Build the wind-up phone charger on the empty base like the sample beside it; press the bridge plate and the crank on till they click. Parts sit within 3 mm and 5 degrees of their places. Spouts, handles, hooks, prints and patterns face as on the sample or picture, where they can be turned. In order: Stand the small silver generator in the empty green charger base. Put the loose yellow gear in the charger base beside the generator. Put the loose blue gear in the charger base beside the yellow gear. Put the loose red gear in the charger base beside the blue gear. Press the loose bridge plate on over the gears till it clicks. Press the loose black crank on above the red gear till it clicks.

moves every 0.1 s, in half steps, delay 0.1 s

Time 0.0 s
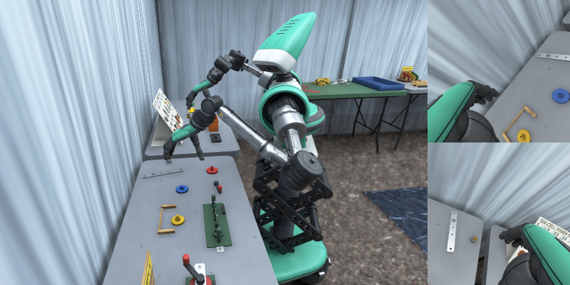C525 R482593528501600500402501522096t515488623i521606624m504606625r487607622l472604602e528549606 L473607439500600500597500478096t515512623i521394624m504394625r487393622l472396602e562603405

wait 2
R503502499497502497500
R508506497490504494500
R513508494483506489500e503506514
R518510492476508484500e505506519
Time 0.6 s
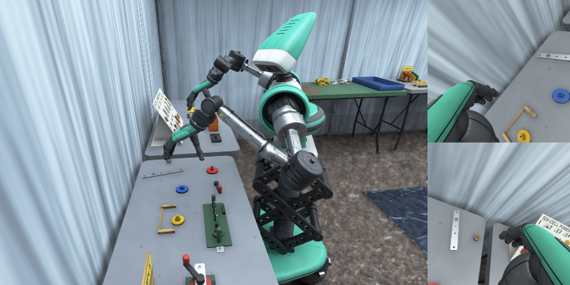C525 R483593528503600495403505524096t515488623i521606624m504606625r487607622l472604602e527549607 L473607439500600500597500478096t515512623i521394624m504394625r487393622l472396602e562603405

R524512488469512476500e505510524
R529512486462516472500e505518530
R535508484455520467500e507522535
R538500481450524463500e510524539
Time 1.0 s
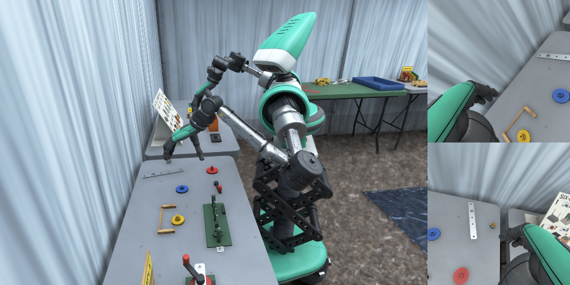C525 R490596523521592467410531530096t515488623i521606624m504606625r487607622l472604602e529553613 L473607439500600500597500478096t515512623i521394624m504394625r487393622l472396602e563603405

R541492478445528454500e513526542
R541482478441534448500e517530548
R541466480437540442500e520534551 L500496500
R537454483436544435500e523536550
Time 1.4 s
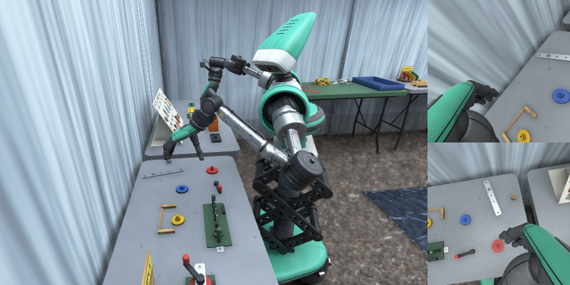C525 R498592518534566433430565529096t515488623i521606624m504606625r487607622l472604602e531556620 L473607439500600500597500478096t515512623i521394624m504394625r487393622l472396602e562603405

R529438488432548427500e528538552
R517424496432552418500e533538552
R503412510431556409500e537540552
R488404525431556403500e544540552
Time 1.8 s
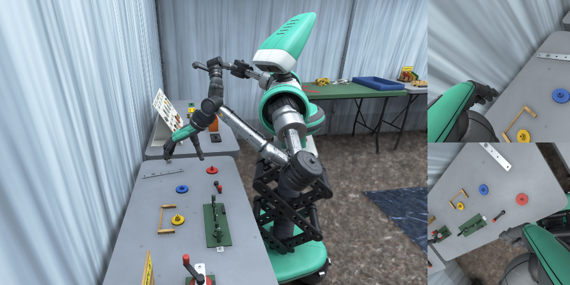C525 R503577515525510404482598506096t515488623i521606624m504606625r487607622l472604602e537564631 L473607439500600500597500478096t515512623i521394624m504394625r487393622l472396602e562603405

R472404543432556397500e550540553
R456406562430554392500e555540550
R439418581428552385500e560542548
R430434599428548380500e566540546
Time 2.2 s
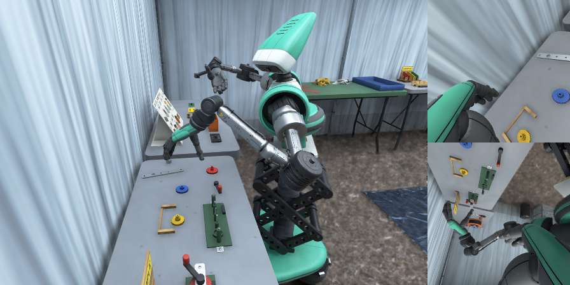C525 R494556525473463411544578455096t515488623i521606624m504606625r487607622l472604602e546571641 L473607439500600500597500478096t515512623i521394624m504394625r487393622l472396602e562603405

R423452616427546377500e570534541
R422476628425542377500e570532535
R425496636422538378500e575528533
R427518643421538382500e577522529
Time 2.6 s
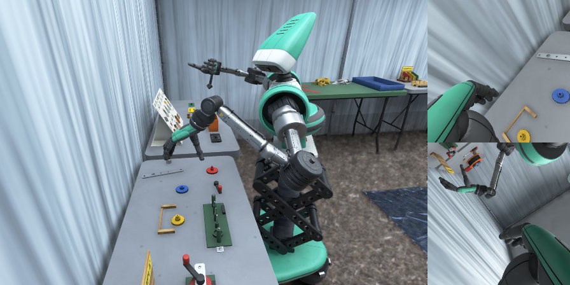C525 R476549549419475447556494417096t515488623i521606624m504606625r487607622l472604602e560578649 L473607439500600500597500478096t515512623i521394624m504394625r487393622l472396602e562603405

R422536654422548393500e569520521
R417550663435560409500
R426564662454566423500
R443576656468562431500e533512505
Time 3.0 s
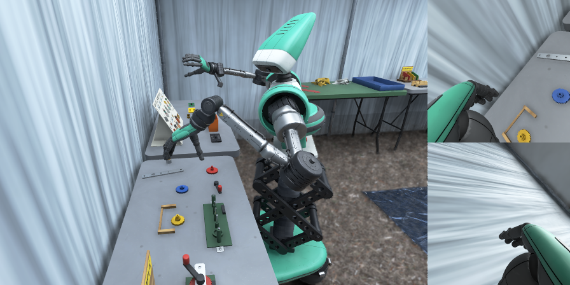C525 R460559582405523481498431427096t515488623i521606624m504606625r487607622l472604602e573581654 L473607439500600500597500478096t515512623i521394624m504394625r487393622l472396602e562603405

R467588646473558433500e528510505
R492596631475552434500e528510505
R514600616477546435500e524510503
R531592599478540437500e527504502
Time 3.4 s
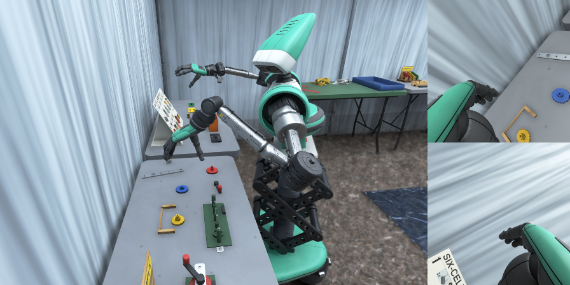C525 R455579611423564507441434453096t515488623i521606624m504606625r487607622l472604602e580583655 L473607439500600500597500478096t515512623i521394624m504394625r487393622l472396602e562603405

R545588581481532440500e523500501
R555580566482528443500e523498501
R560570550485522446500e519498501
R560560539485518451500e513498501
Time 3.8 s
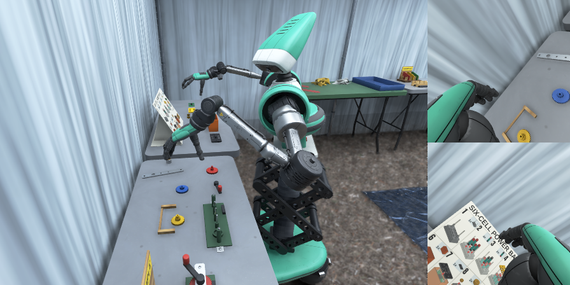C525 R468599628462592509409464479096t515488623i521606624m504606625r487607622l472604602e586583655 L473607439500600500597500478096t515512623i521394624m504394625r487393622l472396602e563602405

R557552530488514456500
R554538522489512463500
R548526515491510468500
R543522511492508473500
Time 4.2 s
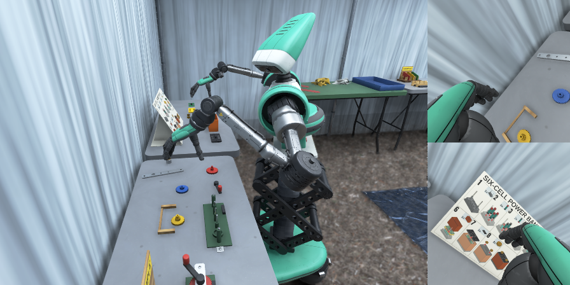C525 R479607632486599504402487489096t515488623i521606624m504606625r487607622l472604602e588583655 L473607439500600500597500478096t515512623i521394624m504394625r487393622l472396602e562603405

R534514507493504480500
R522510505497502486500
R512506503499502493500
hold
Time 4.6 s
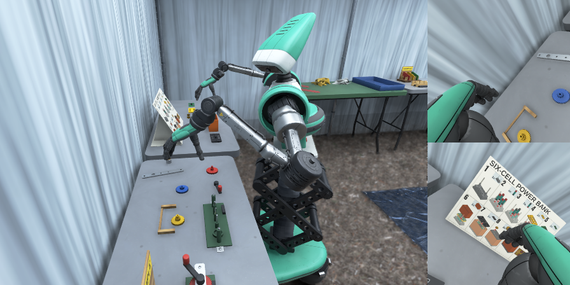C525 R486610634499600500400499492096t515488623i521606624m504606625r487607622l472604602e590582655 L473607439500600500597500478096t515512623i521394624m504394625r487393622l472396602e562603405

hold
R502500501
R507508503
R518520509501504498500
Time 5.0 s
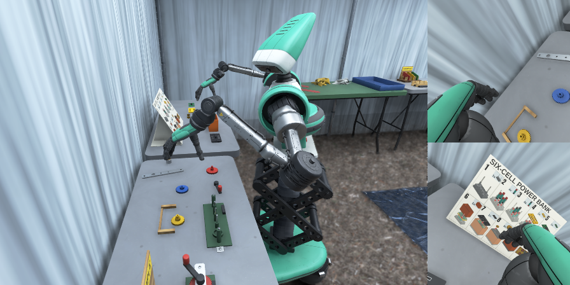C525 R486611634499600500400499493096t515488623i521606624m504606625r487607622l472604602e590582655 L473607439500600500597500478096t515512623i521394624m504394625r487393622l472396602e562603405

R530536516501514498500
R539546520500526500500
R542548519500532500500
R540544518498536499500
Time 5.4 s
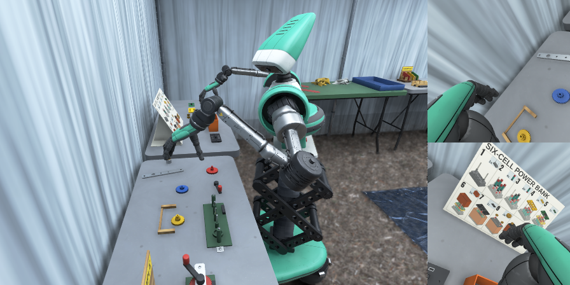C525 R492618637500600500400500505096t515488623i521606624m504606625r487607622l472604602e598579655 L473607439500600500597500478096t515512623i521394624m504394625r487393622l472396602e562603405

R536542519498534499500
R534540518500532500500e532474491
R526532515500522500500
R520522510500512500500
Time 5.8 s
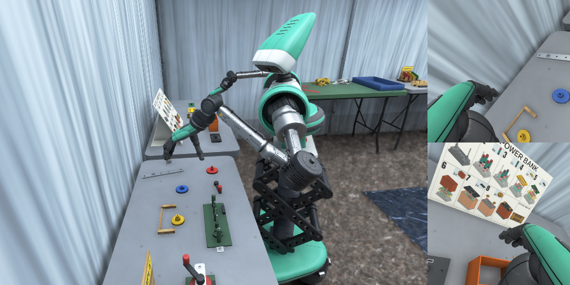C525 R500627641500600500404500528096t515488623i521606624m504606625r487607622l472604602e606575653 L473607439500600500597500478096t515512623i521394624m504394625r487393622l472396602e562603405

R511512505
R504504502
hold
hold
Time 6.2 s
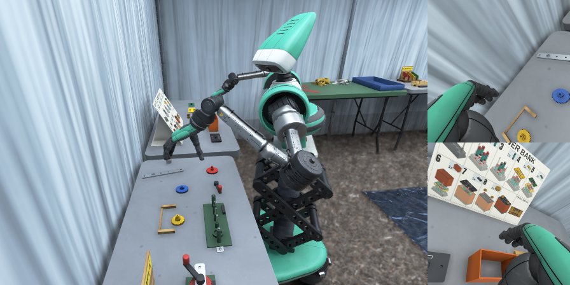C525 R502629642500600500405500531096t515488623i521606624m504606625r487607622l472604602e608573653 L473607439500600500597500478096t515512623i521394624m504394625r487393622l472396602e562603405

hold
B499504503
B497511508
B495520513
B493527518
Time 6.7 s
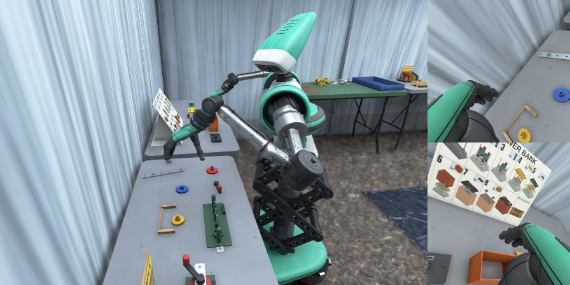C525 R501629640500600499405500530096t515488623i521606624m504606625r487607622l472604602e607573651 L474607437500600499598500478096t515512623i521394624m504394625r487393622l472396602e564603403

B491534524
B489540529
B488546532
B487549534
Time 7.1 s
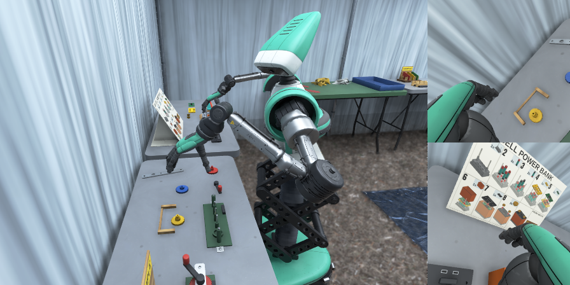C525 R494629620500600500403500524096t515488623i521606624m504606625r487607622l472604602e600573638 L480607416500600500599500485096t515512623i521394624m504394625r487393622l472396602e572603388

B486552536
B485553537
B486553537
B486551536
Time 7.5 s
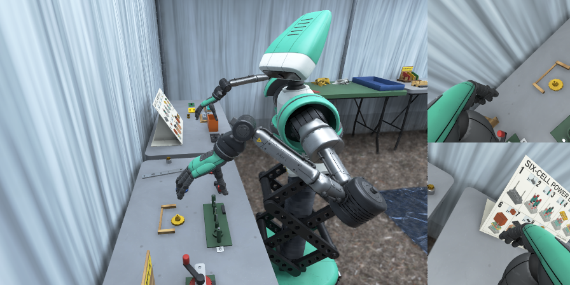C525 R486629588500600500401500514096t515488623i521606624m504606625r487607622l472604602e590573617 L493607384500600500600500495096t515512623i521394624m504394625r487393622l472396602e587603365

B487548534
B488544531
B490539527
B491533523
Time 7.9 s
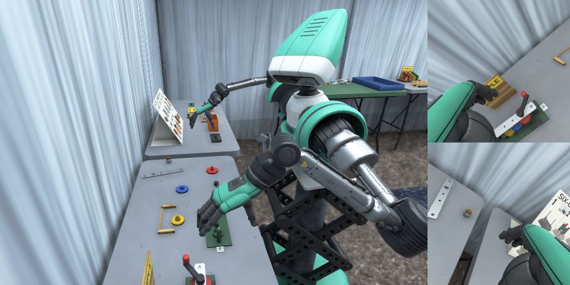C525 R482629554500600500400500503096t515488623i521606624m504606625r487607622l472604602e581573592 L511607351500600500600500505096t515512623i521394624m504394625r487393622l472396602e607603341

B493526518
B495519513
B498511507
hold
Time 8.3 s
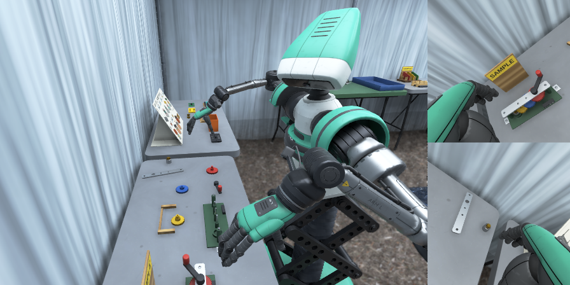C525 R481629539500600500400500499096t515488623i521606624m504606625r487607622l472604602e579573584 L519607338500600500600500510096t515512623i521394624m504394625r487393622l472396602e614603334

hold
hold
hold
hold
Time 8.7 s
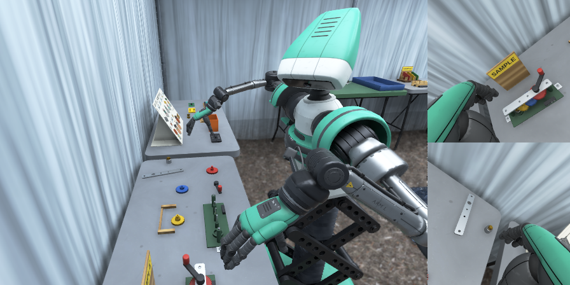C525 R481629538500600500400500498096t515488623i521606624m504606625r487607622l472604602e578573583 L519607338500600500599500510096t515512623i521394624m504394625r487393622l472396602e615603334

hold
hold
hold
E498500
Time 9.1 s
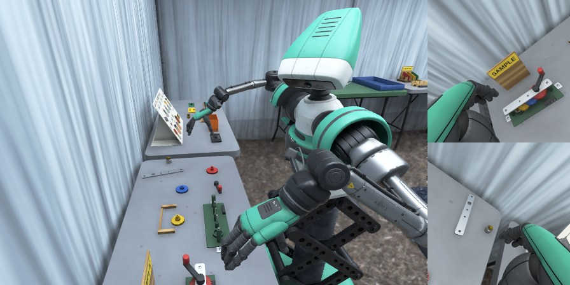C525 R481629538500600500400500498096t515488623i521606624m504606625r487607622l472604602e578573583 L520607337500600500599500510096t515512623i521394624m504394625r487393622l472396602e615603333

E482498
E453494
E417490
E387486
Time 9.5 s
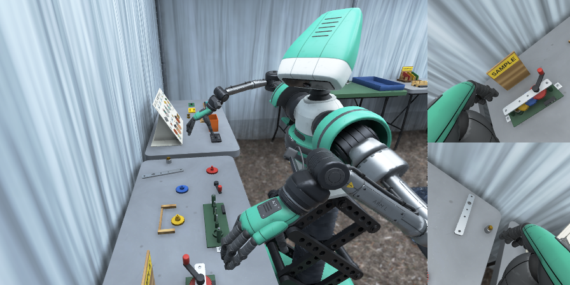C525 R481629538500600500400500498096t515488623i521606624m504606625r487607622l472604602e578573583 L519607337500600500599500510096t515512623i521394624m504394625r487393622l472396602e615603334

E371485
E372485
E392487
E426491
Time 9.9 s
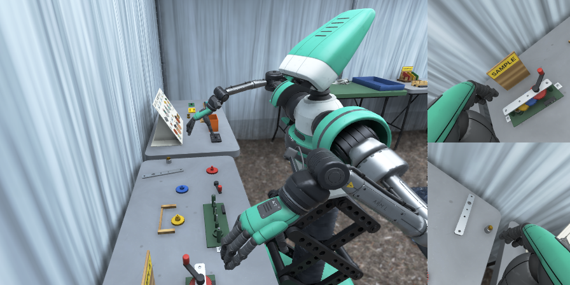C525 R481629538500600500400500498096t515488623i521606624m504606625r487607622l472604602e578573583 L519607337500600500599500510096t515512623i521394624m504394625r487393622l472396602e615603334

hold
hold
hold
hold
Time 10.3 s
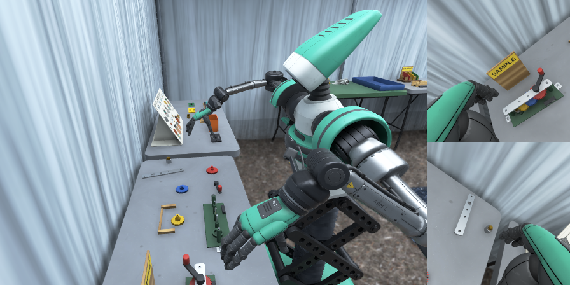C525 R481629538500600500400500498096t515488623i521606624m504606625r487607622l472604602e578573583 L519607337500600500599500510096t515512623i521394624m504394625r487393622l472396602e615603334

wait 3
Rm500497500
Ri498500500m500480498r500487501l500497502
Ri496500500m500453483r500460494l502476507
Ri495500500m502445459r502439468l506444494
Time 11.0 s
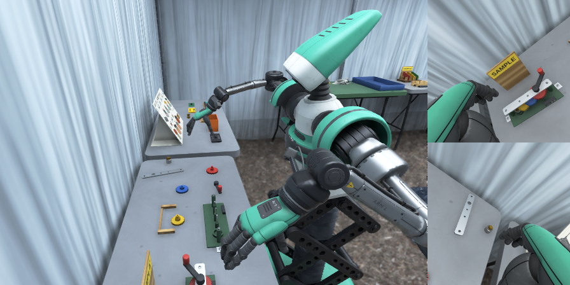C525 R481629538500600500400500498096t515488623i521606624m504600625r487604622l472604603e578573583 L519607337500600500599500510096t515512623i521394624m504394625r487393622l472396602e615603334

Rm503461454r503450451l507439465
Ri498500500m502485468r502477453l504463454
Rl501491465
Rm500500496r500500491l500500488
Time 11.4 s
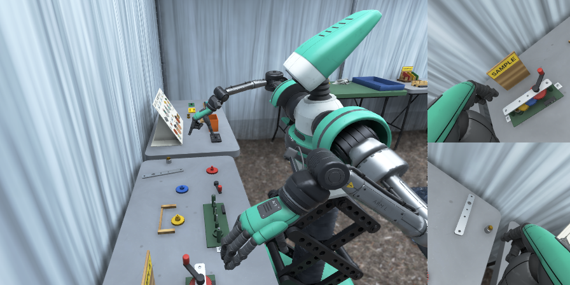C525 R481629538500600500400500498071t515488623i516605624m506544576r490540571l478537568e578573583 L519607337500600500599500510096t515512623i521394624m504394625r487393622l472396602e615603334

Rt500501500i500499500l501501495
R490504501t500506502i500493502
R478510500t500511501i500489501
R456520499500502500500t500514500i500485498
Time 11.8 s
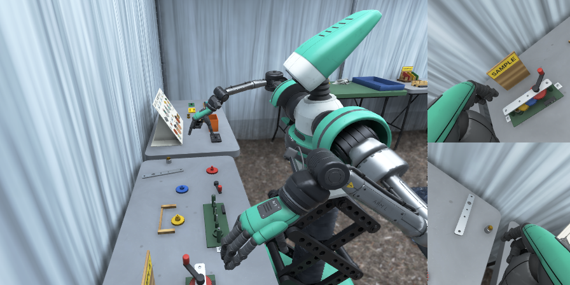C525 R480629538500600500400500498069t515490623i516603625m506544574r490540566l479539560e578573583 L520607337500600500599500510096t515512623i521394624m504394625r487393622l472396602e615603334

R434528501500504500500t500511498i500488495
R416536500500506500500t500509493i500489487
R410540501500508500500t500511487i500489485
R408542499500510502500t501511485i501490488
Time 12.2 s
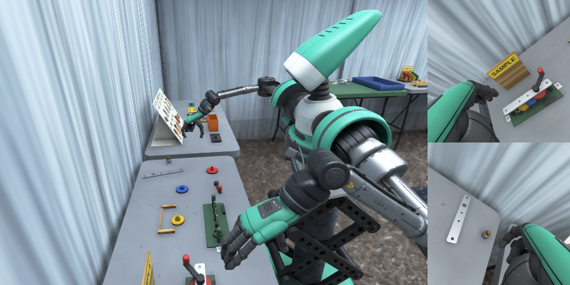C525 R468635538501600500400501501044t515505622i516584619m506544574r490540566l479539560e566582582 L519607337500600500599500510096t515512623i521394624m504394625r487393622l472396602e615603334

R410544501500512502500t501511489i501490495
R410548501500512502500t501512494i501492499
R414552501502512502500t499503499i500496498m500500499r500500499l500500499
R424552500502512502500t499498499i500499500m500499500
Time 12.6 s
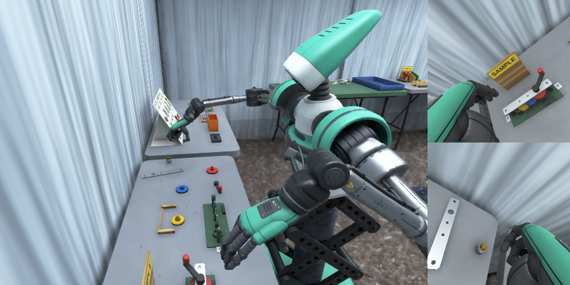C525 R450644538501600499400501508023t517520607i517571608m506544574r490540566l479539560e551594575 L519607337500600500599500510096t515512623i521394624m504394625r487393622l472396602e615603334

R440550501500510502500t500501499i500499500e453526461
R460542501500508502500
R480532502t501503500r500500501l500500501
R494518500t500502500i500498500
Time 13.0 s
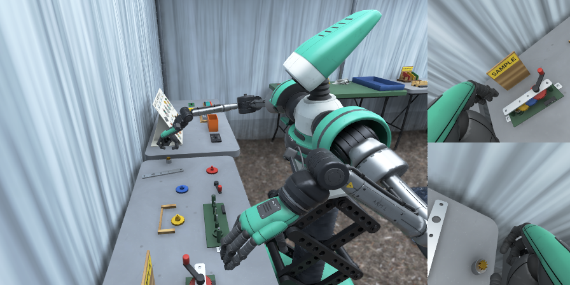C525 R437655538501600499401501515019t516522606i517569607m506543574r490540565l479539559e540600566 L519607337500600500599500510096t515512623i521394624m504394625r487393622l472396602e615603334

R498506502t501511497i502489496m500500498r500500498l500500499
Rt500502500i500500501m500501500r500501500l501500500
R500500500i499503501r500500501
Ri499501502r500500501
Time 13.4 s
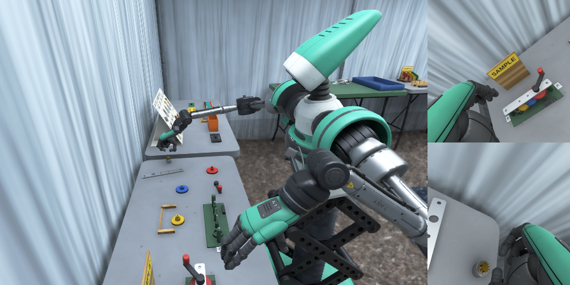C525 R436657539501600500401501515009t517529605i518563606m506543573r490540565l478539559e540601566 L519607337500600500599500510096t515512623i521394624m504394625r487393622l472396602e615603334

R502508498t501502500i501495500
R502522496t501504500i501495500
R502536496t501504500i501495500
R500542498t500504500i500495500
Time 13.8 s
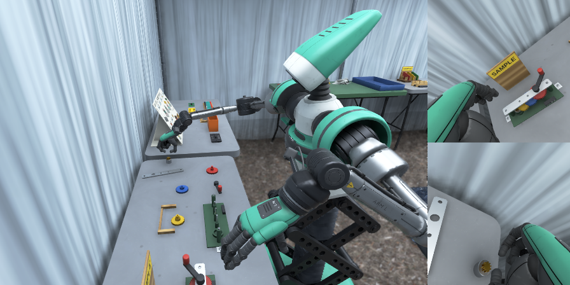C525 R437659538501600500401501515010t517528606i518563608m506544574r490540566l479539560e540602565 L519607337500600500599500510096t515512623i521394624m504394625r487393622l472396602e615603334

R500538500i500495500
R500530500t500503500i500495500
R500516500t500503500i501495500
Rt500499500i500499499
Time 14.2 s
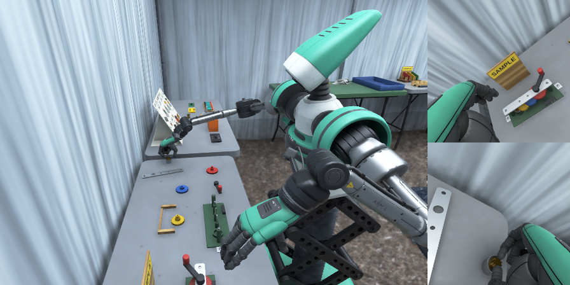C525 R437666538501600500401501515004t517532606i518558608m506544574r490540566l479539560e540604564 L519607337500600500599500510096t515512623i521394624m504394625r487393622l472396602e615603334

Rt500501499i500498498m500500498r500500498l500501498
Rm500500497r500500497l500500497
Rt500503499m500500497r500500497
Rt500502500m500500497r500500497l500500498
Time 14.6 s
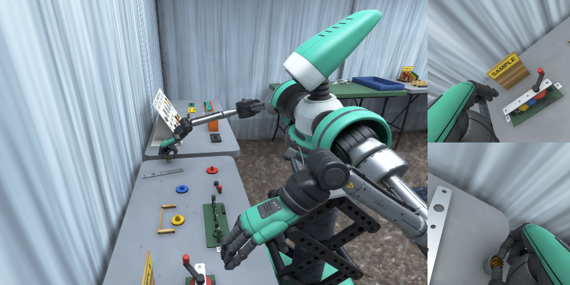C525 R437667538500600500401501515004t517532606i519557607m506544572r490540564l479539558e540605564 L519607337500600500599500510096t515512623i521394624m504394625r487393622l472396602e615603334

hold
hold
R500492500t500501499m500500498r500501499l500501499
R500480500
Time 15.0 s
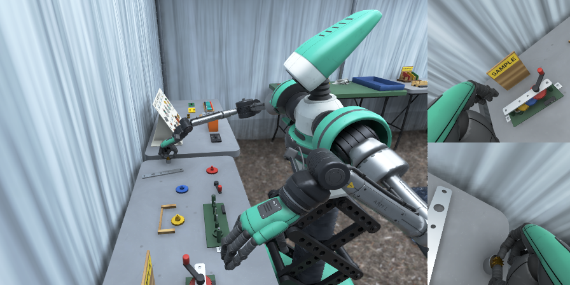C525 R437667538500600500401500515003t517533606i518558608m506544570r490540562l479539556e540605564 L520607337500600500599500510096t515512623i521394624m504394625r487393622l472396602e615603334

R504460494
R509446481500496502500
R521436456500490502500
R533436435500486500500
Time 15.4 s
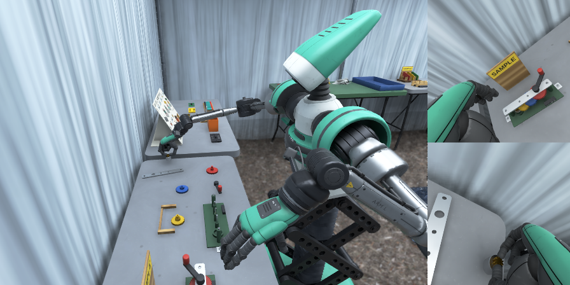C525 R437661536500600500401500515003t517533606i518558608m507544568r490541561l478540555e540603565 L519607337500600500599500510096t515512623i521394624m504394625r487393622l472396602e615603334

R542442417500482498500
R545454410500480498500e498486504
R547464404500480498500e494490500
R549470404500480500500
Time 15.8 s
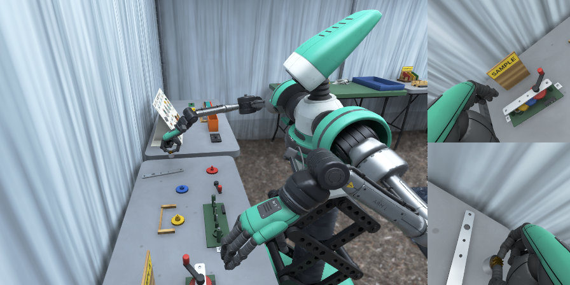C525 R446648519500600500400500501003t517533606i518558608m507544568r490541561l478540555e541599567 L519607337500600500599500510096t515512623i521394624m504394625r487393622l472396602e615603334

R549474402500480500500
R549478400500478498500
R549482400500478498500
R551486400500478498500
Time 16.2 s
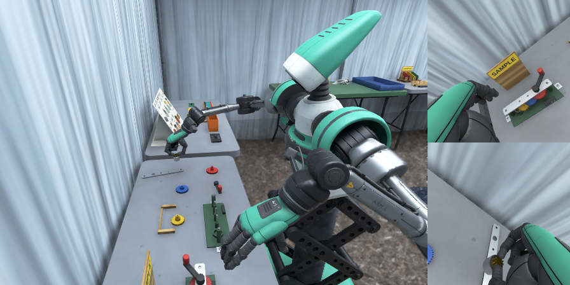C525 R455644501500600500401500489003t517533606i518558608m507544568r490541561l478540555e539600565 L519607337500600500599500510096t515512623i521394624m504394625r487393622l472396602e615603333

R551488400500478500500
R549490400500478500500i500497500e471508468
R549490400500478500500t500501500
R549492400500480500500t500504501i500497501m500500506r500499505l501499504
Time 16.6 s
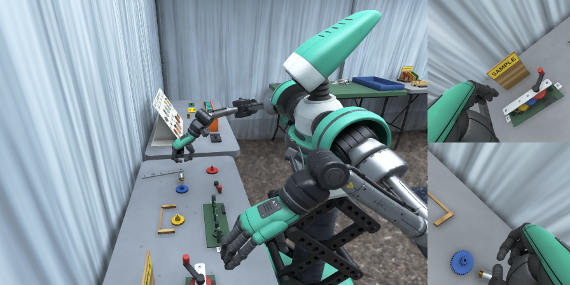C525 R465641481500600500404500473001t518534605i519555607m507544568r490541561l478540555e534603560 L519607337500600500599500510096t515512623i521394624m504394625r487393622l472396602e615603333

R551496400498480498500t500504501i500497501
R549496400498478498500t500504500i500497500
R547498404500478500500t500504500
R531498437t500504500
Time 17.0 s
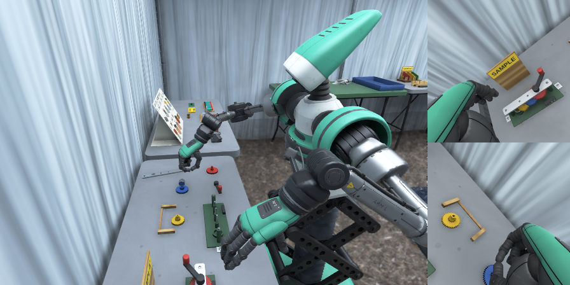C525 R475640460500600500409500460000t518538606i519552608m507544573r490540566l479539559e527606550 L519607337500600500599500510096t515512623i521394624m504394625r487393622l472396602e615603334

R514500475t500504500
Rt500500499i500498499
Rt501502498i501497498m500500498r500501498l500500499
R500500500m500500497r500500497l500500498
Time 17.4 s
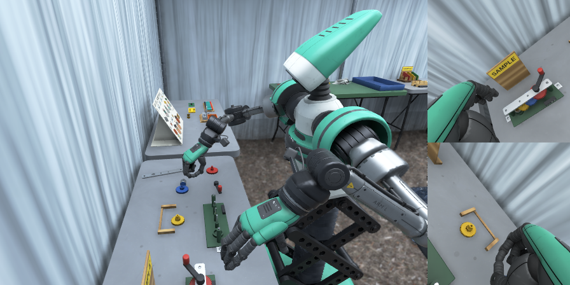C525 R479640452500600500411500454000t517540607i519552608m507544574r490540566l479539559e524608544 L519607337500600500599500510096t515512623i521394624m504394625r487393622l472396602e615603334

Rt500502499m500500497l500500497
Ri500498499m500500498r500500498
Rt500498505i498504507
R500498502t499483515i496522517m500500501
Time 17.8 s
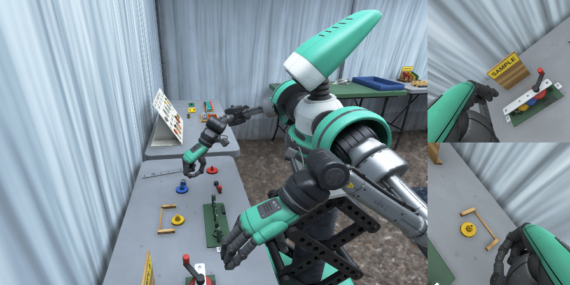C525 R479640452500600500411500455000t518540606i520551608m507544570r490540563l479539557e524608544 L519607337500600500599500510096t515512623i521394624m504394625r487393622l472396602e615603334

Rt499464518i495543516m500500502r500500502l500500501
Rt495455511i496546507l500500502
Rt499469503i500530499m500500503
Rt500484498r500500502l500500502
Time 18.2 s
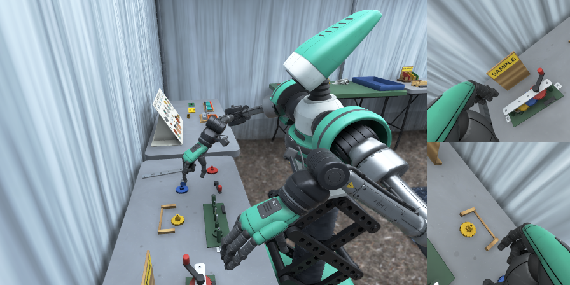C525 R479639452500600500411500455047t516506625i514592626m507544572r490540564l479539557e524608544 L519607337500600500599500510096t515512623i521394624m504394625r487393622l472396602e615603334

Rt501492498i502504499
Rt500495499
hold
Ri500501500
Rt500501500i499498501
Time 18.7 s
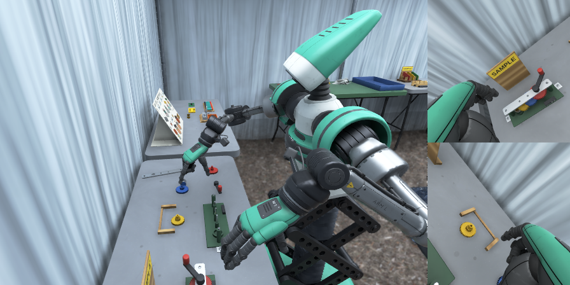C525 R479639452500600500411500455072t515487623i516605624m507544574r490540566l478539559e524608544 L519607337500600500599500510096t515512623i521394624m504394625r487393622l472396602e615603334

R497500508t500506502i499487502
R491502519t500511502i500489502
R481504538500506500500t500515501i500489500
R472506558500512500500i500490500
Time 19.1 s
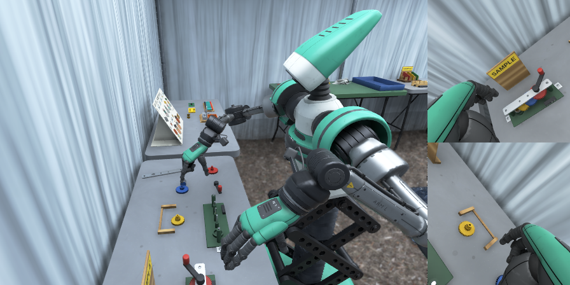C525 R478640454500600500411500455062t515493624i515595626m507544574r490540566l478539559e525607546 L519607337500600500599500510096t515512623i521394624m504394625r487393622l472396602e615603334

R464508575500520500500t500508499i500489500
R458510583500526500500t500510500i500488500
R458514581500532500500t500512500i500491500
R462516577500534500500t500510500i500496500
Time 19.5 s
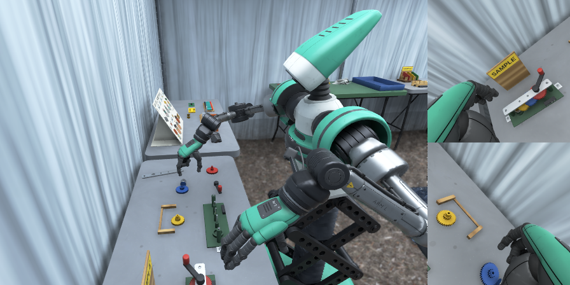C525 R471641467500600500406500466041t515507624i515582626m507544574r490540566l478539559e530606553 L519607337500600500599500510096t515512623i521394624m504394625r487393622l472396602e615603334

R467520567500534500500t500501500i500497500e516494521
R472526556500530500500t500501499i500494499m500500498r500500498l501500498
R479528540500522500500t500502500i500499500m499500500r499500500l500500501
R490526521500512500500t500504500i500496500m500500499l501500500
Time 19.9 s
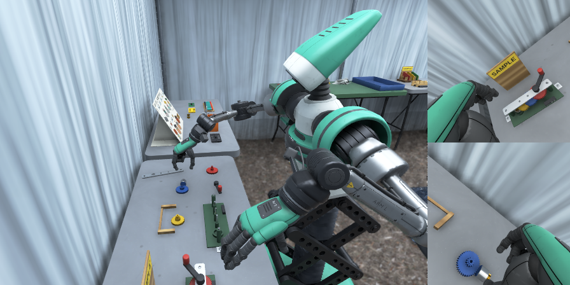C525 R464646481500600500401500489030t515514624i515576625m507544574r490540565l479539559e533606558 L519607337500600500599500510096t515512623i521394624m504394625r487393622l472396602e615603334

R497518508t500502500i500502500m500500501l500500501
Rr500500501
hold
R500498500
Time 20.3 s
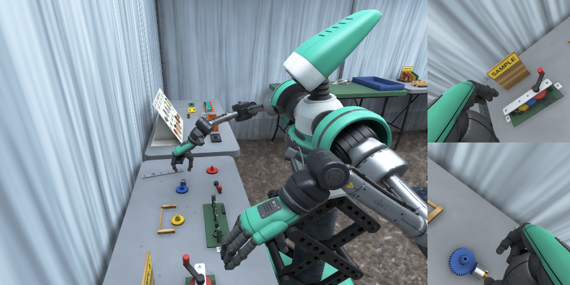C525 R463650484500600500400500494027t515518624i515575625m506544574r490540566l479539559e534607558 L519607337500600500599500510096t515512623i521394624m504394625r487393622l472396602e615603334

R500498500500502500500
hold
R500500502498500500500
R499504510486498499500
R499508518472500498500
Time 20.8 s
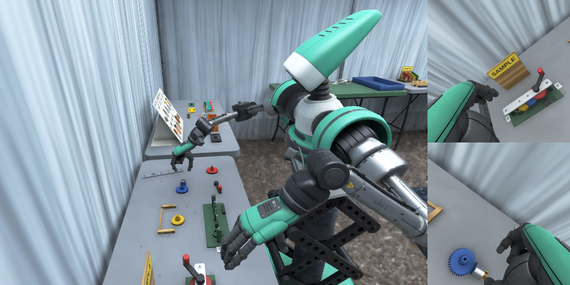C525 R463650484500600499400500495027t515518624i515576625m506544574r490540566l479539559e534607558 L519607337500600500599500510096t515512623i521394624m504394625r487393622l472396602e615603334

R498512522466500499500
R500514520464500499500
R499516518464500499500
R499516518464500499500
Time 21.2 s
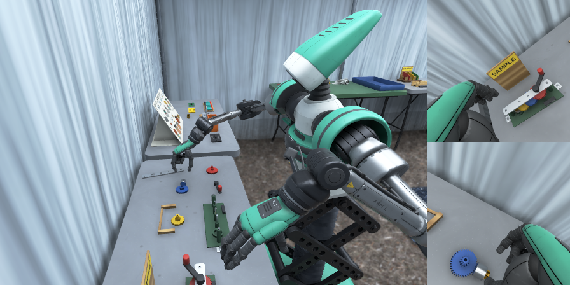C525 R463652488502597475400500494027t515518624i515576625m506544574r490540566l479539559e544606567 L519607337500600500599500510096t515512623i521394624m504394625r487393622l472396602e615603334

R497516518464500499500
R499518518464500499500
R499518518466500499500
R499518518466500499500
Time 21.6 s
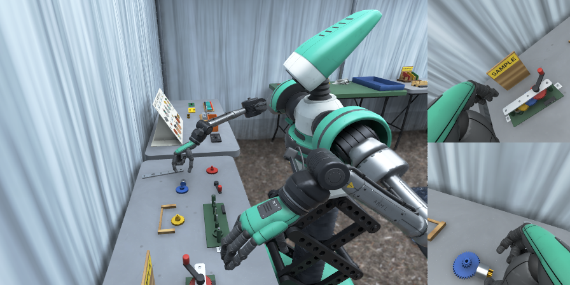C525 R462655490503589454400500494027t515518624i515576625m506544574r490540566l479539559e549605570 L519607337500600500599500510096t515512623i521394624m504394625r487393622l472396602e615603334

R499518516464500499500
R499518518464500497500
R499518518466500497500
R497516516468500498500
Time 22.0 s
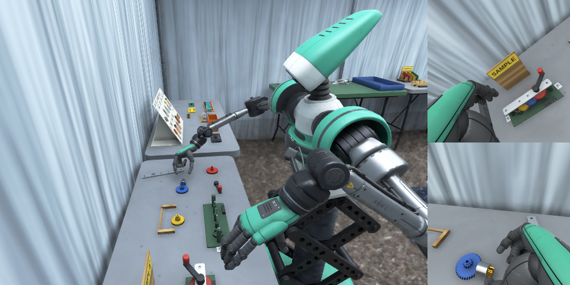C525 R462659493504573432400500494027t515518624i515576625m506544574r490540566l479539559e554605573 L519607337500600500599500510096t515512623i521394624m504394625r487393622l472396602e615603334

R499510510480500500500e506512498
R500504504492500501500
hold
hold
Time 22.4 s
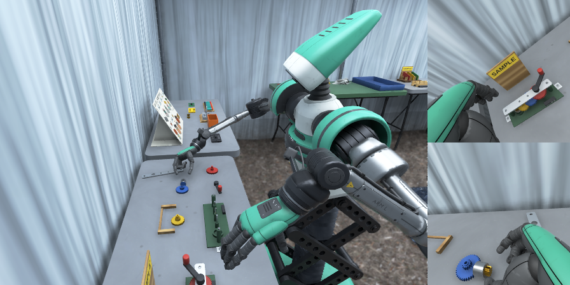C525 R462660495504564424400500494027t515518624i515576625m506544574r490540566l479539559e555607572 L519607337500600500599500510096t515512623i521394624m504394625r487393622l472396602e615603334

hold
R500502496
R501514484
R502526468
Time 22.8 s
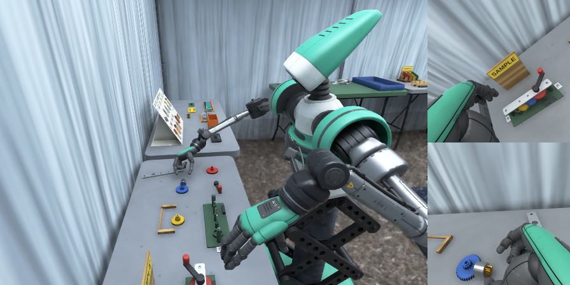C525 R462661493504564424400500494027t515518624i515576625m506544574r490540566l479539559e555608572 L519607337500600500599500510096t515512623i521394624m504394625r487393622l472396602e615603334

R503532460
R501530462
R502524474
R501516482
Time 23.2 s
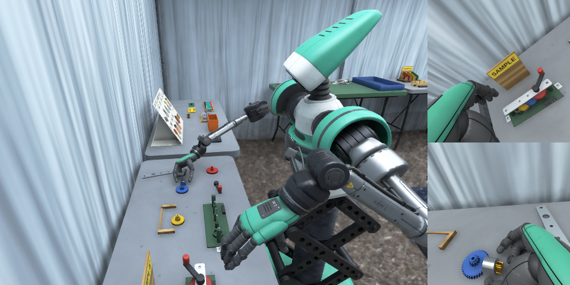C525 R463667486504564423400500494027t515518624i515576625m506544574r490540566l479539559e552612568 L519607337500600500599500510096t515512623i521394624m504394625r487393622l472396602e615603334

R501508492
hold
hold
hold
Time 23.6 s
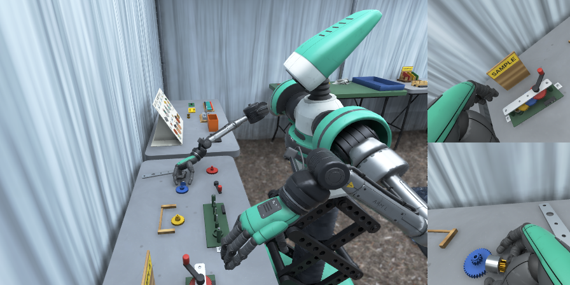C525 R463668485504565424400500494027t515518624i515576625m506544574r490540566l479539559e552612568 L519607337500600500599500510096t515512623i521394624m504394625r487393622l472396602e615603334

Rt500505500i500496500
hold
Ri500496500
Rt500504500i500496500
Ri500496500
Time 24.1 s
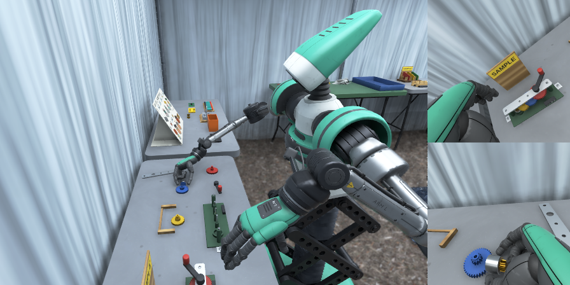C525 R463668485504565424400500494021t516522624i515572625m506544574r490540566l479539559e552612568 L519607337500600500599500510096t515512623i521394624m504394625r487393622l472396602e615603334

Rt500503500i500496500
Rt500504500i500496500
Ri500496500
Rt500504500i500496500
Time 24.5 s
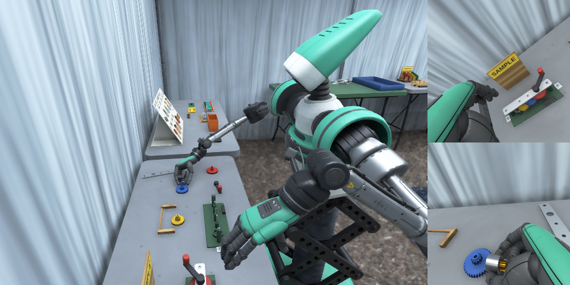C525 R463668485504565424400500494014t516526624i515567625m506544574r490540566l479539559e552612568 L519607337500600500599500510096t515512623i521394624m504394625r487393622l472396602e615603334

Rt499500500i500499500
Rt500507498i501493498m500500499r500500499l500500499
Rt501514496i502486496m500500497r500500497l500500497
Rt502520494i503481494l501500497
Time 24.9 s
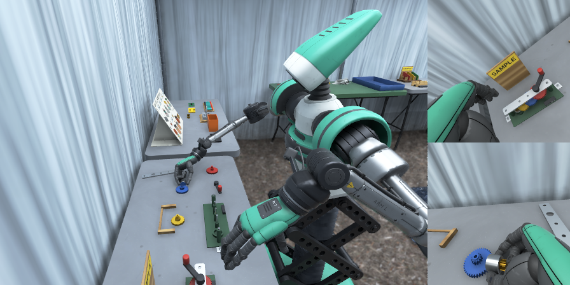C525 R463668485504565424400500494012t515528624i515566625m506544573r490540566l479539559e552612568 L519607337500600500599500510096t515512623i521394624m504394625r487393622l472396602e615603334

Rt502518494m500500497r500500497
Rt502519494m500500497r500500497l501501498
Ri502482494m500500497l500500498
Rm500500497r500500497l500500498
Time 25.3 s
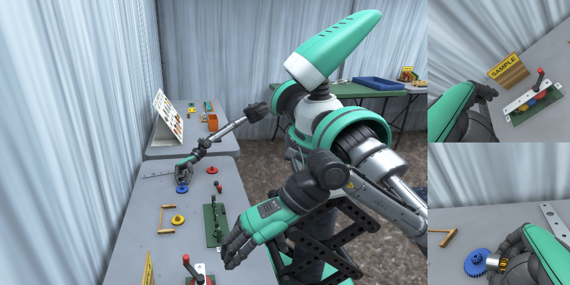C525 R463668485504565424400500494011t515529624i516565625m507544569r490540562l479540556e552612568 L519607337500600500599500510096t515512623i521394624m504394625r487393622l472396602e615603334

Rm500500497r500500497l500500498
hold
Rm500500497r500501497l500501498
Rt502512497i502487496m500500497l500501498
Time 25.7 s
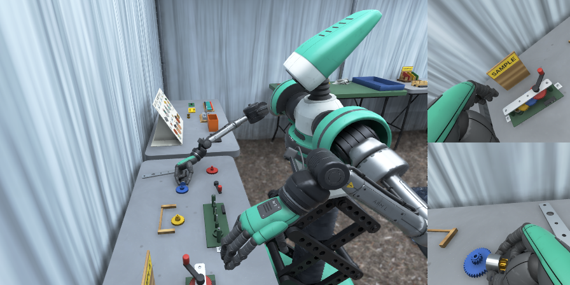C525 R463668485504565424400500494011t515529624i515565625m507544566r490540559l479540553e552612568 L519607337500600500599500510096t515512623i521394624m504394625r487393622l472396602e615603334

hold
Rt501513497m500501498r500501499l500501499
R500496500
R500488500t500508498i501493498r500501499
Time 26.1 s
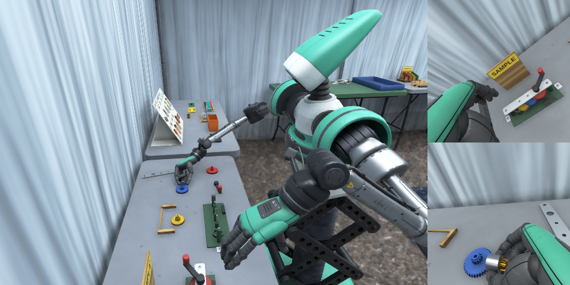C525 R463668485504564424400500494012t516528624i515565625m507545563r490541557l478541551e552612568 L519607337500600500599500510096t515512623i521394624m504394625r487393622l472396602e615603334

R500474500r499502499
R500458500
R504458500508500499500i501492498
R508474501522500500500
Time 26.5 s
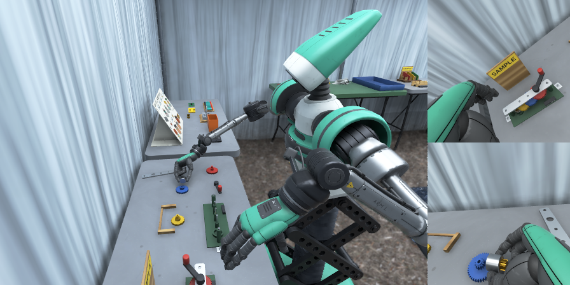C525 R463663485504565424400500494012t515528624i515565625m507545562r490543556l478542551e552610569 L519607337500600500599500510096t515512623i521394624m504394625r487393622l472396602e615603334

R512488503534500501500t501510498i501490498
R514494503540500503500t502512497i502488497
R514496503540500503500t501514496i502486496
R512496503540500503500t502516496i503484495
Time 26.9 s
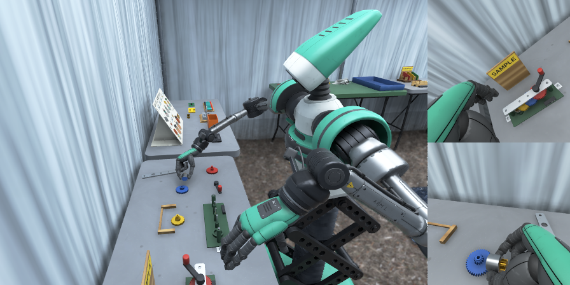C525 R466661486503583444400500494012t516529624i515565625m507545562r490543556l478542551e551605571 L519607337500600500599500510096t515512623i521394624m504394625r487393622l472396602e615603334

R512496501540500501500t502518495i503482494
R514496501540500501500t502519494i503481493
R514498501540500503500
R514496503540500503500i503481494
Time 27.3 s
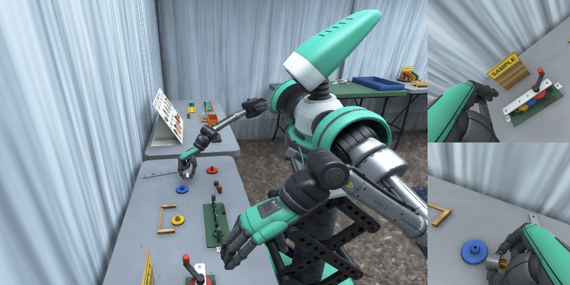C525 R468661488502594466400500494011t516529624i515565625m507545562r490543556l478542551e548606569 L519607337500600500599500510096t515512623i521394624m504394625r487393622l472396602e615603334

R514498501540500501500
R514498501540500501500e468504476
R514500499540500501500
R514500501540500503500
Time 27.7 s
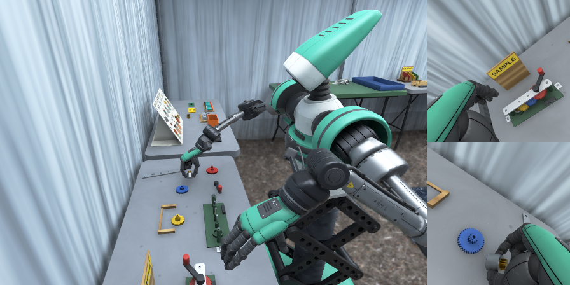C525 R470661489500600494400500495011t516529624i516565625m507545562r490543556l478542551e544607566 L519607337500600500599500510096t515512623i521394624m504394625r487393622l472396602e615603334

R514500501540500503500
R514500501540500501500
R514502501540500501500
R514502501540500501500
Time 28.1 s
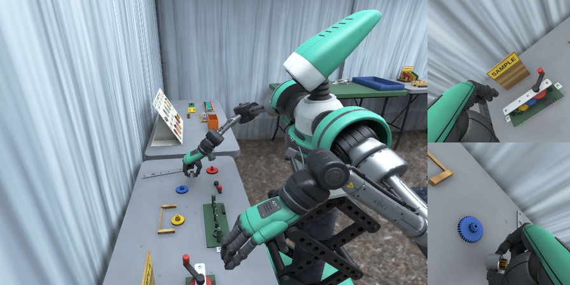C525 R473661490499598521400500495011t516529624i516565625m507545562r490543556l478542551e537609559 L519607337500600500599500510096t515512623i521394624m504394625r487393622l472396602e615603334

R514502501540500503500
R514502501540500503500
R514502503540500501500e471504458
R514502503540500501500t501512497i502487496e471502458
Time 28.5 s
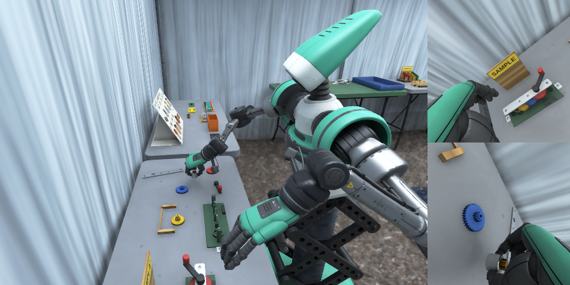C525 R476661492497586551400500494011t516529624i516565625m507545562r490543556l478542551e530612550 L519607337500600500599500510096t515512623i521394624m504394625r487393622l472396602e615603334

R510514501532500502500t501507499i501492498
R506538502518500501500
R502544502t500508498
R500532500
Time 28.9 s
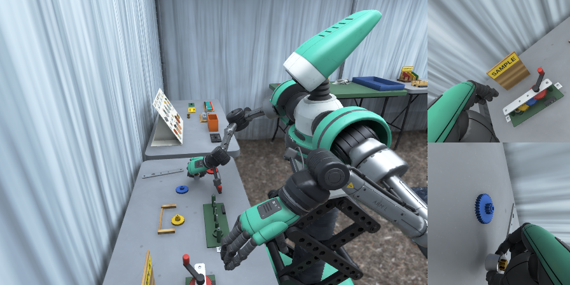C525 R478665493497577563400500494012t516528625i516565625m507545562r490543556l478542551e528613545 L519607337500600500599500510096t515512623i521394624m504394625r487393622l472396602e615603334

R500516500t500510497i501491497
Rt501508498i501492498
Rt502510497i501490497
Rt503512497i502488497
Rt503514496i502486496
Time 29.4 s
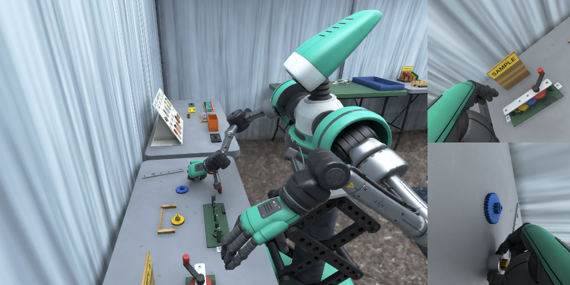C525 R478668493496577563400500494012t515528624i515565625m507545562r490543556l478542551e528615544 L520607337500600500599500510096t515512623i521394624m504394625r487393622l472396602e615603334

Rt501507498i501493498
Rt500499500i500501500
hold
Rt500498500i500502500
Rt500498500i500502500
Rt500497500i500503500
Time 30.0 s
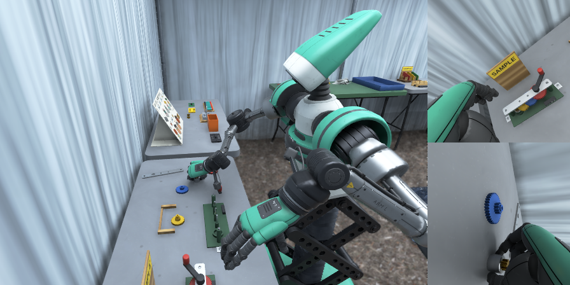C525 R478668493496577563400500494015t514526624i515567625m507545562r490543556l478542551e528615544 L519607337500600500599500510096t515512623i521394624m504394625r487393622l472396602e615603334

Rt501490500i500510500m500499504r500499504l501498502
Rt501489500i500511500m500498507l501498503
Rt502490500i501511500m500498508r500498507l501498506
Rt502493500m500500506
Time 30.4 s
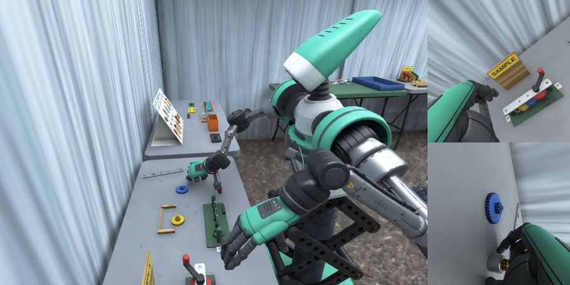C525 R478668493496578563400500494028t514518624i515577625m507543568r490542559l479540554e528615544 L519607337500600500599500510096t515512623i521394624m504394625r487393622l472396602e615603334

Rt502496501i501504501m500501505r500501503l500499503
Rt501502501i500500501r500500503l500500503
R500492494t501511500i500492500m500500501r500499501l500500501
R500476480t501519497i501484498m500500497r500499498l500501498
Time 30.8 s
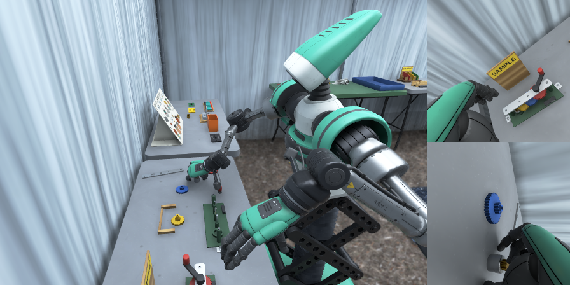C525 R478668492496578563400500494033t514514625i515580626m507544574r490541565l479539559e528615544 L520607337500600500599500510096t515512623i521394624m504394625r487393622l472396602e615603334

R502462468t502522495i502480496r500500497l501500497
R503456464t500494501i500504501m499500502r500500502l501500502
R502458478492500501500i499511502m499500502r500500502l501499502
R500464498478500500500m500500502r500500502l500500502e506484526
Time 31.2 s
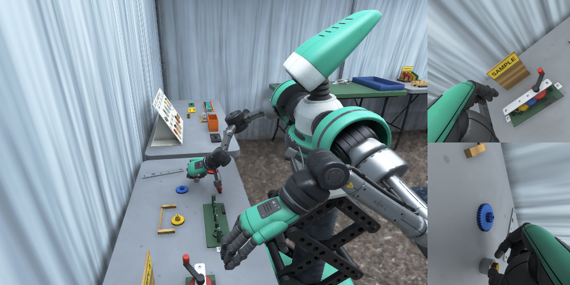C525 R478661486496578563400500494014t516527623i516569625m506544573r490540564l479539558e526615541 L519607337500600500599500510096t515512623i521394624m504394625r487393622l472396602e615603334

R499472516466502499500m500500501r500500501l500500501e522482554
R500474522462500497500e531482562
R500474522460500497500e537482563
R500472520462500497500
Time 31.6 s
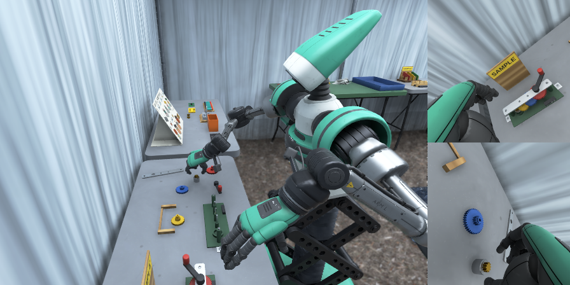C525 R478656488498590543400500494028t515518625i515577626m506544574r490540566l479539559e529611549 L519607337500600500599500510096t515512623i521394624m504394625r487393622l472396602e615603334

R500474520462500499500
R500474520462500499500
R500474522460500497500
R500474522460500497500
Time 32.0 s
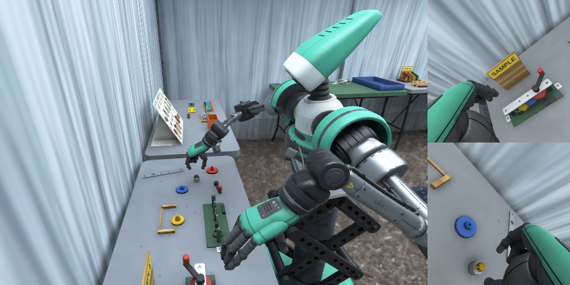C525 R478650491499598517400500495028t515517625i515577626m506544574r490540566l479539560e538607561 L519607337500600500599500510096t515512623i521394624m504394625r487393622l472396602e615603334

R499480516470500498500
R501490508484500499500
hold
hold
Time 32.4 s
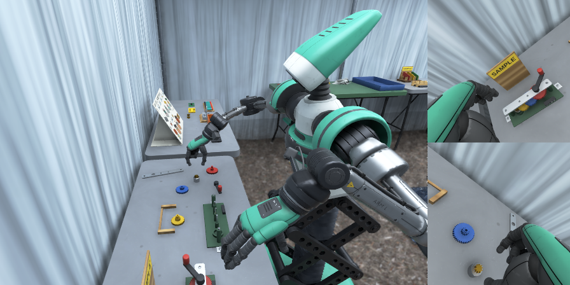C525 R478647493500600500400500494028t515517625i515577626m506544574r490540566l479539560e546602569 L520607337500600500599500510096t515512623i521394624m504394625r487393622l472396602e615603334

hold
Rt500499500i500501500
Rt500493501i500508501
Rt500483501i500519501
Rt500476499i500521499
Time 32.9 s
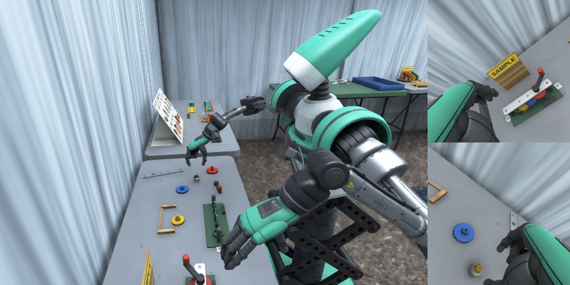C525 R478647493500600500400500495034t515513625i515582626m506544574r490540566l479539560e546602569 L519607337500600500599500510096t515512623i521394624m504394625r487393622l472396602e615603334

Rt500481498i500519497
Rt500486497i500511497
hold
hold
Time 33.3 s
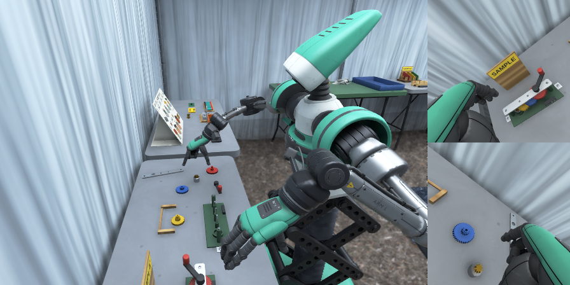C525 R478647493500600500400500495069t515490624i515604624m506544574r490540566l479539560e546602569 L519607337500600500599500510096t515512623i521394624m504394625r487393622l472396602e615603334

hold
hold
R498508500500494500500t500510502i500495501
R496518500500488500500t500516502i500489501
R494526502500480500500t500515499i500490500
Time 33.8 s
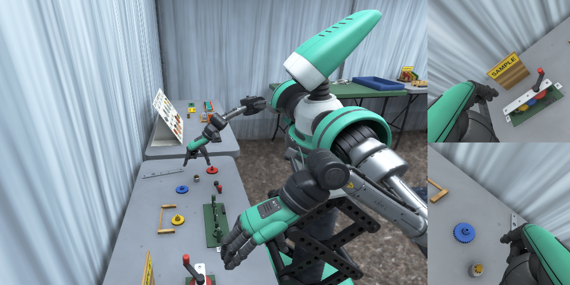C525 R477649493500600500400500492063t515493624i515598626m506544574r490540566l479539560e546602569 L519607337500600500599500510096t515512623i521394624m504394625r487393622l472396602e615603334

R494528502500472502500t500511494
R494528502500468502500t500509487i500493490
R496530502500468500500t500510484i500489483
R498528500500476500500t501510488i501489484
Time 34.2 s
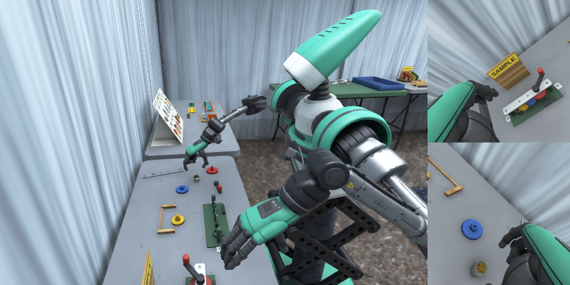C525 R476654494500600500404500473039t515510616i515585621m506544574r490540566l479539560e548602571 L519607337500600500599500510096t515512623i521394624m504394625r487393622l472396602e615603334

R500522500500486500500t501512494i501491491
R500512500t501510498i501490497
Rt500502499i501496499
Ri500498500
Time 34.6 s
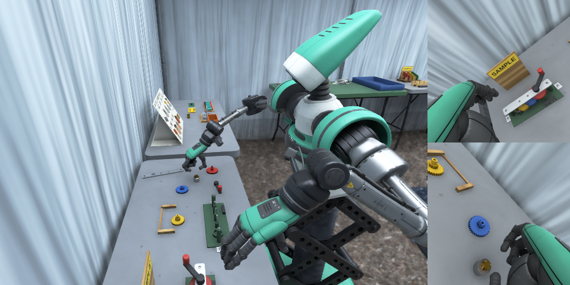C525 R476658494500600500407500464019t517523607i517571608m506544574r490540566l479539560e549602571 L519607337500600500599500510096t515512623i521394624m504394625r487393622l472396602e615603334

Rt500499500i500498500
Rt500502500
Rt501504500
R500500500t500502499i500497499m500500499r500500499l500500499
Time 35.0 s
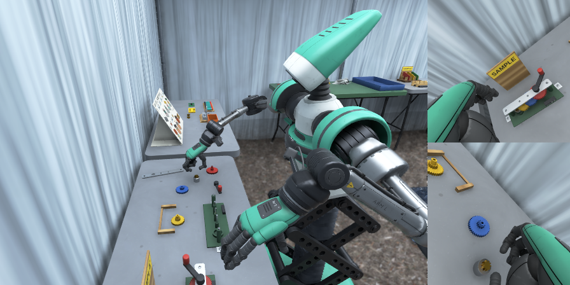C525 R476658494500600500407500464019t516523607i517569608m506544574r490540566l479539560e549602571 L519607337500600500599500510096t515512623i521394624m504394625r487393622l472396602e615603334

R502508498t501503500i501496500m500500501r500500501l501500500
R502518494t501503500i501495500m500500501l501500500
R502530494t501503500i501496500m500500501r500500501l500500501
R500536496t500503500i500495500
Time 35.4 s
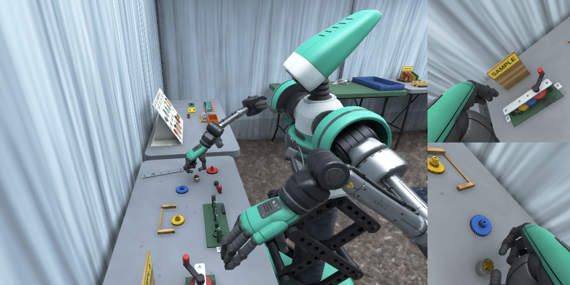C525 R476661493500600500407500464013t517526606i518565608m506543575r490540566l479539559e549603571 L519607337500600500599500510096t515512623i521394624m504394625r487393622l472396602e615603334

R500532500t500503500i500495500
R500522500t500503500i500495500
R502512500t500503500i501495500
Rt500503500i501495500
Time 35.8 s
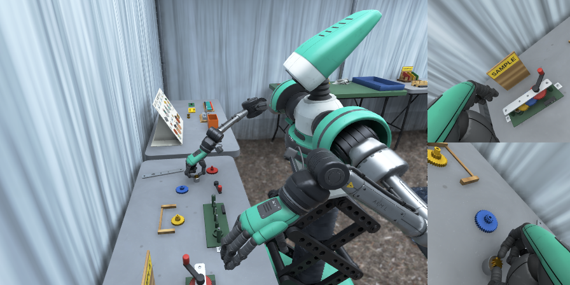C525 R476667493500600500407500464005t518531606i518559608m506543575r490540566l478539560e549606570 L519607337500600500599500510096t515512623i521394624m504394625r487393622l472396602e615603334

Rt500504500i501495500
Rt500501499i500499499m500500499r500500499l501500499
Rm500500497r500500497l501500498
Rl501500497
Rm500500497r500500497
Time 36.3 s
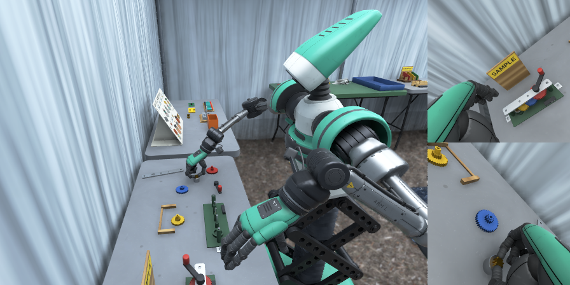C525 R476667493500600500407500464004t517532606i519558607m506544573r490540565l479539559e549606570 L519607337500600500599500510096t515512623i521394624m504394625r487393622l472396602e615603334

Rt500502500i500498500m500500497r500500497l500501498
R500498500
R500492500
R500482500
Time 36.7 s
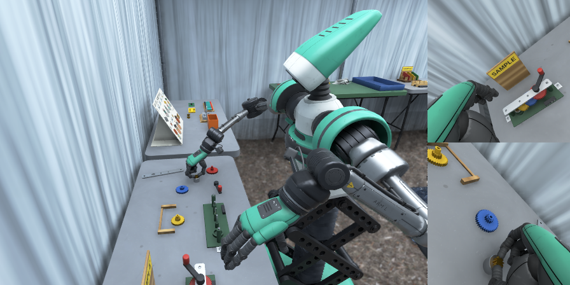C525 R477667493500600500407500464003t517533607i518558608m506544569r490540562l479540556e549606570 L519607337500600500599500510096t515512623i521394624m504394625r487393622l472396602e615603334

R502462494500498500500e494482504
R505446486
R511434463500494500500
R519432436500490500500
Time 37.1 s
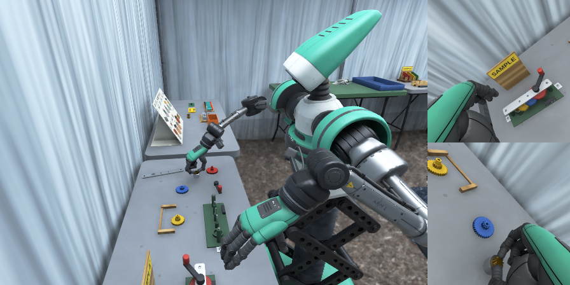C525 R477659491500600500407500464003t517533607i518558608m506544569r490540561l479540556e548603571 L519607337500600500599500510096t515512623i521394624m504394625r487393622l472396602e615603334

R524438414500488500500
R527450404500486500500
R528462398500484500500
R530470395500484500500e443520436
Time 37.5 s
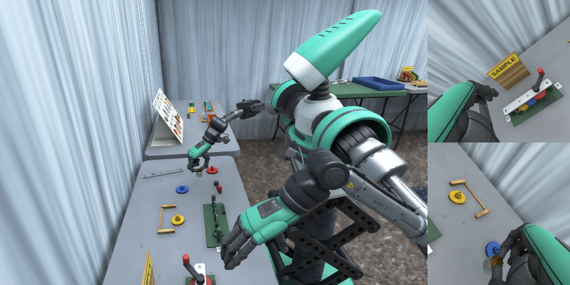C525 R482647474500600500411500455003t517533607i518558608m506544569r490540561l479540556e540606564 L519607337500600500599500510096t515512623i521394624m504394625r487393622l472396602e615603334

R532478393500484498500e442518428
R532482393500484500500e446518422
R532488393500484500500e452518417
R530490391498484500500e457514413
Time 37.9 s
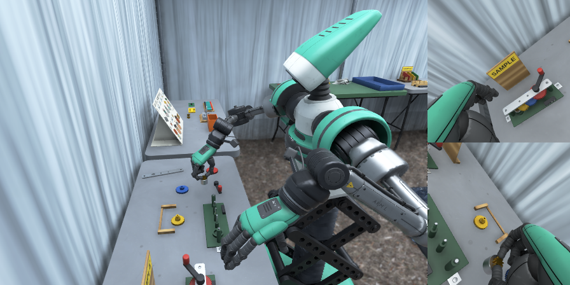C525 R488643452500600500416500445003t517533607i518558608m506544569r490540561l479540556e529610550 L519607337500600500599500510096t515512623i521394624m504394625r487393622l472396602e615603334

R530494391498484500500e461512411
R532498391500484500500e467510408
R532504393500484500500e475508406
R530506393498484500500e481506407
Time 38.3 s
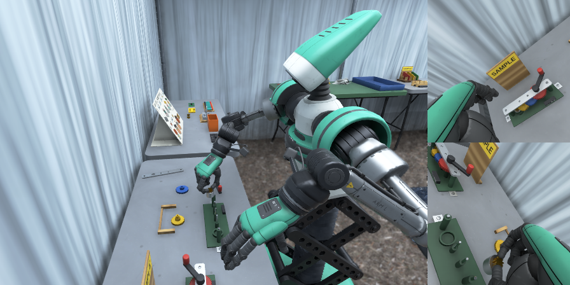C525 R495642427500600500424500435003t517533607i518558608m506544569r490540561l479540556e519613526 L519607337500600500599500510096t515512623i521394624m504394625r487393622l472396602e615603334

R529514402498486500500e490508417
R526520414498488502500e496508426
R518522440500492502500
R512524467500494500500
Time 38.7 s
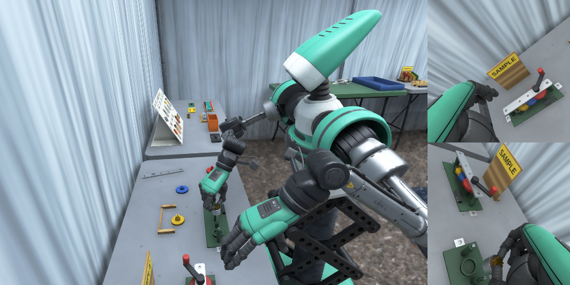C525 R500645410500600500429500429003t517533607i518558608m506544569r490540561l479540556e518614514 L519607337500600500599500510096t515512623i521394624m504394625r487393622l472396602e615603334

R503516488i501497498m500500499r500501499l500500499
hold
R500500500498500500500
hold
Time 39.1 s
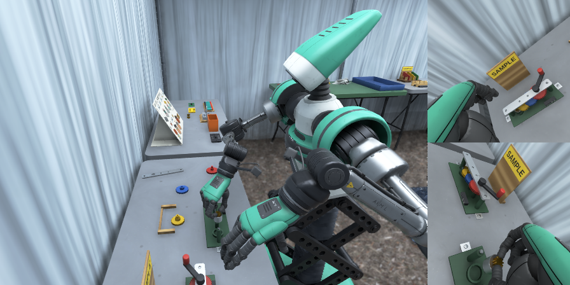C525 R501648408500600500431500428003t517533607i519558608m506544568r490541561l478540555e519615510 L519607337500600500599500510096t515512623i521394624m504394625r487393622l472396602e615603334

hold
R500504504500500498500
R498510506502500496500
R498526506502500496500
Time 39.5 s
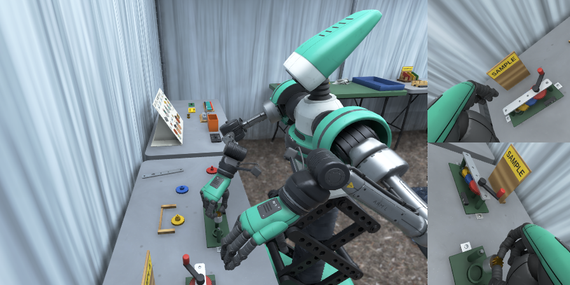C525 R501649408501600500431501428003t517533607i519558608m506544568r490541561l478540555e519615510 L519607337500600500599500510096t515512623i521394624m504394625r487393622l472396602e615603334

R498540504
R500552502
R500552500
R500544500
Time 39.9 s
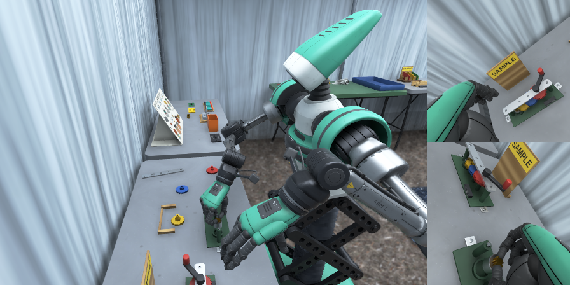C525 R501658408502600501431502428003t517533607i519558608m506544568r490541561l478540555e521619511 L519607337500600500599500510096t515512623i521394624m504394625r487393622l472396602e615603334

R500534500
R500524500
R500520500
R500514502
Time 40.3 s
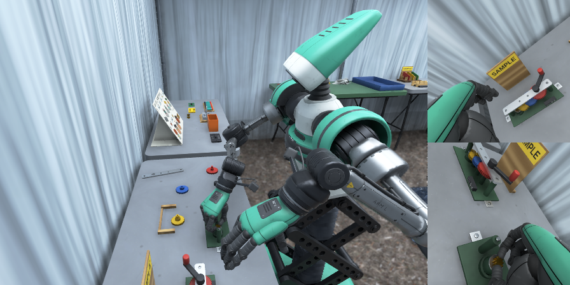C525 R501664408502600501431502428003t517533607i519558608m506544568r490541561l478540555e522621512 L519607337500600500599500510096t515512623i521394624m504394625r487393622l472396602e615603334

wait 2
R500500500i500498499
Rt500500499i500499500
R500498500t500499500i500501500
Rt500498500i500502500
R500492500t500497500i500502500
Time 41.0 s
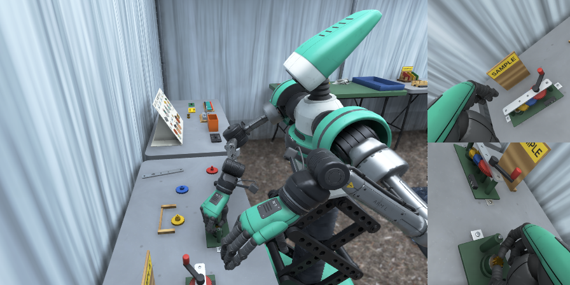C525 R501665409502600500431502428004t517532607i519558608m506544568r490541561l478540555e523621512 L519607337500600500599500510096t515512623i521394624m504394625r487393622l472396602e615603334

R500482500t500497500i500503500
R500464500t500493500i499508500m500500502r500500502l500500501e488482499
R498452502i499509500m500500504r500499503l500500502
R488448505i499507500m500500504
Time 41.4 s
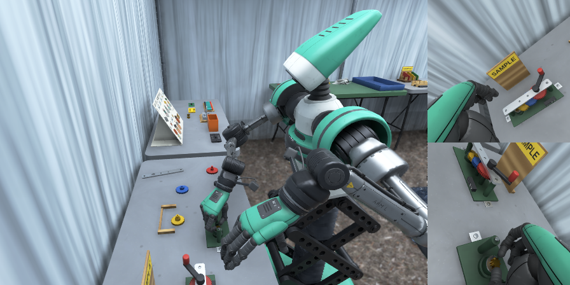C525 R501661409502600500431502428011t517528607i519563608m506543569r490541561l478540555e522620512 L519607337500600500599500510096t515512623i521394624m504394625r487393622l472396602e615603334

R475452512500498500500i499503500m500500503r500500502l500500502
R448462526500496500500m500500502r500500502
R423476536500494500500t499501500r500500502l500500502
R407490543498494502500m500500501r500500502l501500501
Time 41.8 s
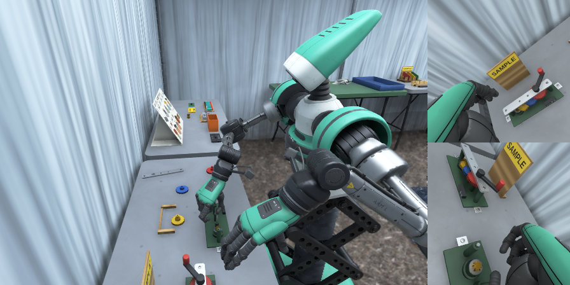C525 R495652411502600500432502427018t518524607i517569608m506543573r490540564l478540558e519615513 L520607337500600500599500510096t515512623i521394624m504394625r487393622l472396602e615603334

R405500543498494502500l501500501
R405512545500494502500
R411520541500494502500l500499501e495486516
R425530536498496502500
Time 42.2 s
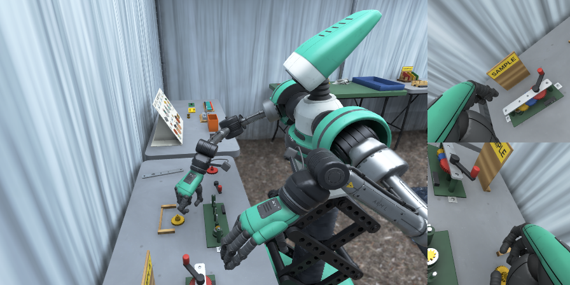C525 R476652420501600500435501424017t517524607i517569608m506543574r490540566l479540559e518613519 L519607337500600500599500510096t515512623i521394624m504394625r487393622l472396602e615603334

R442538526498498502500
R465538517
R485530507500498502500
R498516502
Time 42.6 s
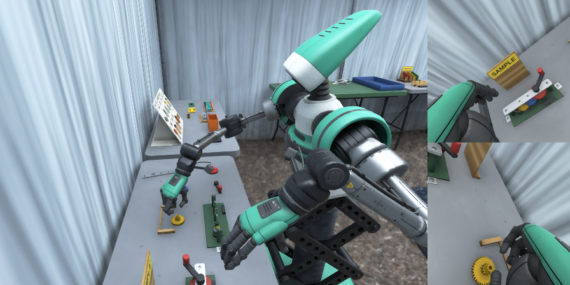C525 R463660426500600500437500422017t517525607i517569608m506543574r490540566l478539560e518613520 L519607337500600500599500510096t515512623i521394624m504394625r487393622l472396602e615603334

hold
hold
R500500500
R500502500t501503500i500497500
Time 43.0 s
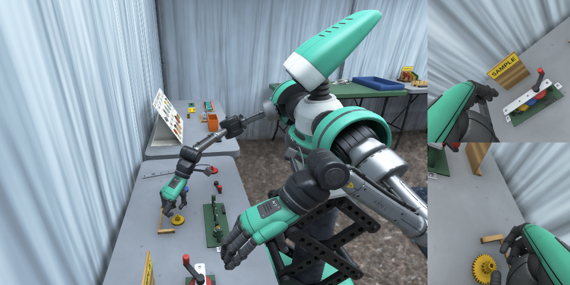C525 R463661426500600500437500422017t517525607i517569608m506543574r490540566l478539560e518613520 L519607337500600500599500510096t515512623i521394624m504394625r487393622l472396602e615603334

R500512500t501505500i501495500
R500522500
R500534502i500495500
R500538500i500495500
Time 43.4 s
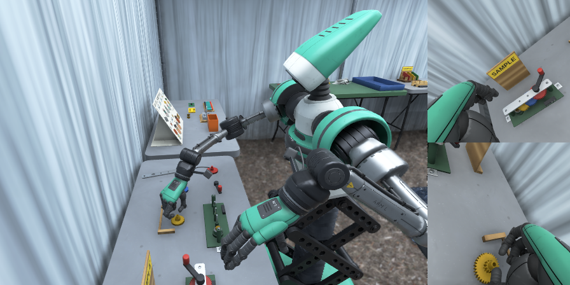C525 R463664426500600500437500422010t517529607i518565608m506543574r490540566l478539560e519614519 L519607337500600500599500510096t515512623i521394624m504394625r487393622l472396602e615603334

R500534500t500501500i500495500
R500522500t500502500i501495500
R500512502t500503500i501495500
Rt500500499i500499499
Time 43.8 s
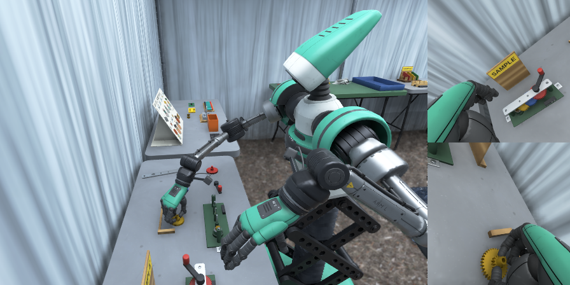C525 R463670426500600500437500422006t518531607i518560608m506543574r490540566l478539560e520616518 L519607337500600500599500510096t515512623i521394624m504394625r487393622l472396602e615603334

Rt500501499i500498499m500500498r500500498l501501498
Rm500500497r500500497l501500497
R500500500t500503499i500497499m500500497
Rm500500497r500500497l500500498
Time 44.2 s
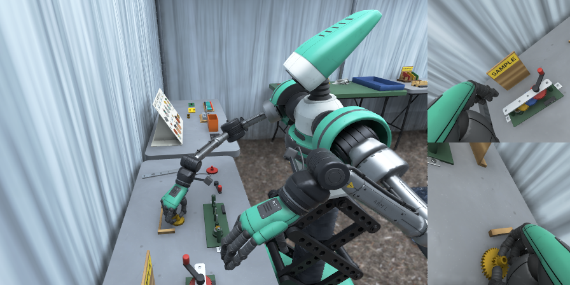C525 R463671426500600500437500422005t518531606i518559608m506543571r490540564l479539557e520617519 L519607337500600500599500510096t515512623i521394624m504394625r487393622l472396602e615603334

Rm500500497l500501498
Rr500501498
hold
R500492500
R500480500
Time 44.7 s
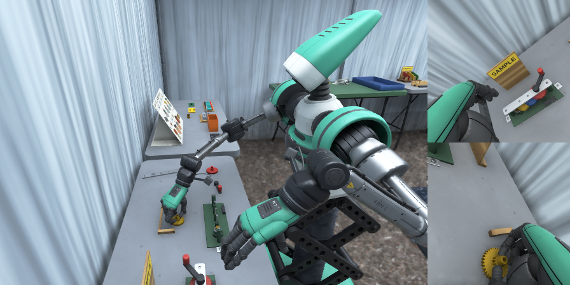C525 R463671426500600500437500422004t518532606i518560608m506543568r490541561l479540555e520617519 L519607337500600500599500510096t515512623i521394624m504394625r487393622l472396602e615603334

R504460500
R510444497500502500500
R529430492e489476513
R551422486500504500500
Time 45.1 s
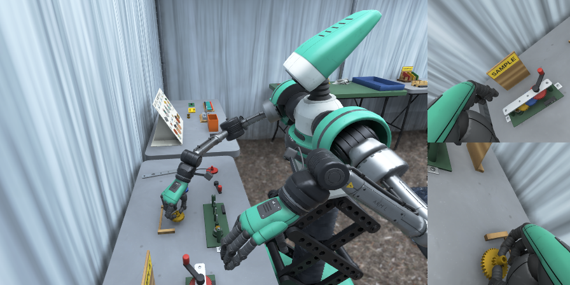C525 R464664426500600500437500422004t518532606i518560608m506543568r490541561l479540555e519615520 L519607337500600500599500510096t515512623i521394624m504394625r487393622l472396602e615603334

R573430480500504500500
R589446477500506498500
R600466474500506498500
R602480472502506498500
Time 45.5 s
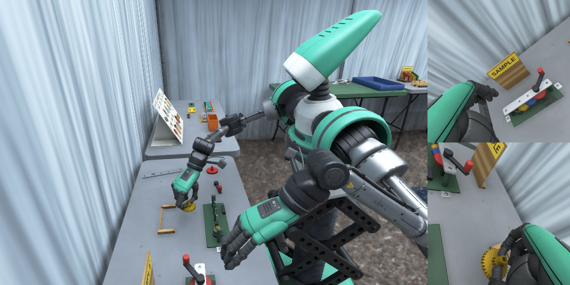C525 R477650422500600500435499424004t518532606i518560608m506543568r490541561l479540555e518612522 L519607337500600500599500510096t515512623i521394624m504394625r487393622l472396602e615603334

R594498475502506500500
R579510478500506500500e505514486
R553520486
R529520492
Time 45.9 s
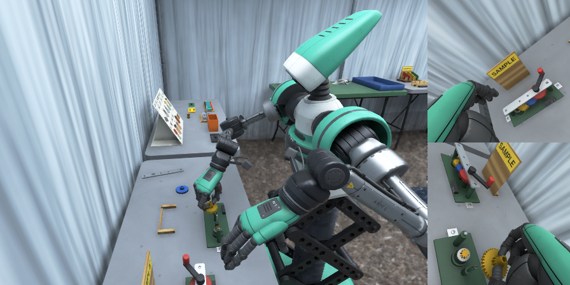C525 R496649417499600500431499428004t518532606i518560608m506543568r490541561l479540555e519615520 L519607337500600500599500510096t515512623i521394624m504394625r487393622l472396602e615603334

R512514497
hold
hold
R498504502496500502500
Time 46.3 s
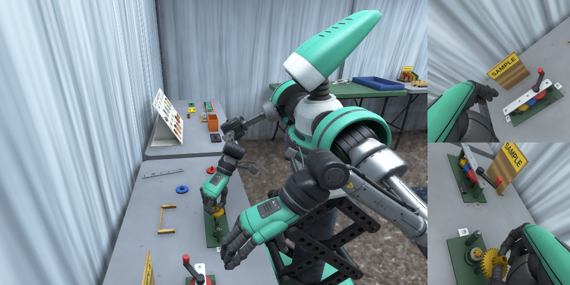C525 R500651416500600500431500428004t518532606i518560608m506543568r490541561l479540555e520616519 L519607337500600500599500510096t515512623i521394624m504394625r487393622l472396602e615603333

R498508504492500505500
R500512504492500505500t500500499
R500512502
R500518500
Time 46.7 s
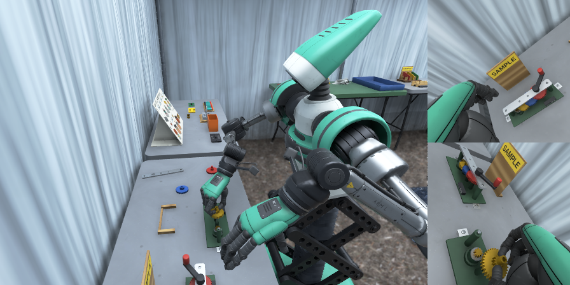C525 R500653416497600495431495428005t518532606i518560608m506543568r490541561l479540555e521618521 L519607337500600500599500510096t515512623i521394624m504394625r487393622l472396602e615603334

R500524500
R500532500
R500536500
R500532500
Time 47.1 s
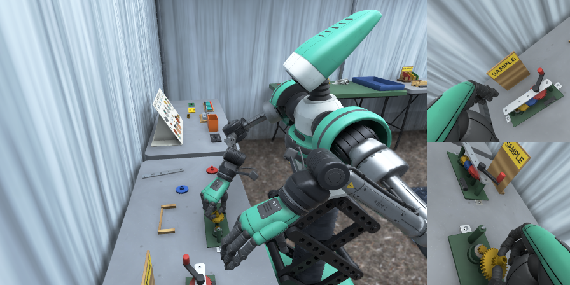C525 R500660416497600495431495428005t518532606i518559608m506543568r490541561l479540555e523621522 L519607337500600500599500510096t515512623i521394624m504394625r487393622l472396602e615603334

R500524500
R500512500
hold
hold
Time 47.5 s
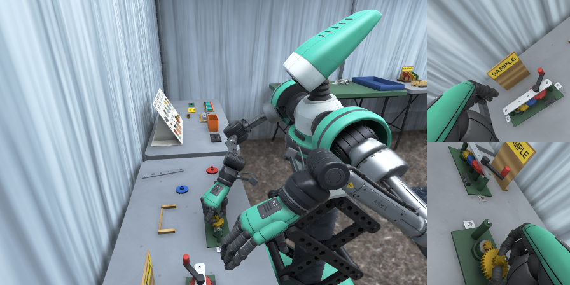C525 R500663416497600495431495428005t518532606i518559608m506543568r490541561l479540555e524622522 L519607337500600500599500510096t515512623i521394624m504394625r487393622l472396602e615603334

Ri500498499
R500498500i500499500
Rt500499500i500501500
R500496500t500498500i500502500
R500490500t500497501i500503500
R500482500t500497500i500503500
R500466500t499493501i499508500m500500502r500500502l500500502
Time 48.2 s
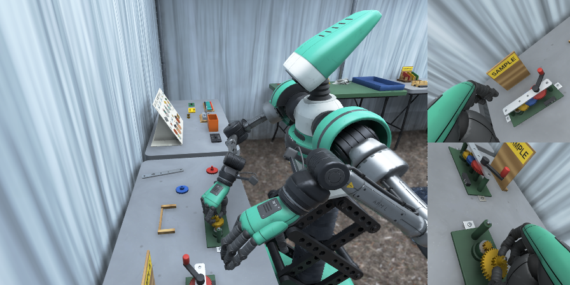C525 R500662416497600495431495428008t518530606i518562608m506543568r490541561l479540555e524622522 L519607337500600500599500510096t515512623i521394624m504394625r487393622l472396602e615603334

R498452504t499496500m500500504e486478503
R484450525m500500504
R470460548502498500500m500500503r500500502l500500502
R453472572m500500502l500499502
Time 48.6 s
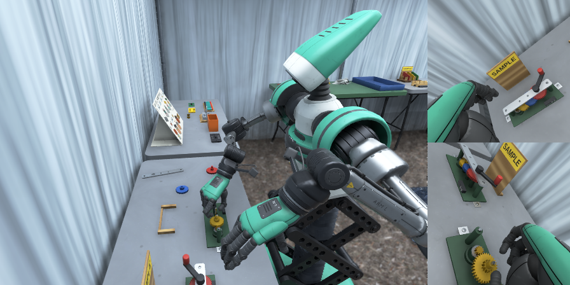C525 R499654418497600495431494428017t517524606i517569608m506543572r490541563l479540557e522618523 L519607337500600500599500510096t515512623i521394624m504394625r487393622l472396602e615603334

R446482582502496498500r500500502l500500501
R441490589502496498500r500499501l500499501
R441494589502496498500r500499501
R441498589502496498500e519470565
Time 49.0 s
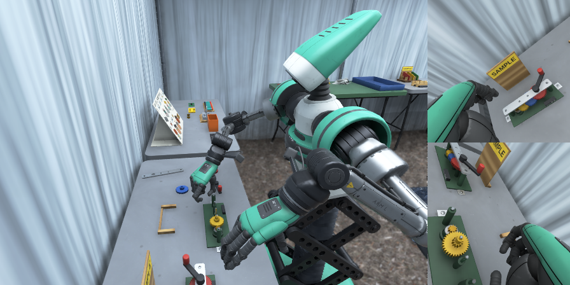C525 R488650434498600497433496426017t517524606i517569608m506543574r491541565l478539559e523613536 L519607337500600500599500510096t515512623i521394624m504394625r487393622l472396602e615603334

R441502591502496500500
R441506591502496500500
R443514589502496498500
R440520587502496498500
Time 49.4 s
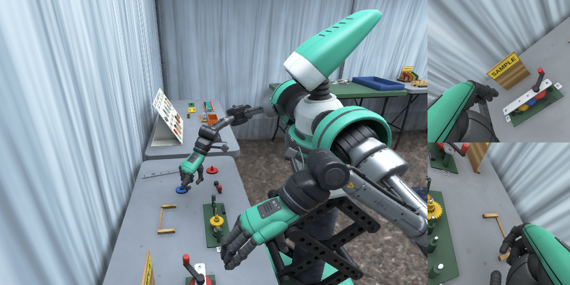C525 R475651454499600498435498424017t517524606i517569608m506543574r491540566l478539559e529607551 L519607337500600500599500510096t515512623i521394624m504394625r487393622l472396602e615603334

R442526585
R452532576502498500500
R462538559502498500500
R477536536502498500500
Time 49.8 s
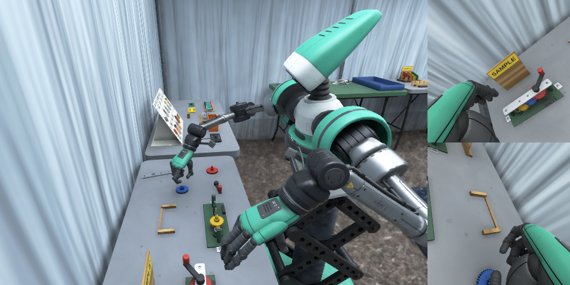C525 R465655469500600499436499423017t517524606i517569608m506543574r491540566l478539559e532606555 L519607337500600500599500510096t515512623i521394624m504394625r487393622l472396602e615603334

R489532517
R496518504
hold
hold
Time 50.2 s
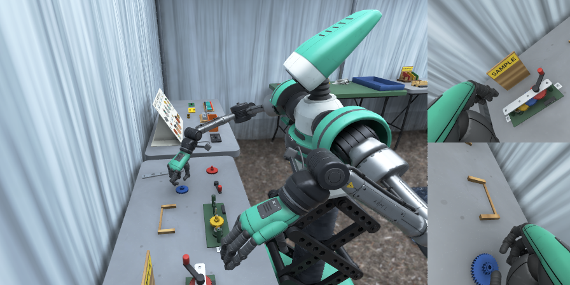C525 R462662474500600500437500422017t517524606i517569608m506543574r491540566l478539559e533608556 L519607337500600500599500510096t515512623i521394624m504394625r487393622l472396602e615603334

hold
hold
R500510502t501503500i500497500
R498522504t501505500i501495500
R498534504i501495500
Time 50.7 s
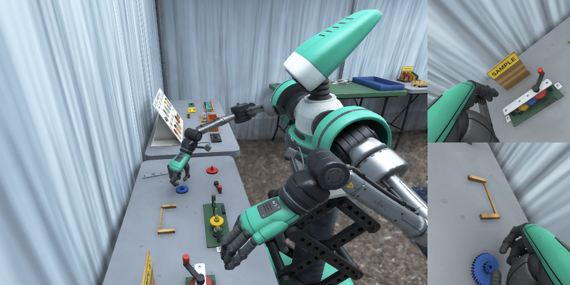C525 R462663474500600500437500422015t517526606i517568608m506543574r491540566l478539559e533608556 L519607337500600500599500510096t515512623i521394624m504394625r487393622l472396602e615603334

R498536502i500495500
R500532500i500495500e498504496
R500522500t500501500i500495500
R498510502t500503500i501495500
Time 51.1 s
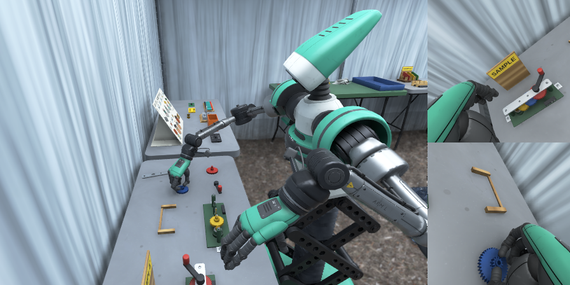C525 R462670474500600500437500422008t518530606i518562608m506543574r491540566l478539559e533610555 L519607337500600500599500510096t515512623i521394624m504394625r487393622l472396602e615603334

Rt500504500i501495500
Rt500500499i500499499
Rt500501498i500498498m500500498r499500498l501501499
Rm500500497r500500497l501501498
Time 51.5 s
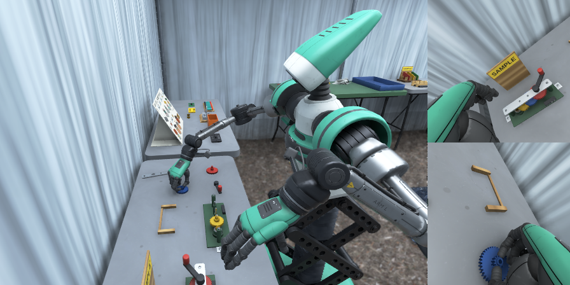C525 R461671475500600500437500422006t517530606i518559608m506543574r490540566l478539559e533610555 L520607337500600500599500510096t515512623i521394624m504394625r487393622l472396602e615603334

Rt500503499i500497499m500500497r500500497l501500497
Rm500500497r500501497l500500498
Rt500502500l500500498
R502498500
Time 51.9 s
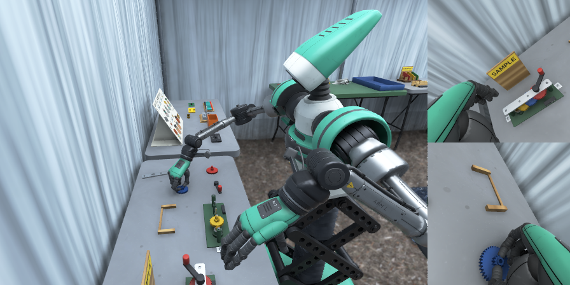C525 R461671475500600500437500422005t518532606i518559608m506543570r490540562l479539556e533610555 L519607337500600500599500510096t515512623i521394624m504394625r487393622l472396602e615603334

R500490500
R500480498
R504462496
R509446489
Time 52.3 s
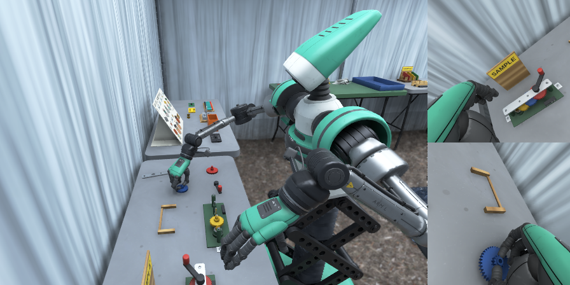C525 R461668474500600500437500422004t518532607i518559608m506543569r490541561l479539556e533609555 L519607337500600500599500510096t515512623i521394624m504394625r487393622l472396602e615603334

R524432470500502500500
R538428451
R551436434500504500500
R556450425
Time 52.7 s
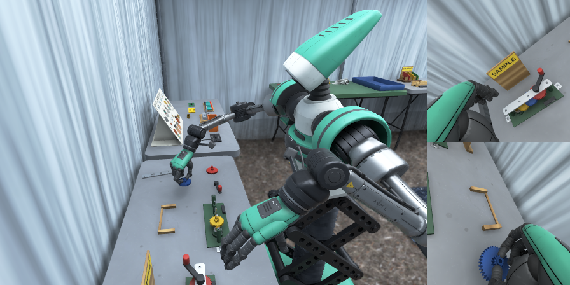C525 R467655468499600500436499423004t518532607i518559608m506543569r490541561l479539556e532606555 L519607337500600500599500510096t515512623i521394624m504394625r487393622l472396602e615603334

R562462417500504498500
R564472415500504498500
R566482413500504500500e470508452
R566488413500504500500
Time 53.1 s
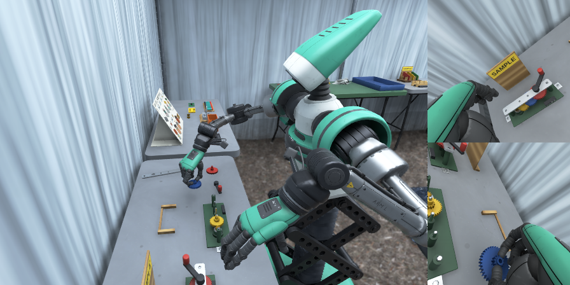C525 R479648451500600500434500425004t518532607i518559608m506543569r490541561l479539556e527607549 L519607337500600500599500510096t515512623i521394624m504394625r487393622l472396602e615603334

R568494413500504500500
R566502415500504498500
R560512423
R549518434500502500500
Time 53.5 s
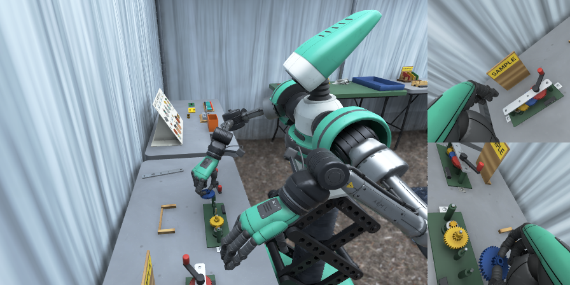C525 R493647433500600500432500427004t518532607i518559608m506543569r490541561l479539556e522611537 L519607337500600500599500510096t515512623i521394624m504394625r487393622l472396602e615603333

R533522455
R518520477500502500500
R508514493
hold
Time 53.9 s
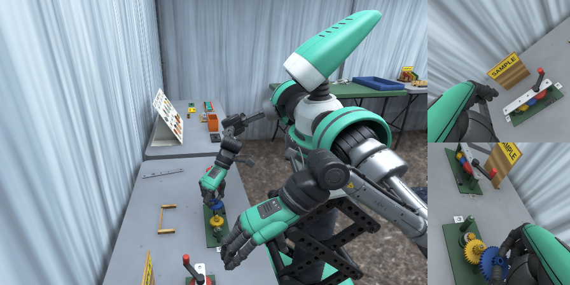C525 R499651425500600500431500428004t518532607i518559608m506543569r490541561l479539556e521615528 L519607337500600500599500510096t515512623i521394624m504394625r487393622l472396602e615603333

hold
hold
R500504500498500500500
R500508502496500500500
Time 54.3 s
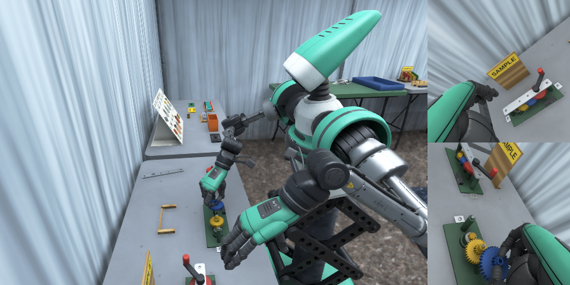C525 R499651425500600500431500428004t518532607i518559608m506543569r490541561l479539556e521615528 L519607337500600500599500510096t515512623i521394624m504394625r487393622l472396602e615603333

R500510502496500500500
R498512502
R498516500
R500522500
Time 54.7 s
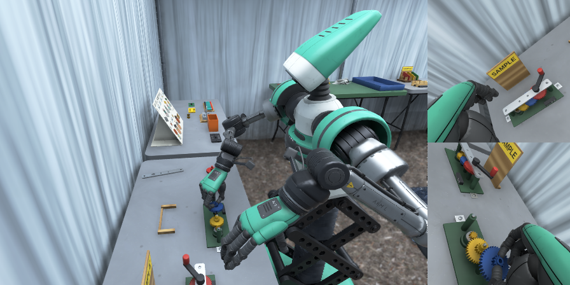C525 R499654425500600498431498428004t518532607i518559608m506543569r490541561l479539556e522616529 L519607337500600500599500510096t515512623i521394624m504394625r487393622l472396602e615603334

R500524500
R500526502
R500522500e504502504
R500518500
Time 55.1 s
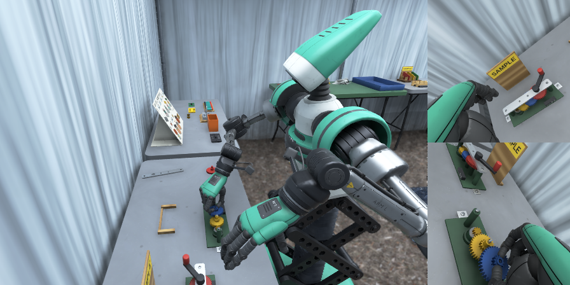C525 R499659425500600498431498428004t518532607i518559608m506543569r490541561l479539556e523618529 L519607337500600500599500510096t515512623i521394624m504394625r487393622l472396602e615603334

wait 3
Rt500501499i500498499
Rt499500500i500499500
R500498500t500499500i500501500
Rt500498500i500502500
R500490500t500497500i500503500
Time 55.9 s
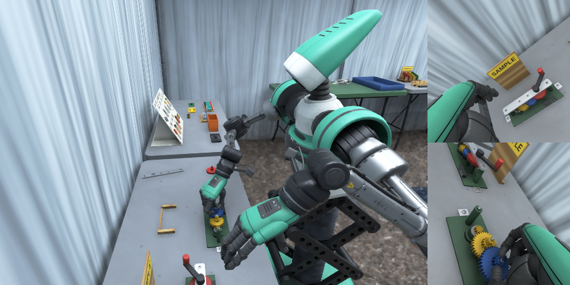C525 R499660425500600498431498428006t517531607i518560608m506543569r490541561l479539556e524618530 L519607337500600500599500510096t515512623i521394624m504394625r487393622l472396602e615603334

R500480502t500497500
R500466504t500494500i499507500m500500502r500500502l500500502
R501458514500498500500t500496500m500500503
R498458546500490502500m500500504r500500502
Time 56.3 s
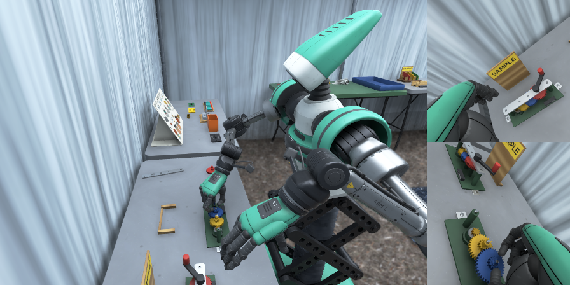C525 R499654426500600498431498428015t518525607i517567608m506543571r490541563l479539557e523616531 L519607337500600500599500510096t515512623i521394624m504394625r487393622l472396602e615603334

R496464581500484500500r500500502l500500502
R496476603500480500500m500500502r500500502
R496484611502478500500r500500502e542456607
R495492613502478500500e552452604
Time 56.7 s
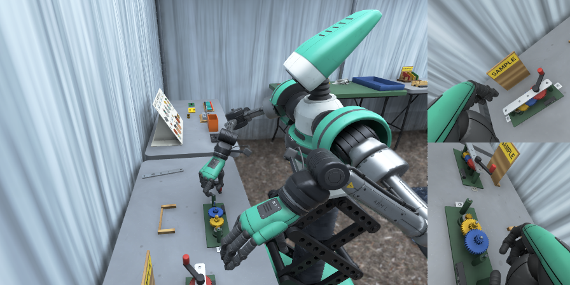C525 R498649442499600497439498421016t518525607i517568608m506543574r490541565l478539559e526612544 L519607337500600500599500510096t515512623i521394624m504394625r487393622l472396602e615603334

R495494613502478500500
R495498613502476500500
R495500613502476500500
R495504613500478498500
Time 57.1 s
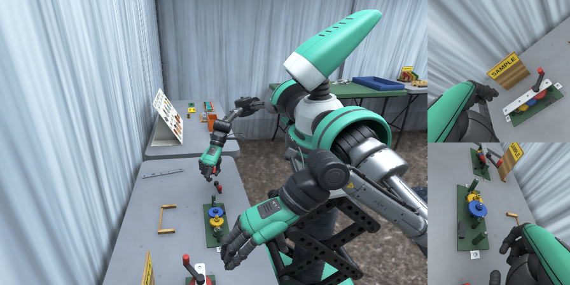C525 R497648465499600499453498412016t518525607i517568608m506543574r490541566l478539559e538602564 L519607337500600500599500510096t515512623i521394624m504394625r487393622l472396602e615603334

R494508611500478498500
R494512611502478500500
R494514611502478500500
R494520611502478500500
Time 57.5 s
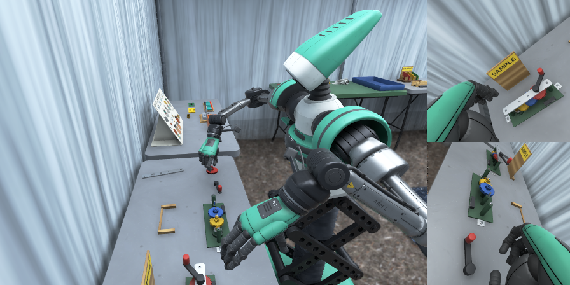C525 R496650488499600499467499406016t518525607i517568608m506543574r490541566l478539559e553593576 L519607337500600500599500510096t515512623i521394624m504394625r487393622l472396602e615603334

R494526607502478500500
R495536595502480500500
R498540576502482500500
R500540548
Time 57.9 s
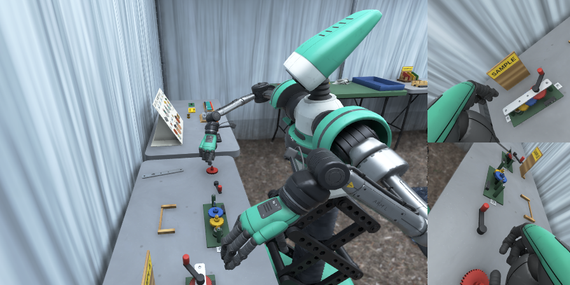C525 R495656509500600500481499402016t518525607i517568608m506543574r490541566l478539559e562587580 L519607337500600500599500510096t515512623i521394624m504394625r487393622l472396602e615603334

R498532524500494500500
R498520506
hold
hold
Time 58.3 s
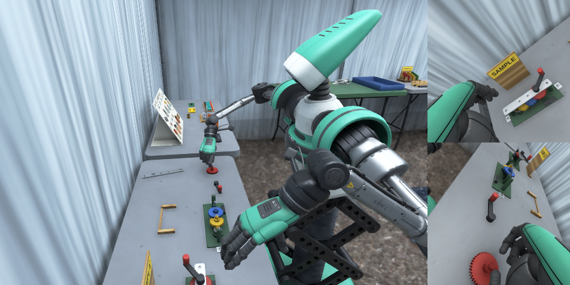C525 R495662513500600499485499401016t518525607i517568608m506543574r490541566l478539559e563588580 L519607337500600500599500510096t515512623i521394624m504394625r487393622l472396602e615603334

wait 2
R500510502t500503500i501496500
R500522504t500505500i501494500
R500532504
R500534500t500503500i500494500
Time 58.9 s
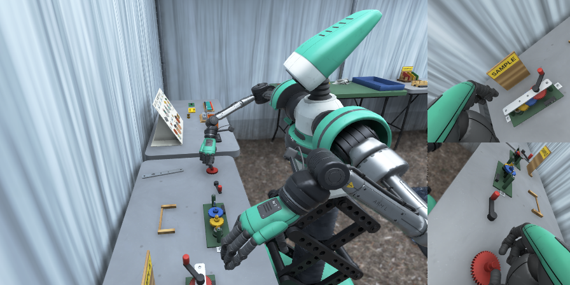C525 R495665514500600500485500401011t518528607i518564608m506543574r490541566l478539559e562589580 L519607337500600500599500510096t515512623i521394624m504394625r487393622l472396602e615603334

R500530500t500502500i500494500
R500522500t500502500i501494500
Rt500503499i501494499
R500504500t500499499i500499499
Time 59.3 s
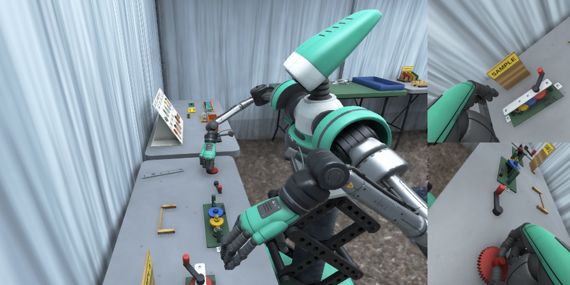C525 R495670514500600499485499401005t518531607i518558609m506543574r490541566l478539559e561591579 L519607337500600500599500510096t515512623i521394624m504394625r487393622l472396602e615603334

Rt500501498i500498498m500500499r500500499l501500499
Rt500502499m500500497r500500497l501500498
Ri500497499
Rm500500497r500500497l500500498
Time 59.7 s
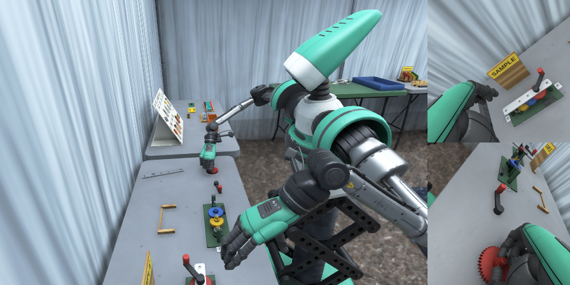C525 R495670514500600500485499401004t518531606i518557608m507543572r490541564l479539558e561591579 L519607337500600500599500510096t515512623i521394624m504394625r487393622l472396602e615603334

Rm500500497l500501498
Rr500501498
R500498500
R500490500
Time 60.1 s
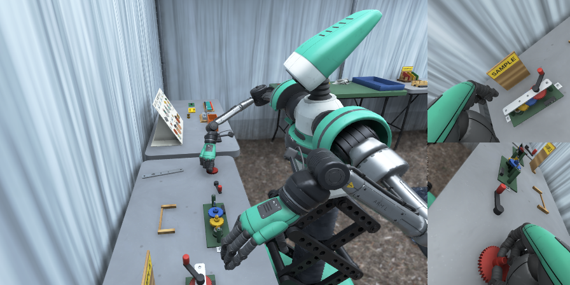C525 R495670514500600499485499401004t518532606i518558608m507543569r490541561l479540555e561591579 L519607337500600500599500510096t515512623i521394624m504394625r487393622l472396602e615603334

R500478500
R499458492500502500500
R502442480500504500500
R502432454500510500500
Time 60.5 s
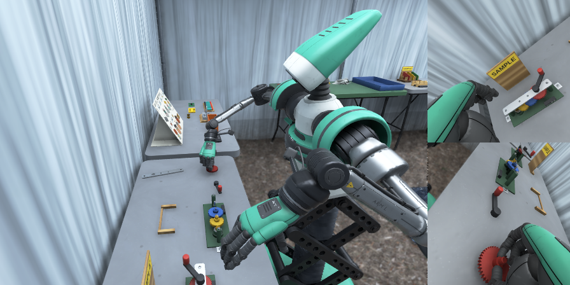C525 R495666513500600499484499401004t518532606i518558608m507543569r490542561l479540555e562590580 L519607337500600500599500510096t515512623i521394624m504394625r487393622l472396602e615603334

R504430427500516500500
R505440407500520498500
R504450397500522498500e459516483
R506464389500524500500e446522476
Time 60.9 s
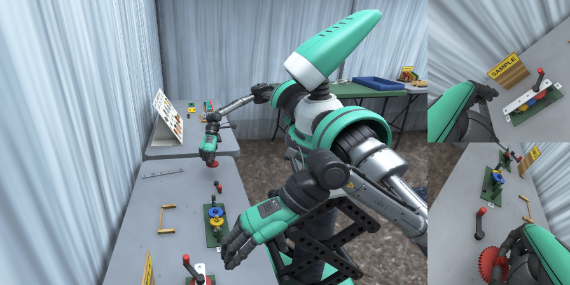C525 R495653500500600500475500403004t518532606i518558608m507543569r490542561l479540555e560589579 L520607337500600500599500510096t515512623i521394624m504394625r487393622l472396602e615603334

R505472387500526500500
R505480385498526500500
R505484385498526500500
R505490385498526500500
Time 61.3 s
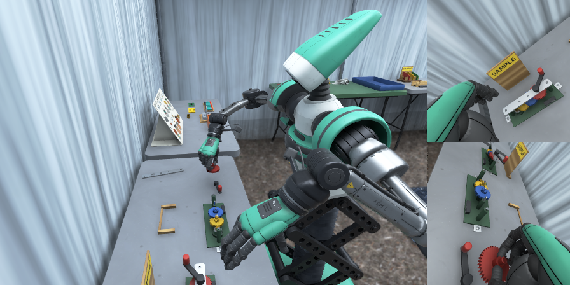C525 R496647478500600500458500409004t518532606i518558608m507543569r490542561l479540555e547595572 L519607337500600500599500510096t515512623i521394624m504394625r487393622l472396602e615603334

R505494385500526500500
R505502385500528500500
R505506385500526500500e432538399
R504514395498524500500e444532402
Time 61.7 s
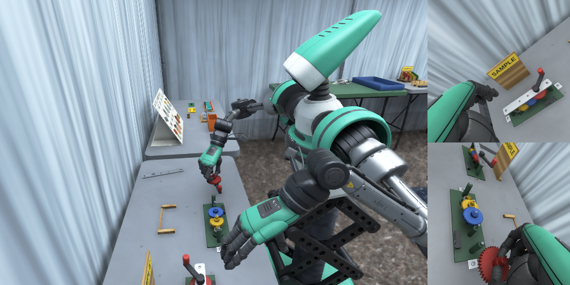C525 R497646454500600500443500418004t518532606i518558608m507543569r490542561l479540555e532605556 L519607337500600500599500510096t515512623i521394624m504394625r487393622l472396602e615603334

R503518411498520502500
R504526442500514500500
R502524470500508500500
R499516490
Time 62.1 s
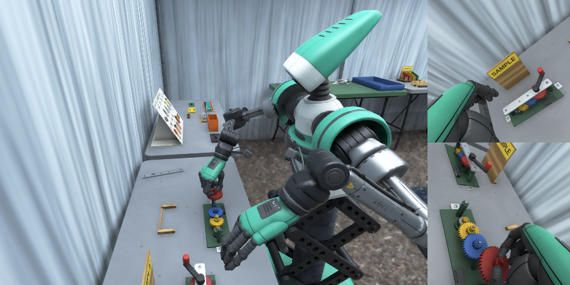C525 R498650435501600500431501427004t518532606i518558608m507543569r490542561l479540555e523612538 L519607337500600500599500510096t515512623i521394624m504394625r487393622l472396602e615603333

hold
hold
hold
R502502500496500504500
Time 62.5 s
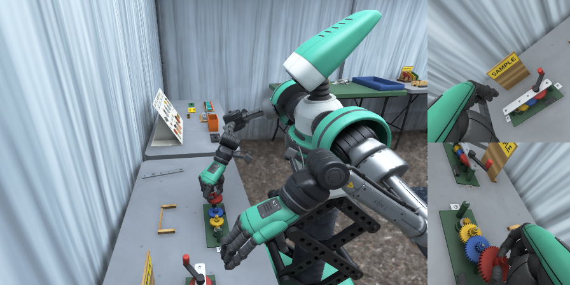C525 R498651435500600500431500428004t518532606i518558608m507543569r490542561l479540555e523612537 L519607337500600500599500510096t515512623i521394624m504394625r487393622l472396602e615603333

R502506500495500508500
R502510502
R500512502498500502500
R500516500
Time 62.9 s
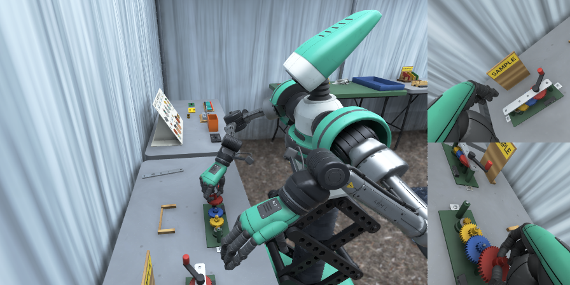C525 R498653434497600497431496428004t518532606i518558608m507543569r490542561l479540555e524613539 L519607337500600500599500510096t515512623i521394624m504394625r487393622l472396602e615603333

R500518500
R500518500
R500516500
R500514500
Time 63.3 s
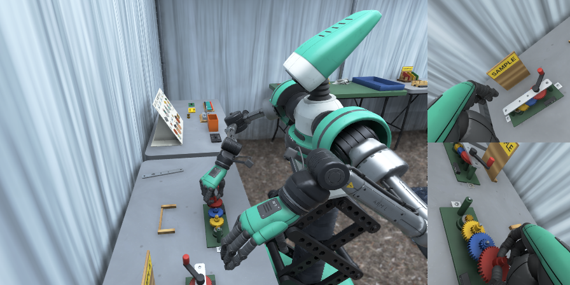C525 R498657434497600497431496428004t518532606i518558608m507543569r490542561l479540555e525615539 L519607337500600500599500510096t515512623i521394624m504394625r487393622l472396602e615603334

R500508500
R500504500
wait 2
Ri500498499
R500498500i500499500
Rt500499500i500501500
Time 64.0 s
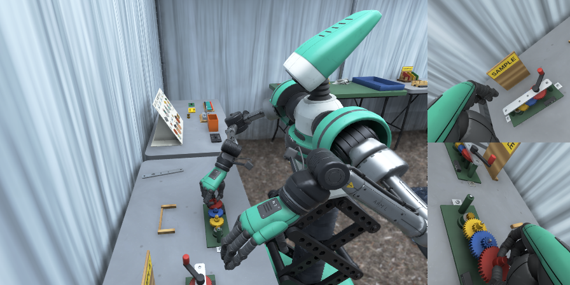C525 R498658434497600497431496428004t518532606i518558608m507543569r490542561l479540555e526615539 L519607337500600500599500510096t515512623i521394624m504394625r487393622l472396602e615603334

R500496500t500498500i500501500
R500490500t500497500i500502499
R500480500t500497500i500502499
R498466504500502500500t499495500i499507499m500500501r500500501l500500501
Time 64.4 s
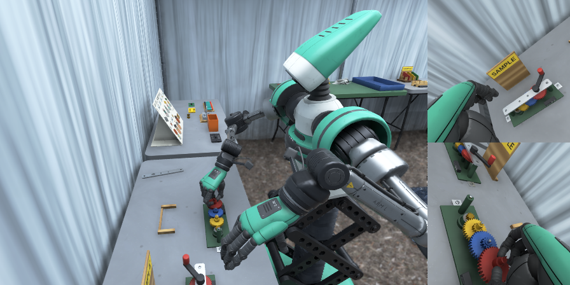C525 R498657434497600497431496428007t518530606i518559608m507543569r490542561l479540555e525615539 L519607337500600500599500510096t515512623i521394624m504394625r487393622l472396602e615603334

R493456511500508500500t499490502i498513500m500500503r500500502l500500502
R471456534500528498500t498487503i498516500m500500504r500499503l500499503
R448464560498546498500t498491501m500500504r500499503l500499503e502480522
R432474577498560498500t499497499r500499503
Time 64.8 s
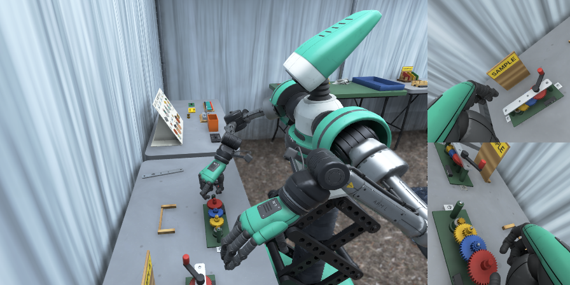C525 R495650437497600497425496434023t516519608i517572608m507543571r490541563l479540557e524613540 L519607337500600500599500510096t515512623i521394624m504394625r487393622l472396602e615603334

R426482584500566498500
R424490588500570496500t501501499
R424494588500570496500
R424498588500570498500
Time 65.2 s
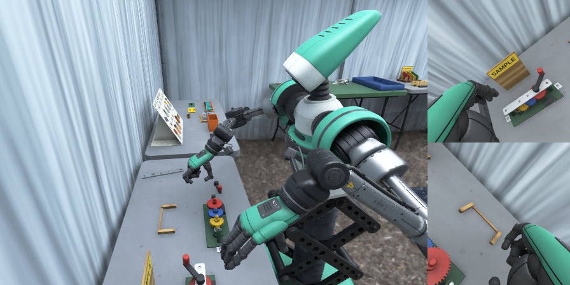C525 R479646456498600497402497479029t516516607i516578608m507543574r490540566l478539559e526610545 L519607337500600500599500510096t515512623i521394624m504394625r487393622l472396602e615603334

R424502586500568498500e496492498
R424504586500568498500
R422506586502570498500
R424512586502570498500
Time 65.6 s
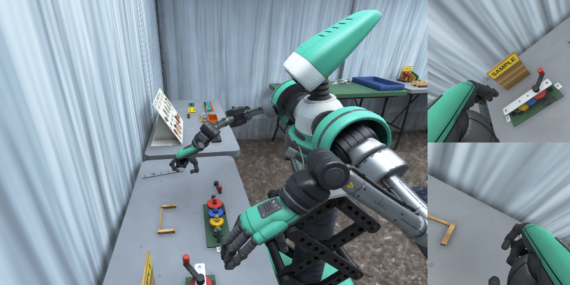C525 R465646471499600498402499521029t516517607i516578608m507543574r490540566l478539559e526609545 L519607337500600500599500510096t515512623i521394624m504394625r487393622l472396602e615603334

R424516586502568498500
R424518586500568500500
R426522586500568500500e479492463
R428530584502566500500
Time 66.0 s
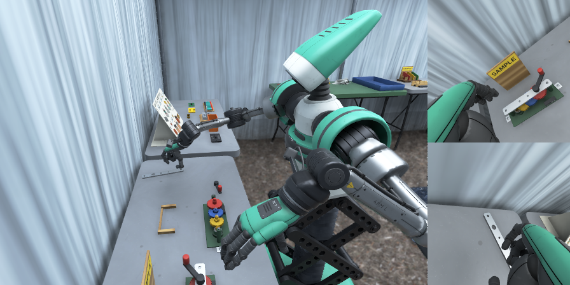C525 R450649489500600498423501564029t516517607i516578608m507543574r490540566l478539559e523610540 L519607337500600500599500510096t515512623i521394624m504394625r487393622l472396602e615603334

R430538578502562498500
R441548565502554500500
R454552552502542500500
R474548530500524502500
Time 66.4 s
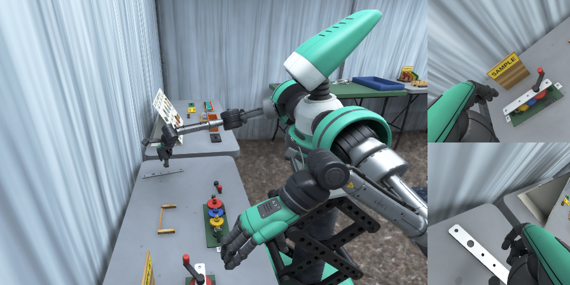C525 R436656505500600499458501591029t516517607i516578608m507543574r490540566l478539559e518608530 L519607337500600500599500510096t515512623i521394624m504394625r487393622l472396602e615603334

R487536515500510502500
R496522504
hold
R500500498500500500500
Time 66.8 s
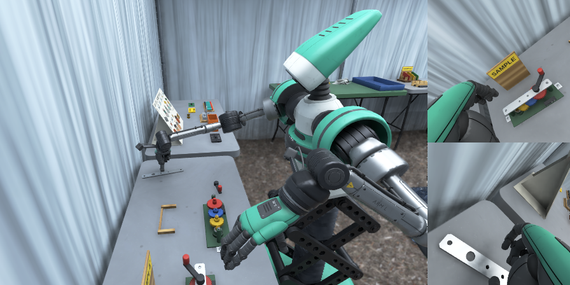C525 R433664509500600500468500595029t516517607i516578608m507543574r490540566l478539559e517609524 L519607337500600500599500510096t515512623i521394624m504394625r487393622l472396602e615603334

hold
hold
R502510502t500503500i500497500
R502522502t500505500i500495500
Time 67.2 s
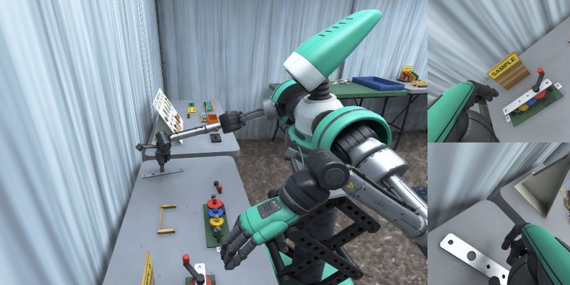C525 R433664509500600499468501595029t516517607i516578608m507543574r490540566l478539559e517609524 L519607337500600500599500510096t515512623i521394624m504394625r487393622l472396602e615603334

R502534502t501505500i501495500
R500538500t501504500i501495500
R500532500i500495500
R500522500i500495500
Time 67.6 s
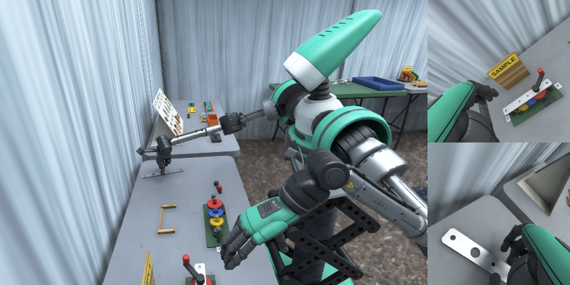C525 R433670509500600500468501595021t517522607i517572608m507543574r490540566l478539559e518611522 L519607337500600500599500510096t515512623i521394624m504394625r487393622l472396602e615603334

Ri501495500
Rt500503499i501495500
Rt500504499i500495500
Rt500504500i500495500
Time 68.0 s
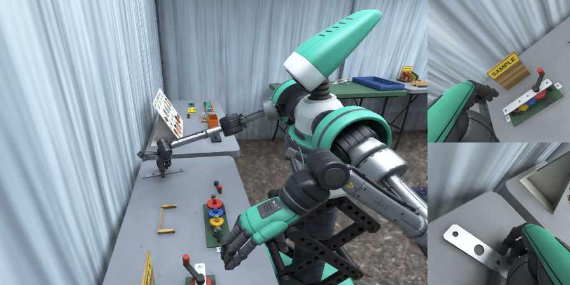C525 R433673509500600500468500595016t517524607i518566608m507543574r490540566l478539559e518611521 L519607337500600500599500510096t515512623i521394624m504394625r487393622l472396602e615603334

Rt500501500i500499500
Rt500504498i501496498m500500498r500500498l501500499
Rt500507497i501493496m500500497r500500497l501500497
Rt500508497i501492496m500500497
R500500500t500507497m500500497r500500497l500500497
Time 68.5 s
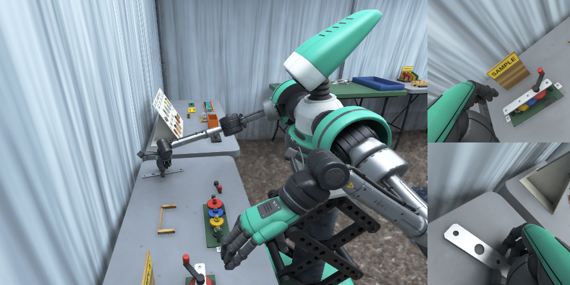C525 R433673509500600500468500595013t517526607i517565608m507543571r491540564l479539557e518611521 L519607337500600500599500510096t515512623i521394624m504394625r487393622l472396602e615603334

R500492500m500500497r500500497
R502478498500498500500m500500497l500500498
R504458494500492500500m500500497r499500497l501501498
R509444489500482500500e503488542
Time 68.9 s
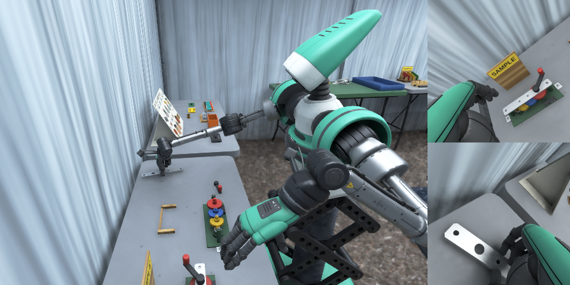C525 R433670509500600500467501595013t517526607i517565608m507543568r491540560l479540555e518611522 L519607337500600500599500510096t515512623i521394624m504394625r487393622l472396602e615603334

R520438476502462500500m500500497r500501497l500501498e511490561
R531440466502444500500e520494573
R537450457500434500500e525496570
R537458455500432500500m500501498r499501499l500501499e527494564
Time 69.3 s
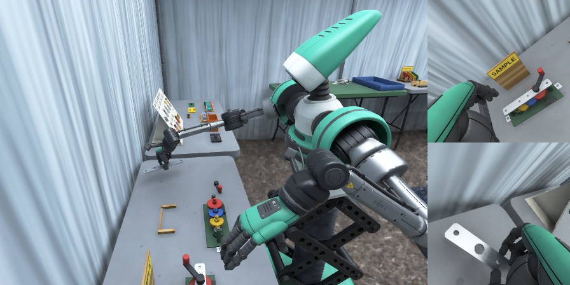C525 R438657502500600500437500577013t517527607i517565608m507543564r490541557l479541552e521609537 L519607337500600500599500510096t515512623i521394624m504394625r487393622l472396602e615603334

R537468455500430500500e524492556
R537474455500430500500
R535478455500430500500m500501499r500501499l500500499
R537480455500432498500
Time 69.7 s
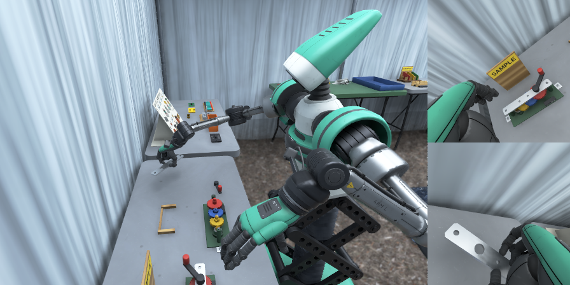C525 R445652494499600500410499544013t517527607i517565608m507544563r490542557l478542552e525608545 L519607337500600500599500510096t515512623i521394624m504394625r487393622l472396602e615603334

R537482455500432498500
R537482455500432500500
R535484455498430500500e516484529
R535486455498430500500e512484525
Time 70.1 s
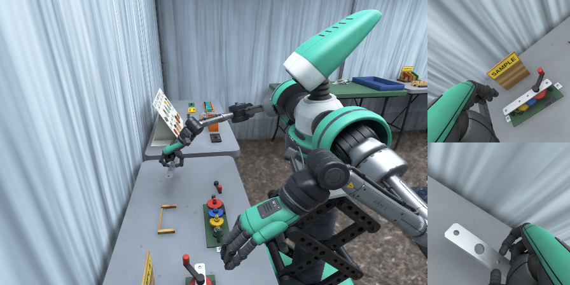C525 R452649485500600501400500497014t517527607i517565608m507545562r490542556l478542551e530607552 L519607337500600500599500510096t515512623i521394624m504394625r487393622l472396602e615603334

R535486455498432500500e507486517
R535490455500432500500
R535488455500432500500
R535492455500430500500
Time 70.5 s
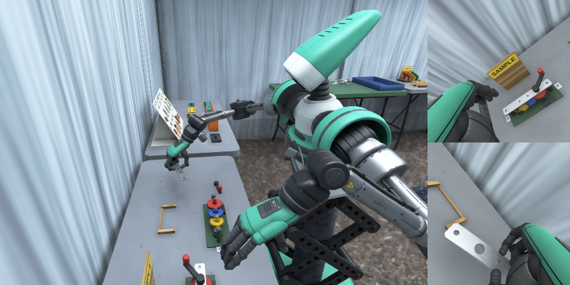C525 R460646476499600500413500450014t517527607i517565608m507545562r490542556l478542551e531604556 L519607337500600500599500510096t515512623i521394624m504394625r487393622l472396602e615603334

R535492455500430498500
R533492455500432498500
R535492455500432500500
R535494453500430500500
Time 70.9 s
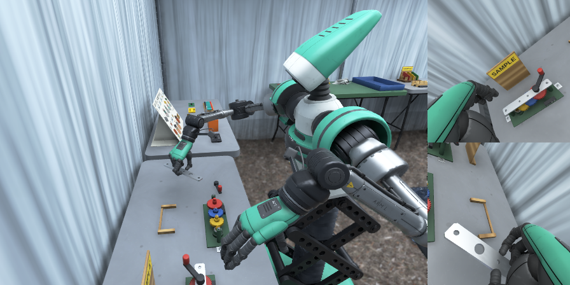C525 R467645467500600500446500416014t517527607i517565608m507545562r490542556l478542551e530604555 L519607337500600500599500510096t515512623i521394624m504394625r487393622l472396602e615603334

R535496455500430500500
R535496455500430500500
R537496455500432500500e472500454
R537496453500432500500e470498448
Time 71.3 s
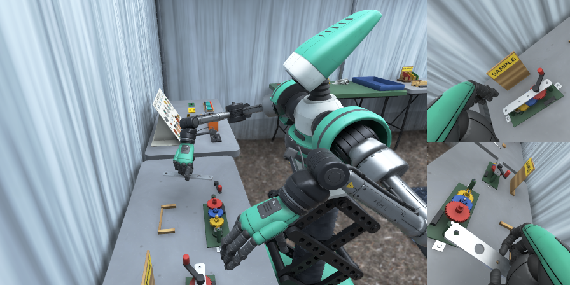C525 R474644457500600500493500400014t517527607i517565608m507545562r490542556l478542551e525605548 L519607337500600500599500510096t515512623i521394624m504394625r487393622l472396602e615603334

R537498455500430500500
R535500455500430500500
R535500455500432500500
R537500455500432500500
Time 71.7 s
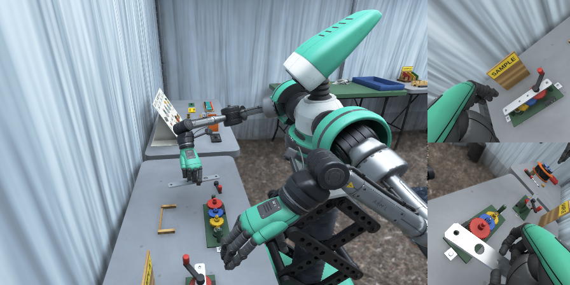C525 R482644447500600500546500411014t517527607i517565608m507545562r490542556l478542551e518605533 L519607337500600500599500510096t515512623i521394624m504394625r487393622l472396602e615603334

R537502455500430500500
R537504455502430500500
R535504453502432500500e484484417
R535506453500432500500e488482417
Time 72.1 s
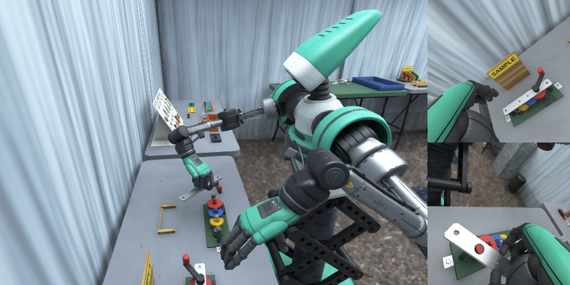C525 R489645439500600500579500438014t517527607i517565608m507545562r490542556l478542551e515605520 L519607337500600500599500510096t515512623i521394624m504394625r487393622l472396602e615603334

R537506453500432500500e493480414
R537510455500432502500e498472416
R535512457500434502500e502468418
R531518462500440500500e504468421
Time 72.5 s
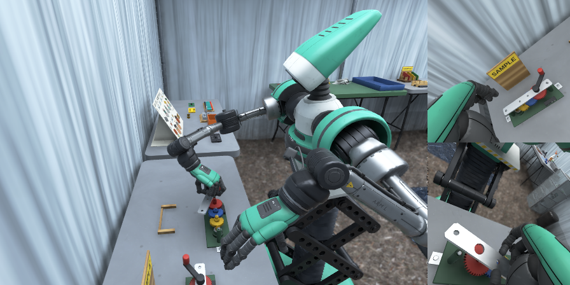C525 R496646430500600500598500482014t517527607i517565608m507545562r490542556l478542551e513600503 L519607337500600500599500510096t515512623i521394624m504394625r487393622l472396602e615603334

R524520470500456500500e505476439
R513520483500474500500e505486463
R506512494500488500500
hold
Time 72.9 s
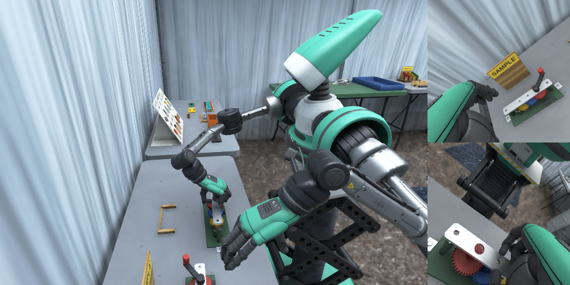C525 R500651424500600500600500510014t517527607i517565608m507545562r490542556l478542551e514595491 L519607337500600500599500510096t515512623i521394624m504394625r487393622l472396602e615603334

hold
R500498500
hold
R500502500500498504500
R500508500500496506500t499506496i502491496r500501500e498490498
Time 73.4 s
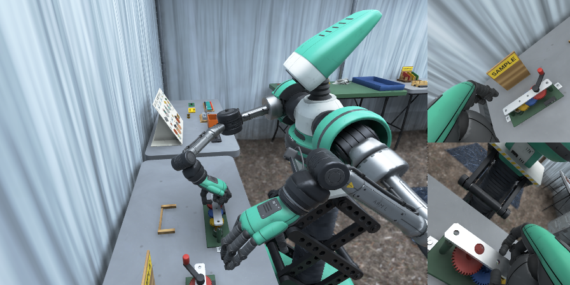C525 R500651424500600500599500510014t517527607i517565608m507545562r490542556l478542551e514595490 L519607337500600500599500510096t515512623i521394624m504394625r487393622l472396602e615603334

R500514500500496506500e498490496
R500516500e498492496
R500518500
R500516500
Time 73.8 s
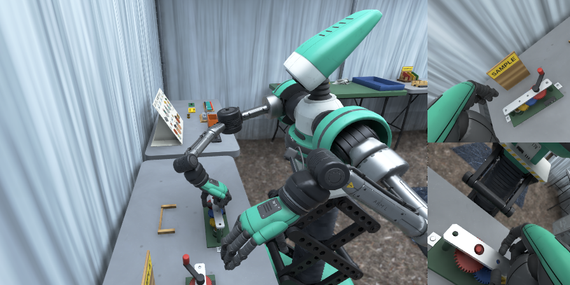C525 R500654424497600501599503513014t517527607i518565608m507545562r490543556l478542551e514594490 L519607337500600500599500510096t515512623i521394624m504394625r487393622l472396602e615603334

R500516500
R500514500
hold
R500508500
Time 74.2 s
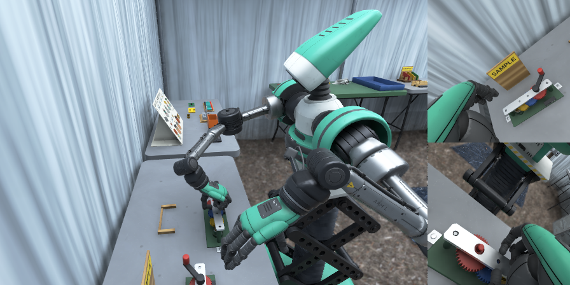C525 R500656424497600500599503513014t517527606i518566608m507545562r490543556l478542551e514595489 L520607337500600500599500510096t515512623i521394624m504394625r487393622l472396602e615603334

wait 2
R500494500
R500480500
R500468500
R502466502
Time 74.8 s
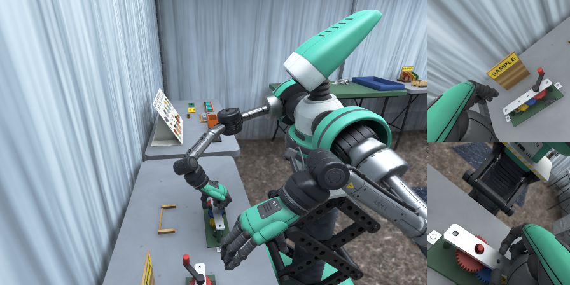C525 R500655424497600500599503513013t517527606i518566608m507545562r490543556l478542551e514594489 L519607337500600500599500510096t515512623i521394624m504394625r487393622l472396602e615603334

R502476502
hold
hold
hold
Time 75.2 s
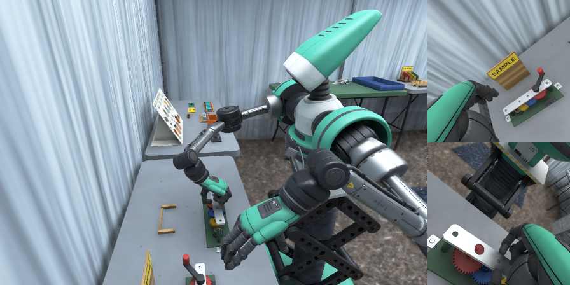C525 R500650424497600500599503513013t517527606i518566608m507545562r490543556l478542551e514593490 L520607337500600500599500510096t515512623i521394624m504394625r487393622l472396602e615603334

R500502500502502496500
R500504500502506494500
R500508500502506494500
R498510500500506494500
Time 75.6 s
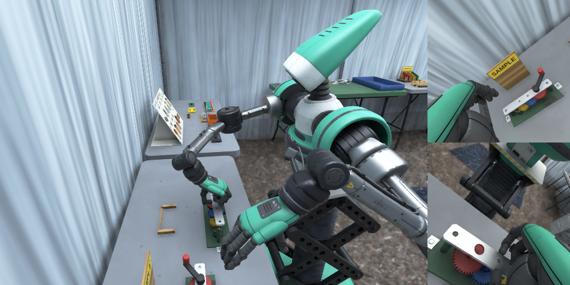C525 R500651424499600501599501511013t517527606i518566608m507545562r490543556l478542551e514593489 L519607337500600500599500510096t515512623i521394624m504394625r487393622l472396602e615603334

R498514500
R500518500
R502520500
R502518500
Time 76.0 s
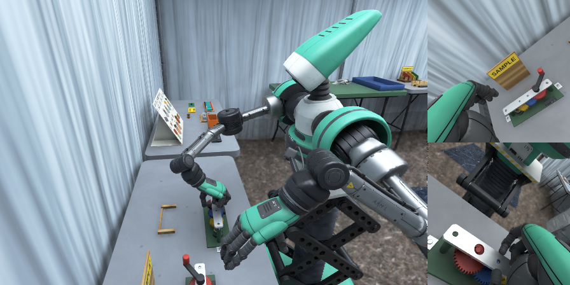C525 R500654424502600501600498508013t517527606i518566608m507545562r490543556l478542551e515595488 L519607337500600500599500510096t515512623i521394624m504394625r487393622l472396602e615603334

R500514500
R498512500
R500508500
R500504500
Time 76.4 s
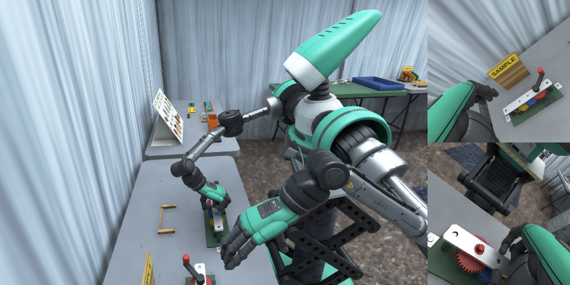C525 R500657424502600501600498508013t517527606i518566608m507545562r490543556l478542551e515597488 L519607337500600500599500510096t515512623i521394624m504394625r487393622l472396602e615603334

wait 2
R500506500t500512495i502484492m500500502l501500501
R500510500t502520490i504477486r500500501
R500518500t502523488i505475483m500500501
R500526500r500500499
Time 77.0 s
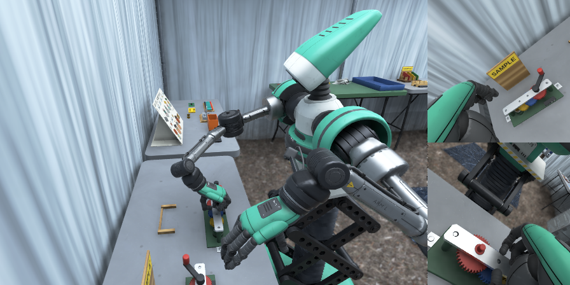C525 R500657424502600501600498509013t516527606i517566608m507545564r490543556l478542551e515597488 L520607337500600500599500510096t515512623i521394624m504394625r487393622l472396602e615603334

R500532500t503524488i505475485m500500499l500500499
R500534500
R500532500
hold
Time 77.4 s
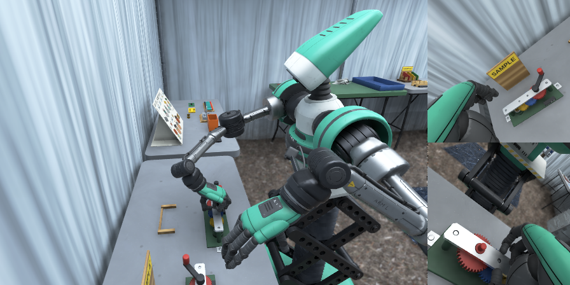C525 R500658424501600500600499509014t517527605i518567606m507545563r490543556l478542551e516597487 L520607338500600500599500510096t515512623i521394624m504394625r487393622l472396602e615603334

R500522500e502502496
R500512500e500498498
R500508500e500498500
R500504500e500502500
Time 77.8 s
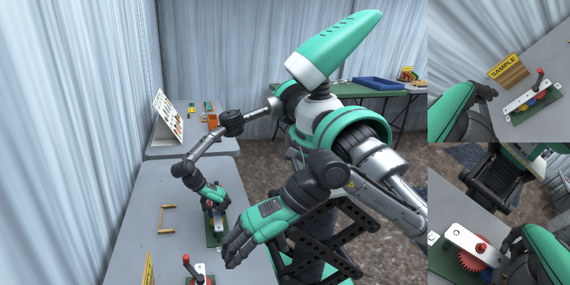C525 R500658424502600501600498509014t517527605i518567607m507545563r490543556l478542551e515596487 L520607337500600500599500510096t515512623i521394624m504394625r487393622l472396602e615603334

Re500502498
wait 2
Rt502519492i504480489
R500504498t501507497i501493497
Rt500499500i501500500
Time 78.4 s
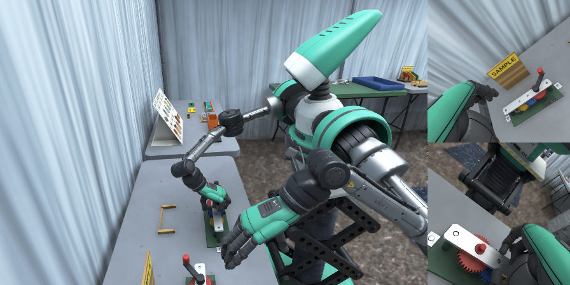C525 R500657424502600501600498509013t516527606i517566608m507545563r490543556l478542551e515596488 L520607337500600500599500510096t515512623i521394624m504394625r487393622l472396602e615603334

Rt500498500i500501500
Rt500497500i500502500
R500500500t499497500i499503500
R500492502t499495500i499506500m500499502r500499501l500499501
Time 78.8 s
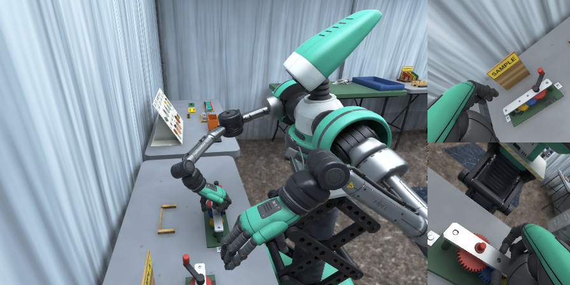C525 R500658424502600501600498508017t517525606i518568608m507545563r490543556l478542551e515596488 L519607337500600500599500510096t515512623i521394624m504394625r487393622l472396602e615603334

R500482502i499506500m500499505r500499502
R500470504t500497500m500498507r500498506l500499504
R501462512500504500500i500501500m500499507r500499504
R501462540500512500500m500500506r500498504l501499506
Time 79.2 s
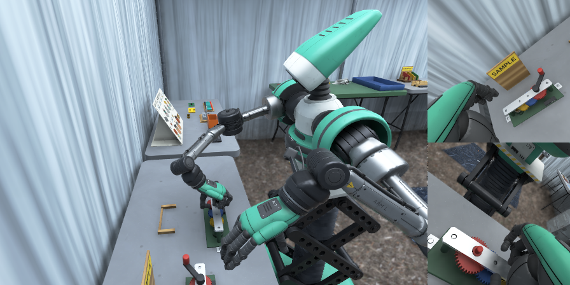C525 R500654425502600501600498508023t516520606i517574608m507543569r490541560l478540553e515595488 L519607337500600500599500510096t515512623i521394624m504394625r487393622l472396602e615603334

R501468572500522500500r500498503
R501478598500528500500r500499503l501499504e484496630
R502488608500530500500r500500502l500500502e496496637
R502496608500532500500r500500502e508498634
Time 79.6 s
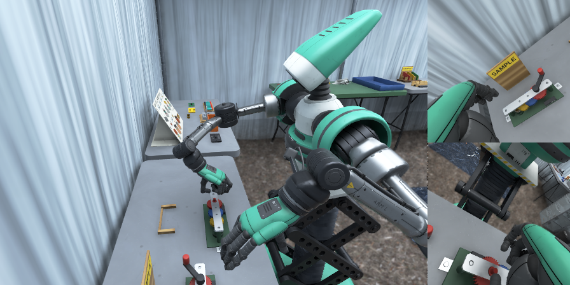C525 R500648440501600501600499493024t516520606i517574608m507544574r490539564l479539559e511594507 L519607337500600500599500510096t515512623i521394624m504394625r487393622l472396602e615603334

R502502608500532500500r500500502e522502627
R500510608500532500500r500501501e531504620
R500514606500532500500r500501501e541502613
R502524604500532498500e548504603
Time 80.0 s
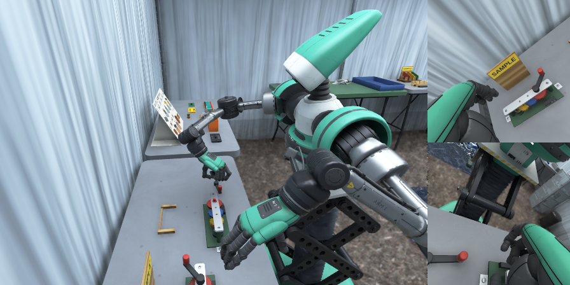C525 R500649461500600500596500470024t516520606i517574608m507544574r490540566l478539559e515594534 L519607337500600500599500510096t515512623i521394624m504394625r487393622l472396602e615603334

R501530598500530500500
R500542584500524500500
R501546564500518500500
R499542538500510500500
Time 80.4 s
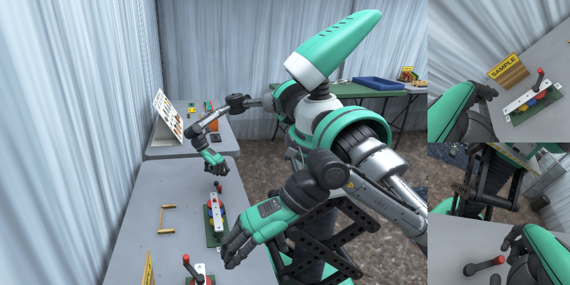C525 R501657481500600500587500451024t516520606i517574608m507544574r490540566l478539559e527595554 L520607337500600500599500510096t515512623i521394624m504394625r487393622l472396602e615603334

R499532516500504500500
R500518504
R500506500
hold
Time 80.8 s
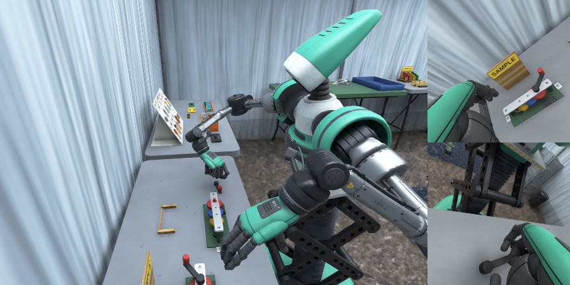C525 R501661484500600500586500450024t516520606i517574608m507544574r490540566l478539559e528597556 L519607337500600500599500510096t515512623i521394624m504394625r487393622l472396602e615603334

hold
hold
R500510500t500501501i500497500
R502522500t501504501i500495500
R502534500t501504500
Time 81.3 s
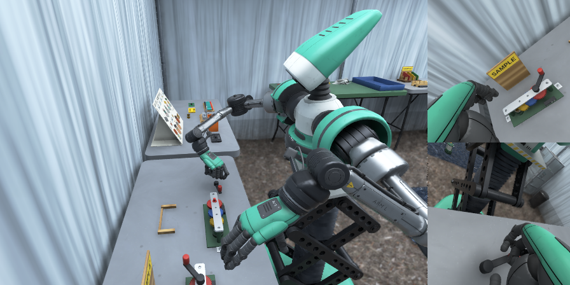C525 R501663484500600500587500450021t516521607i517571608m507544574r490540566l478539559e528598555 L519607337500600500599500510096t515512623i521394624m504394625r487393622l472396602e615603334

R500536500t501504500i501495500
R500530500i501495500
R500520500t500502500i500495500
R500510500t500502500i500495500
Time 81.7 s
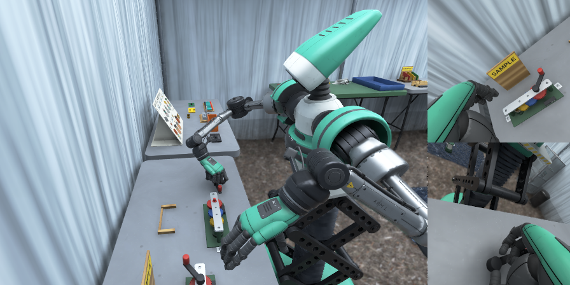C525 R501669483500600500587500450014t517525607i518566608m507544574r490540566l478539559e528600554 L519607337500600500599500510096t515512623i521394624m504394625r487393622l472396602e615603334

Rt500503500i500495500
R500500500t501504500i501495500
Rt501504500i501495500e498492502
Rt500501499i500498499
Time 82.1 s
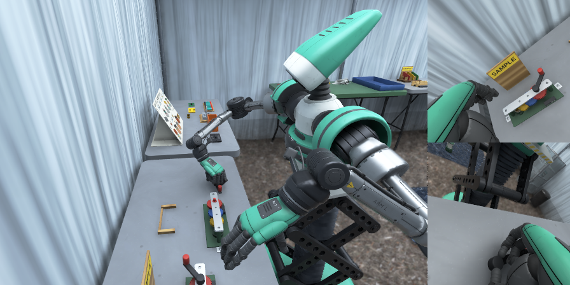C525 R501670483500600500587500450009t517528607i518561608m507544574r490540566l478539559e528600554 L519607337500600500599500510096t515512623i521394624m504394625r487393622l472396602e615603334

Rt500504498i501496497m500500498r500500498l500500498
Rt500507496i501493495m500500497r500500497l501500497
Rt500507497m500500497
Rt501508496i502490495m500500497r500500497l501501498
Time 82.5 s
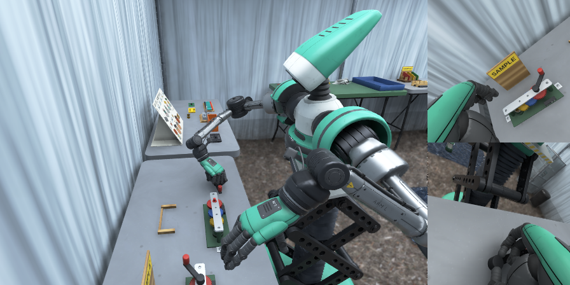C525 R501670484500600500587500450008t518530606i518562608m507544571r490540564l479539557e528599554 L519607337500600500599500510096t515512623i521394624m504394625r487393622l472396602e615603334

R502490500m500500497r500500497l500500498
R502480500500502500500m500500497l500500498
R500460496500506500500t500507496m500500497r500500497l500500498
R499446492500514500500
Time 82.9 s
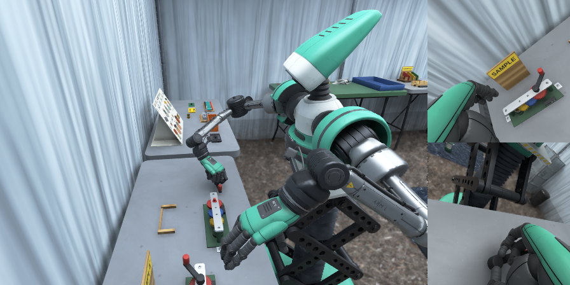C525 R501667484500600500586500449008t518530607i518562608m507544568r491540561l479540555e528599555 L519607337500600500599500510096t515512623i521394624m504394625r487393622l472396602e615603334

R498436480500532500500m500500497r500501497l500501498
R500434468500550500500
R499442460498562498500
R499456460498566498500m500501498r499501498l500501498e518480525
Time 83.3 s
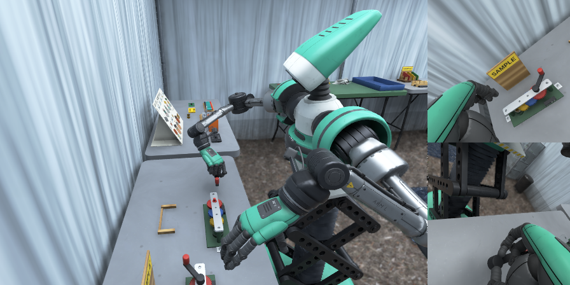C525 R500655479500600500570501429008t518530607i518562608m507544565r491541558l479541553e530595558 L519607337500600500599500510096t515512623i521394624m504394625r487393622l472396602e615603334

R499468460498568500500
R499472458500568500500
R499476458500566500500r500502499
R497480458498566500500
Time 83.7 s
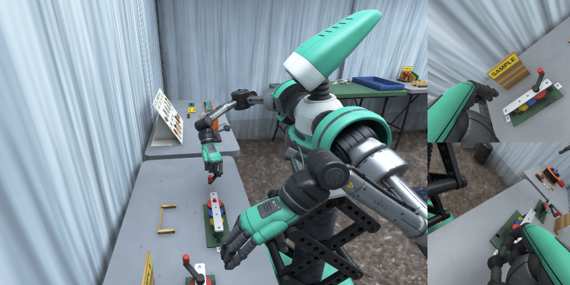C525 R500648470500600501530500405008t518530607i518562608m507545563r490542556l478542551e533592562 L519607337500600500599500510096t515512623i521394624m504394625r487393622l472396602e615603334

R499484458498568500500
R499488460498568500500
R499488460498568500500e492488495
R499490458498566500500
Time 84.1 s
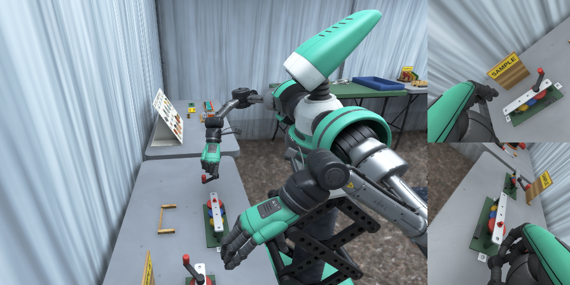C525 R499645462500600500484500401008t518530607i518562608m507545563r490543556l478542551e534590563 L519607337500600500599500510096t515512623i521394624m504394625r487393622l472396602e615603334

R501492458500566498500
R499496458500568498500
R499496458500570500500
R499496458500568502500
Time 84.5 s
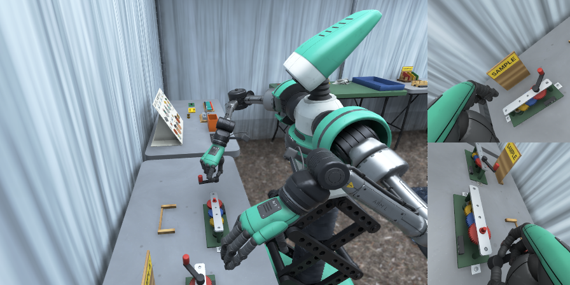C525 R499644453501600500441500419008t518530607i518562608m507545563r490543556l478542551e529590558 L519607337500600500599500510096t515512623i521394624m504394625r487393622l472396602e615603334

R497498458500568502500
R497500458500568500500e454518417
R497502458500568500500e455516407
R497506458500568500500e462518401
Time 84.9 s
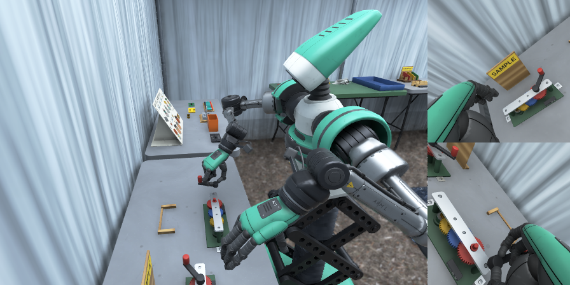C525 R499644445500600500410500455008t518530607i518562608m507545563r490543556l478542551e520595545 L519607337500600500599500510096t515512623i521394624m504394625r487393622l472396602e615603334

R499510458500566500500e470524398
R499512460500562500500e480524401
R500518472500546500500
R501518484500528502500
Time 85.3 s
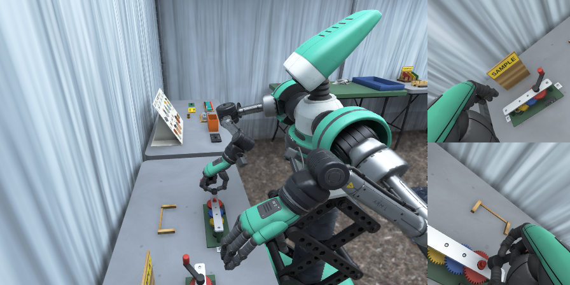C525 R498646436500600499400500499008t518530607i518562608m507545563r490543556l478542551e514599525 L519607337500600500599500510096t515512623i521394624m504394625r487393622l472396602e615603334

R500514494502512502500
R500504498
R500500500500500500500
hold
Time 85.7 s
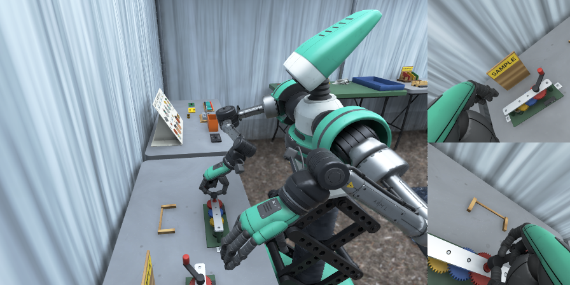C525 R498648435500600500400500507008t518530607i518562608m507545563r490543556l478542551e513601519 L519607337500600500599500510096t515512623i521394624m504394625r487393622l472396602e615603334

hold
R502502502506498498500
R502504502512496497500
R502508502510496497500
R500512500
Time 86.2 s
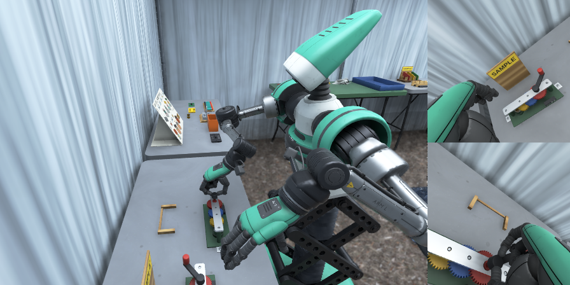C525 R499649435501600505400501505008t518530607i518562608m507545563r490543556l478542551e513601518 L519607337500600500599500510096t515512623i521394624m504394625r487393622l472396602e615603334

R500514502
R500512500
R500512500
R500510500t499507497
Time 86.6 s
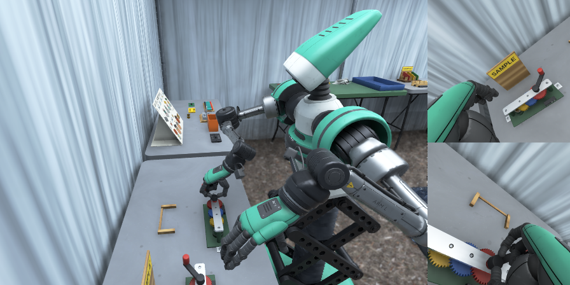C525 R499652435501600505400501505008t518530607i518562608m507545563r490543556l478542551e514602517 L519607337500600500599500510096t515512623i521394624m504394625r487393622l472396602e615603334

R500506500
hold
hold
hold
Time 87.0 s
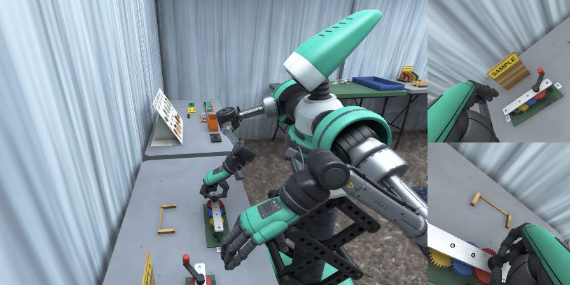C525 R499652435501600505400501505008t517530607i518562608m507545563r490543556l478542551e514603517 L519607337500600500599500510096t515512623i521394624m504394625r487393622l472396602e615603334

R502506502t501513493i503483490m500500501r500500501l500500501
R502508502t502522487i505476483
R500516502t503524485i506474481
R500522502t503525485
R500528502m500500499r500500499l500500499
R500530502i506474483
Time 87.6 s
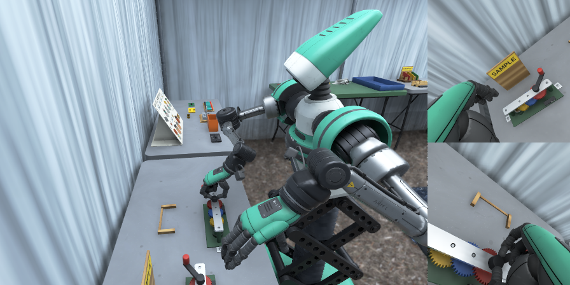C525 R499653435501600505400500505008t517531606i518562608m507545564r490543557l478542552e514603517 L520607337500600500599500510096t515512623i521394624m504394625r487393622l472396602e615603334

R500530502
hold
R500522502
R500514502e498498498
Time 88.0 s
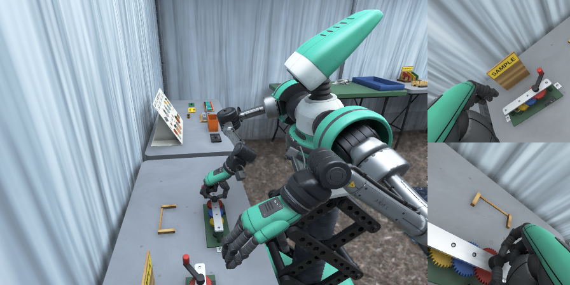C525 R499653435500600504400500505008t517531606i518563607m507545563r490543556l478542551e514603517 L520607337500600500599500510096t515512623i521394624m504394625r487393622l472396602e615603334

R500508502
R500506502
R500506502
hold
R500506502
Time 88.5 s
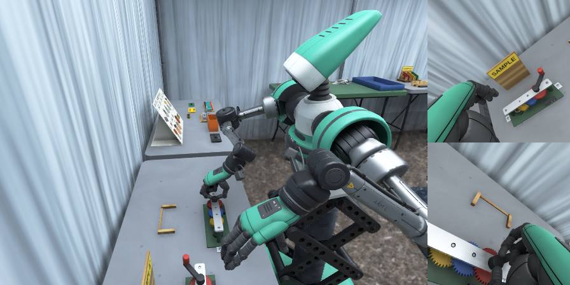C525 R499653435501600505400501505008t517531607i518562608m507545563r490543556l478542551e513603517 L520607337500600500599500510096t515512623i521394624m504394625r487393622l472396602e615603333

hold
Rt503520489i505479487
R500506502500504500500t501507497i502492497
R500504502500506500500t500499500i500501500
Rt500498500
Rt499497500i499502500
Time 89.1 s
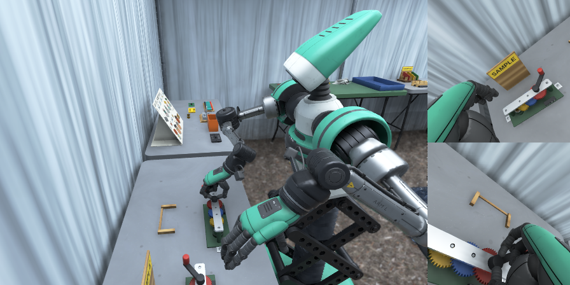C525 R499653435501600505400501507008t517531607i518562608m507545563r490543556l478542551e514603517 L520607337500600500599500510096t515512623i521394624m504394625r487393622l472396602e615603334

R500502500i499502500
R500498500t499494502i499507500m500500502r500499502l500499501
R500492500t499490500i498513499m500499506
R500482500t500492499i499510499r500498506l501498505
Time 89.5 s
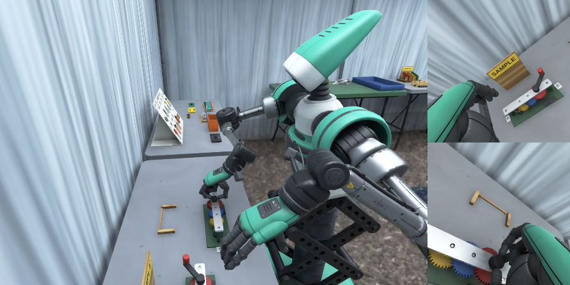C525 R499653436501600505400501507014t516527607i517566608m507545563r490543556l478541551e514603517 L519607337500600500599500510096t515512623i521394624m504394625r487393622l472396602e615603334

R500466502t500496499i500504500m500500506r500499504l501499504
R495454508m499500506l501499506
R478452530i500499500r500500502
R460460557l501500504e503472562
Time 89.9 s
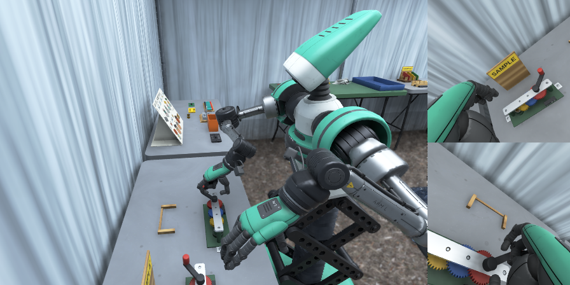C525 R498646437501600505400501507025t516519607i517575608m506544572r490541561l478539557e513600519 L519607337500600500599500510096t515512623i521394624m504394625r487393622l472396602e615603334

R446470576498498500500m500500501r500500502l500500502e511472585
R438478585496498500500r500500502l500500501e519476595
R436486587496498500500r500500502
R436488587496498500500r500500502
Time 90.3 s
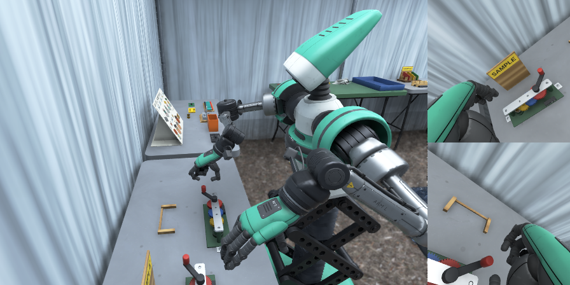C525 R488641450501600504400501506025t516519607i516574608m506544574r490541564l478539559e515596532 L519607337500600500599500510096t515512623i521394624m504394625r487393622l472396602e615603334

R438492587
R438494587496498502500r500499501
R442496581e537484563
R449498572
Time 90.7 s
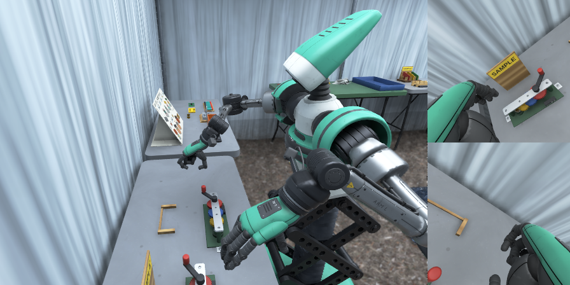C525 R475639467501600501400501505025t516519607i516574608m506544574r490541566l478539559e522594549 L519607337500600500599500510096t515512623i521394624m504394625r487393622l472396602e615603334

R462496553498500500500
R475498536
R487498517
R494500506
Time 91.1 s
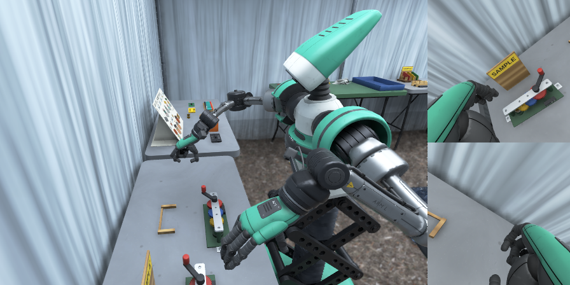C525 R467639479501600500400501505025t516519607i516574608m506544574r490540566l478539559e528591557 L519607337500600500599500510096t515512623i521394624m504394625r487393622l472396602e615603334

hold
hold
hold
hold
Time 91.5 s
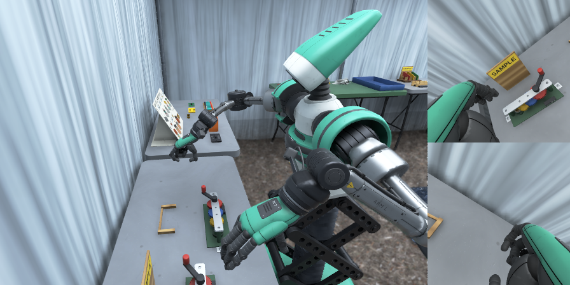C525 R466639480500600500400500505025t516519607i516574608m506544574r490540566l478539559e528591557 L519607337500600500599500510096t515512623i521394624m504394625r487393622l472396602e615603334

hold
hold
hold
hold
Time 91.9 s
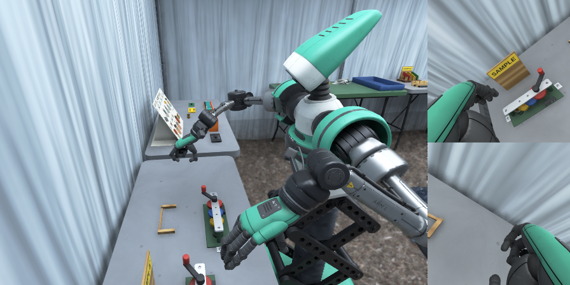C525 R466639480500600500400500505025t516519607i516574608m506544574r490540566l478539559e528591557 L519607337500600500599500510096t515512623i521394624m504394625r487393622l472396602e615603334

done
